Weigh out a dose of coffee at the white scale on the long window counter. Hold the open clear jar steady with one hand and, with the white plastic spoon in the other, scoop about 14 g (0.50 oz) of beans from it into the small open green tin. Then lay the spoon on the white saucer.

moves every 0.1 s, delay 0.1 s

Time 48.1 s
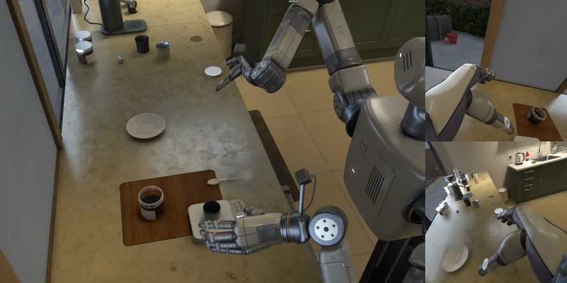C542 R510684526431565531532489594096t515488623i521606624m504606625r487607622l472604602e577629550 L509687391447557563583518553096t515512623i521394624m504394625r487393622l472396602e577722317

hold
B500496500
B500484500
B500468500
B500454501
B500445501
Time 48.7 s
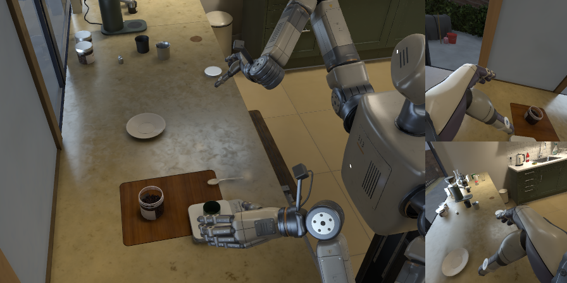C542 R509683535431565531532489594096t515488623i521606624m504606625r487607622l472604602e575628560 L507687401447556563583518553096t515512623i521394624m504394625r487393622l472396602e575722328

B501440500
B501440500
B500447501
B499459501
B500473500
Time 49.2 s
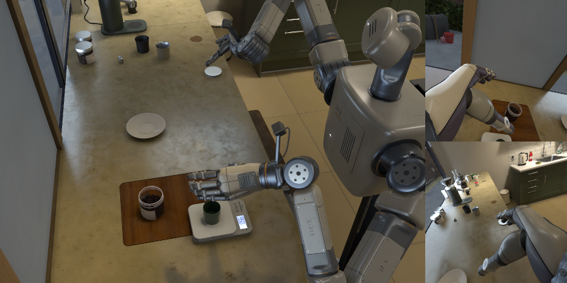C542 R502685565431566530531490594096t515488623i521606624m504606625r487607622l472604602e569629588 L500687431447557563583518553096t515512623i521394624m504394625r487393622l472396602e570722356

B501489500
hold
hold
hold
hold
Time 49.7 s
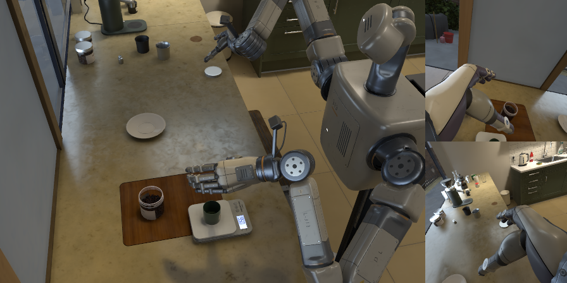C542 R502684566431565531531489594096t515488623i521606624m504606625r487607622l472604602e568629590 L500687431447557563582518554096t515512623i521394624m504394625r487393622l472396602e569722358

hold
hold
hold
hold
hold
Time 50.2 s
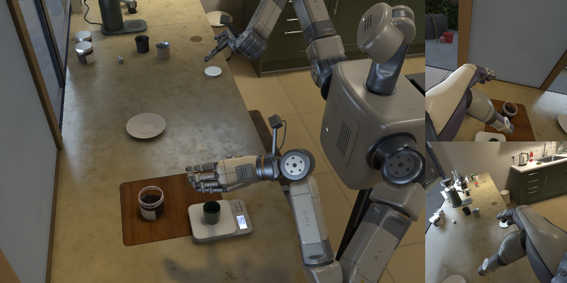C542 R501684567431565530531489594096t515488623i521606624m504606625r487607622l472604602e568629591 L500687432447557563583518554096t515512623i521394624m504394625r487393622l472396602e569722359

hold
hold
Ri499500500m500493500r500499500
Ri497500500m500467494r500480501l501492504
Ri495500500m501445473r501448487l503463506
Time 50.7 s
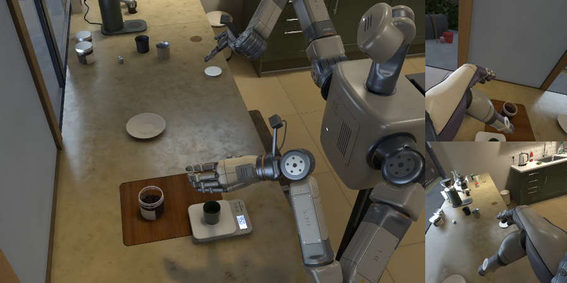C542 R501684567431565530531489594096t515488623i520606624m504594625r487601622l472603603e568629591 L500687432447557563583518554096t515512623i521394624m504394625r487393622l472396602e569722359

Ri495500500m502450457r502438457l507439486
Rm502473461r502459447l506447460
Rl505474456
Rm501497492r501499488l500497474
Rm500499495r500500498l500500491
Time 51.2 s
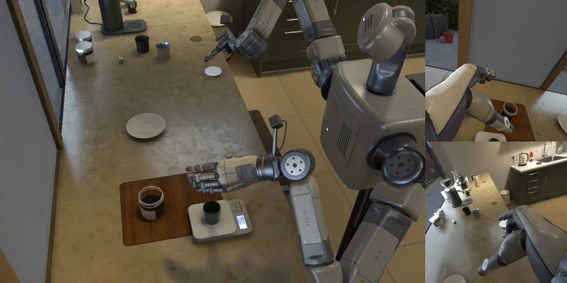C542 R501684567431565530531489594071t515488623i515605624m506544578r490540569l479538565e568629591 L500687432447557563583518554096t515512623i521394624m504394625r487393622l472396602e569722359

Rm500500496r500500498
Rl500500498
R501501502499501500500r500500498l501500498
R502503504498502500500r500500498
R504505507496503500500l500500498
R505507510495504499500
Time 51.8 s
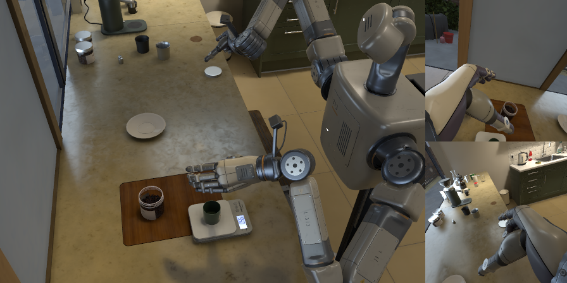C542 R502685568431566530533491594072t515488623i515605624m506544574r490540567l479538561e569630592 L500687432447557563583518554096t515512623i521394624m504394625r487393622l472396602e569722359

R507510512493504499500e510513511
R508513512491505499500e512515514
R509516512490506499500e512519516
R509519511488506499500e512524517
R509523509487506498500e511527517
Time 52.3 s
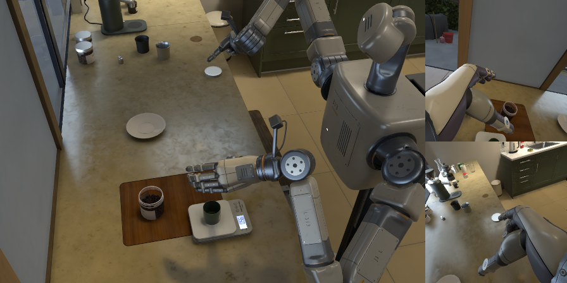C542 R506691573435571526541504591072t515488623i515605624m506544574r490540566l478539560e575639600 L500687432447557563583518553096t515512623i521394624m504394625r487393622l472396602e569722359

R509526506485506497500e509531517
R508529502484505497500e507535517
R506532496483504497500e504539516
R505535489482503496500e499543514
R503535481481501495500e494546511
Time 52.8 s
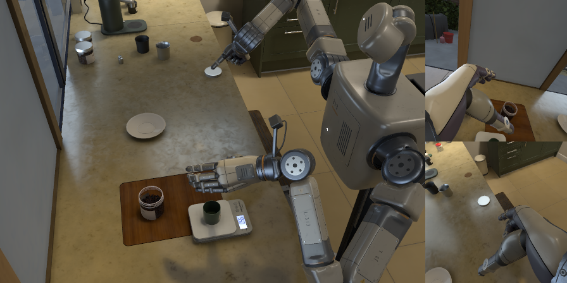C542 R510706574440579511549526583072t515488623i515605624m506544574r490540566l478539560e578657608 L500687432447557563583518553096t515512623i521394624m504394625r487393622l472396602e569722359

R501534473480499495500e490548508
R499533465480496495500e486546504
R498531457480494494500e478545500
R496527449481492494500e472545496
R496522443482490494500e466539491
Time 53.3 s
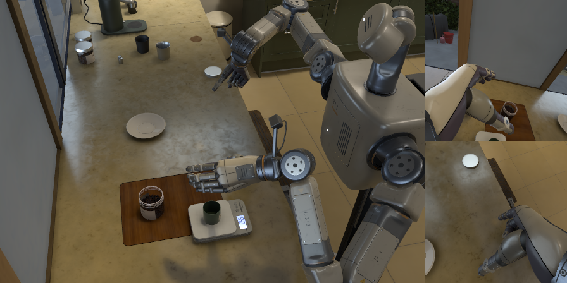C542 R510722556448583480549547573072t515488623i515605624m506544574r490540566l478539560e569680609 L500687432447557563583518554096t515512623i521394624m504394625r487393622l472396602e569722359

R497517437484487494500e461535486
R499511433486484494500e454529478
R502506430488482494500e450522473
R505502433491482495500e452513472
R508498435494481496500e450502467
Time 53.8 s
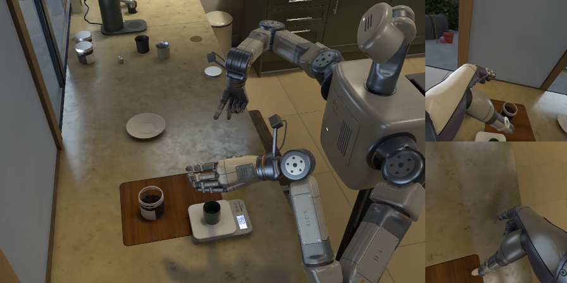C542 R511729523466579450536560571072t515488623i515605624m506544574r490540566l478539560e547693598 L500687432447557563582518554096t515512623i521394624m504394625r487393622l472396602e569722359

R511495438497480497500e450495463
R514494444500480498500e453487460
R517494450503480499500e457479460
R518494457506481501500e461471459
R518495464508481502500e465465457
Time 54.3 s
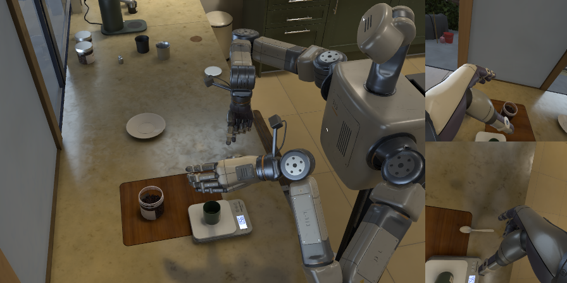C542 R518726494488580442513560579072t515488623i515605624m506544574r490540566l478539560e524686578 L500687432447557563582518554096t515512623i521394624m504394625r487393622l472396602e569722359

R517496472510483503500e473460456
R515497479512485503500e479457457
R512498486514488505500e484455457
R508498491515489506500e489455459
R505499497516491507500e495454460
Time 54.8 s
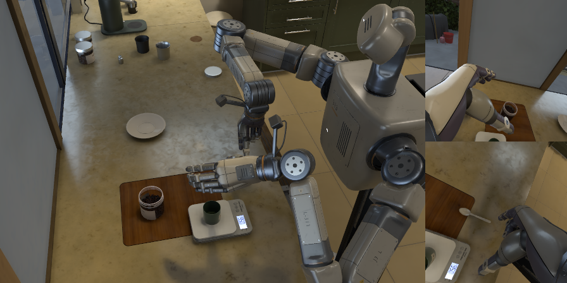C542 R526725483495590457488542590072t515488623i515605624m506544574r490540566l478539560e513665556 L500687432447557563583518554096t515512623i521394624m504394625r487393622l472396602e569722359

R503498501516493507500e500455462
R500498504515495508500e505457464
R497496507514496508500e509460468
R495496509514497508500e510464471
R494494510513499508500e511468474
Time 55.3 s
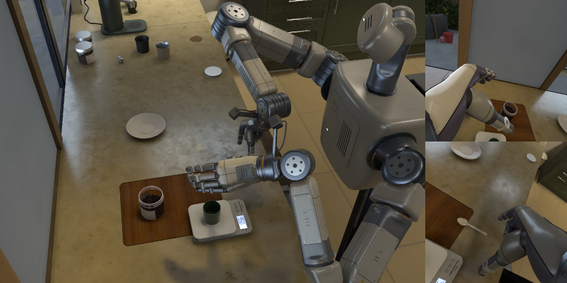C542 R526724486486597481474515595072t515488623i515605624m506544574r490540566l478539560e516644539 L500687432447557563583518554096t515512623i521394624m504394625r487393622l472396602e569722359

R493494510511500508500e512472476
R493494509510500507500e513475480
R494495508508500506500e512480483
R495495507507501505500e510484486
R496495506505501504500e508487489
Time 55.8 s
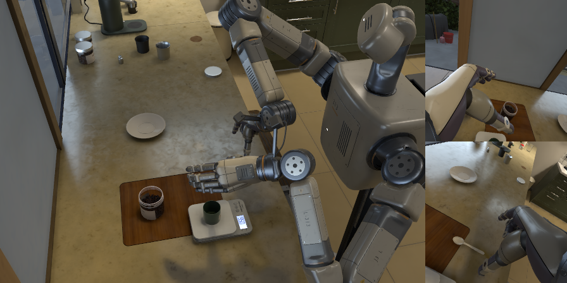C542 R522722491474597498473495596072t515488623i515605624m506544574r490540566l478539560e522632530 L500687432447557563583518554096t515512623i521394624m504394625r487393622l472396602e569722359

R497496504504501503500e506491492
R498498503502500502500e503495496
hold
hold
hold
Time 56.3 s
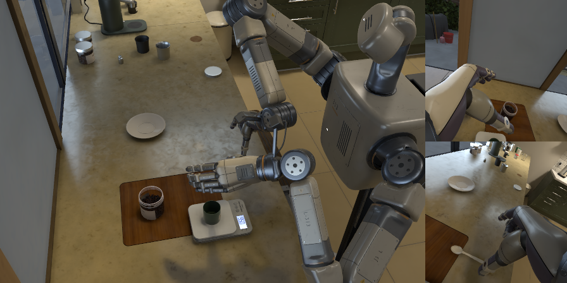C542 R521720493471596502474490596072t515488623i515605624m506544574r490540566l478539560e523630528 L500687432447557563583518554096t515512623i521394624m504394625r487393622l472396602e569722359

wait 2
R500503500t500504501i500492501 L501503495501501500500
R500507500t500512501i500483498 L503508488502502499500
R500514499t500512501i500484496 L507516476503505499500
R500519499t500511499i500485486 L511523465505507499500
R500524499t500510493i501487485 L513528458506509498500
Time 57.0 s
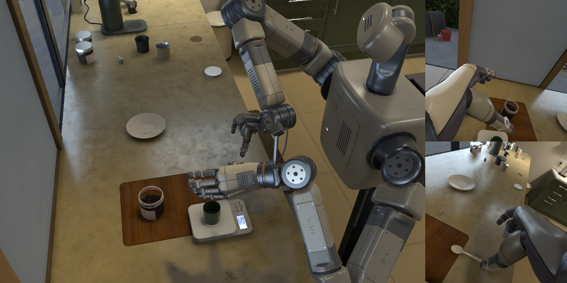C542 R521724493471596502474490596051t515500624i515587621m506544574r490540566l478539560e521633525 L502692426450556567585516550096t515512623i521394624m504394625r487393622l472396602e584725351

R501525499t500512486i501489489 L514530456507510498500
R500525500t501511484i502490496e488524490 L515531456507511498500
R500523500t501512488i501494499e486527496 L517533457508512498500
R500517501t501512495i501495500e489522499 L517533459508512497500e561466485
R500510501t501510498i501495500e494512498 L515533460508511497500e544495500
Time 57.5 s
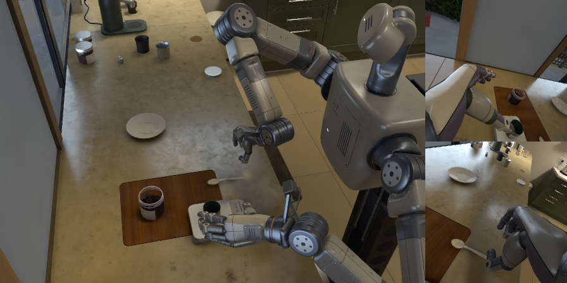C542 R521736492471596502474490596024t517518607i517570608m506544574r490540566l478539560e515644522 L510707405466548581593507535096t515512623i521394624m504394625r487393622l472396602e622713339

R499504500t500505500i500499500 L515532462508511498500e528524515
R500502500t500502499i501495498m500500499r500500499l501501499 L516531466508512498500
Rt500498500i500499500m500500499r500501500l501500500 L513523476506510499500
Rt501502500m500500501 L509514486504506499500
Rt500505498i500495498m500500499r500500499l500500499 L504507495
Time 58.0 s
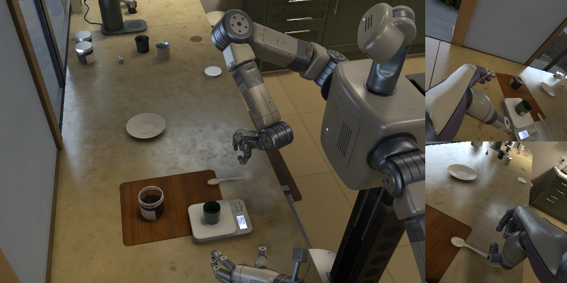C542 R521738492471596502474490596015t517525606i518566607m506544574r490540566l479539559e515645522 L518720389482538591598501519096t515512623i521394624m504394625r487393622l472396602e630724346

Rt501514495i502487494m500500497r500500497l500500498
Rt500502500i500498500m500500499r500499500l500501500 L500500501500501500500
Rt500497502i499506503m500500502r500500501l500500501
Rm500500502r500500502
Rm500500501
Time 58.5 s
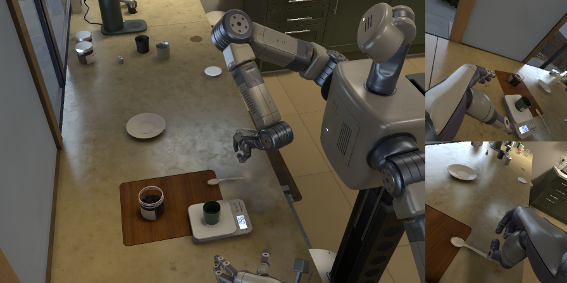C542 R521738492471596502474490596009t517530606i518564607m506543574r490540565l479539559e515645522 L519721389484537591599500517096t515512623i521394624m504394625r487393622l472396602e630725346

Le502492495
Le504478488
Le505468484
Le504464484
Le502465485
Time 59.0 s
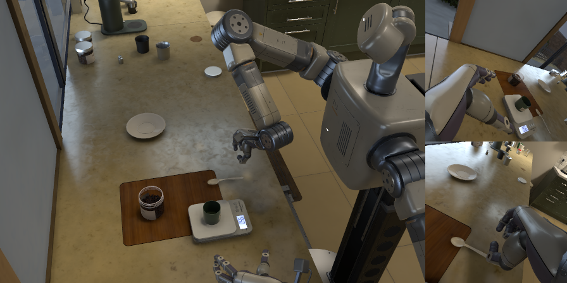C542 R521738492471596502474490596012t517528606i517566608m506543574r490540566l478539559e515644522 L519721389484537591599500517096t515512623i521394624m504394625r487393622l472396602e632714341

Le500469488
hold
Le500491497
hold
hold
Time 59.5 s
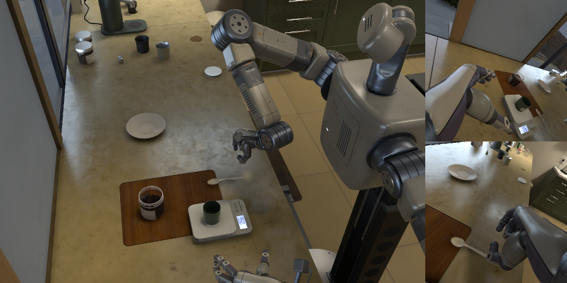C542 R521738493471596502474490596012t517528606i517566608m506543574r490540566l479539559e515645522 L518721389484538591599500517096t515512623i521394624m504394625r487393622l472396602e632705337

hold
R500503500 L495502505
R500507500 L489505511
R500514500 L478508519501500500500e477520503
R499519500 L470511526e467532508
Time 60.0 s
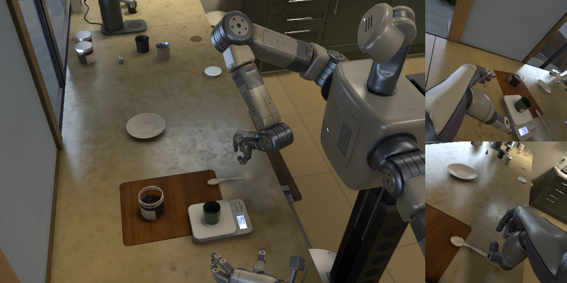C542 R521740493471596502474490596012t517528606i517566608m506543574r490540566l479539559e514647521 L514723392484537592599500517096t515512623i521394624m504394625r487393622l472396602e627708337

R500522500500501500500e491524495 L463514534502500500500e459535511
R500524500e489532499 L459516539
R500525501500501500500e490531500 L457516540501499501500
R500525501 L457515541501499501500
R501523501 L459516540
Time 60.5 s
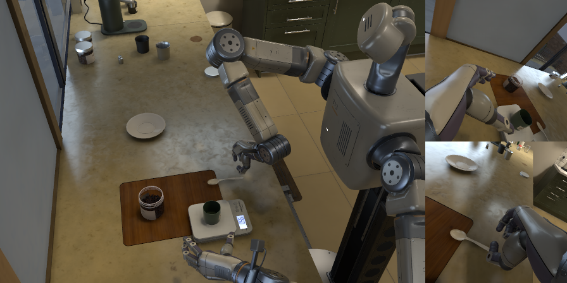C542 R521752493471596503476490596012t517528606i517566608m506543574r490540566l479539559e510659519 L494730411484535593599500517096t515512623i521394624m504394625r487393622l472396602e604724345

R501521500e495522499 L460516538502499500500
R500516500500501500500e495522504 L460516537
R500511500e496521506 L458516539502499500500
R500506501 L458517539
R500502501 L459519536501500501500
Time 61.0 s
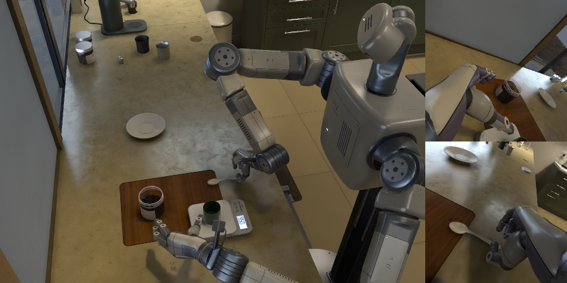C542 R521760493471596503476489597012t517528606i517566608m506543574r490540566l479539559e508669519 L474738431484532593599499517096t515512623i521394624m504394625r487393622l472396602e582734360

L460522531
L463524524
L472521515
L482516508
L491508502500499500500
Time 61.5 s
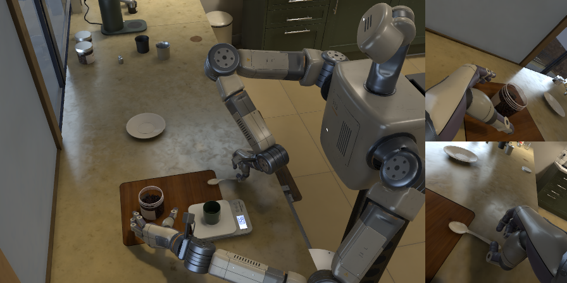C542 R521760493471596503476490597012t517528606i517566608m506543574r490540566l479539559e508669519 L458748442484531594599500516096t515512623i521394624m504394625r487393622l472396602e568739376

L497504500
hold
hold
L500500500
R500501500 L500500502
R500502499 L500501505
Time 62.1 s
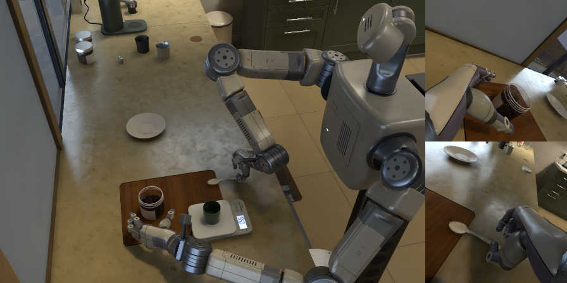C542 R521760493471596503476490597012t517528606i517566608m506543574r490540566l479539559e508669519 L457749442484531594599500517096t515512623i521394624m504394625r487393622l472396602e568739377

R500506499 L498503512
R500510500 L497506520
R500512500 L496508526
R500512500 L496509527
R500510500 L496508524
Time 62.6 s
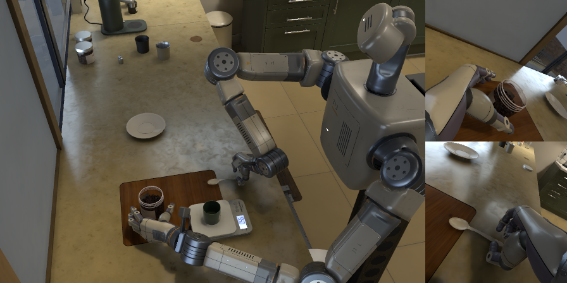C542 R521764493471596503476489597012t517528606i517566608m506543574r490540566l479539559e508672518 L456752452484531594599500517096t515512623i521394624m504394625r487393622l472396602e565740383

R500508500 L497507519
R500506500 L498505514
R500504500 L498503509
Rt500499501
R500503501 L499501501
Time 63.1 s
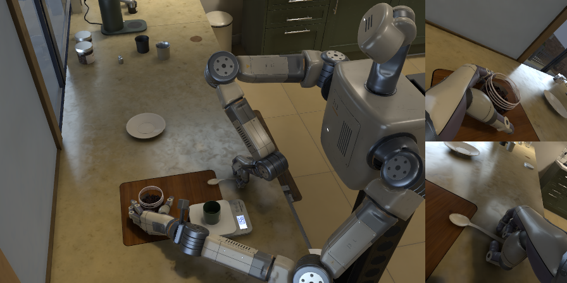C542 R521766492471596503476490597011t518529605i517566608m506543574r490540566l479539559e507674517 L455754458484531594599500517096t515512623i521394624m504394625r487393622l472396602e563741387

Rt499498502
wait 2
Rt499503502i500495500 Lt500496501i500505501m500505500r500505500l500503502
hold
Ri501495500 Lt500496501i500507501m500505500r500505500l500503502
Rt500503501i501495500 Lt500493500i500506500m500505500r500505500l500504502
Ri501495500 Lt500494500m500505500r500505500
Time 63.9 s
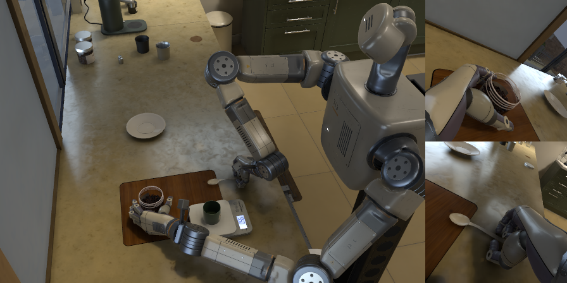C542 R521766492471596503476490597006t518531606i518561608m506543574r490540566l479539559e507674517 L455754458484531594599500517092t515508624i521402626m504399625r488399622l472399604e563741387

Rt499500501i500495500 Lt500495500i500504500m500505500r500505500l500503501
Rt499497501i500495500 Lt500495500i500505500m500505500r500505500
Ri500495500 Lt500494500i500505500m500505500r500505500
Rt499499501i500499500 Li500504500m500505500r500505500l501509504
Rt499503500i500498498m500500499r500500499l500500499 Lt500495500i500505500m500505500r500505500l501515504
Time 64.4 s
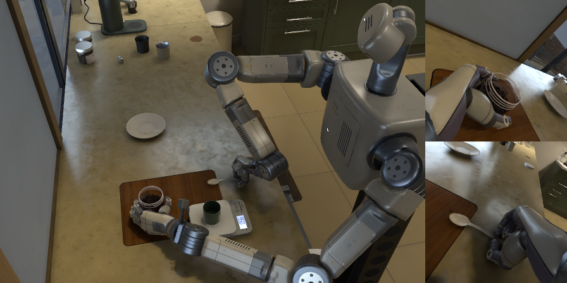C542 R521766492471596503476490597002t518532605i519554608m506543574r490540566l479539559e507674518 L455754458484531594599500517074t515498624i521410625m504407625r488407622l472403606e563741387

Rt500504500i501497498m500500497r500500497l501500497 Lt500495500i500505500m500505500r500505500l501512503
Rt500504500i501497498 Lt500495500i500505500m500505500r500505500
Rm500500497r500500497l501501497 Lt499500500i500499500m500505500r500505500l500503499
Ri500496498m500500497r500500497l501500498 Lt500497500i500501500m499500500r500501500l500499500
Rt499502499m500500497l500500498 Lt500491500i500503500
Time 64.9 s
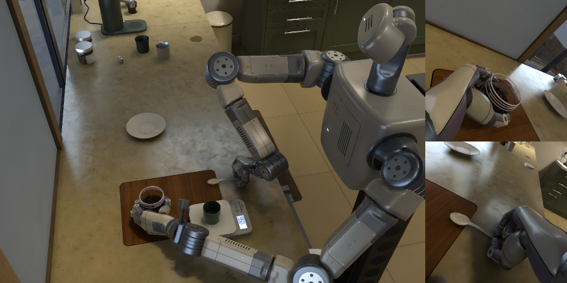C542 R521766492471596503476490597000t519535605i519554608m506543571r490540563l479539556e507674517 L455754458484531594599500517068t515496624i521413625m504413625r488413622l473417609e563741387

Rm500500497r500500497l500500498 Lt500489500i500504500
Li500504500m501502500l500501500
Ri501496498m500500497r500501498l500501498 Lt500492500i500505500m501504500
hold
Lm500503500
Rm500501499r500501499l500501499
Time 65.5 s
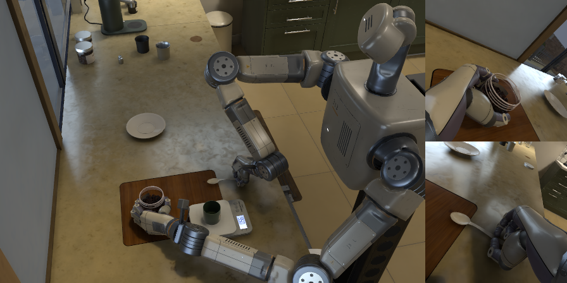C542 R521766492471596503476490597000t519535606i519554608m506544564r490541558l478541552e507674517 L455754458484531594599500517066t515494624i521414625m504412625r488412621l473417609e563741387

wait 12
R499501501
R499499501
R500495501
R500490501i500497498r499501500
R500485500t499500500i500498499m500500501l500500501
R500481499m500500502r500500501l501499502
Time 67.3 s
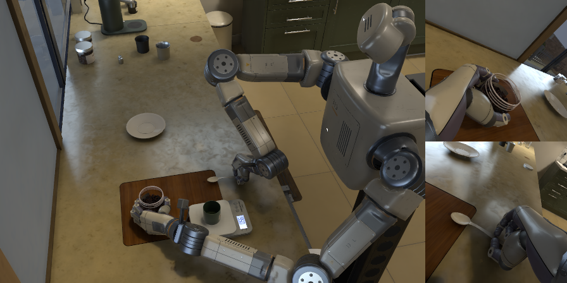C542 R521763493471596503476490597000t518535606i519554608m507544564r490542558l478541552e508671519 L455754458484531594599500517066t515494624i521414625m504412625r488412621l473417609e563741387

R500479500m500500503r500500502
R500480500
R500485500
R500491500
hold
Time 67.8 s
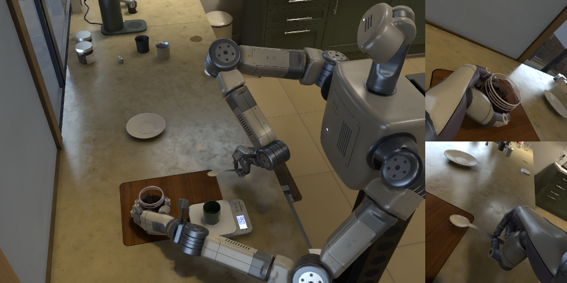C542 R521755493471596503476490597000t518534606i519554608m507544567r490542560l479540554e508665521 L455754458484531594599500517066t515494624i521414625m504412625r488412621l473417609e563741387

hold
hold
R496498500501498500500
R492496501501495499500
R485491502501489499500
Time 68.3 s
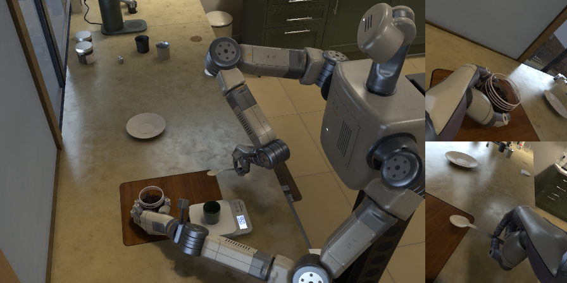C542 R520754493471596503473489596000t518534606i519554608m507544567r490542560l479540554e508664522 L455754458484531594599500517066t515494624i521414625m504412625r488412621l473417609e563741387

R479488502501485498500
R474485503502482497500
R473484503502481497500
R472484503502480498500
R473484502502481498500
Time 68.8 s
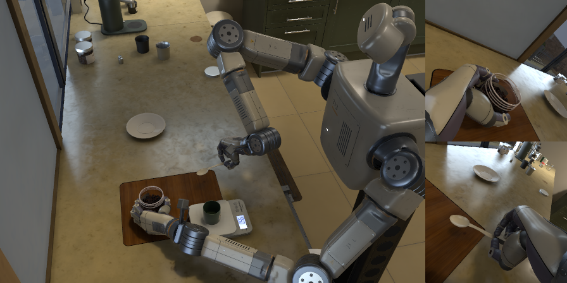C542 R508746494475597498446488583000t518534606i519554608m507544567r490542560l479540554e511654533 L455754458484531594599500517066t515494624i521414625m504412625r488412621l473417609e563741387

R473484503503481497500
R472483502502480497500e511485533
R472484502502480497500e509498542
R472484503502480498500e509508546
R472485502503480498500e509511540
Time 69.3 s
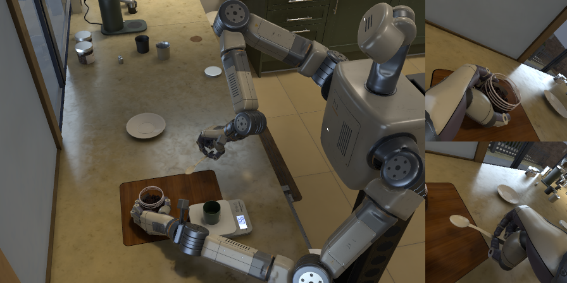C542 R494738495482598494421489560000t518534606i519554608m507544567r490542560l479540554e516650550 L455754458484531594599500517066t515494624i521414625m504412625r488412621l473417609e563741387

R472485499505481498500e508508529
R473488493508483498500e504500512
R474490489510484498500t500501499m500500501r500499501l500500501
R475490486511484499500
R475491486512484499500
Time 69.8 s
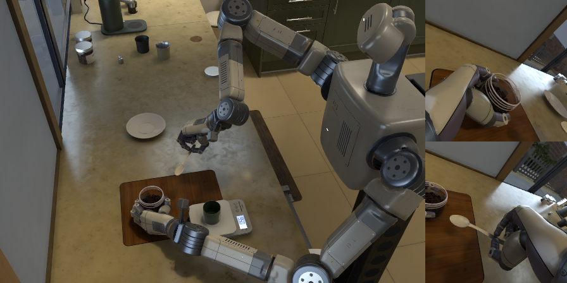C542 R481732492486599503406486532000t518535606i519554608m507544568r490541560l479540555e518649555 L455754458484531594599500517066t515494624i521414625m504412625r488412621l473417609e563741387

R475491486512484499500
R474491486512484499500 Lt501492500i499504500
R474491486512484499500e496499487
R475492486512484499500e495505490
R476492486512484499500e495504489
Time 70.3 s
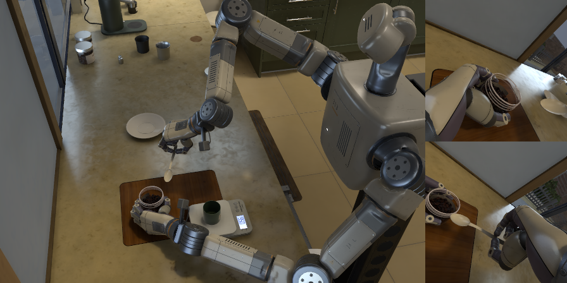C542 R468728485485597520401484502000t518535606i519554608m507544568r490541561l478540555e516648549 L455754458484531594599500517066t516494624i521414625m504412625r488412621l473417609e563741387

R476492487512484499500
R475491486512484499500
R476492486512485499500
R475491486512484499500
R476492487512484499500t500503499i500496499
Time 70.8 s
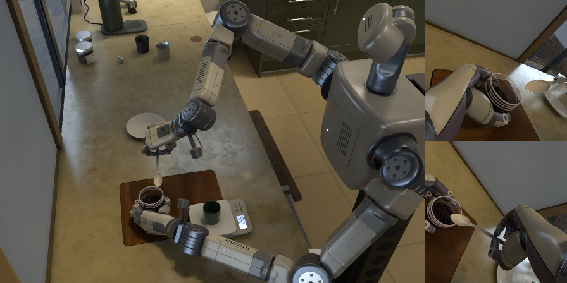C542 R456723479480591535404490472000t518535606i519554608m507544568r490541561l478540555e515647541 L455754458484531594599500517066t516494624i521414625m504412625r488412621l473417609e563741387

R478493487512484500500m500500499r500501499l500500499
R482496486513485501500t501504498i501495498m500500498r500501498
R489500485513486503500t500505498i501495497l500501498e496505484
R495504484513487505500m500500498r500501498e495510487
R499507485513487506500t500504499e495510487
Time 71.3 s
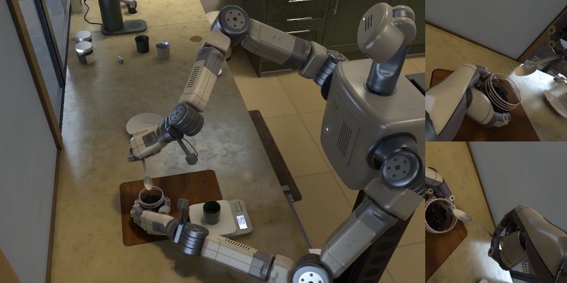C542 R448722472467581548415496448000t518536605i519554609m507544566r490542559l478541553e513649533 L455754458484531594599500517066t516494624i521414625m504412625r488412621l473417609e563741387

R500509486513487507500t500502499i501496497
R502514487512489507500m500500501r500499501l501499501 Lt499492500
R503521488510492506500m500500502e495515485
R503525491506496503500t500502500r500499502e492525491
R501527496m500500502l500500501
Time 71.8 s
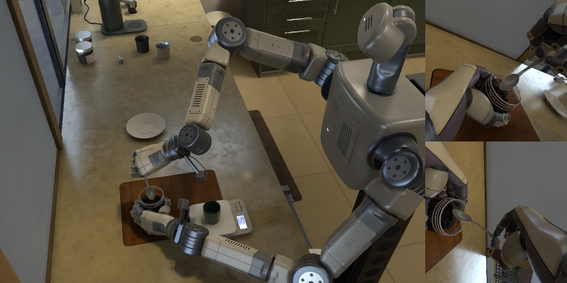C542 R448729466451568555425499434000t518535605i519554609m507544567r490541559l479540554e510655525 L455754458484531594599500517066t515494624i521414625m504412625r488412621l473417609e563741387

R500524499498500499500
R500521500495500497500
R500516501491500495500
R499514502488500492500
R498512504486500491500
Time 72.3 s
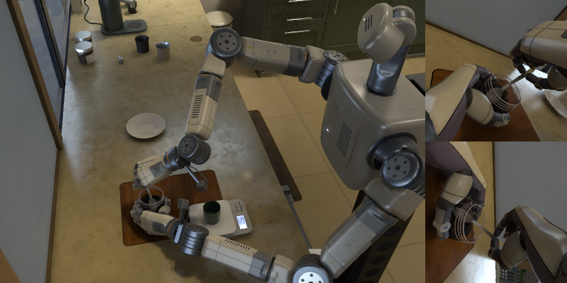C542 R448739466455574550424498435000t518535606i519553608m507544568r490541560l478540554e509661527 L455754458484531594599500517066t515494624i521414625m504412625r488412621l473417609e563741387

R497510504486500490500
R498507503488500492500
R499504501492500495500
hold
hold
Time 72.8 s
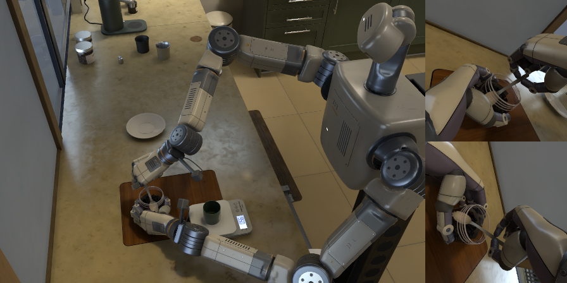C542 R448743467465587534424495435000t518534607i519553608m507544568r490541560l478540554e509665536 L455754458484531594599500517066t515494624i521414625m504412625r488412621l473417609e563741387

hold
hold
hold
Ri500497499
Rt500501499i500499499
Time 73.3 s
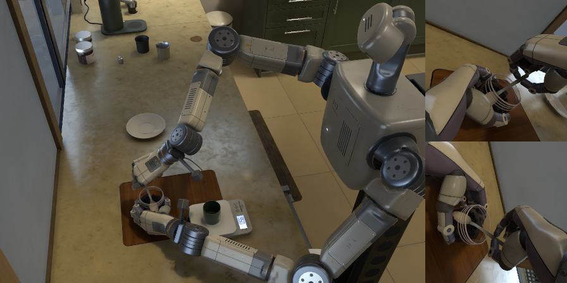C542 R448743467465587535424495435000t518534607i519553609m507544568r490541560l478540554e509665536 L455754458484531594599500517066t515494624i521414625m504412625r488412621l473417609e563741387

Rt500499500i500501500
Rt500497500i500503499
Rt500494501i499505500
Rt499488501i498515500m500500502r500500502l500500502
Rt499493501r500499503l501499503
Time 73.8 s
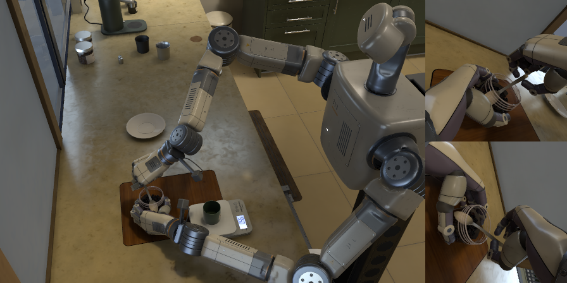C542 R448743467465587535424495435009t518528607i518560608m507544568r490541561l478540555e509665536 L455754458484531594599500517066t515494624i521414625m504412625r488412621l473417609e563741387

Rt499497499m500500502r500499504l501499504
Rm500499504r500499503
Rl500500502
Rm499500503r500500502l500500501
hold
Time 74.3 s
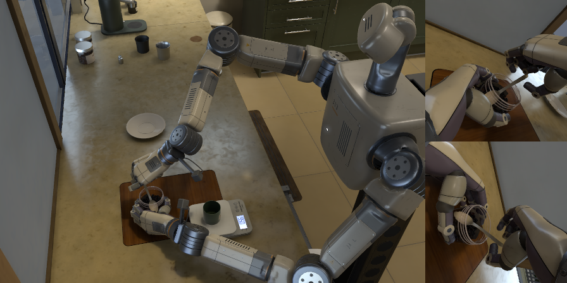C542 R448743467465587535424495435016t517525606i517569608m506543573r490540565l479539559e509665536 L455754458484531594599500517066t515494624i521414625m504412625r488412621l473417609e563741387

hold
hold
hold
R500499499
R502496498
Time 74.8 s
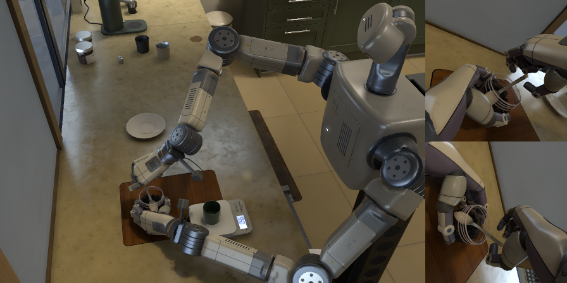C542 R448743467465587535424495435017t517525606i517569608m506544574r490540566l479539559e509665536 L455754458484531594599500517066t515494624i521414625m504412625r488412621l473417609e563741387

R504491498498502499500
R507487499496505498500
R508485502493510496500
R509485504490513496500
R509487506489515495500
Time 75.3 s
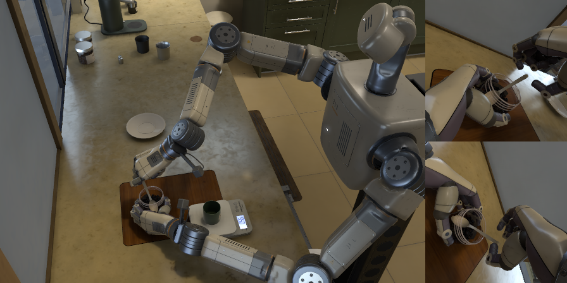C542 R451737467472591530417493445017t517525606i517569608m506544574r490540566l479539559e509662539 L455754458484531594599500517066t515494624i521414625m504412625r488412621l473417609e563741387

R509489506488516494500
R506491506489516494500
R503494505488516494500
R500496505488516495500
R499497504488516495500
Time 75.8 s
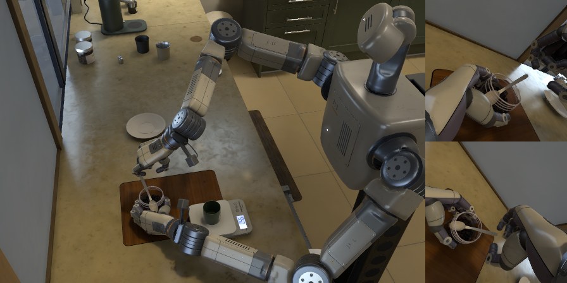C542 R455733469488598516404493471017t517525606i517569608m506544574r490540566l479539559e510662544 L455754458484531594599500517066t515494624i521414625m504412625r488412621l473417609e563741387

R499498504489516494500
R499497504489516494500
R500498504488516494500
R500498504488516495500
R499499505488516495500
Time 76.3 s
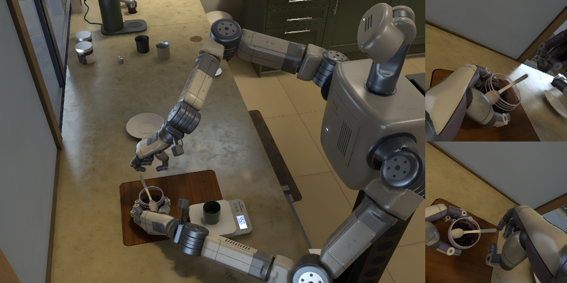C542 R455732470500600497400500500017t517525606i517569608m506544574r490540566l479539559e511665547 L455754458484531594599500517066t515494624i521414625m504412625r488412621l473417609e563741387

R499499504489516495500
R499500504489516494500
R499500504489516494500
R498500504488516495500
R499501504488516495500
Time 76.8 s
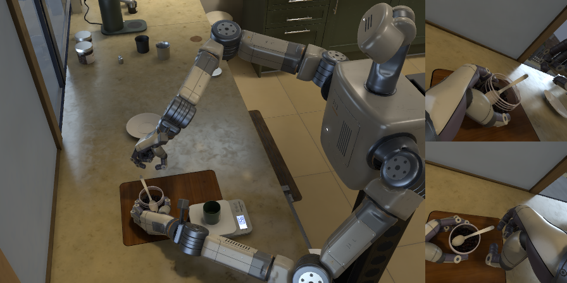C542 R455732471505597477404512526017t517525606i517569608m506544574r490540566l479539559e511668551 L455754458484531594599500517066t515494624i521414625m504412625r488412621l473417609e563741387

R499501504488515495500
R500501505488516494500
R500501504488516494500
R500501504489516494500
R499501503489516495500
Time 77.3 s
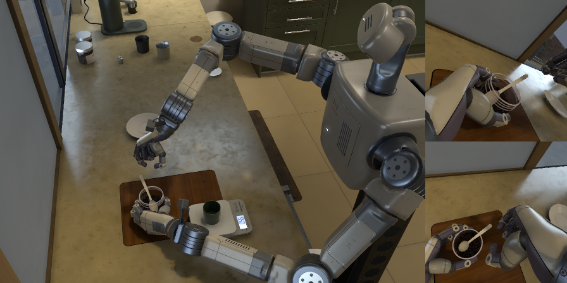C542 R455732472505590458415526545017t517525606i517569608m506544574r490540566l479539559e512670554 L455754458484531594599500517066t515494624i521414625m504412625r488412621l473417609e563741387

R499502503489516495500e502502506
R500504503488515495500
R499503503488515494500
R500504503488516494500
R499503502488516494500
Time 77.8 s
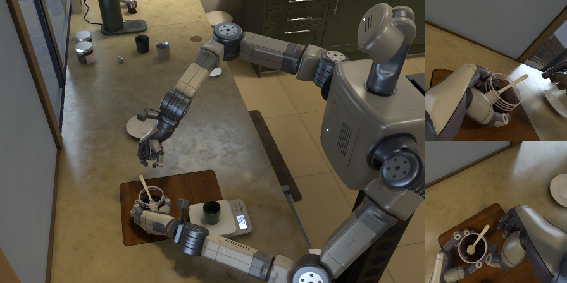C542 R454733473499579438435546560017t517525606i517569608m506544574r490540566l479539559e513674559 L455754458484531594599500517066t515494624i521414625m504412625r488412621l473417609e563741387

R500503502488516495500
R500504502489516495500
R500504501489516495500
R499504501488516494500
R499506501488516494500
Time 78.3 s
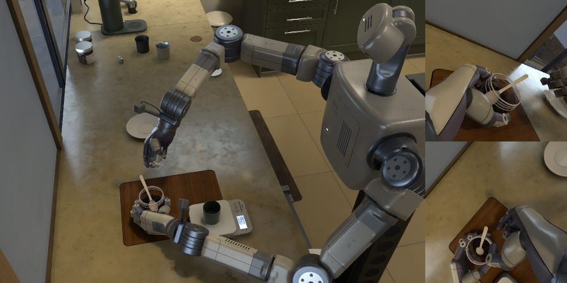C542 R453734474486566426458564564017t517525606i517569608m506544574r490540566l479539559e514678562 L455754458484531594599500517066t515494624i521414625m504412625r488412621l473417609e563741387

R498507500488516495500
R497509498488516495500
R496509497488516495500
R496510497489515495500
R496509497490514495500
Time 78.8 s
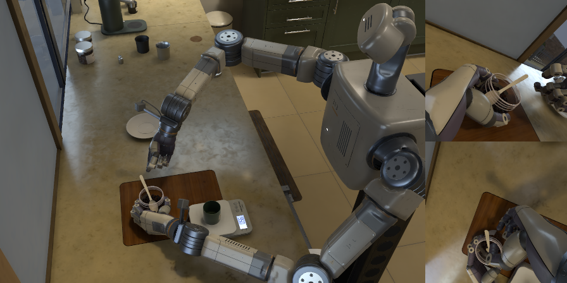C542 R451738472470552420481579558017t517525606i517569608m506544574r490540566l479539559e515683564 L455754458484531594599500517066t515494624i521414625m504412625r488412621l473417609e563741387

R497507497492511496500
R498504498494508497500
R499503499
hold
R500500500500500500500
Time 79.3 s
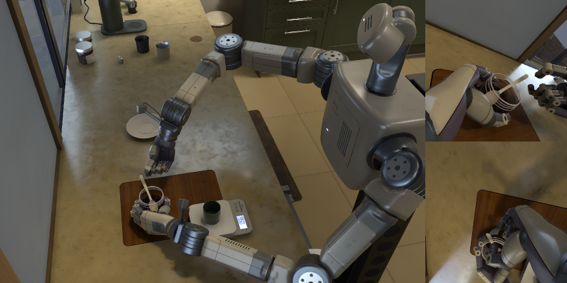C542 R450740472462546420492585553017t517525606i517569608m506544574r490540566l479539559e515686564 L455754458484531594599500517066t515494624i521414625m504412625r488412621l473417609e563741387

hold
hold
hold
hold
hold
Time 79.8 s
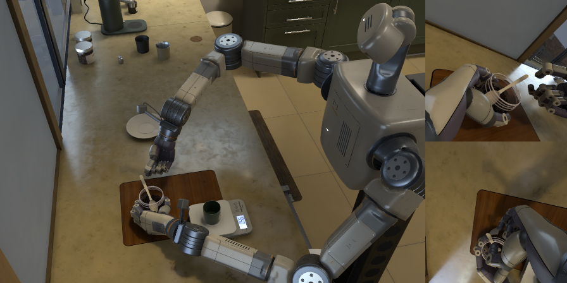C542 R450740472462546420492585553017t517525606i517569608m506544574r490540566l479539559e515685564 L455754458484531594599500517066t515494624i521414625m504412625r488412621l473417609e563741387

hold
hold
hold
hold
hold
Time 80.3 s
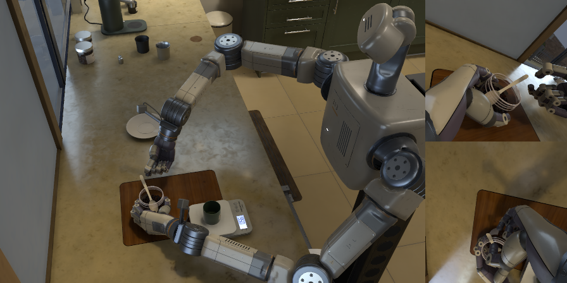C542 R450740472462546420492585553017t517525606i517569608m506544574r490540566l479539559e515685564 L455754458484531594599500517066t515494624i521414625m504412625r488412621l473417609e563741387

hold
hold
hold
hold
hold
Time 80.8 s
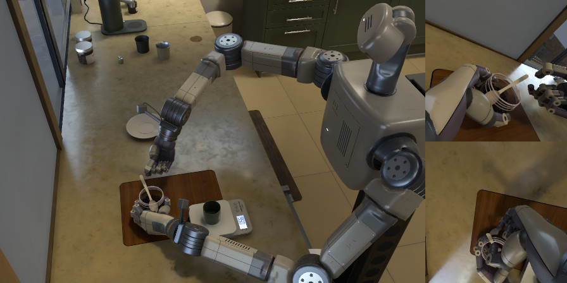C542 R450740472462546420492585553017t517525606i517569608m506544574r490540566l479539559e515685564 L455754458484531594599500517066t515494624i521414625m504412625r488412621l473417609e563741387

hold
hold
hold
hold
hold
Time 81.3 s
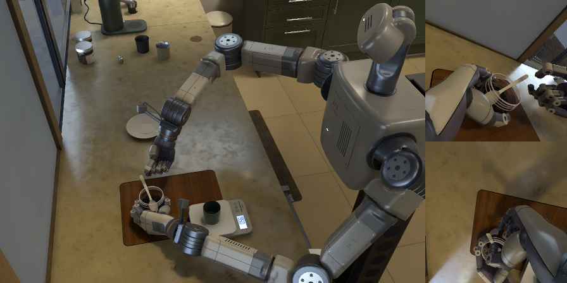C542 R450740472463546420492585553017t517525606i517569608m506544574r490540566l479539559e515685564 L455754458484531594599500517066t515494624i521414625m504412625r488412621l473417609e563741387

hold
hold
hold
hold
hold
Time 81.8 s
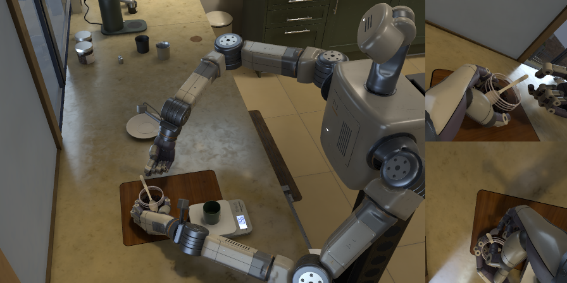C542 R450740472463546420492585553017t517525606i517569608m506544574r490540566l479539559e515685564 L455754458484531594599500517066t515494624i521414625m504412625r488412621l473417609e563741387

hold
hold
hold
hold
hold
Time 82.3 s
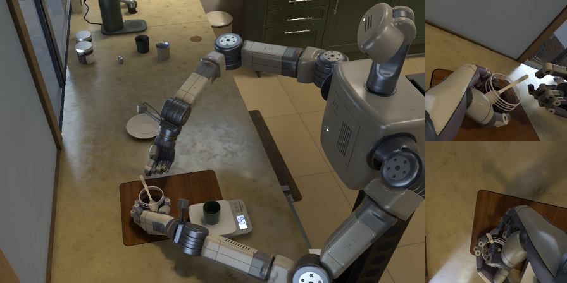C542 R450740472463546420492585553017t517525606i517569608m506544574r490540566l479539559e515685564 L455754458484531594599500517066t515494624i521414625m504412625r488412621l473417609e563741387

hold
hold
R499501499499501499500
R498503497499502497500
R496506495499503495500
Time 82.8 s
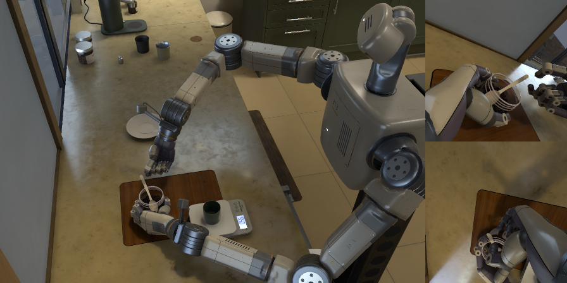C542 R450740471462546420494585552017t517525606i517569608m506544574r490540566l479539559e515686563 L455754458484531594599500517066t515494624i521414625m504412625r488412621l473417609e563741387

R494508493499504494500
R494508492499503495500
R495507493499503496500
R497505495
hold
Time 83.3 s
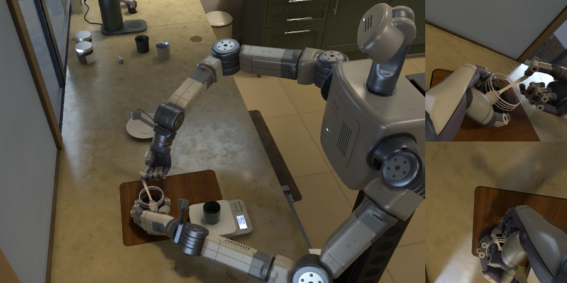C542 R447743468462548421503586551017t517525606i517569608m506544574r490540566l479539559e513688558 L455754458484531594599500517066t515494624i521414625m504412625r488412621l473417609e563741387

R499501499
hold
hold
hold
Rt501505500i501495499 Lt500490500i500505500
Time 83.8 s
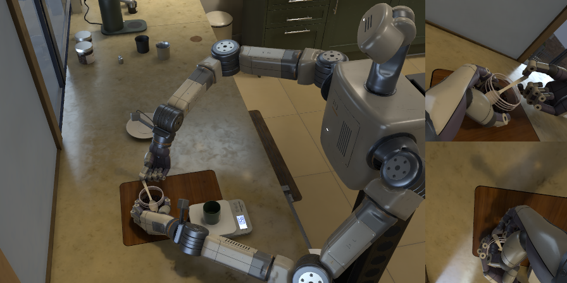C542 R447744468462548421503586551017t517525606i517569608m506544574r490540566l479539559e513688558 L455754458484531594599500517066t515494624i521414625m504412625r488412621l473417609e563741387

Lt501484500i500508500m500505500r500502500
Ri501495500 Lt501480499i500510500m500506499
Rt500502500i500495500
Ri500495500
Rt500502500i501495500
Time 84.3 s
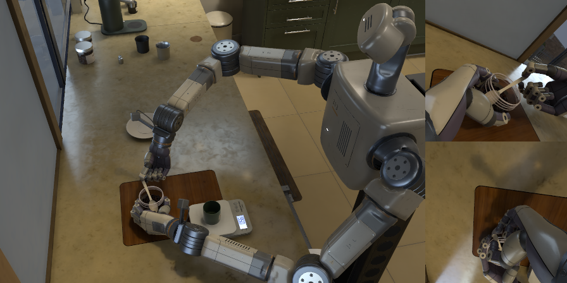C542 R447744468462548421503586551008t518530606i518562608m506544574r490540566l479539559e513688558 L455754458484531594599500517065t516493624i521414625m504413625r488412621l473417609e563741387

Rt500503500i501495500
Rt500503500i501495500
Rt500504500i500495500
Ri500495500
Rt500503500i500495500
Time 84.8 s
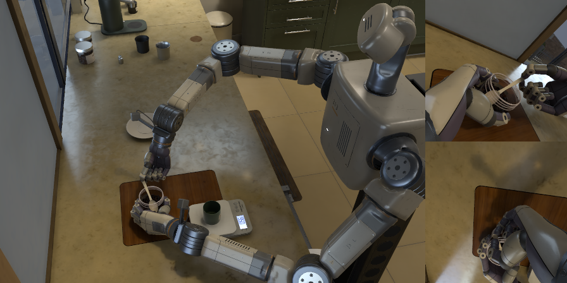C542 R447744468462548421503586551000t518535607i519555608m506544574r490540566l479539559e513688558 L455754458484531594599500517065t516493624i521414625m504413625r488412621l473417609e563741387

Rt500503500
Rt500503500
Rt500499499i500499499
Rt500501498i501497498r500500499
Rt500504497i501495496m500500497r500500497l500500497
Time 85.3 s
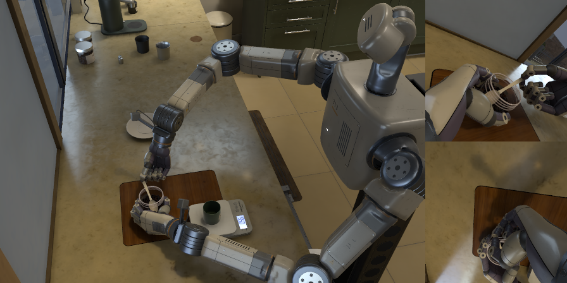C542 R447744468462548421503586551000t518536606i519552608m506543574r490540566l479539559e513688558 L455754458484531594599500517065t516493624i521414625m504413625r488412621l473417609e563741387

R500500500i501494497l501500497
Rm500500497r500500497
Rt501505498m500500497r500500497l501501498
Rt501506498i501495497m500500497l500500498
Rm500500497r500500497l500500498
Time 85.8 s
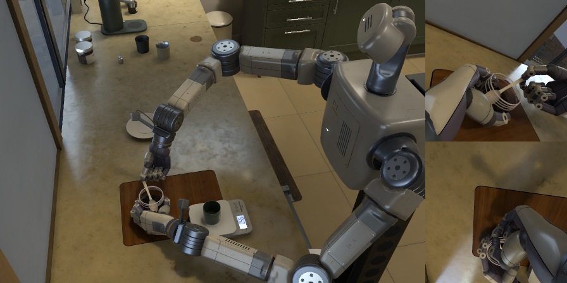C542 R447744468462548421503586551000t517537606i519550607m506544569r490540561l479540555e513688558 L455754458484531594599500517065t516493624i521414625m504413625r488412621l473417609e563741387

Ri501494497m500500497r500500497l500500498
Rt501506497m500500497l500501498
Ri501494496m500500497r500501497l500501498
Rt501507497m500500497l500501498
R500499500502499501500i501494496m500501498
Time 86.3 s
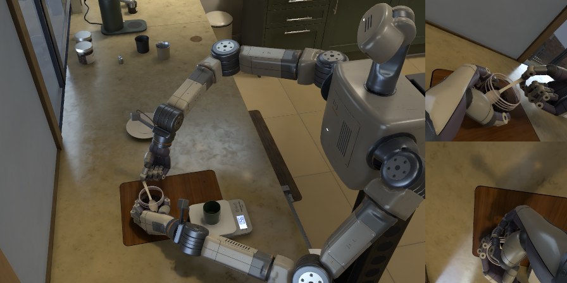C542 R447744468462548421503586551000t517537606i519550608m506544564r491541557l479541552e513688558 L455754458484531594599500517065t516493624i521414625m504413625r488412621l473417609e563741387

R500497501504498503500r499501499l500501499
R499493501507497507500t501507496i501493495
R499491502510496510500r499502499
R499489502513495512500t501508496i501492495
R500490502514495512500e497483494
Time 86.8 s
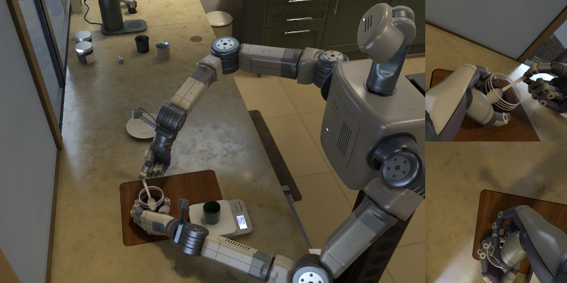C542 R447740469460553426489578562000t518538606i522549607m506545563r490542556l478542551e512684557 L455754458484531594599500517065t516493624i521414625m504413625r488412621l473417609e563741387

R501491500515497512500
R502494498516499511500t502509496
R504497494516500510500t502509495
R504499493515501508500
R504503494508503504500i502491494
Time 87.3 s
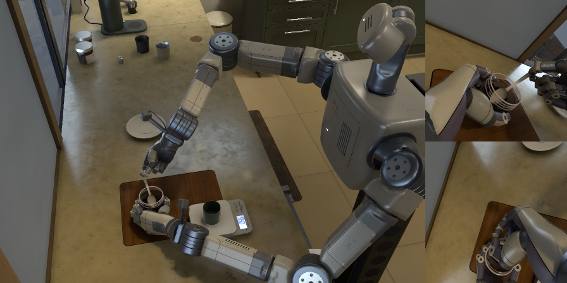C542 R448738468451563440475556579000t517537606i519550608m506545563r490543556l478542551e510677549 L455754458484531594599500517065t516493624i521414625m504413625r488412621l473417609e563741387

R504506496500504500500t502510495
R503510498491504495500
R503511499485504493500
R501509501482504492500
R500506504482504491500
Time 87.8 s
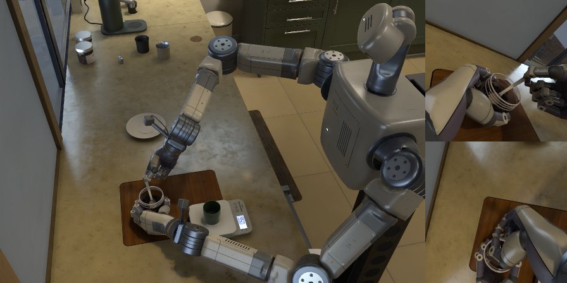C542 R449742466451558435485568571000t517538606i519550608m506545563r490543556l478542551e510682551 L455754458484531594599500517065t516493624i521414625m504413625r488412621l473417609e563741387

R498502507482503491500
R498500510481503491500
R497500511481502492500
R497501511481502492500
R497502510482502493500
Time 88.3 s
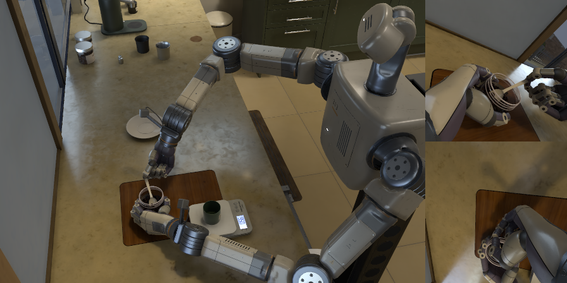C542 R448742470455541421500588547000t517538606i519550608m506545563r490543556l478542551e515688563 L455754458484531594599500517065t516493624i521414625m504413625r488412621l473417609e563741387

R498502510482502493500
R498502510481503493500
R499501509481503493500
R501500507481503494500
R502498505483503494500
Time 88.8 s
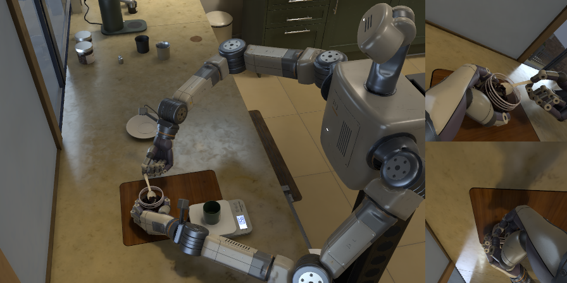C542 R448742474455520413512598516000t517538606i519550608m506545563r490543556l478542551e521695572 L455754458484531594599500517065t516493624i521414625m504413625r488412621l473417609e563741387

R501498503487503495500
R500497501492502497500e504502505
R500499500496501499500
R500499500
hold
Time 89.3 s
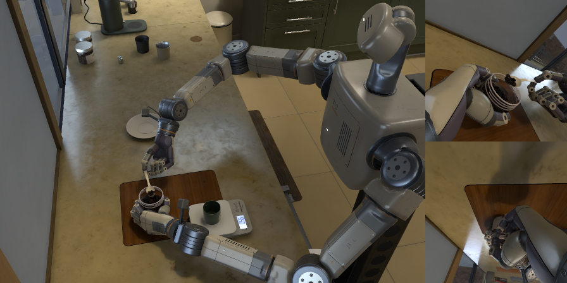C542 R448740475452511413517598502000t517538606i519550608m506545563r490543556l478542551e523697574 L455754458484531594599500517065t516493624i521414625m504413625r488412621l473417609e563741387

hold
hold
hold
R504499499
R510498498
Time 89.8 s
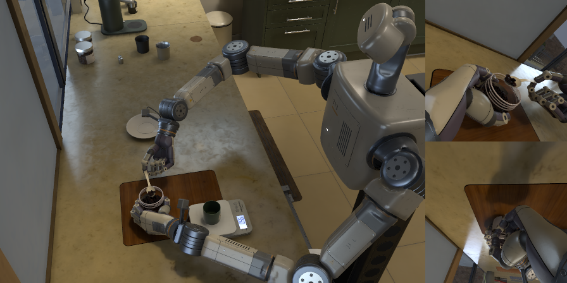C542 R448740475452511413517598503000t517538606i519550608m506545563r490543556l478542551e523697574 L455754458484531594599500517065t516493624i521414625m504413625r488412621l473417609e563741387

R519497496
R528496494501501501500
R537494492
R543493491
R544494490501500500500
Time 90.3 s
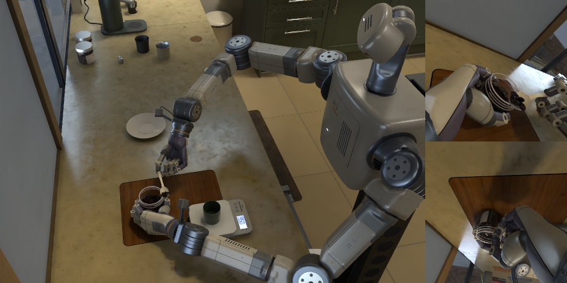C542 R463738472451511413516599503000t517538606i519550608m506545563r490543556l478542551e526694580 L455754458484531594599500517065t516493624i521414625m504413625r488412621l473417609e563741387

R544497490501500501500
R542500490502500501500
R541502491
R538501491502500501500
R534502492504499501500e499502498
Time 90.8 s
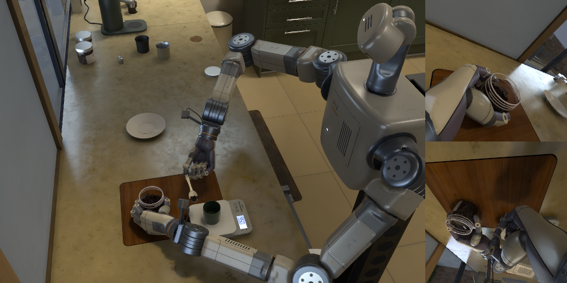C542 R484737468451513414515599506000t517538606i519550608m506545563r490543556l478542551e529696583 L455754458484531594599500517065t516493624i521414625m504413625r488412621l473417609e563741387

R526499492507498502500e494497494
R518497494511498503500
R509493495514497505500
R502492496517497506500
R499490496518496507500
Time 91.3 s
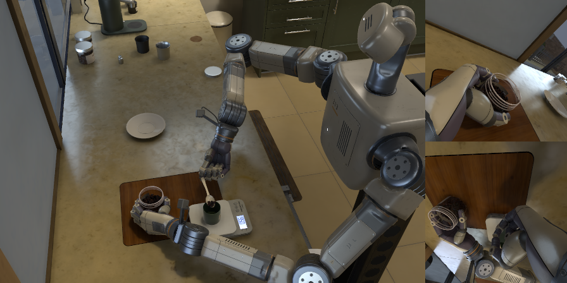C542 R492736465453526416508596525000t517538606i519550608m506545563r490543556l478542551e524693577 L455754458484531594599500517065t516493624i521414625m504413625r488412621l473417609e563741387

R499490495518496507500
R499490493518497507500
R500489491518497507500e480480468
R501488490518497507500
R501488490518497508500
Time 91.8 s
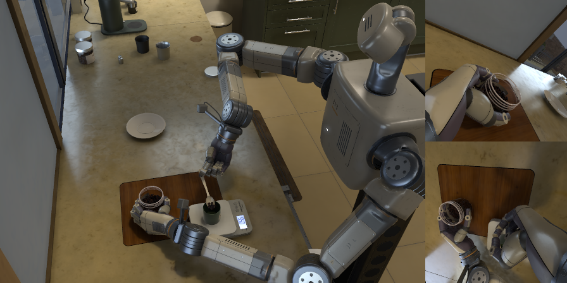C542 R492731462454545424494584554000t517538606i519550608m506545563r490543556l478542551e515684563 L455754458484531594599500517065t516493624i521414625m504413625r488412621l473417609e563741387

R502489490518497508500
R502490489518497508500
R503491488517497508500
R504491487517497508500
R506492487517497509500
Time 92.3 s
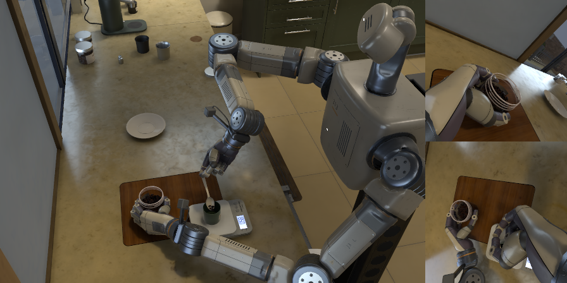C542 R493727457450560437480562575000t517538606i519550608m506545563r490543556l478542551e509675545 L455754458484531594599500517065t516493624i521414625m504413625r488412621l473417609e563741387

R506492486517496509500
R506493485517496509500e498481456
R506494485516497509500e501475456
R506494486515497509500e504472459
R505495489512497507500e506478466
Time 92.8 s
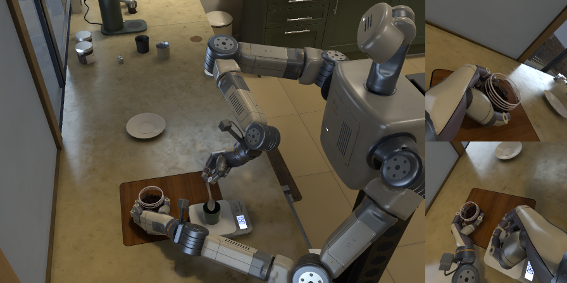C542 R496724451444567451468537587000t517538606i519550608m506545563r490543556l478542551e508667528 L455754458484531594599500517065t516493624i521414625m504413625r488412621l473417609e563741387

R504497492509498505500e504489477
R502499496505499503500e502496487
hold
R500499500501500500500
hold
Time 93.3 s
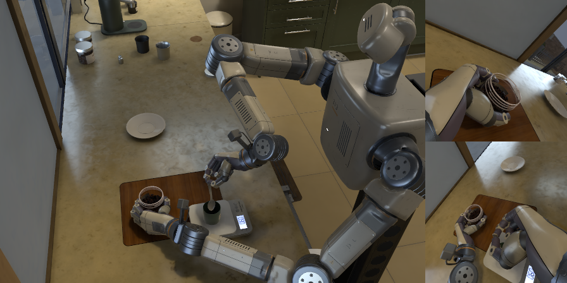C542 R497723448441568457463525590000t517538606i519550608m506545563r490543556l478542551e509661517 L455754458484531594599500517065t516493624i521414625m504413625r488412621l473417609e563741387

hold
hold
R498495501499500499500
R495489503497501499500
R485483508496502498500
R473483513496504498500e502486525
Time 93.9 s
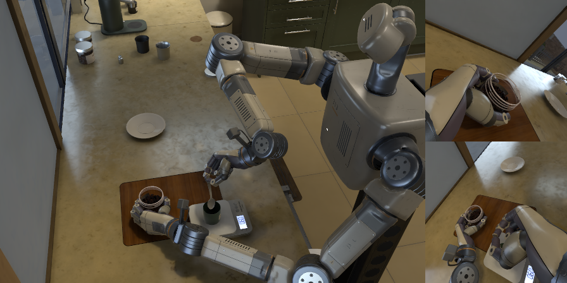C542 R496720449441568456465527589000t517538606i519550608m506545563r490543556l478542551e509660521 L455754458484531594599500517065t516493624i521414625m504413625r488412621l473417609e563741387

R460489518497506498500e504482525
R452496519497508499500e503489521
R449500520498508499500
R448501520498509499500
R448502521499509499500
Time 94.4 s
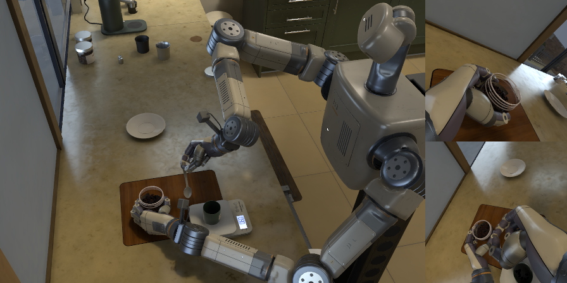C542 R475716458438568460476533591000t517538606i519550608m506545563r490543556l478542551e510656531 L455754458484531594599500517065t516493624i521414625m504413625r488412621l473417609e563741387

R450504520498508499500
R459511517498506500500
R469519514498505500500e496519506
R483529509498503499500e495525504
R492534505497501499500e496523504
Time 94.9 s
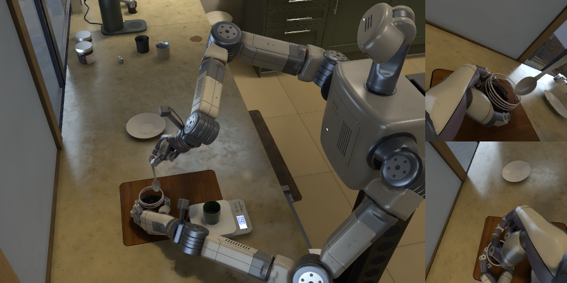C542 R454722467435567465487536593000t517538606i519550608m506545563r490543556l478542551e509664535 L455754458484531594599500517065t516493624i521414625m504413625r487412621l473417609e563741387

R498534502497500500500
R500530502497500500500
R500525501494500498500
R500521501491500497500
R499516501487500496500
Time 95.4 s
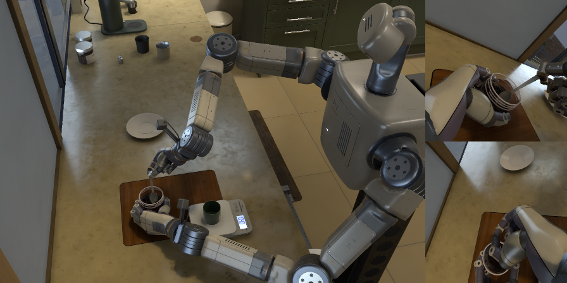C542 R453736468436566460489543590000t517538606i519550608m506545563r490543556l478542551e508673538 L455754458484531594599500517065t516493624i521414625m504413625r488412621l473417609e563741387

R498513501484500495500
R497510501481500494500
R496509501481500494500
R496506501481499494500
R495503503481500494500
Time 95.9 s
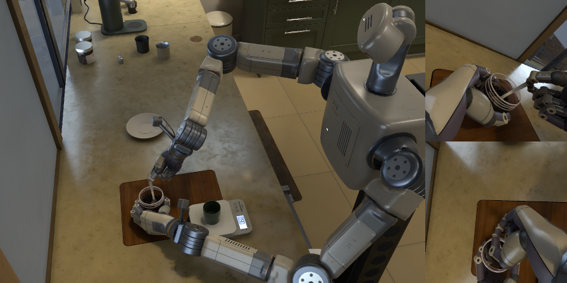C542 R452742467442557442494567574000t517538606i519550608m506545563r490543556l478542551e510679550 L455754458484531594599500517065t516493624i521414625m504413625r488412621l473417609e563741387

R495500507481500494500
R495499510480500494500
R496500511480499494500
R497502511481499494500
R497502510481500494500
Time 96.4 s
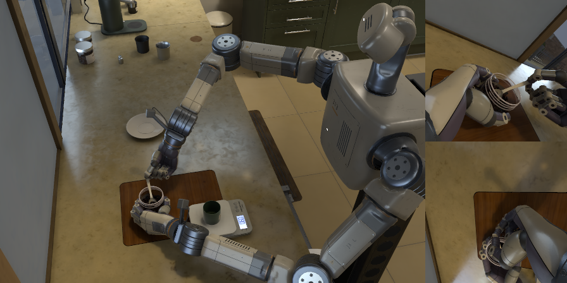C542 R450742470447541425502588547000t517538606i519550608m506545563r490543556l478542551e515686564 L455754458484531594599500517065t516493624i521414625m504413625r488412621l473417609e563741387

R497503509481500494500
R497502509481500494500
R497502508482499494500e511511516
R498499506482500494500
R498498504483500495500
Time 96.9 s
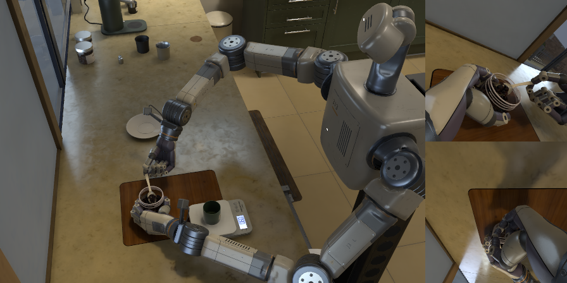C542 R448742474451521415512598517000t517538606i519550608m506545563r490543556l478542551e521692572 L455754458484531594599500517065t516493624i521414625m504413625r487412621l473417609e563741387

R500497502487500496500
R499497502492500498500
R500498500496500499500
hold
hold
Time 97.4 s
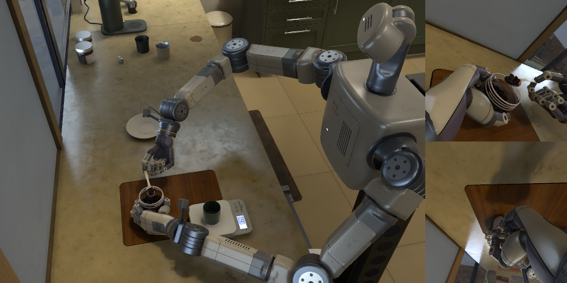C542 R448740475451509413517599501000t517538606i519550608m506545563r490543556l478542551e523696575 L455754458484531594599500517065t516493624i521414625m504413625r488412621l473417609e563741387

hold
R500500500
hold
hold
R503500499
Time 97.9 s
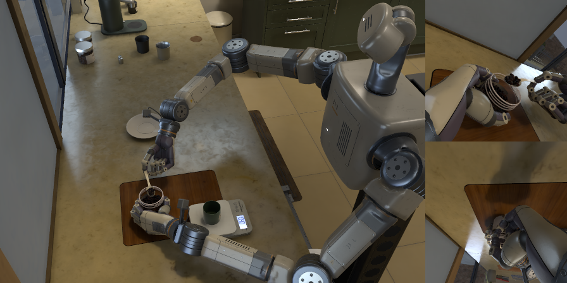C542 R448740475451509413517599501000t517538606i519550608m506545563r490543556l478542551e523696575 L455754458484531594599500517065t516493624i521414625m504413625r488412621l473417609e563741387

R507499498
R516497497
R524495495501499500500
R534494493
R541493491
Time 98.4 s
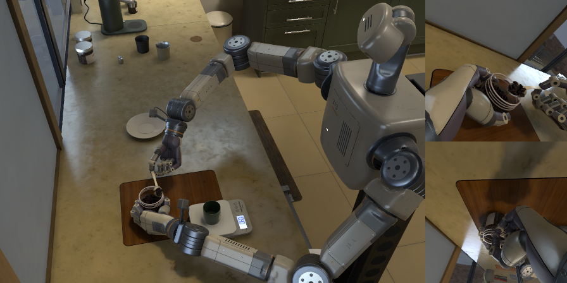C542 R457739473452510413517599502000t517538606i519550608m506545563r490543556l478542551e525693578 L455754458484531594599500517065t516493624i521414625m504413625r488412621l473417609e563741387

R544495491501500501500
R544496491501499501500
R543499491502499500500
R541501490e503500503
R538502491502500501500
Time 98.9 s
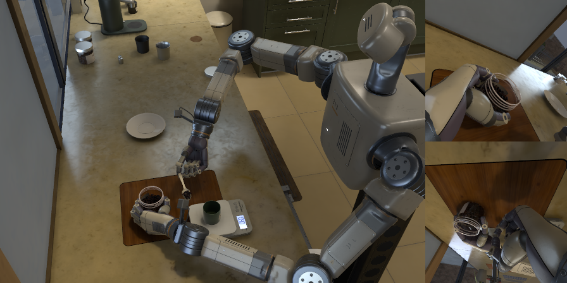C542 R479737469452511413516599504000t517538606i519550608m506545563r490543556l478542551e528692582 L455754458484531594599500517065t516493624i521414625m504413625r488412621l473417609e563741387

R536502491503500502500
R530500492506499502500
R521497493509498503500
R511494495513497504500
R504493497516497505500
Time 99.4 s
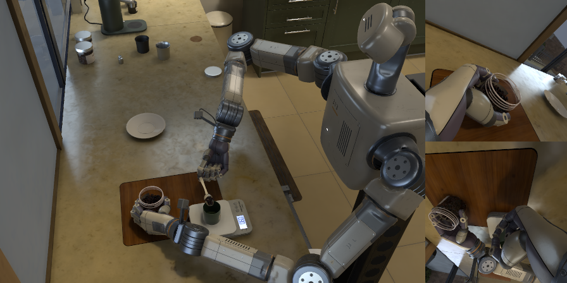C542 R492737465453518414512598514000t517538606i519550608m506545563r490543556l478542551e527693581 L455754458484531594599500517065t516493624i521414625m504413625r488412621l473417609e563741387

R499490496518496506500e482481480
R499490495518496507500e481480475
R499489493519496507500
R500490492518497507500
R500488491518497508500
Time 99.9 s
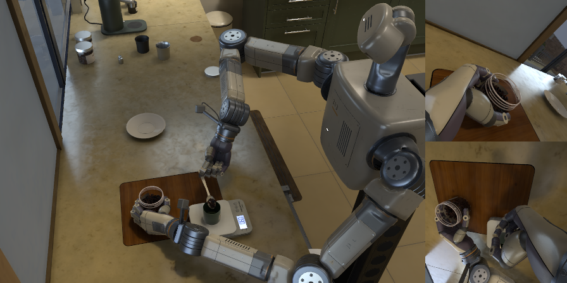C542 R492733463455538419499590543000t517538606i519550608m506545563r490543556l478542551e519685571 L455754458484531594599500517065t516493624i521414625m504413625r488412621l473417609e563741387

R501489491518497508500
R502489490518497508500
R502489489518497508500
R503490488517497508500
R504491487517497508500
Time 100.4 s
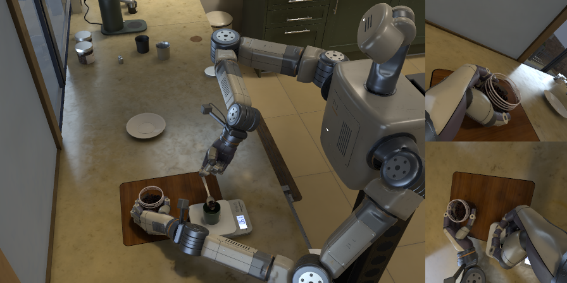C542 R493728459452556432483570570000t517538606i519550608m506545563r490543556l478542551e510674551 L455754458484531594599500517065t516493624i521414625m504413625r487412621l473417609e563741387

R505493486517497508500
R506493485517496509500e495479456
R506493485517496509500e497480458
R506492485517497510500
R506494487515497509500
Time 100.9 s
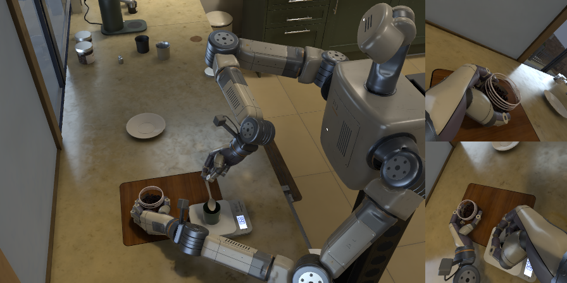C542 R495724452447566447469543585000t517538606i519550608m506545563r490543556l478542551e508665530 L455754458484531594599500517065t516493624i521414625m504413625r487412621l473417609e563741387

R506495488513497507500
R504496491510498505500
R502497494507499504500
hold
hold
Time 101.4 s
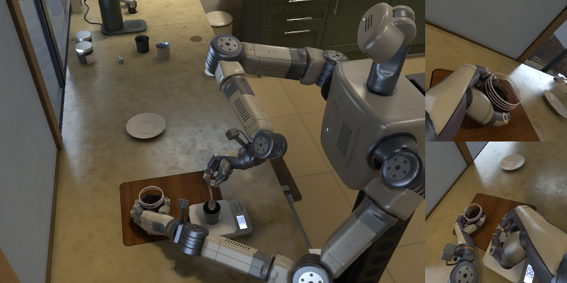C542 R497723448442569456463526589000t517538606i519550608m506545563r490543556l478542551e509662518 L455754458484531594599500517065t516493624i521414625m504413625r488412621l473417609e563741387

R500500500
hold
hold
R498494501499500499500
R495488504498500498500
R484483508496502498500
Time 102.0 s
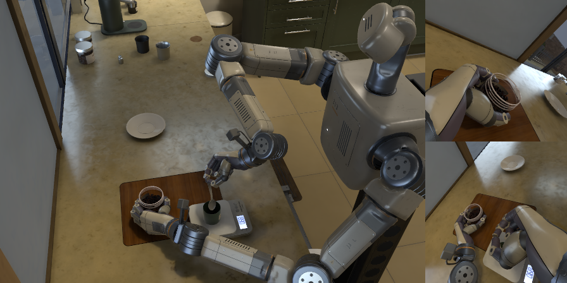C542 R497721448443569456464527589000t517538606i519550608m506545563r490543556l478542551e509661520 L455754458484531594599500517065t516493624i521414625m504413625r488412621l473417609e563741387

R473484512496504498500
R459489515497506498500
R450496517498507499500
R444500518498508500500
R443502519498509500500
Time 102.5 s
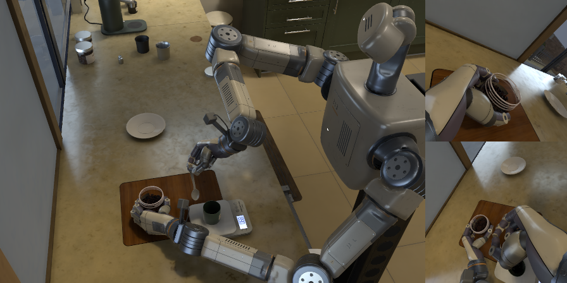C542 R482716454441568457471532590000t517538606i519550608m506545563r490543556l478542551e509660529 L455754458484531594599500517065t516493624i521414625m504413625r487412621l473417609e563741387

R444501518498508499500
R447502518498508499500
R454507516498507500500
R463516514498506500500
R477527509498503499500
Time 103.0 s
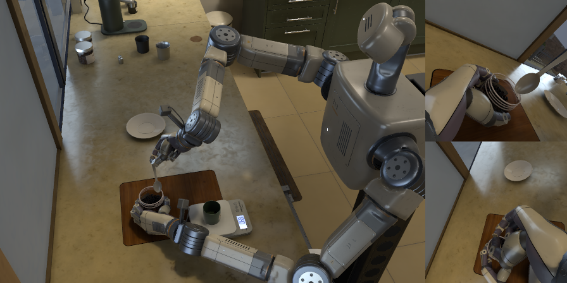C542 R455717463437568463485536592000t517538606i519550608m506545563r490543556l478542551e509664534 L455754458484531594599500517065t516493624i521414625m504413625r488412621l473417609e563741387

R489534506497501499500
R497535503
R499531502497500500500
R500527501495500499500
R501524501492500498500
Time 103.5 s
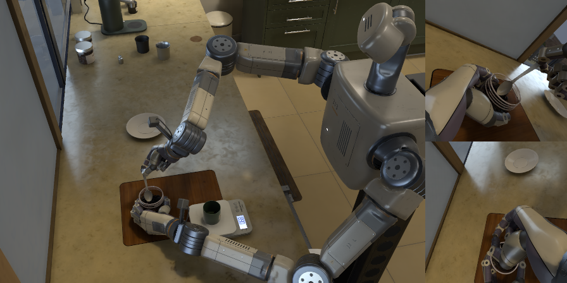C542 R449733466437567461487540591000t517538606i519550608m506545563r490543556l478542551e507674536 L455754458484531594599500517065t516493624i521414625m504413625r488412621l473417609e563741387

R502519501488500496500
R502514502484500495500
R502511502482500494500
R503509502481500493500e505509526
R503506503481500494500
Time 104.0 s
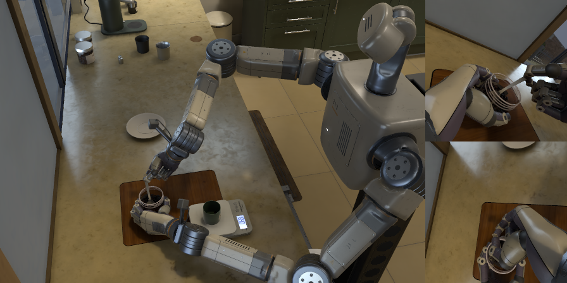C542 R450741466441561446492562578000t517538606i519550608m506545563r490543556l478542551e509681546 L455754458484531594599500517065t516493624i521414625m504413625r488412621l473417609e563741387

R502503506480500494500
R500501509480500494500
R498499511480499493500
R497500511481499494500
R497501511481500494500
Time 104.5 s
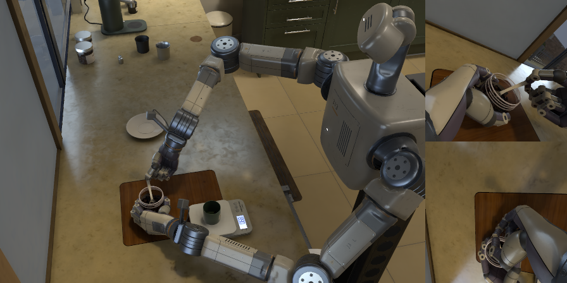C542 R450742469448545428500585553000t517538606i519550608m506545563r490543556l478542551e514686561 L455754458484531594599500517065t516493624i521414625m504413625r487412621l473417609e563741387

R497503510481500494500
R497503511480500493500
R497502510480500494500
R497501509480500494500
R498500506481500494500
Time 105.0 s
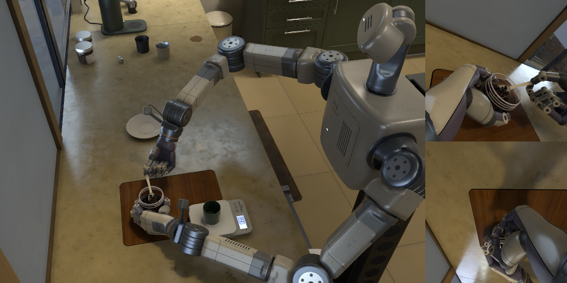C542 R449742474451524416510597522000t517538606i519550608m506545563r490543556l478542551e520693572 L455754458484531594599500517065t516493624i521414625m504413625r487412621l473417609e563741387

R498498504483500495500
R499497502487499496500
R499498502491500498500
hold
hold
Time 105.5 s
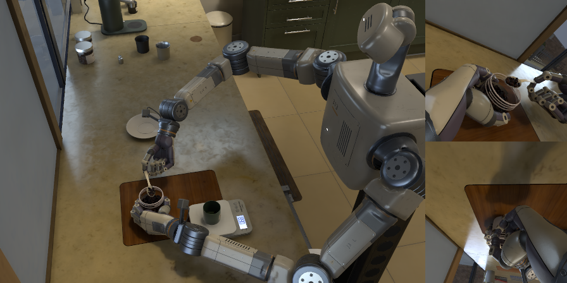C542 R448740475452508413517599499000t517538606i519550608m506545563r490543556l478542551e524699575 L455754458484531594599500517065t516493624i521414625m504413625r487412621l473417609e563741387

R500499499
hold
hold
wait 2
R500501499
hold
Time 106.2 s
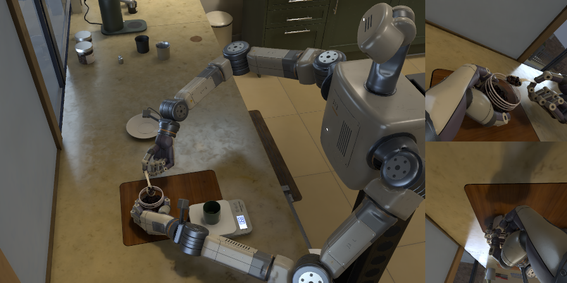C542 R448740475452508413517599499000t517538606i519550608m506545563r490543556l478542551e524699575 L455754458484531594599500517065t516493624i521414625m504413625r487412621l473417609e563741387

hold
hold
R504499499
R510498498
R519496496
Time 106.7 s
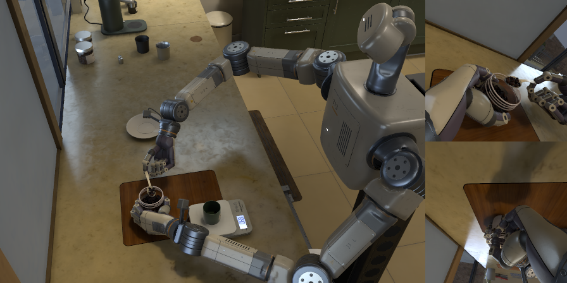C542 R450740475452508413517599499000t517538606i519550608m506545563r490543556l478542551e524698575 L455754458484531594599500517065t516493624i521414625m504413625r488412621l473417609e563741387

R528495495e506491511
R537494493500501500500e508489514
R543494491e508490513
R545494490
R544496490500501500500
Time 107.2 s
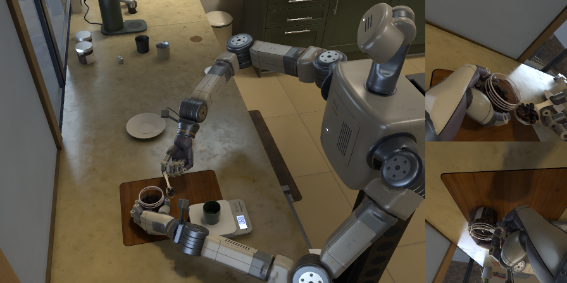C542 R468737471451508413516599499000t517538606i519550608m506545563r490543556l478542551e528694581 L455754458484531594599500517065t516493624i521414625m504413625r488412621l473417609e563741387

R542499490
R540502490501500500500
R538502491503499501500
R534501491504499502500
R527500493507499502500
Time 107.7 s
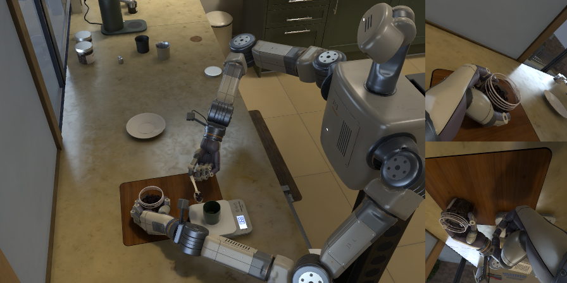C542 R487737467451510414515599503000t517538606i519550608m506545563r490543556l478542551e530697583 L455754458484531594599500517065t516493624i521414625m504413625r487412621l473417609e563741387

R518497494510498503500e491495491
R508493496514497505500e486488486
R502491496517496506500e483485484
R499491495518496506500e481485479
R499490494518497507500e480483476
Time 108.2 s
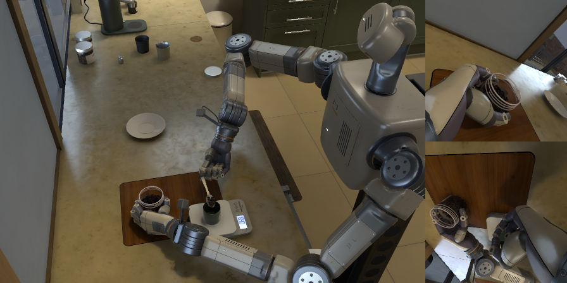C542 R492735464453526415506596526000t517538606i519550608m506545563r490543556l478542551e524692577 L455754458484531594599500517065t516493624i521414625m504413625r487412621l473417609e563741387

R499490493518497507500e480483473
R500489492518497507500
R501489491518497507500
R501488490518497508500
R502489489518496508500
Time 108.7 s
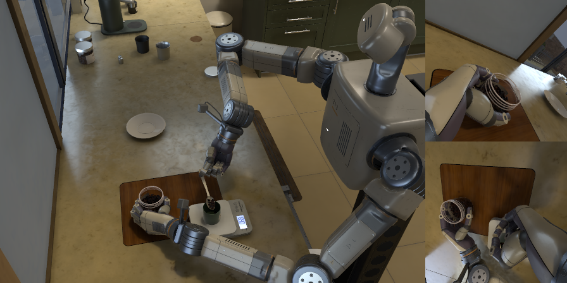C542 R492730461453545424492583554000t517538606i519550608m506545563r490543556l478542551e514684562 L455754458484531594599500517065t516493624i521414625m504413625r488412621l473417609e563741387

R502490489518497508500
R503491489517497508500
R504491488517497509500
R505492486517497509500
R506493485517496509500
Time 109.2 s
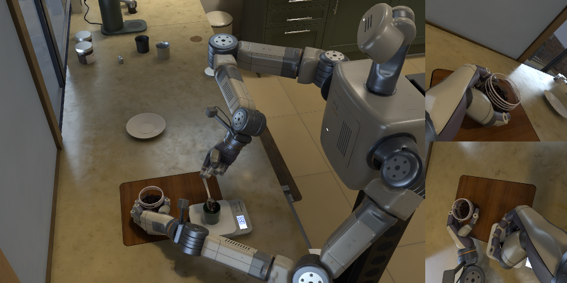C542 R494726456450559437477561575000t517538606i519550608m506545563r490543556l478542551e508675543 L455754458484531594599500517065t516493624i521414625m504413625r487412621l473417609e563741387

R507493484517496509500
R507493485516497509500e499480456
R506494487515497508500e502477459
R505495489513497507500e505474464
R503497493509498505500e504481477
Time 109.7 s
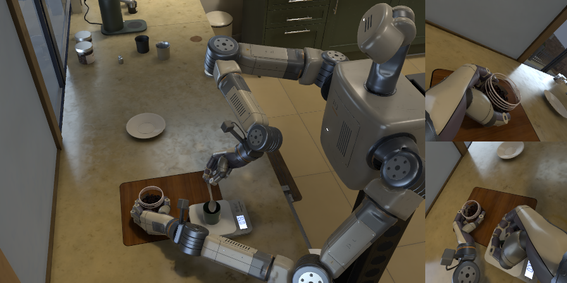C542 R497723449444566450465535587000t517538606i519550608m506545563r490543556l478542551e508665523 L455754458484531594599500517065t516493624i521414625m504413625r488412621l473417609e563741387

R502498496505499503500
hold
R500500499
hold
hold
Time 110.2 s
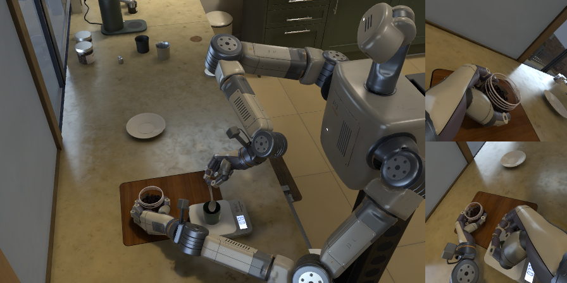C542 R497723448443567453463530588000t517538606i519550608m506545563r490543556l478542551e509662520 L455754458484531594599500517065t516493624i521414625m504413625r487412621l473417609e563741387

R499495501
R495489504498501499500
R485483509496502498500
R473483513495504497500
R460488517496506498500
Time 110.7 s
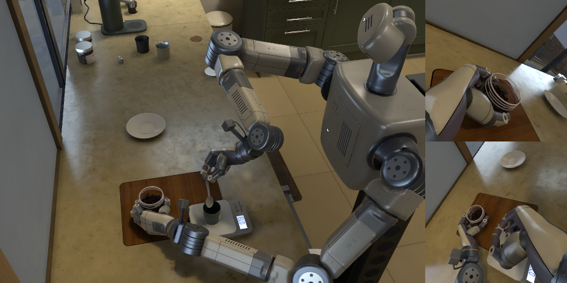C542 R492717451443566452467535588000t517538606i519550608m506545563r490543556l478542551e509660526 L455754458484531594599500517065t516493624i521414625m504413625r487412621l473417609e563741387

R452496519497507499500
R447500520498508499500
R445502520498509499500
R445502520498509499500
R449503520498508499500
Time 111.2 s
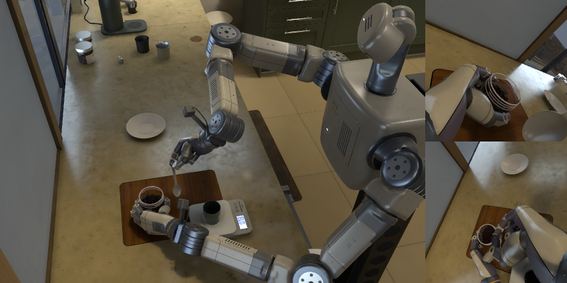C542 R466717461438566457480539590000t517538606i519550608m506545563r490543556l478542551e509663536 L455754458484531594599500517065t516493624i521414625m504413625r487412621l473417609e563741387

R458509517497507499500
R468517514497505499500
R481527509497503500500
R491534506497501500500
R498535503
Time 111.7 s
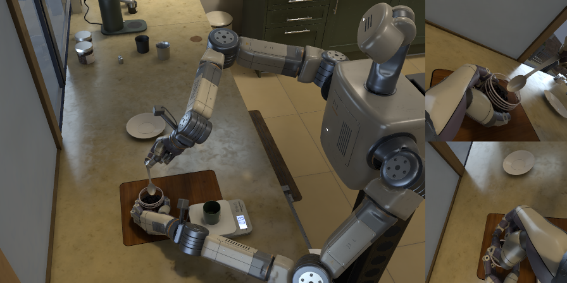C542 R452727467436565459487544589000t517538606i519550608m506545563r490543556l478542551e508670539 L455754458484531594599500517065t516493624i521414625m504413625r488412621l473417609e563741387

R500531502498500499500
R500526500496500498500
R500522500493500498500e500511506
R500518500488500496500
R500514500484500495500
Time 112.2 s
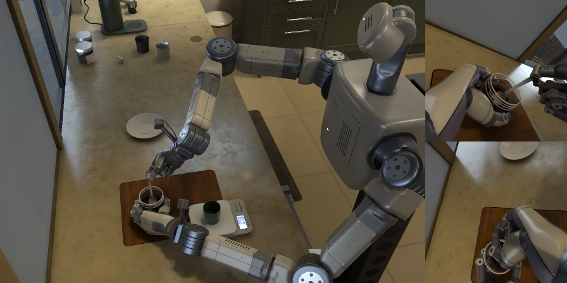C542 R451739467438562453489553584000t518538606i519550608m506545563r490543556l478542551e508677542 L455754458484531594599500517065t516493624i521414625m504413625r487412621l473417609e563741387

R499511500481500494500
R499508500481500494500
R498505502480500494500
R497502505481500494500
R496500508481499494500
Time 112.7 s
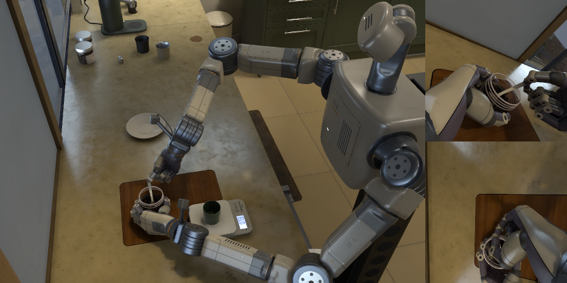C542 R451742467443551436495576565000t517538606i519550608m506545563r490543556l478542551e510682551 L455754458484531594599500517065t516493624i521414625m504413625r487412621l473417609e563741387

R497499510481499494500
R497500511481500494500
R497501511481500494500
R496503510480500494500
R497503510480500494500
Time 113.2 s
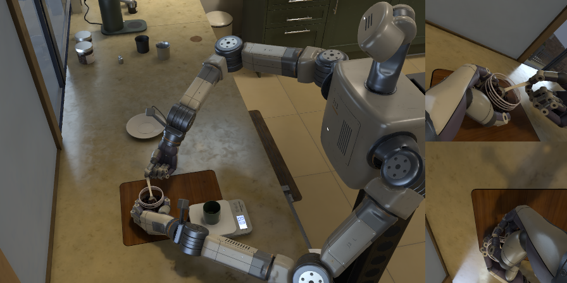C542 R450742471448534422504593537000t517538606i519550608m506545563r490543556l478542551e516688565 L455754458484531594599500517065t516493624i521414625m504413625r487412621l473417609e563741387

R497502509481500494500
R498501508481499494500
R498499506481499494500
R498498505483500495500
R499497503487500496500
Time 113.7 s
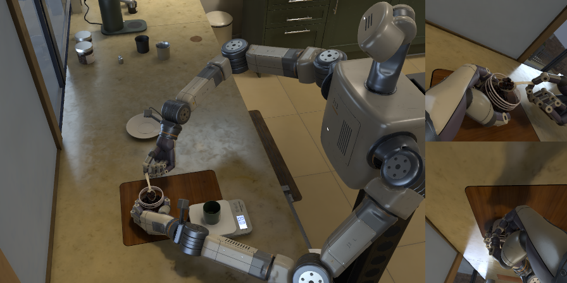C542 R448741475450510414515599503000t517538606i519550608m506545563r490543556l478542551e523697574 L455754458484531594599500517065t516493624i521414625m504413625r487412621l473417609e563741387

R499498501492500498500
R500498500496500499500
hold
hold
hold
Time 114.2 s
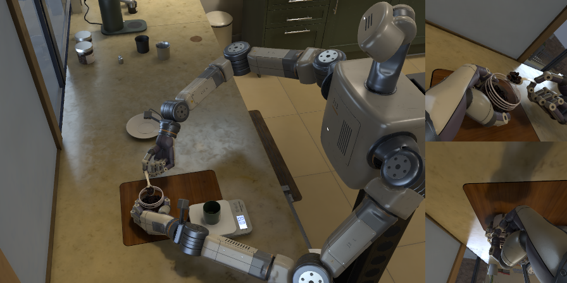C542 R448740475450504413518598495000t517538606i519550608m506545563r490543556l478542551e524699575 L455754458484531594599500517065t516493624i521414625m504413625r487412621l473417609e563741388

hold
hold
R504500498
R509499497501499501500
R518497495e502491507
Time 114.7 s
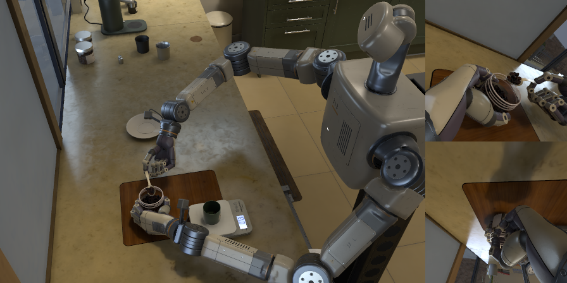C542 R450740474451505413517598495000t517538606i519550608m506545563r490543556l478542551e525699576 L455754458484531594599500517065t516493624i521414625m504413625r487412621l473417609e563741388

R527495494502499502500
R536493491502499502500
R542493490503498502500
R544495489503498502500
R544497489503499502500
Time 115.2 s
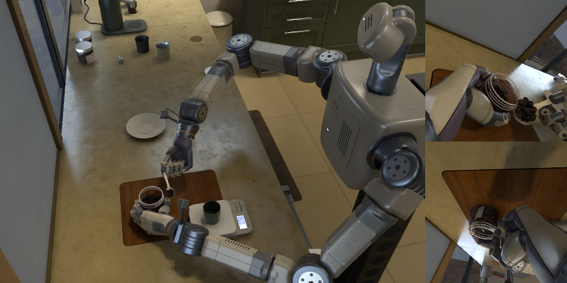C542 R468737470453507412514599500000t517538606i519550608m506545563r490543556l478542551e527694581 L455754458484531594599500517065t516493624i521414625m504413625r487412621l473417609e563741387

R541499490
R539501491502500501500
R537502491503499501500
R534502491504499501500
R527500493507498502500e495499494
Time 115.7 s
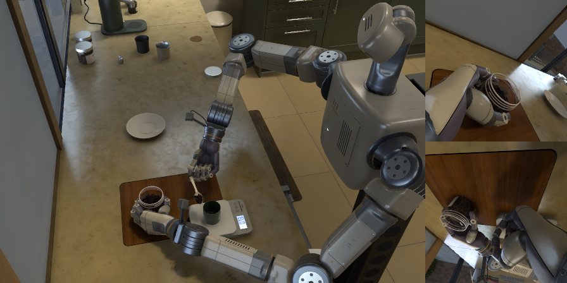C542 R487738466453510412511599505000t517538606i519550608m506545563r490543556l478542551e529697582 L455754458484531594599500517065t516493624i521414625m504413625r487412621l473417609e563741387

R518497494510498504500
R508493496514497505500
R502492496517497505500
R499491496518496506500
R499490494518496507500
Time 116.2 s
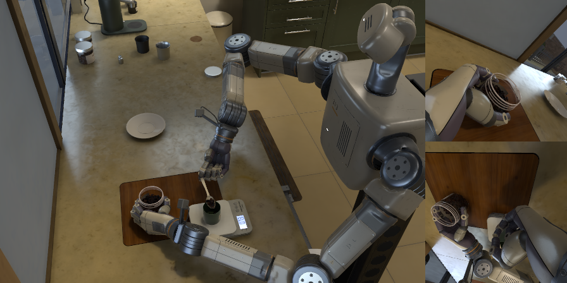C542 R492735464456527414502596529000t518538606i519550608m506545563r490543556l478542551e523692576 L455754458484531594599500517065t516493624i521414625m504413625r487412621l473417609e563741387

R499490493518497507500
R500489492518497507500
R501489491518497508500e481478467
R501489490518497508500e483478467 Le499498498
R502489490518497508500e485478465
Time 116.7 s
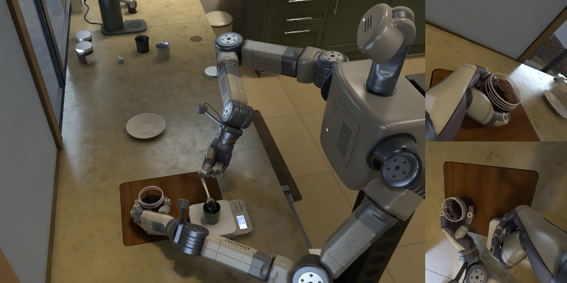C542 R492731460456546423488582556000t518538606i519550608m506545563r490543556l478542551e514683561 L455754458484531594599500517065t516493624i521414625m504413625r488412621l473417609e563741387

R502490489517497508500
R503491488517496508500
R504492487517497508500
R505493487517497509500
R506494486517497509500
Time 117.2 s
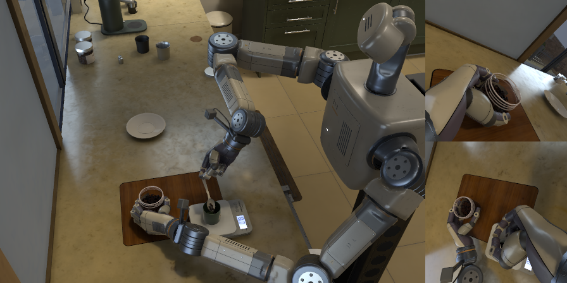C542 R494727455452561437474559576000t518538606i519550608m506545563r490543556l478542551e508674543 L455754458484531594599500517065t516493624i521414625m504413625r487412621l473417609e563741387

R506493485517496509500
R507493485516496509500
R506494487515497508500e502478461
R505496489512498507500e505474465
R503497493509499505500e505479475
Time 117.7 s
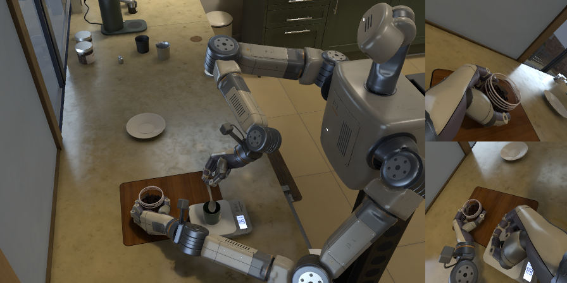C542 R496724449446568451462533587000t518538606i519550608m506545563r490543556l478542551e508664523 L455754458484531594599500517065t516493624i521414625m504413625r487412621l473417609e563741387

R502498496505499503500
hold
hold
R500500500
R500500499501500500500
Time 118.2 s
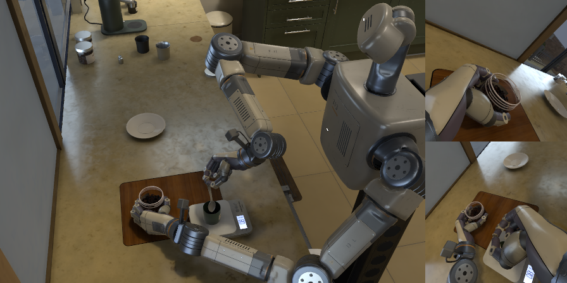C542 R497724448444569453461528588000t518538606i519550608m506545563r490543556l478542551e509661519 L455754458484531594599500517065t516493624i521414625m504413625r487412621l473417609e563741387

hold
R500500500
hold
hold
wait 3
R498494502498500499500
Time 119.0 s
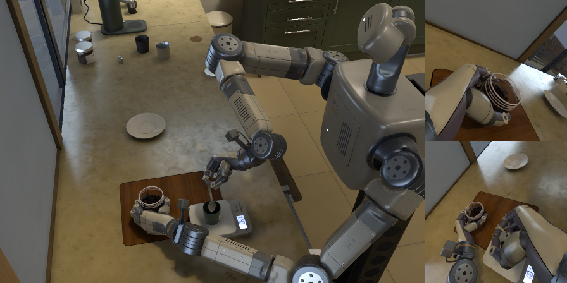C542 R497724448444569454461527588000t518538606i519550608m506545563r490543556l478542551e509661519 L455754458484531594599500517065t516493624i521414625m504413625r487412621l473417609e563741387

R495488504497500498500
R485483509496502498500
R473483513497504498500
R459489517497507499500
R450496519498508499500
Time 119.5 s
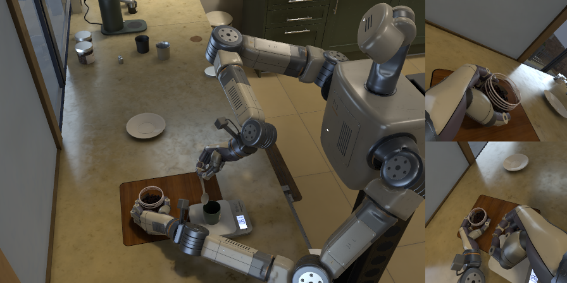C542 R487717452444568453466532588000t518538606i519550608m506545563r490543556l478542551e509659528 L455754458484531594599500517065t516493624i521414625m504413625r487412621l473417609e563741387

R447501521499509499500
R446501521499509500500
R448502520499508500500
R450504520498508500500
R460512517498507499500
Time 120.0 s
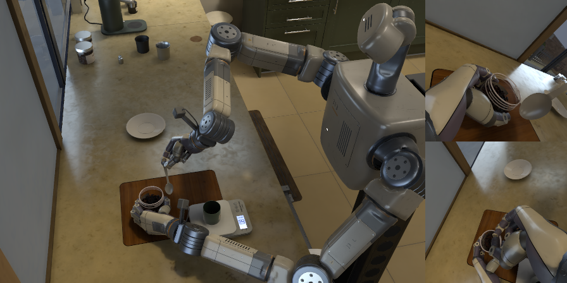C542 R461718463438568460479535591000t518538606i519550608m506545563r490543556l478542551e509662536 L455754458484531594599500517065t516493624i521414625m504413625r487412621l473417609e563741387

R471521513498505499500
R485530508498502500500
R494534505497501500500
R499535503
R500530501497500499500
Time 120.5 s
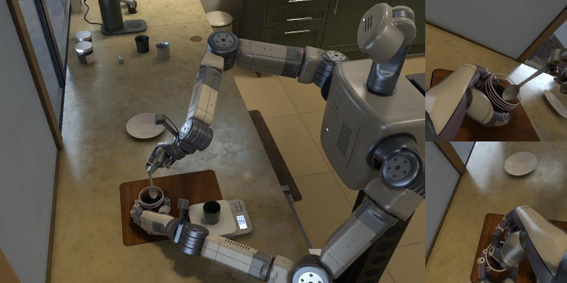C542 R452732467437567461484539591000t518538606i519550608m506545563r490543556l478542551e508671537 L455754458484531594599500517065t516493624i521414625m504413625r487412621l473417609e563741387

R500524499495500498500
R500521500491500497500
R499516500486500496500
R498513501483500495500
R497509500481500494500e505510525
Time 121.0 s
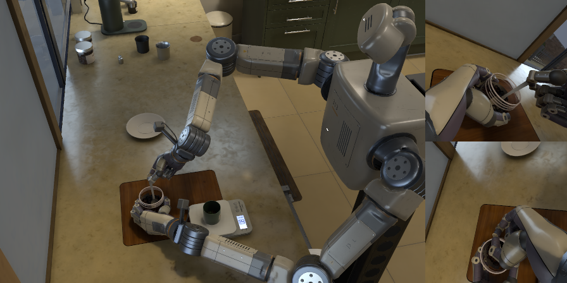C542 R452741466441563449487555583000t518538606i519550608m506545563r490543556l478542551e508678543 L455754458484531594599500517065t516493624i521414625m504413625r487412621l473417609e563741387

R496507500481499494500e506510524
R496504502481499494500e507510526
R495503505480500494500
R495500508480500493500
R495499510481500494500
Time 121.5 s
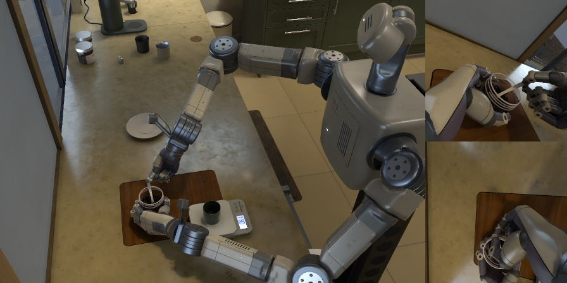C542 R450743467447548430494580560000t517538606i519550608m506545563r490543556l478542551e512684556 L455754458484531594599500517065t516493624i521414625m504413625r487412621l473417609e563741387

R496498511481499494500
R497500510480499494500
R497502510480500494500
R497503510481500494500
R497502509481500494500
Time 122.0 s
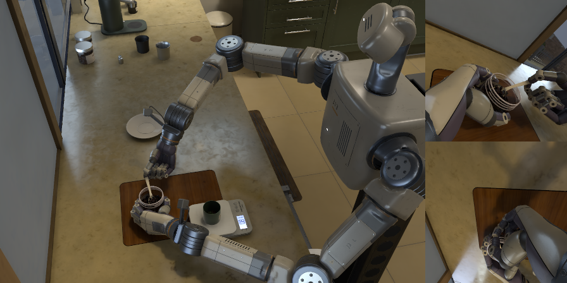C542 R449742472451528417504595530000t518538606i519550608m506545563r490543556l478542551e518690568 L455754458484531594599500517065t516493624i521414625m504413625r487412621l473417609e563741387

R497500508480500494500
R498499506481500494500
R499498505483500495500
R499497502487500496500
R499497501492500498500
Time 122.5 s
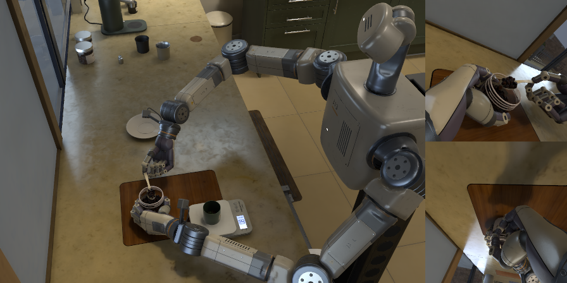C542 R448741475453507412513599501000t518538606i519550608m506545563r490543556l478542551e523698574 L455754458484531594599500517065t516493624i521414625m504413625r487412621l473417609e563741387

R500498500496499499500
hold
hold
hold
hold
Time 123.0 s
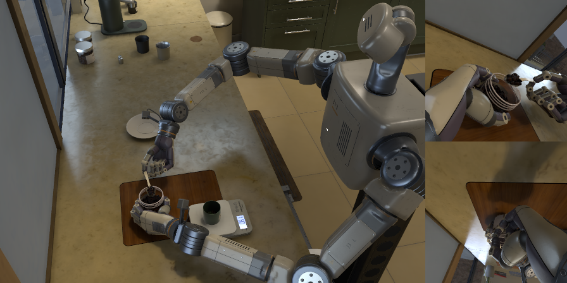C542 R448740475453504412514599497000t518538606i519550608m506545563r490543556l478542551e524699575 L455754458484531594599500517065t516493624i521414625m504413625r487412621l473417609e563741387

hold
hold
R504499499
R509498498
R519497496501500500500
R528495494e504487510
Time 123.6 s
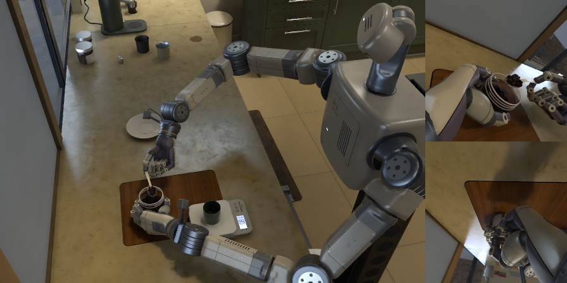C542 R450740474453504412514599498000t518538606i519550608m506545563r490543556l478542551e524698576 L455754458484531594599500517065t516493624i521414625m504413625r487412621l473417609e563741387

R537494492502500501500e506484513
R542493491502500501500
R544495490
R544497490502500500500
R543500490502500500500
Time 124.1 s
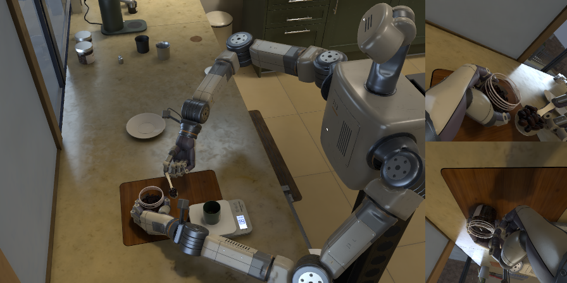C542 R469737470453506412513599500000t518538606i519550608m506545563r490543556l478542551e528693582 L455754458484531594599500517065t516493624i521414625m504413625r487412621l473417609e563741387

R540501491502500500500
R538502491503500501500
R534501492504499502500
R527499492507498503500
R518497494510498503500
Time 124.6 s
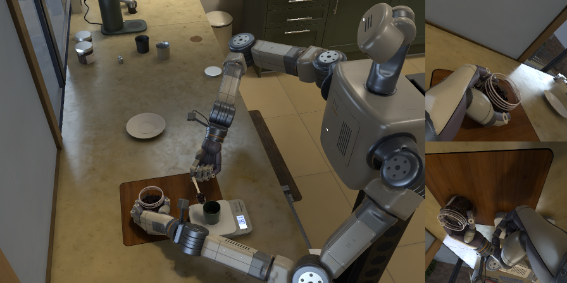C542 R488738466453510412511599506000t518538606i519550608m506545563r490543556l478542551e529696582 L455754458484531594599500517065t516493624i521414625m504413625r487412621l473417609e563741387

R508494495514497505500e486488486
R502492497516497505500
R499491496518496506500
R500491495518496506500
R500490493518496507500
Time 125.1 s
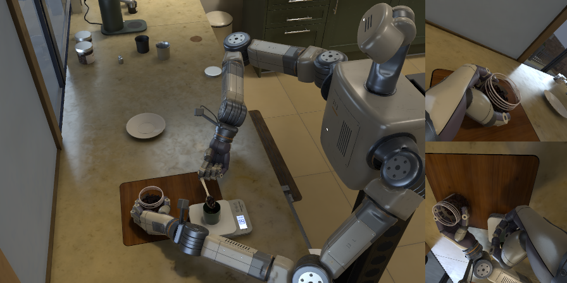C542 R492735464456529415501595532000t518538606i519550608m506545563r490543556l478542551e521689574 L455754458484531594599500517065t516493624i521414625m504413625r487412621l473417609e563741387

R500489492518497508500
R500489490518497508500
R501489490518497508500
R502489490518497508500e484478464
R503490489518497508500e486477462
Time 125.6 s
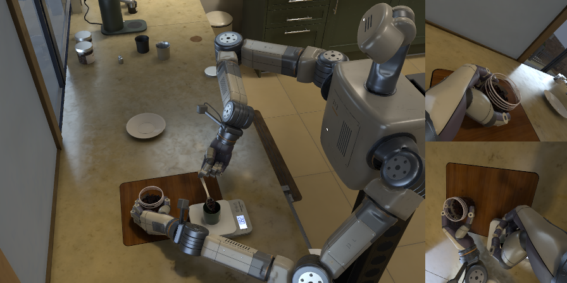C542 R492730460456548424486580558000t518538606i519550608m506545563r490543556l478542551e513680558 L455754458484531594599500517065t516493624i521414625m504413625r487412621l473417609e563740387

R503491488517497508500
R504492487517497508500
R505491487517497509500
R506493486517497509500
R506494485517496509500
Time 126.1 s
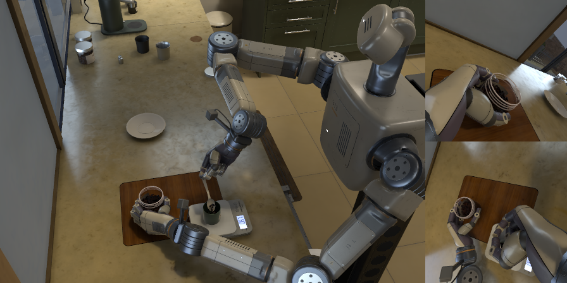C542 R494726455452562438472556578000t518538606i519550608m506545563r490543556l478542551e508671539 L455754458484531594599500517065t516493624i521414625m504413625r488412621l473417609e563741386

R506494485517496509500
R506494487515497509500
R505495489512498507500
R503497492508498505500
R502498495505499503500
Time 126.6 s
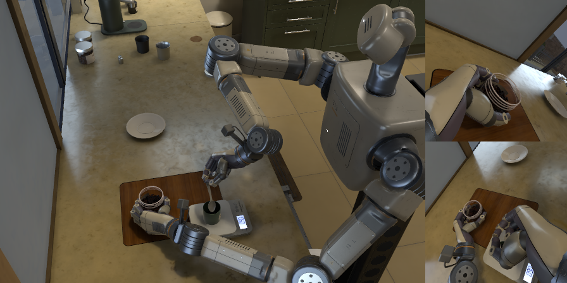C542 R496724448445568452462531587000t518538606i519550608m506545563r490543556l478542551e508665522 L455754458484531594599500517065t516493624i521414625m504413625r487412621l473417609e563741386

hold
R500500500501500500500
hold
R500500500
hold
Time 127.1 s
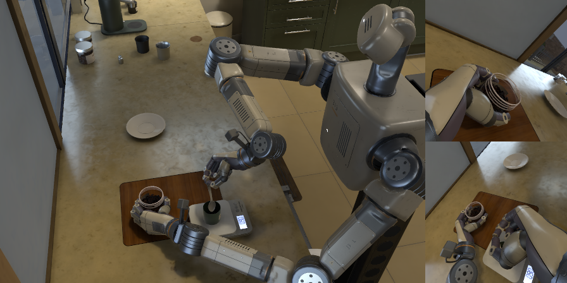C542 R497724448444569454461527588000t518538606i519550608m506545563r490543556l478542551e508665520 L455754458484531594599500517065t516493624i521414625m504413625r487412621l473417609e563741386

hold
hold
R498494502499500499500
R494488504498500499500
R483483508496502498500e503480517
R471484511496504498500e504477521
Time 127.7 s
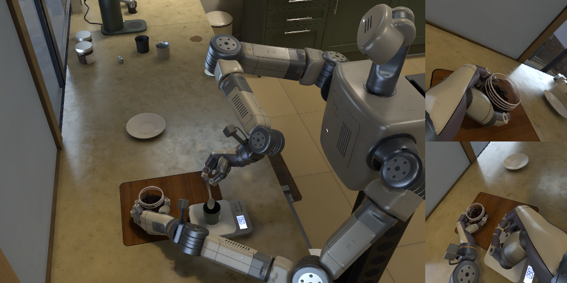C542 R494720449445569452462530587000t518538606i519550608m506545563r490543556l478542551e509662524 L455754458484531594599500517065t516493624i521414625m504413625r487412621l473417609e563741386

R457488515497507498500
R449497517498508499500
R444500518499508499500
R443502519499508500500
R443501519499508500500
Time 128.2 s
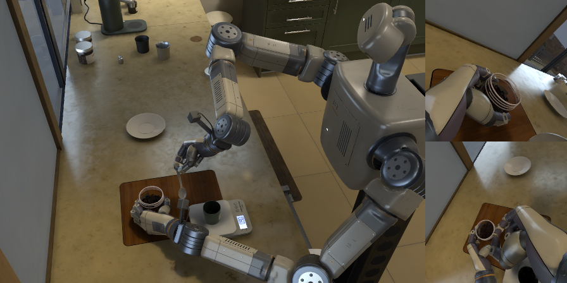C542 R469717458441568457474534590000t518538606i519550608m506545563r490543556l478542551e509660533 L455754458484531594599500517065t516493624i521414625m504413625r487412621l473417609e563741387

R447502518499508500500
R454509515498507500500
R465518512498505500500e497518503
R480529509498503499500
R491535506497501499500
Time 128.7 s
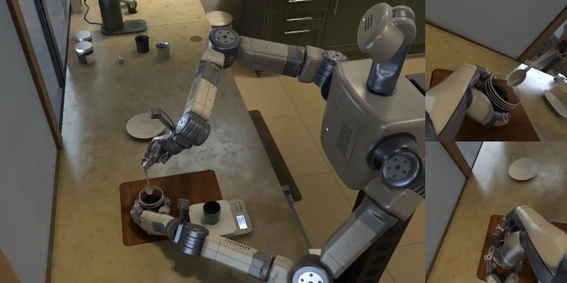C542 R449723465437568462484537592000t518538606i519550608m506545563r490543556l478542551e508667535 L455754458484531594599500517065t516493624i521414625m504413625r487412621l473417609e563741387

R498535502
R500531501498500500500
R501527501496500499500
R501523501492500498500
R501517501488500496500
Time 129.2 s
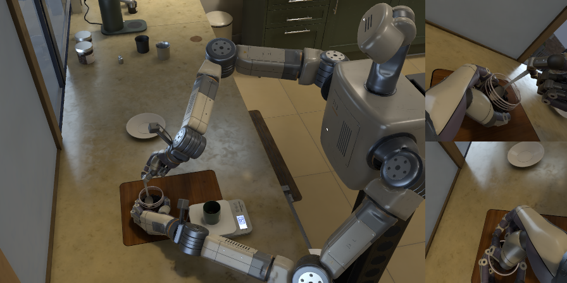C542 R448738465439566457484544589000t518538606i519550608m506545563r490543556l478542551e507676537 L455754458484531594599500517065t516493624i521414625m504413625r487412621l473417609e563741387

R501513501484500495500
R502510501482500494500
R503509502480500494500
R503505504480500493500
R503502506480500493500
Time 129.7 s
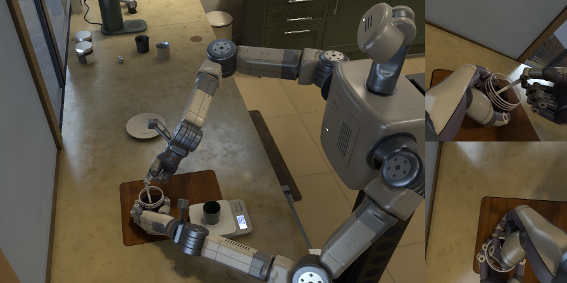C542 R450743466445556438491570571000t518538606i519550608m506545563r490543556l478542551e510683549 L455754458484531594599500517065t516493624i521414625m504413625r487412621l473417609e563741387

R500499509480500494500
R499499510480500494500
R497499512480500494500
R497500511480499494500
R496502511480499494500
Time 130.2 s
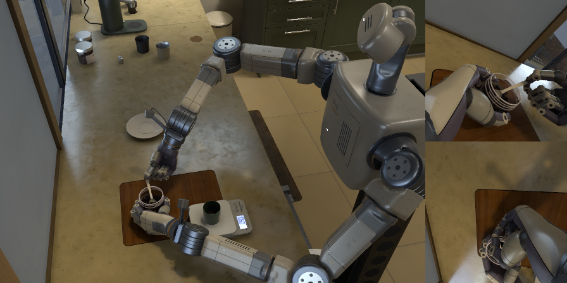C542 R449742470449537422499590544000t518538606i519550608m506545563r490543556l478542551e515688564 L455754458484531594599500517065t516493624i521414625m504413625r487412621l473417609e563741387

R496502510480499493500e512512520
R497502509480500493500e512511518
R498501508480500494500
R498500507481500495500
R498497505483500495500
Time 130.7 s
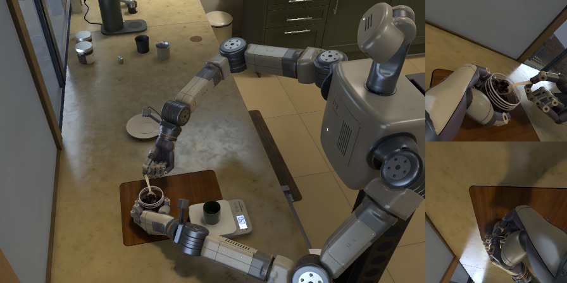C542 R448742474453514413510599511000t518538606i519550608m506545563r490543556l478542551e522695573 L455754458484531594599500517065t516493624i521414625m504413625r487412621l473417609e563741387

R499497502487500496500
R500497501492500497500
R500498500496500499500
hold
hold
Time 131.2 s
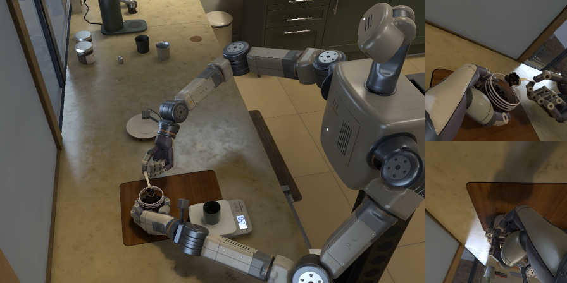C542 R448740474453504412514599497000t518538606i519550608m506545563r490543556l478542551e524699575 L455754458484531594599500517065t516493624i521414625m504413625r487412621l473417609e563741387

hold
hold
hold
hold
R504500499
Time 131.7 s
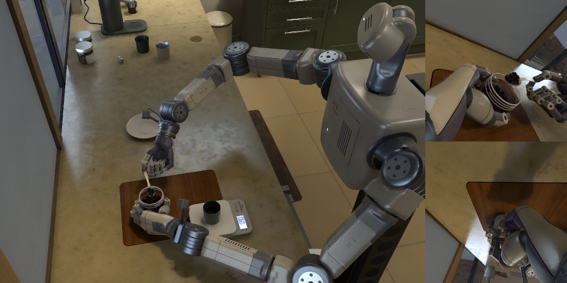C542 R448740474453504412514599498000t518538606i519550608m506545563r490543556l478542551e524699575 L455754458484531594599500517065t516493624i521414625m504413625r487412621l473417609e563741387

R509499498
R519497496501500500500
R528495494
R537494492501500501500
R542493491502499501500
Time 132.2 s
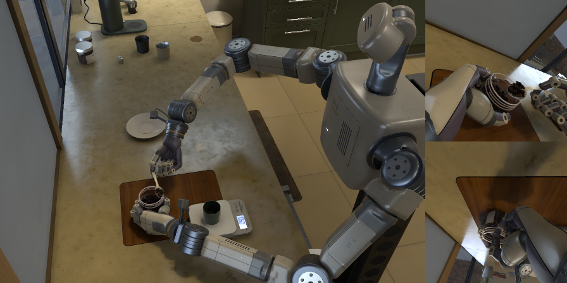C542 R458739472453505412513599499000t518538606i519550608m506545563r490543556l478542551e526696578 L455754458484531594599500517065t516493624i521414625m504413625r487412621l473417609e563741387

R544494490
R544497490502500500500
R543500490502500500500e505500506
R541501491502500500500e504502504
R537502491502500501500e502502502
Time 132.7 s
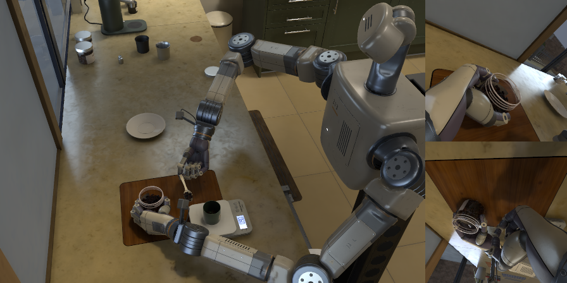C542 R480737467453508412512599502000t518538606i519550608m506545563r490543556l478542551e529695583 L455754458484531594599500517065t516493624i521414625m504413625r487412621l473417609e563741387

R534502492504499501500e500504498
R526499493507498502500
R518496494510498504500
R509494495514497505500
R503492496517497506500
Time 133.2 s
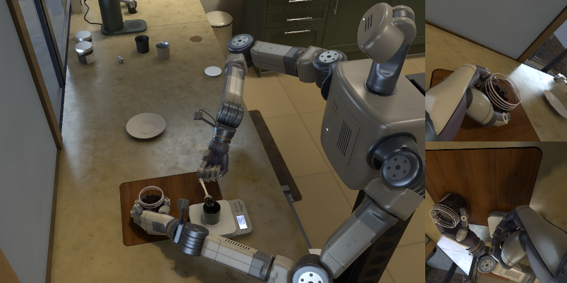C542 R492737464455518413507598516000t518538606i519550608m506545563r490543556l478542551e527695580 L455754458484531594599500517065t516493624i521414625m504413625r487412621l473417609e563741387

R499491496518497506500
R499491494518496506500
R499490493518496507500
R500489492518496508500
R501489491518497508500e481478468
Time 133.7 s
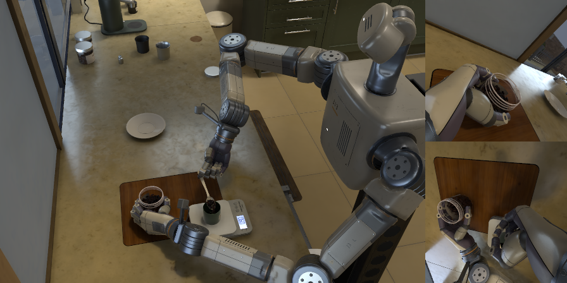C542 R492733462457539419493589546000t518538606i519550608m506545563r490543556l478542551e518687568 L455754458484531594599500517065t516493624i521414625m504413625r487412621l473417609e563741387

R501489490518497508500
R501489490518497508500
R502490489518497508500
R504491489517497508500
R504492488517497508500
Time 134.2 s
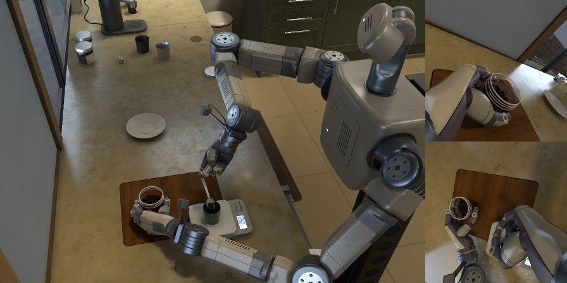C542 R493728457454556431479569569000t518538606i519550608m506545563r490543556l478542551e510677551 L455754458484531594599500517065t516493624i521414625m504413625r487412621l473417609e563741387

R505493487516497508500
R506493485517497509500
R507493485517497510500
R507493485516496509500
R505494487515497508500e502477461
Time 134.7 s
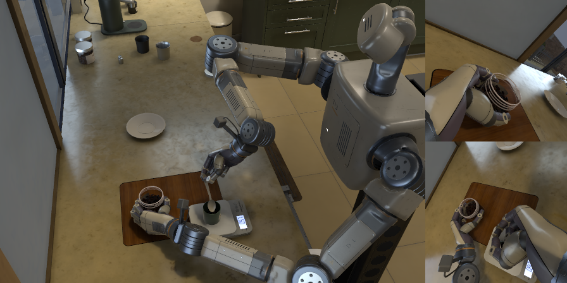C542 R495725451448566446466542584000t518538606i519550608m506545563r490543556l478542551e507669530 L455754458484531594599500517065t516493624i521414625m504413625r487412621l473417609e563741387

R504496489513497507500e505473464
R503497492509498505500e505479474
R503498495505499503500
R501499499502500501500
hold
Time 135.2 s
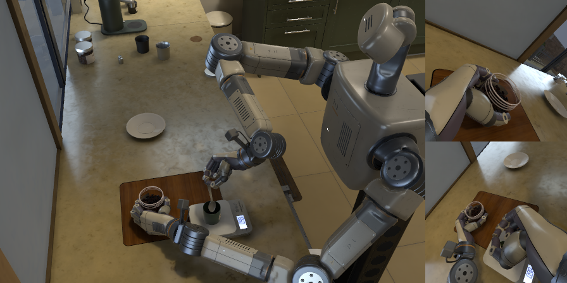C542 R497723448444569453460527588000t518538606i519550608m506545563r490543556l478542551e509662520 L455754458484531594599500517065t516493624i521414625m504413625r487412621l473417609e563741387

hold
hold
hold
R498494501499500499500
R495488503498500499500
R485483508496502498500
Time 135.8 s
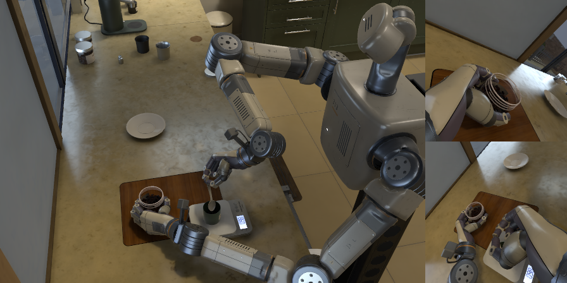C542 R496721448445569453461529587000t518538606i519550608m506545563r490543556l478542551e509661521 L455754458484531594599500517065t516493624i521414625m504413625r487412621l473417609e563741387

R474484513496504498500
R459489517497507498500
R450496519498508499500
R445500520498508499500
R446501520498508499500
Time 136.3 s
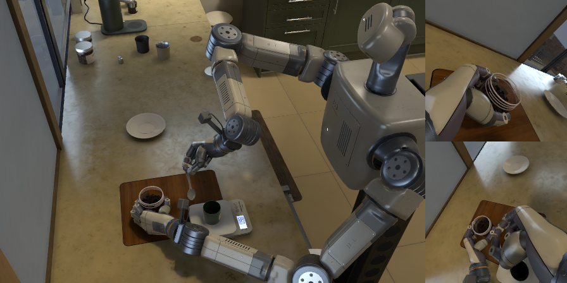C542 R476717456442568455471534589000t518538606i519550608m506545563r490543556l478542551e509660533 L455754458484531594599500517065t516493624i521414625m504413625r487412621l473417609e563741387

R447502520498508499500
R448504519498509500500
R456511517498507500500
R468519514498505499500
R482529510497503499500
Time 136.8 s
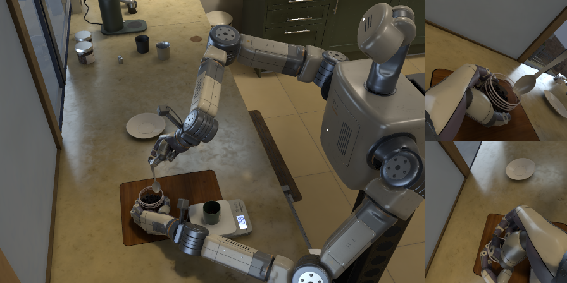C542 R453721465438568461483538591000t518538606i519550608m506545563r490543556l478542551e509666537 L455754458484531594599500517065t516493624i521414625m504413625r487412621l473417609e563741387

R493534505497501500500
R499535502498500500500
R500531501498500499500
R500525500496500499500
R500522500493500498500
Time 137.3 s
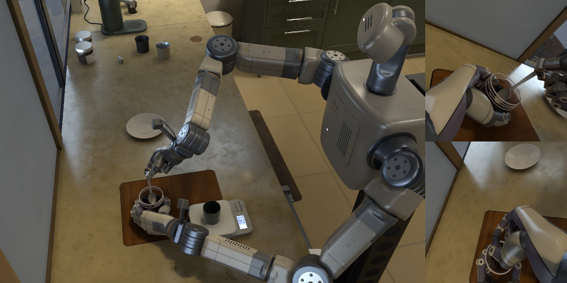C542 R451736467438567458485542589000t518538606i519550608m506545563r490543556l478542551e508674538 L455754458484531594599500517065t516493624i521414625m504413625r487412621l473417609e563741387

R500518500488500496500
R500514499483500495500
R500510499481500494500e504511522
R499508500481500494500e505509523
R498504502481500494500
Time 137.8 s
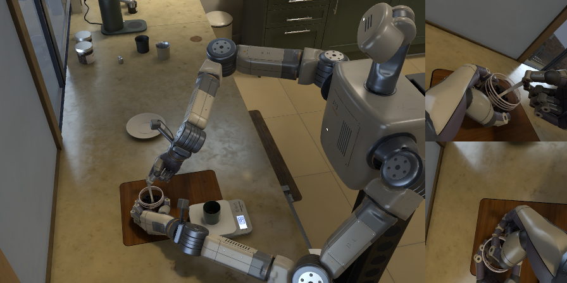C542 R451743466443558441490565575000t518538606i519550608m506545563r490543556l478542551e509680547 L455754458484531594599500517065t516493624i521414625m504413625r487412621l473417609e563741387

R497502505481499494500
R497498508480499494500
R496498511480500494500
R496499512480500494500
R496500511480500493500
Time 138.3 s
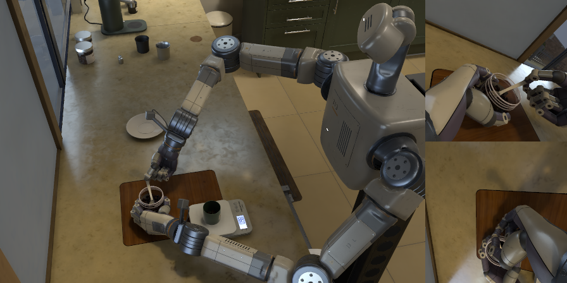C542 R449742469449541424498587549000t518538606i519550608m506545563r490543556l478542551e514686561 L455754458484531594599500517065t516493624i521414625m504413625r487412621l473417609e563741387

R497502510481499493500
R497503509481499494500
R497502509481500494500
R497501508481500494500
R498499507481500494500
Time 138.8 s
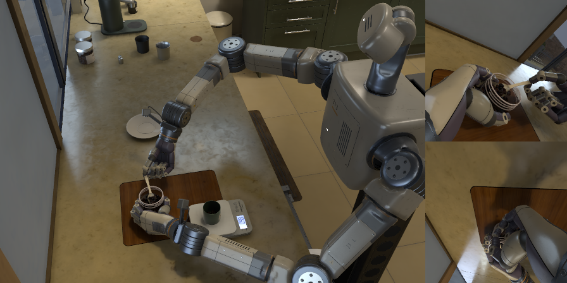C542 R448742473452519414508598517000t518538606i519550608m506545563r490543556l478542551e520693571 L455754458484531594599500517065t516493624i521414625m504413625r487412621l473417609e563741387

R499498505483500495500
R499496503487500496500
R499497501491500498500
hold
hold
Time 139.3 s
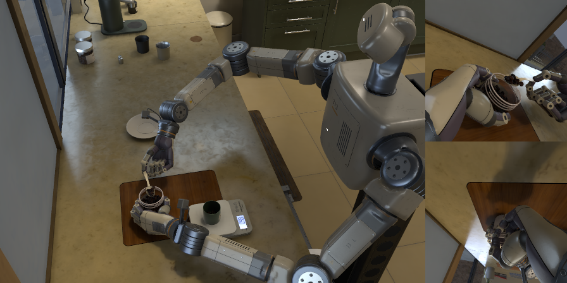C542 R447740475453504412514599497000t518538606i519550608m506545563r490543556l478542551e524699574 L455754458484531594599500517065t516493624i521414625m504413625r487412621l473417609e563741387

hold
hold
hold
hold
R501500499
hold
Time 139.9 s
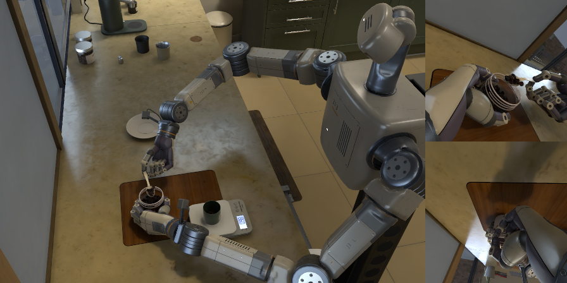C542 R448740474453504412514599498000t518538606i519550608m506545563r490543556l478542551e524699574 L455754458484531594599500517065t516493624i521414625m504413625r487412621l473417609e563741387

hold
hold
R503499499500500499500i502490492
R508498498501500499500
R518496496503500498500
R527494494504501497500e501483507
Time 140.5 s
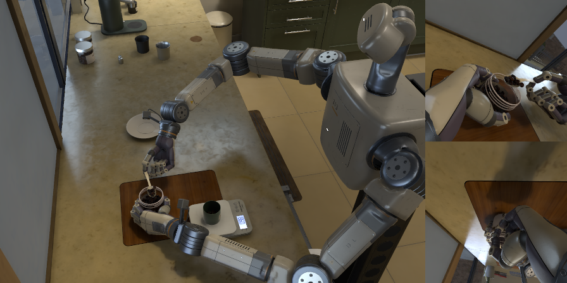C542 R450740474453506412515599498000t518538606i520550608m506545563r490543556l478542551e524697575 L455754458484531594599500517065t516493624i521414625m504413625r487412621l473417609e563741387

R534493493505501496500
R538492492506501496500
R540493491506500496500
R540495491505500497500
R539498491504500498500
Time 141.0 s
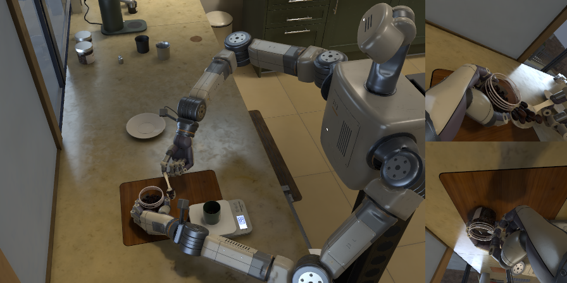C542 R468737470452516414521598507000t518538606i520550608m506545563r490543556l478542551e525690579 L455754458484531594599500517065t516493624i521414625m504413625r487412621l473417609e563741387

R539500491
R538501491502500499500
R536502491502500500500
R530501492504499502500
R524499493506498503500e495496495
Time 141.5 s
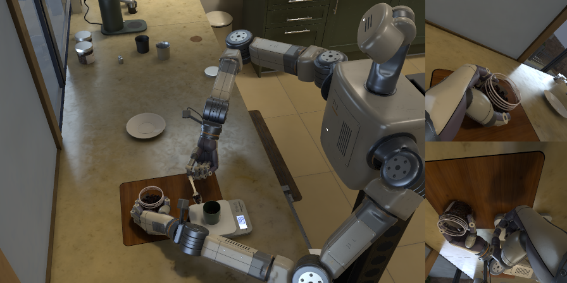C542 R485737466452521415522597511000t518538606i520550608m506545563r490543556l478542551e526691580 L455754458484531594599500517065t516493624i521414625m504413625r487412621l473417609e563741387

R514496495510497505500
R507494495513496507500
R501493496516495509500
R500492495517494509500
R499491493517494510500
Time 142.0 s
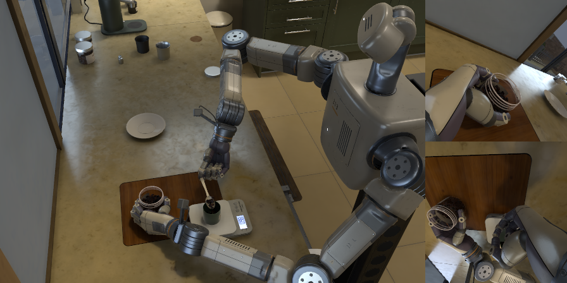C542 R492735464455533417509594533000t518538606i520550608m506545563r490543556l478542551e520686572 L455754458484531594599500517065t516493624i521414625m504413625r487412621l473417609e563741387

R500490492517494510500
R500489491517495510500
R501489491517495509500e485479469
R501490490517495509500e487478467 Le500500500
R502490490516495509500e489479465
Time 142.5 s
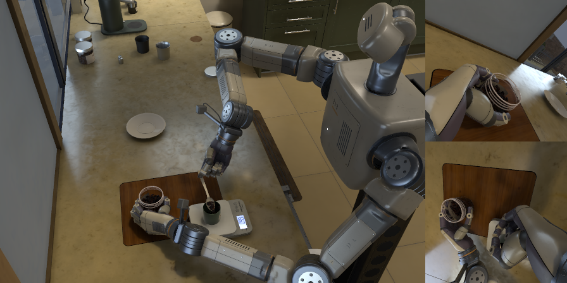C542 R492730460456549425490581558000t518538606i520550608m506545563r490543556l478542551e512676558 L455754458484531594599500517065t516493624i521414625m504413625r487412621l473417609e563740387

R503491488517496510500
R504490487517496510500
R505492486517496510500
R506493486517496509500
R506493485517497509500
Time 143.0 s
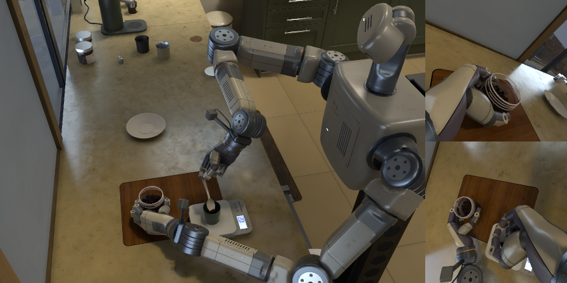C542 R494727454452561437472557577000t518538606i520550608m506545563r490543556l478542551e508668539 L455754458484531594599500517065t516493624i521414625m504413625r487412621l473417609e563741387

R507494485517497509500
R506494486516497509500
R505495488513497507500
R503496492509498505500
R502498496506499503500
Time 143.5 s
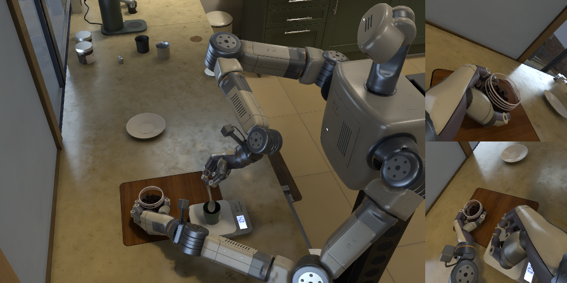C542 R496724448446568452462531587000t518538606i520550608m506545563r490543556l478542551e509662521 L455754458484531594599500517065t516493624i521414625m504413625r487412621l473417609e563741387

hold
hold
hold
R500495501498500500500 Lt500490500i500505500m500503500r500501500
R499489504497501499500 Lt499500500i500501500m500501500r500500501
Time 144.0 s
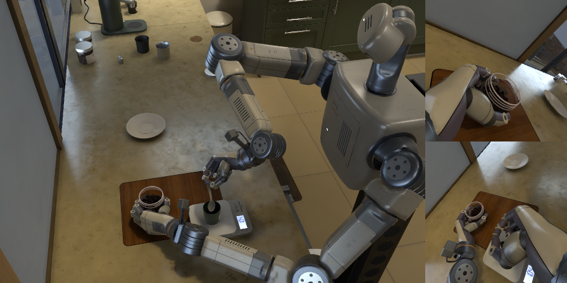C542 R497723448444569453461528588000t518538606i520550608m506545563r490543556l478542551e509661519 L455754458484531594599500517065t516493624i521414625m504413625r487412621l473417609e563741387

R496485513494503497500 Lt500502500i500498500m500498500r500498500l500498500
R493485523492506496500 Lt500504500i500496500m500496500r500496500l500495500
R490492533489510496500 Lt500510500i500489500m500489500r500490500l500487497
R489499539488514497500 Lt500518498i500482498m500482500r500486500l500484494
R489505542488515497500 Lt500514498i500486498m500486500l500489495
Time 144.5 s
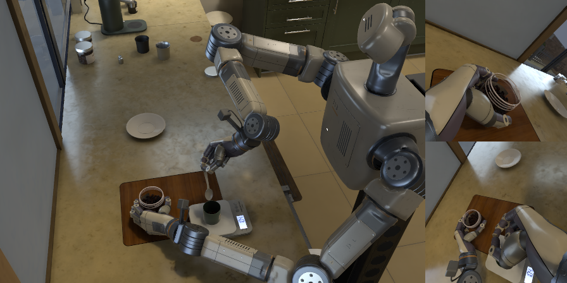C542 R493718460442565451474543587000t518538606i520550608m506545563r490543556l478542551e509661536 L455754458484531594599500517089t515506624i521402625m504401626r487402622l473404607e563741387

R490505542488515497500e507507546 Lt500507499r500492499l499492496
R489506542488515496500 Li500498500
R489505542488515496500 Lr500497500
R489506543488515496500 L501499497l500499499
R489505543488516497500 L501497492
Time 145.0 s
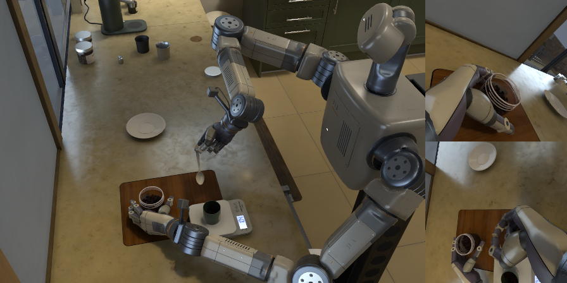C542 R487720481433559454499561579000t518538606i520550608m506545563r490543556l478542551e514666560 L455754458484531594599500517096t515513623i521394624m504394625r487393622l472396603e563741386

R489505543488515497500 L503495484
R489505542488515497500 L505491477
R490505542488515496500 L509487471
R490505541488515496500 L512482469
R489505542488515496500e530508535 L517475467
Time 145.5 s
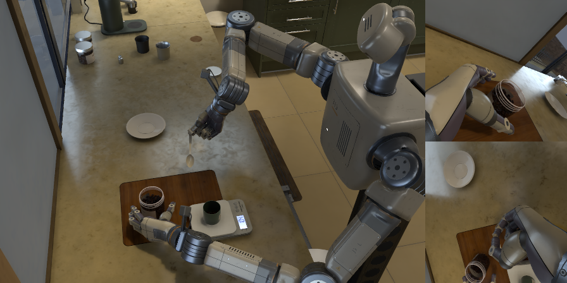C542 R482723502425554461522575562000t518538606i520550608m506545563r490543556l478542551e527673582 L458749446484531594599500517096t515513623i521394624m504394625r487393622l473399604e568739378

R489505542488515497500e531507532 L521468466
R489504542488515497500e532506530 L524463465
R489505542488515497500e532506527 L524463466
R488505542488515497500 L524464468
R488506541488515496500 L521466471
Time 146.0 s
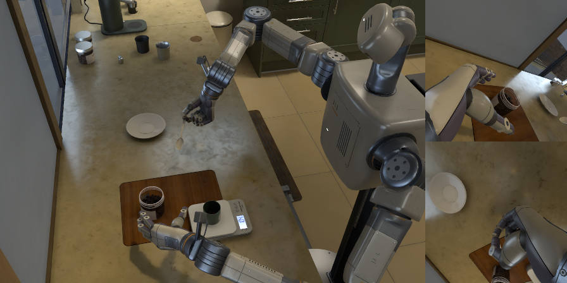C542 R476725524419551470540584537000t518538606i520550608m506545563r490543556l478542551e543676597 L469732430483531593598500517096t515513623i521394624m504394625r487393622l473399604e578733361

R486509539488515495500 L516475478
R484512536488515495500 L510484486
R481516534488514495500 L505493494
R479518533488514495500 L501497497
R479519531488514495500
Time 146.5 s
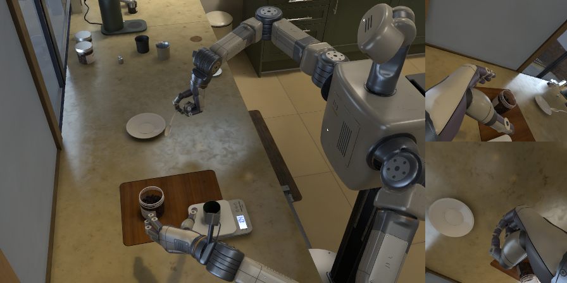C542 R467731542418553480553585507000t518538606i520550608m506545563r490543556l478542551e552679602 L474724423484531594599500517096t515513623i521394624m504394625r487393622l473399604e582729355

R479519531488514495500
R479519531487514494500
R479519531487514494500
R479519531487514494500
R480519530488514495500
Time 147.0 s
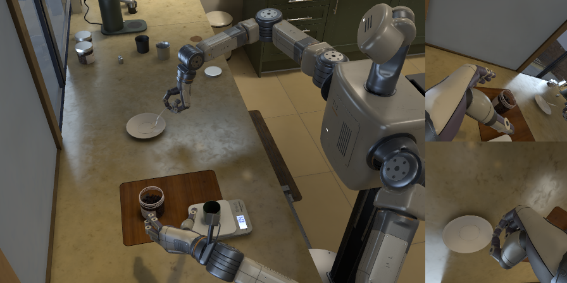C542 R457741558419558488559577475000t518538606i520550608m506545563r490543556l478542551e551682602 L474724423484531594599500517096t515513623i521394624m504394625r487393622l473399604e582729355

R481518529489513495500e492501496
R482516527489513495500
R486511520492509496500
R491508513495506498500
R496504506
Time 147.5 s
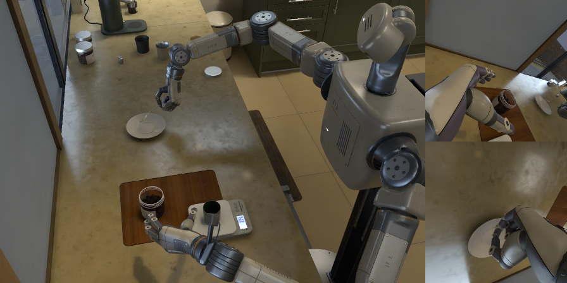C542 R449748570422562493558567453000t518538606i520550608m506545563r490543556l478542551e547683600 L474724423484531594599500517096t515513623i521394624m504394625r487393622l473399604e582729355

R499501502
R500499500500500500500
hold
R500500500
hold
hold
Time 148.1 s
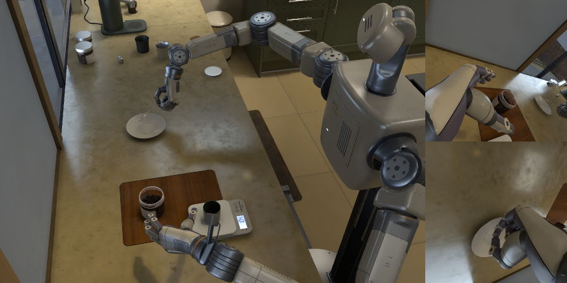C542 R448749570422562493557566452000t518538606i520550608m506545563r490543556l478542551e547683600 L474724423484531594599500517096t515513623i521394624m504394625r487393622l473399604e582729355

hold
Rt503510495i502491493
hold
hold
hold
hold
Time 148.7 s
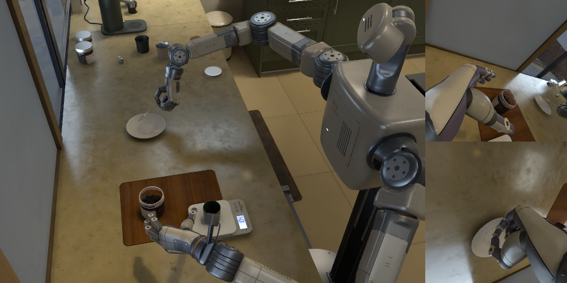C542 R449749570422562493557566452000t519538606i519550608m506545563r490543556l478542551e547683600 L474724423484531594599500517096t515513623i521394624m504394625r487393622l473399604e582729355

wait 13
R500502499
R500505499
R500511498
R500515498
R499517498
R499515498
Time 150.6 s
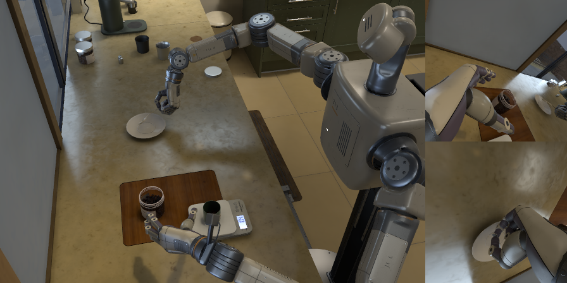C542 R448754569422562493557566452000t519538606i519550608m506545563r490543556l478542551e546685599 L474724423484531594599500517096t515513623i521394624m504394625r487393622l473399604e582729355

R500513499
R500510499
R500506500
R500504499
hold
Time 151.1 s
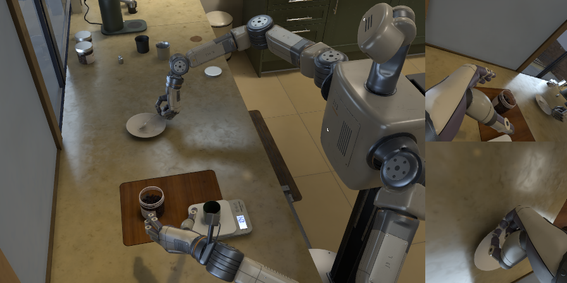C542 R449758569422562493557566452000t519537606i519550608m506545563r490543556l478542551e545686598 L474724423484531594599500517096t515513623i521394624m504394625r487393622l473399604e582729355

hold
R499501500
Rt501510495
hold
Rt501507497i502493496
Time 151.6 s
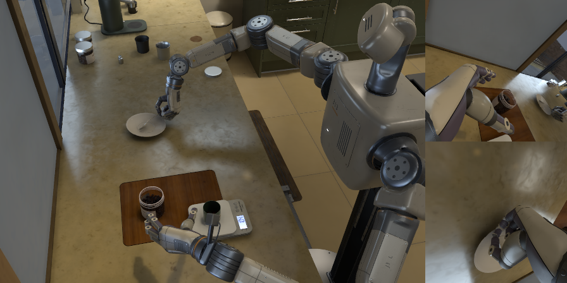C542 R448759569422562493557566452000t518537606i519550608m506545563r490543556l478542551e545686598 L474724423484531594599500517096t515513623i521394624m504394625r487393622l473399604e582729355

Rt500502499i500498499
Rt500499500i500501500
Rt500496500i499504501
Rt500494500i499507500m500500501
Rt499487500i498518500m500499505r500498503l500500503
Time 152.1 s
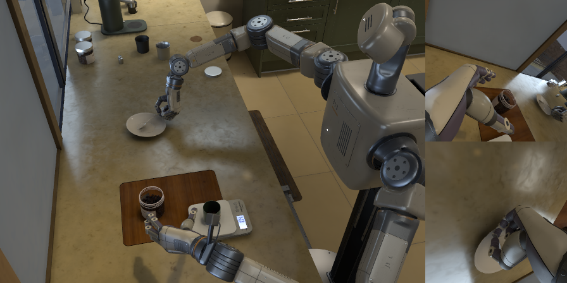C542 R448759569422562493557566452000t518534606i519553608m506545563r490543556l478542551e545686598 L474724423484531594599500517096t515513623i521394624m504394625r487393622l473399604e582729355

Rt499492500i498519499m500499504r500498506l500499503
Rt499497500i498516499m500499507r500499504l501498506
Ri499509499m500500506r500500502l500499503
Rm500500506r500500502
Rt500501500i500501500l500500502
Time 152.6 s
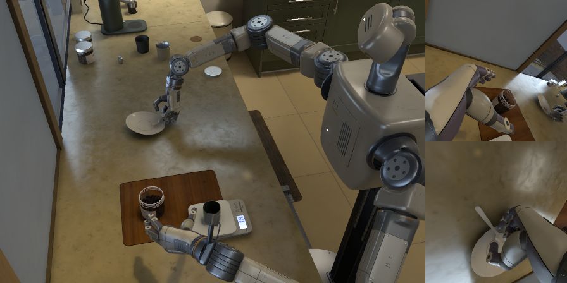C542 R448759569422562493557566452016t517527607i517573606m506543573r490541561l478540556e545686598 L474724423484531594599500517096t515513623i521394624m504394625r487393622l473399604e582729355

Ri500499501r500500502
Ri500498501r500500502
Ri500497501r500500502l501500501
Ri500497501r500500502
R501500500i500497501
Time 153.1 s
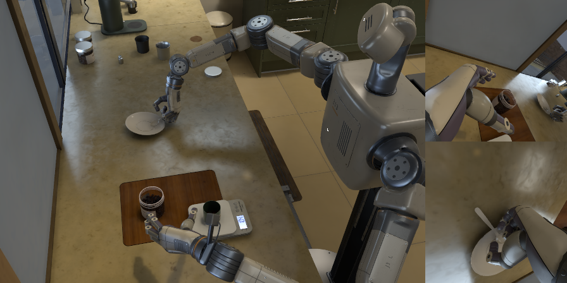C542 R449759569422562493557566452014t517528607i517570607m506543574r490541564l478540558e545686598 L474724423484531594599500517096t515513623i521394624m504394625r487393622l473399604e582729355

R503500500r500500501l500499501
R507500501i500498501
R510499501
R513495501
R514491502
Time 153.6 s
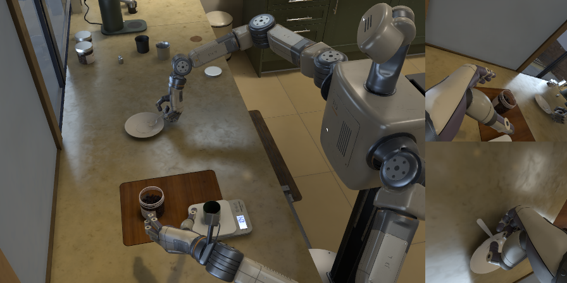C542 R452758569422562493557567452012t517528607i517566608m506543574r490541565l478539560e549685600 L474724423484531594599500517096t515513623i521394624m504394625r487393622l473399604e582729355

R515486501
R514484501
R510486501
R506491501
hold
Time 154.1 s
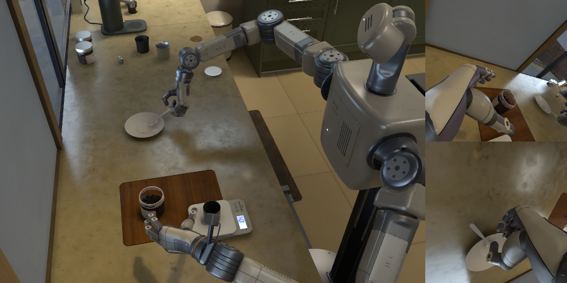C542 R458752570422562493557567452012t517528607i517566608m506543574r490541565l478539560e554683604 L474724423484531594599500517096t515513623i521394624m504394625r487393622l473399604e582729355

hold
hold
R500500499
hold
R501499499t499494500i499506500
R503496499501500501500t498485505i498517507
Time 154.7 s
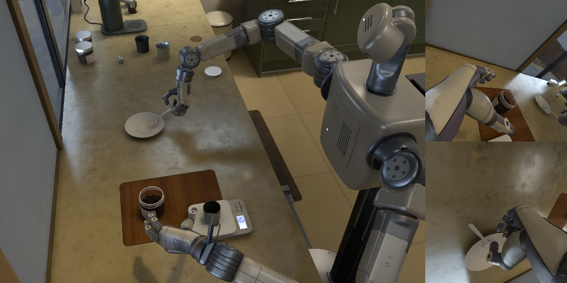C542 R458751570422562493557566452014t517527607i517568608m506543574r490541565l478539560e555683604 L474724423484531594599500517096t515513623i521394624m504394625r487393622l473399604e582729355

R507491497502500503500t497483510i498517510
R514482493505500506500i499512508
R522473489507500508500
R528465486509500511500t501497502
R531463485510500512500t500498501
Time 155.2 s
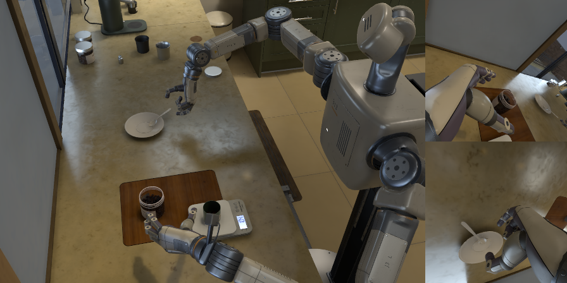C542 R466741566416554498550576459040t514509617i515585618m506543574r490541565l478539560e565681608 L474724423484531594599500517096t515513623i521394624m504394625r487393622l473399604e582729355

R529464485510500512500t501499501
R525469487508500510500
R517478491506500507500
R510487494504500504500
R504494497
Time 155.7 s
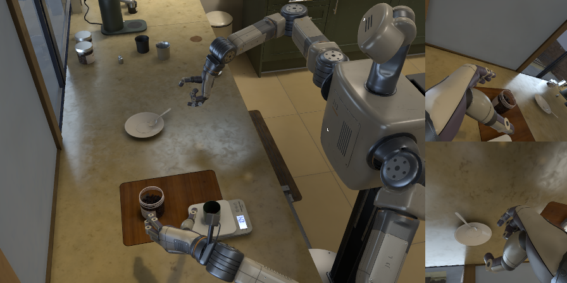C542 R477727561408540505537588469041t515508618i515585618m506543574r490541565l478539560e575680611 L474724423484531594599500517096t515513623i521394624m504394625r487393622l473399604e582729355

hold
hold
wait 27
Ri500501500
Rt515506502i500509500m500500506r500500501
Rt542527498i503529498m498510531r500498515l501499506
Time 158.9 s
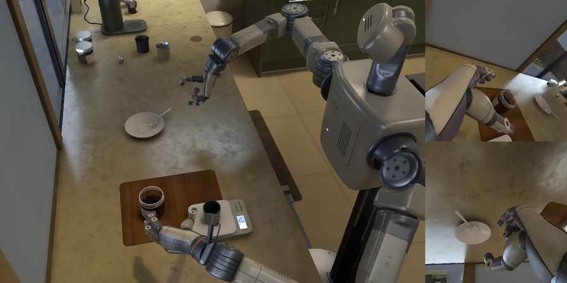C542 R477726560408540505536588470041t515508618i515585618m506543574r490541565l478539560e576680611 L474724423484531594599500517096t515513623i521394624m504394625r487393622l473399604e582729355

Rt554549484i506541491m497553551r497523547l497508530
Rt541565468i509540484m498597528r493574548l488543544
Rt507567460i508525485m500597494r493604512l479576522
Rt483550469m502558476l483569498
Rt483526484i503507494m501511492r500526487l492534488
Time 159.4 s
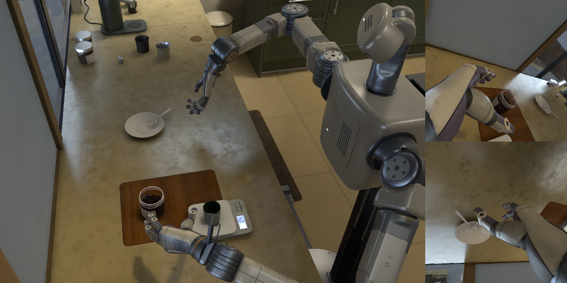C542 R477726560408540505536588470043t576576590i524635605m503634618r483609620l465579605e576680611 L474724423484531594599500517096t515513623i521394624m504394625r487393622l473399604e582729355

Rt491505499i498494506m500494505r500501498l498509493
Rt496486510i491463524m499456520r501475514l500496503
Rt488470514i490430527m500413501r503433511l507465512
Rt476459508i495421514m502409465r506409477l516431495
Rt468457495i500448502m503444453r506431453l517434465
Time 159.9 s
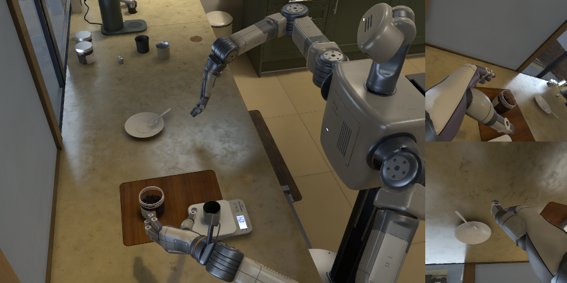C542 R477726560408540505536588470000t554588586i517604624m503600626r484609618l460604599e576680611 L474724423484531594599500517096t515513623i521394624m504394625r487393622l473399604e582729355

Rt476471493i502476497r503472454l506462458
Rt488487496i500495499r501496478l505493474
Rt496497498i500496499m500499494r500500492l503500492
Rt499498499r500500497l501500497
Rt498498499i500497499m500500496
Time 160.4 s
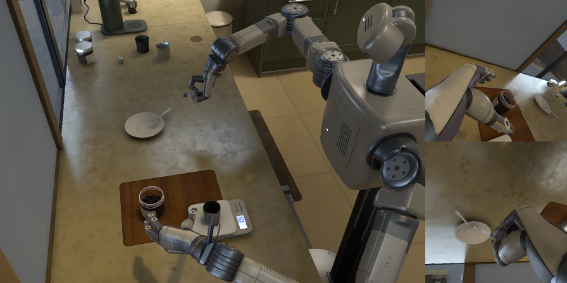C542 R477726560408540505536588470000t523546582i517552626m506544577r490540567l477539561e576680611 L474724423484531594599500517096t515513623i521394624m504394625r487393622l473399604e582729355

Rt498498499i501497499
hold
Ri500499500
hold
hold
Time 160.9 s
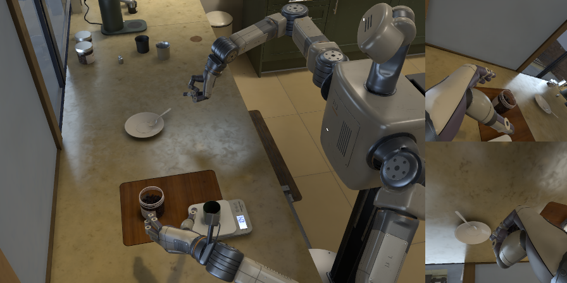C542 R477726560408540505536588470000t521544581i517548625m506544574r490540566l478538560e576680611 L474724423484531594599500517096t515513623i521394624m504394625r487393622l473399604e582729355

hold
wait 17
R501501501498502499500
R501503502496504498500
R502505505492507496500
R502507507489509495500
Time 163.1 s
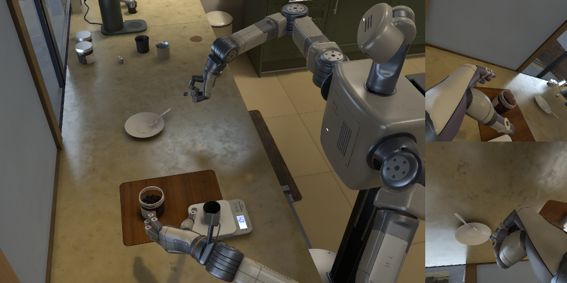C542 R478727561410542507537585463000t521544581i517547624m506544574r490540566l478538560e576680611 L474724423484531594599500517096t515513623i521394624m504394625r487393622l473399604e582729355

R502508509487511494500
R502509510487512494500
R503509510486513493500
R503509509486513493500
R502509510485513493500
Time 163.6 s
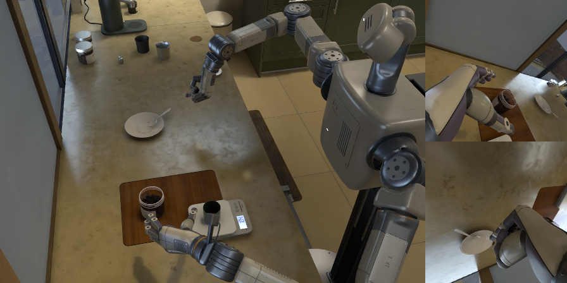C542 R479732566417555514535569437000t521544581i517547624m506544574r490540566l478538560e579680611 L474724423484531594599500517096t515513623i521394624m504394625r487393622l473399604e582729355

R501509510485513493500
R501508509486513493500
R500507507487512493500
R499507506486512493500
R499506506486512493500
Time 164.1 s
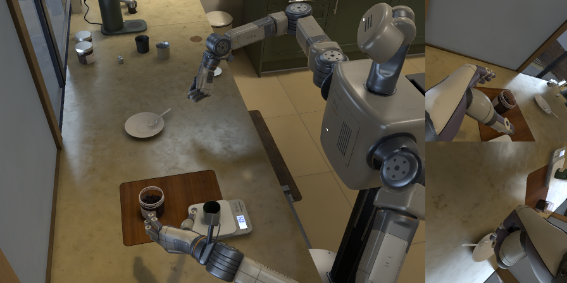C542 R480737570428568516526547416000t521544581i517547624m506544574r490540566l478538560e580680611 L474724423484531594599500517096t515513623i521394624m504394625r487393622l473399604e582729355

R499506507486512493500
R499507508486513494500
R498507508485513493500e501504500 Le500500500
R498507508485513493500
R496505507486512493500
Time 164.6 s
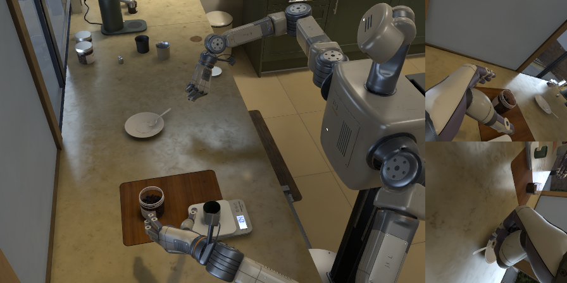C542 R479740574440579511510522403000t521544581i517547624m506544574r490540566l478538560e580681611 L474724423484531594599500517096t515513623i521394624m504394625r487393622l473399604e582729355

R496506507486512493500
R494504507486512494500
R494504508487513494500
R494505509486513493500
R494505509486513493500
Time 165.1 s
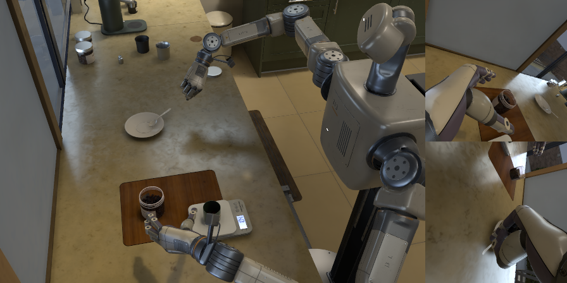C542 R477743577452588503490498401000t521544581i517547624m506544574r490540566l478538560e578681611 L474724423484531594599500517096t515513623i521394624m504394625r487393622l473399604e582729355

R493505509486512493500
R493505509486513493500
R492505510486513493500
R491504511486513494500
R490504511486512494500
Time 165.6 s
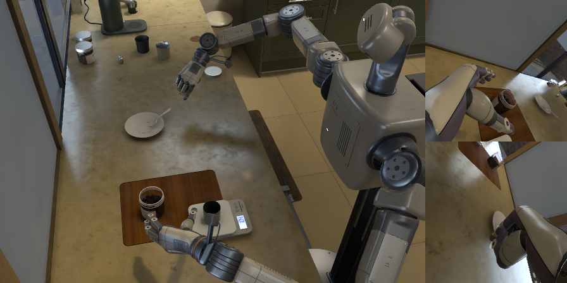C542 R474745582462592490467477409000t521544581i517547624m506544574r490540566l478538560e574681610 L474724423484531594599500517096t515513623i521394624m504394625r487393622l473399604e582729355

R490505512486512494500
R489505513486512493500
R489505513486513493500
R489506512487512493500
R490508511488511494500
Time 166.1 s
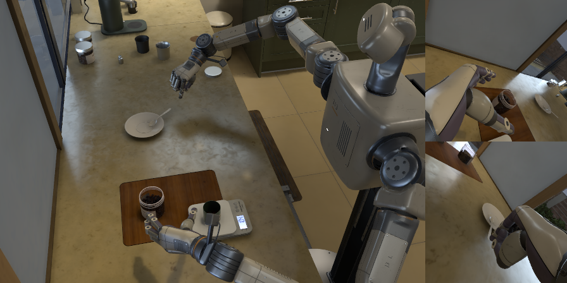C542 R469748587470592475445462426000t521544581i517547624m506544574r490540566l478538560e568683609 L474724423484531594599500517096t515513623i521394624m504394625r487393622l473399604e582729355

R492512507491508496500
R495517503495505498500
R497520499498502499500
R497520498
R498516498
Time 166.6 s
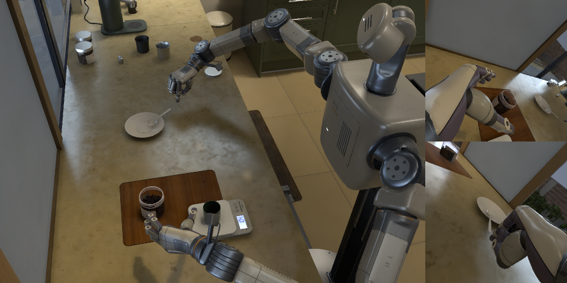C542 R466756589471591469438458434000t521544581i517547624m506544574r490540566l478538560e562685607 L474724423484531594599500517096t515513623i521394624m504394625r487393622l473399604e582729355

R499510499
R500505499
hold
R500500500
hold
hold
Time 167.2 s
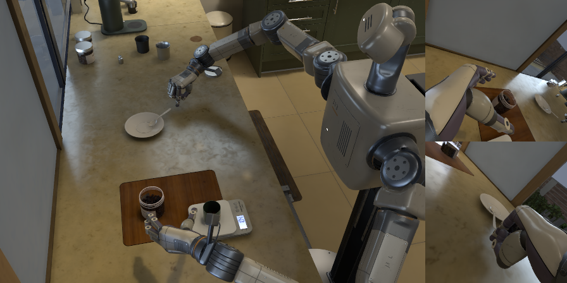C542 R466759588471591469438458434000t521544581i517547624m506544574r490540566l478538560e561686606 L474724423484531594599500517096t515513623i521394624m504394625r487393622l473399604e582729355

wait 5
R498500499
R495500497
R492500493
R491500491
R491500490
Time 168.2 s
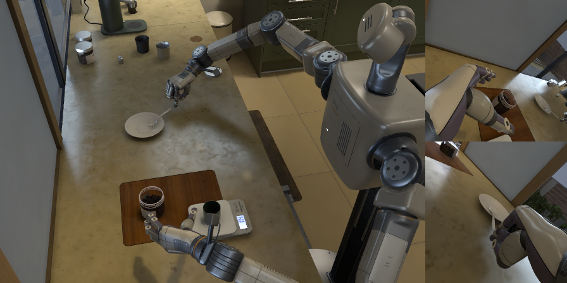C542 R463759586471591469438458434000t521544581i517547624m506544574r490540566l478538560e559686605 L474724423484531594599500517096t515513623i521394624m504394625r487393622l473399604e582729355

R491500490
R492500490e492498497
R492500491
R492499492
R493500491
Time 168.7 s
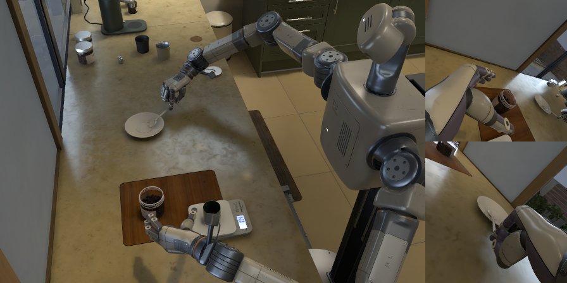C542 R459759581471591469438458434000t521544581i517547624m506544574r490540566l478538560e555686604 L474724423484531594599500517096t515513623i521394624m504394625r487393622l473399604e582729355

R493500491
R493500491
R492500492
R493500492
R495500494
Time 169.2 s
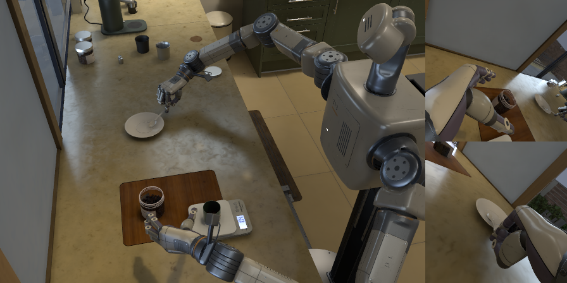C542 R455759577471591469438458434000t521544581i517547624m506544574r490540566l478538560e552686602 L474724423484531594599500517096t515513623i521394624m504394625r487393622l473399604e582729355

hold
R502499503
R506498507
R507498508
R506498507
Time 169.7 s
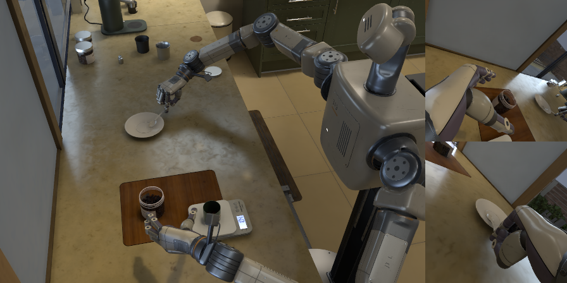C542 R457758578471591469438458434000t521544581i517547624m506544574r490540566l478538560e553686603 L474724423484531594599500517096t515513623i521394624m504394625r487393622l473399604e582729355

hold
hold
hold
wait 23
R502500503
R505500507
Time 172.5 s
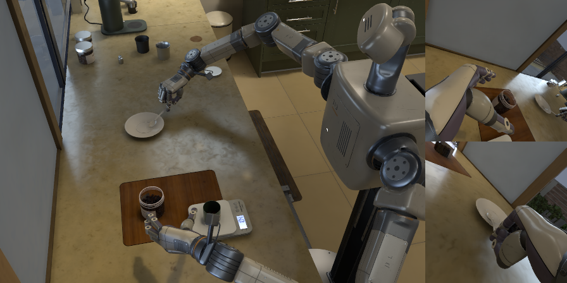C542 R457758579471591469438458434000t521544581i517547624m506544574r490540566l478538560e554686603 L474724423484531594599500517096t515513623i521394624m504394625r487393622l473399604e582729355

R508500513500498500500
R509501518500495500500
R506502519501490499500
R502503516501486499500
R499502510501487499500
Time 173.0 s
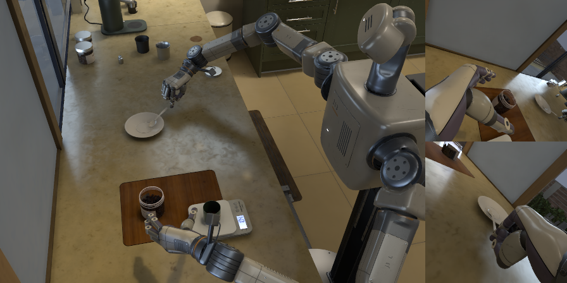C542 R461758587475591467444458428000t521544581i517547624m506544574r490540566l478538560e551688601 L474724423484531594599500517096t515513623i521394624m504394625r487393622l473399604e582729355

R498501506500491499500
R499500503500495500500
R500500501500498500500
hold
hold
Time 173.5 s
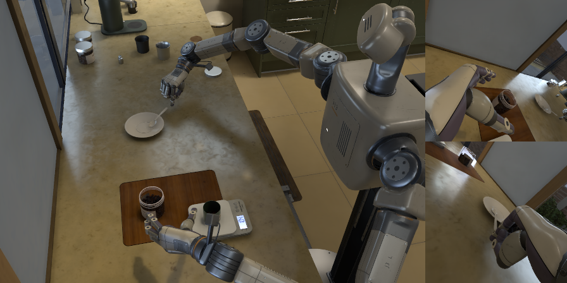C542 R461759589479591465453459422000t521544581i517547624m506544574r490540566l478538560e545690598 L474724423484531594599500517096t515513623i521394624m504394625r487393622l473399604e582729355

hold
Rm500495502
Rm500500507
Rm500501508
Rm499502508
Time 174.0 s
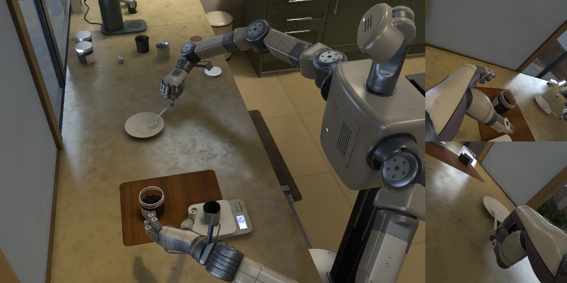C542 R461759589479591465453459422000t521544581i517547624m506543580r490540566l478538560e545690598 L474724423484531594599500517096t515513623i521394624m504394625r487393622l473399604e582729355

Rm499500506
Rm500499505
Rm500499505
Rm500499505
Rm500499505
Rm500500505
Rm500500505
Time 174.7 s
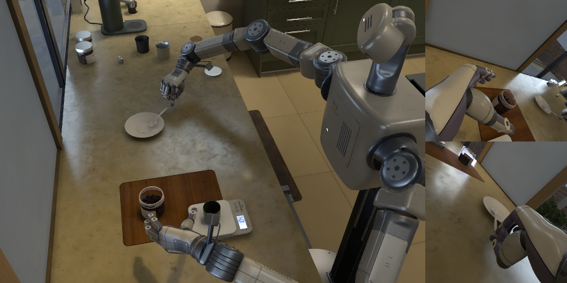C542 R461759589479591465453459422000t521544581i517547624m506541593r490540566l478538560e545690598 L474724423484531594599500517096t515513623i521394624m504394625r487393622l473399604e582729355

Rm500500505
Rm500500505
Rm500500505
Rm500501505
Rm500501505
Rm500501505
Rm499501505
Rm499501505
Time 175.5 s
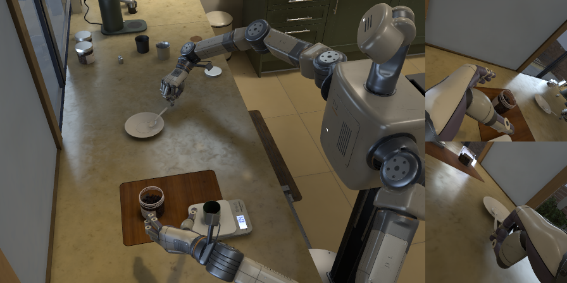C542 R461759589479591465453459422000t521544581i517547624m505543606r490540566l478538560e545690598 L474724423484531594599500517096t515513623i521394624m504394625r487393622l473399604e582729355

Rm500502505
Rm500502505
Rm500502505
Rm500503505
Rm500503505
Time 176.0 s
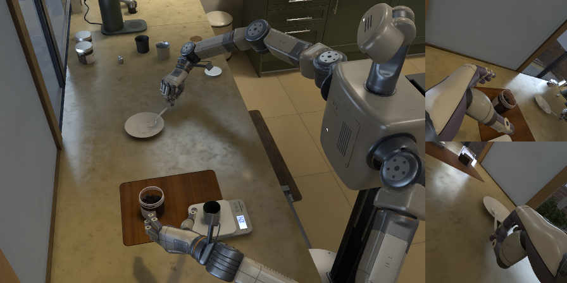C542 R461759589479591465453459422000t521544580i517547624m505545614r490540566l478538560e545690598 L474724423484531594599500517096t515513623i521394624m504394625r487393622l473399604e582729355

Rm499503505
Rm499503505
Rm499503504
Rm500503504
hold
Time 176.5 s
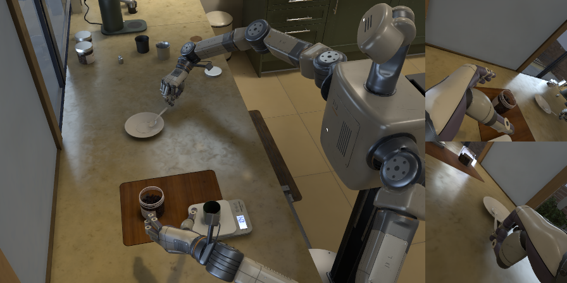C542 R461759589479591465453459422000t521544580i517547624m504552623r490540566l478538560e545690598 L474724423484531594599500517096t515513623i521394624m504394625r487393622l473399604e582729355

hold
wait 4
R499500498
R498500496
R498499495
R498500495
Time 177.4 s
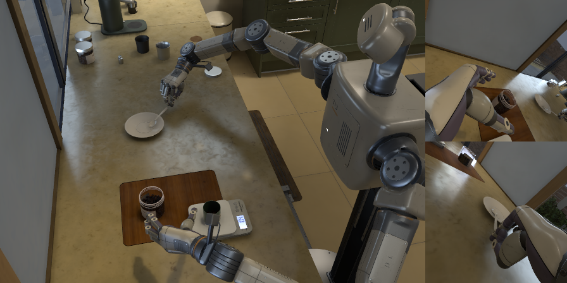C542 R460759588479591465453459422000t521544580i517547624m504552624r490540566l478538560e545690598 L474724423484531594599500517096t515513623i521394624m504394625r487393622l473399604e582729355

R499500497
R499500498
hold
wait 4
R500500500500502500500
R500501499500504500500
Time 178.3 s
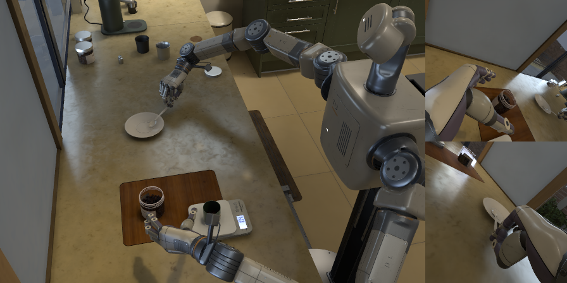C542 R460759587479591465452459422000t521544580i517547624m504552624r490540566l478538560e546690598 L474724423484531594599500517096t515513623i521394624m504394625r487393622l473399604e582729355

R500502499500507500500
R500502497500510500500
R499502495500510500500
R498501494500507500500
R496501492
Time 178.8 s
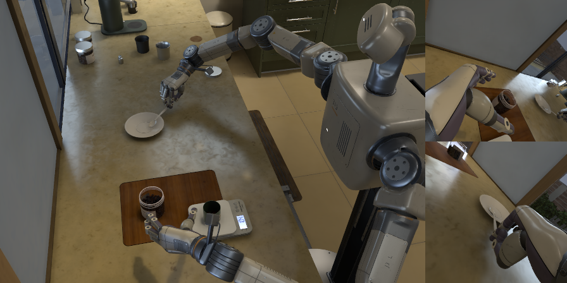C542 R459760585475591468442459429000t521544580i517547624m504552624r490540566l478538560e551688602 L474724423484531594599500517096t515513623i521394624m504394625r487393622l473399604e582729355

R494501491
R494501490
R494501490500501500500
R495500490
R495500490
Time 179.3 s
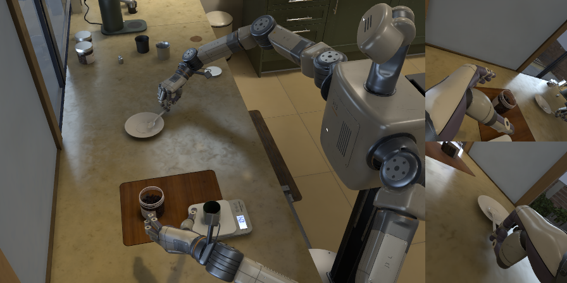C542 R456760581474591468441459431000t521544580i517547624m504552624r490540566l478538560e550688601 L474724423484531594599500517096t515513623i521394624m504394625r487393622l473399604e582729355

R495500490
R495500490
R496500492
R497500495
R500500501
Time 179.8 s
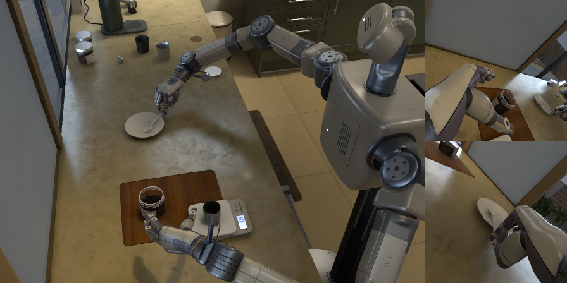C542 R454760576474591469441459431000t521544580i517547624m504552624r490540566l478538560e549688600 L474724423484531594599500517096t515513623i521394624m504394625r487393622l473399604e582729355

R503499506
R505499508
R504499507
R502500504
hold
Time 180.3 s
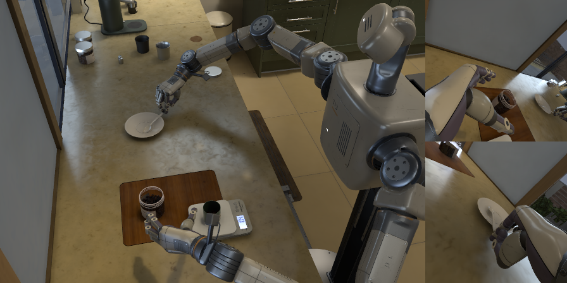C542 R456760579474591468441459431000t521544580i517547624m504552624r490540566l478538560e550688601 L474724423484531594599500517096t515513623i521394624m504394625r487393622l473399604e582729355

hold
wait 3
R501497502
R502492504
R505482507
R509473508
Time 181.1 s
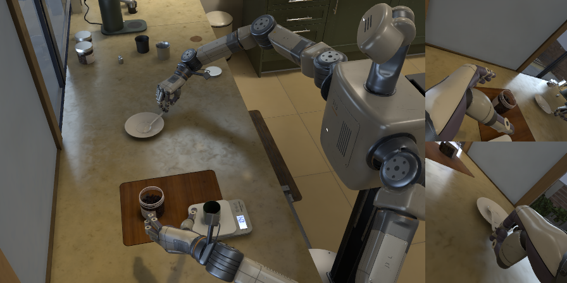C542 R456758580474591469441459431000t521544580i517547624m504552624r490540566l478538560e552686602 L474724423484531594599500517096t515513623i521394624m504394625r487393622l473399604e582729355

R514464508
R518459507
R521456505
R522455504
R522455504
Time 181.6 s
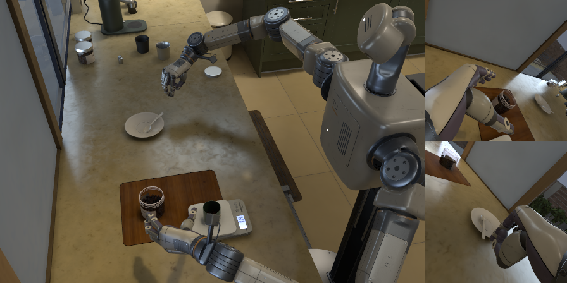C542 R464739583474591469441459431000t521544580i517547624m504552624r490540566l478538560e567682609 L474724423484531594599500517096t515513623i521394624m504394625r487393622l473399604e582729355

R521458504
R516468503
R510479502
R504491501
hold
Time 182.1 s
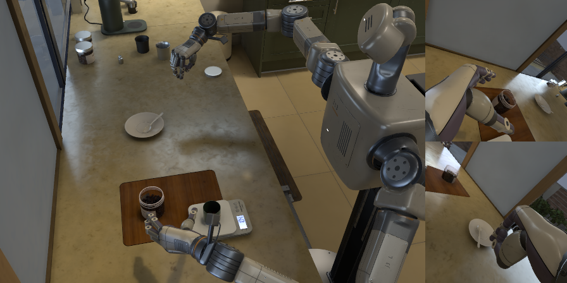C542 R472722585474591469441459431000t521544580i517547624m504552624r490540566l478538560e577682611 L474724423484531594599500517096t515513623i521394624m504394625r487393622l473399604e582729355

hold
hold
R500500500
Ri500502501
Rt499500510i499513503m500505501r500499502
Rt497488533i500527504m499519504r500497515l501497507
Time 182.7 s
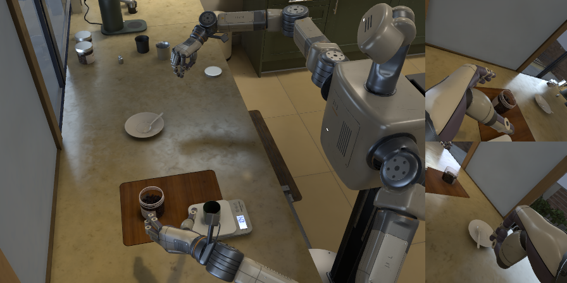C542 R472722585474591469441459431000t521544583i517551625m504553624r490540566l478538560e577682611 L474724423484531594599500517096t515513623i521394624m504394625r487393622l473399604e582729355

Rt495462543i501545502m499533505r498515544l500503530
Rt495449531i502540499m500541502r498547553l497531547
Ri504531495m501535497r498561537l496566533
Rt499476498r500547511l494556513
Rr500522499l495530496
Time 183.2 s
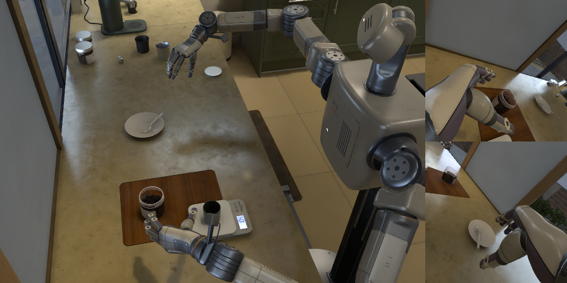C542 R472722585474591469441459431094t515493625i520601626m504603626r488595624l474592608e577682611 L474724423484531594599500517096t515513623i521394624m504394625r487393622l473399604e582729355

Rm500503499r500512498l498511495
Rl499507496
Rl499504498
Rl500502499
hold
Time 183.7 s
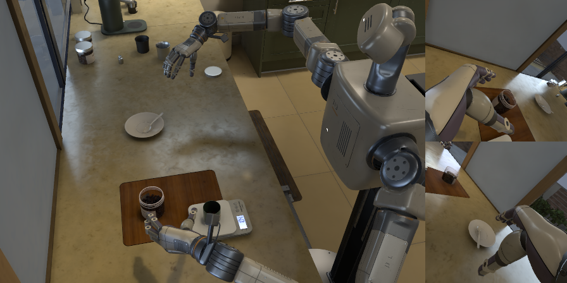C542 R472722585474591469441459431096t515487623i521602625m504606625r488606622l472604602e577682611 L474724423484531594599500517096t515513623i521394624m504394625r487393622l473399604e582729355

hold
hold
hold
hold
hold
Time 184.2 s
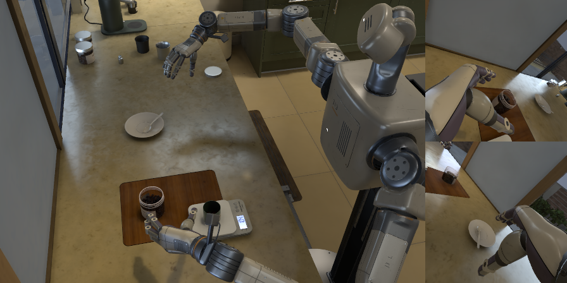C542 R472722585474591469441459431096t515487623i521602625m504606625r488606622l472604602e577682611 L474724423484531594599500517096t515513623i521394624m504394625r487393622l473399604e582729355

hold
hold
hold
hold
hold
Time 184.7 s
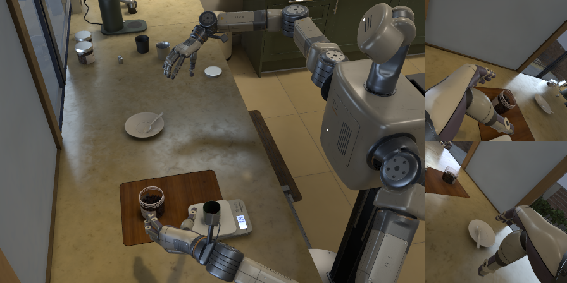C542 R472722585474591469441459431096t515487623i521602625m504606625r488606622l472604602e577682611 L474724423484531594599500517096t515513623i521394624m504394625r487393622l473399604e582729355

done
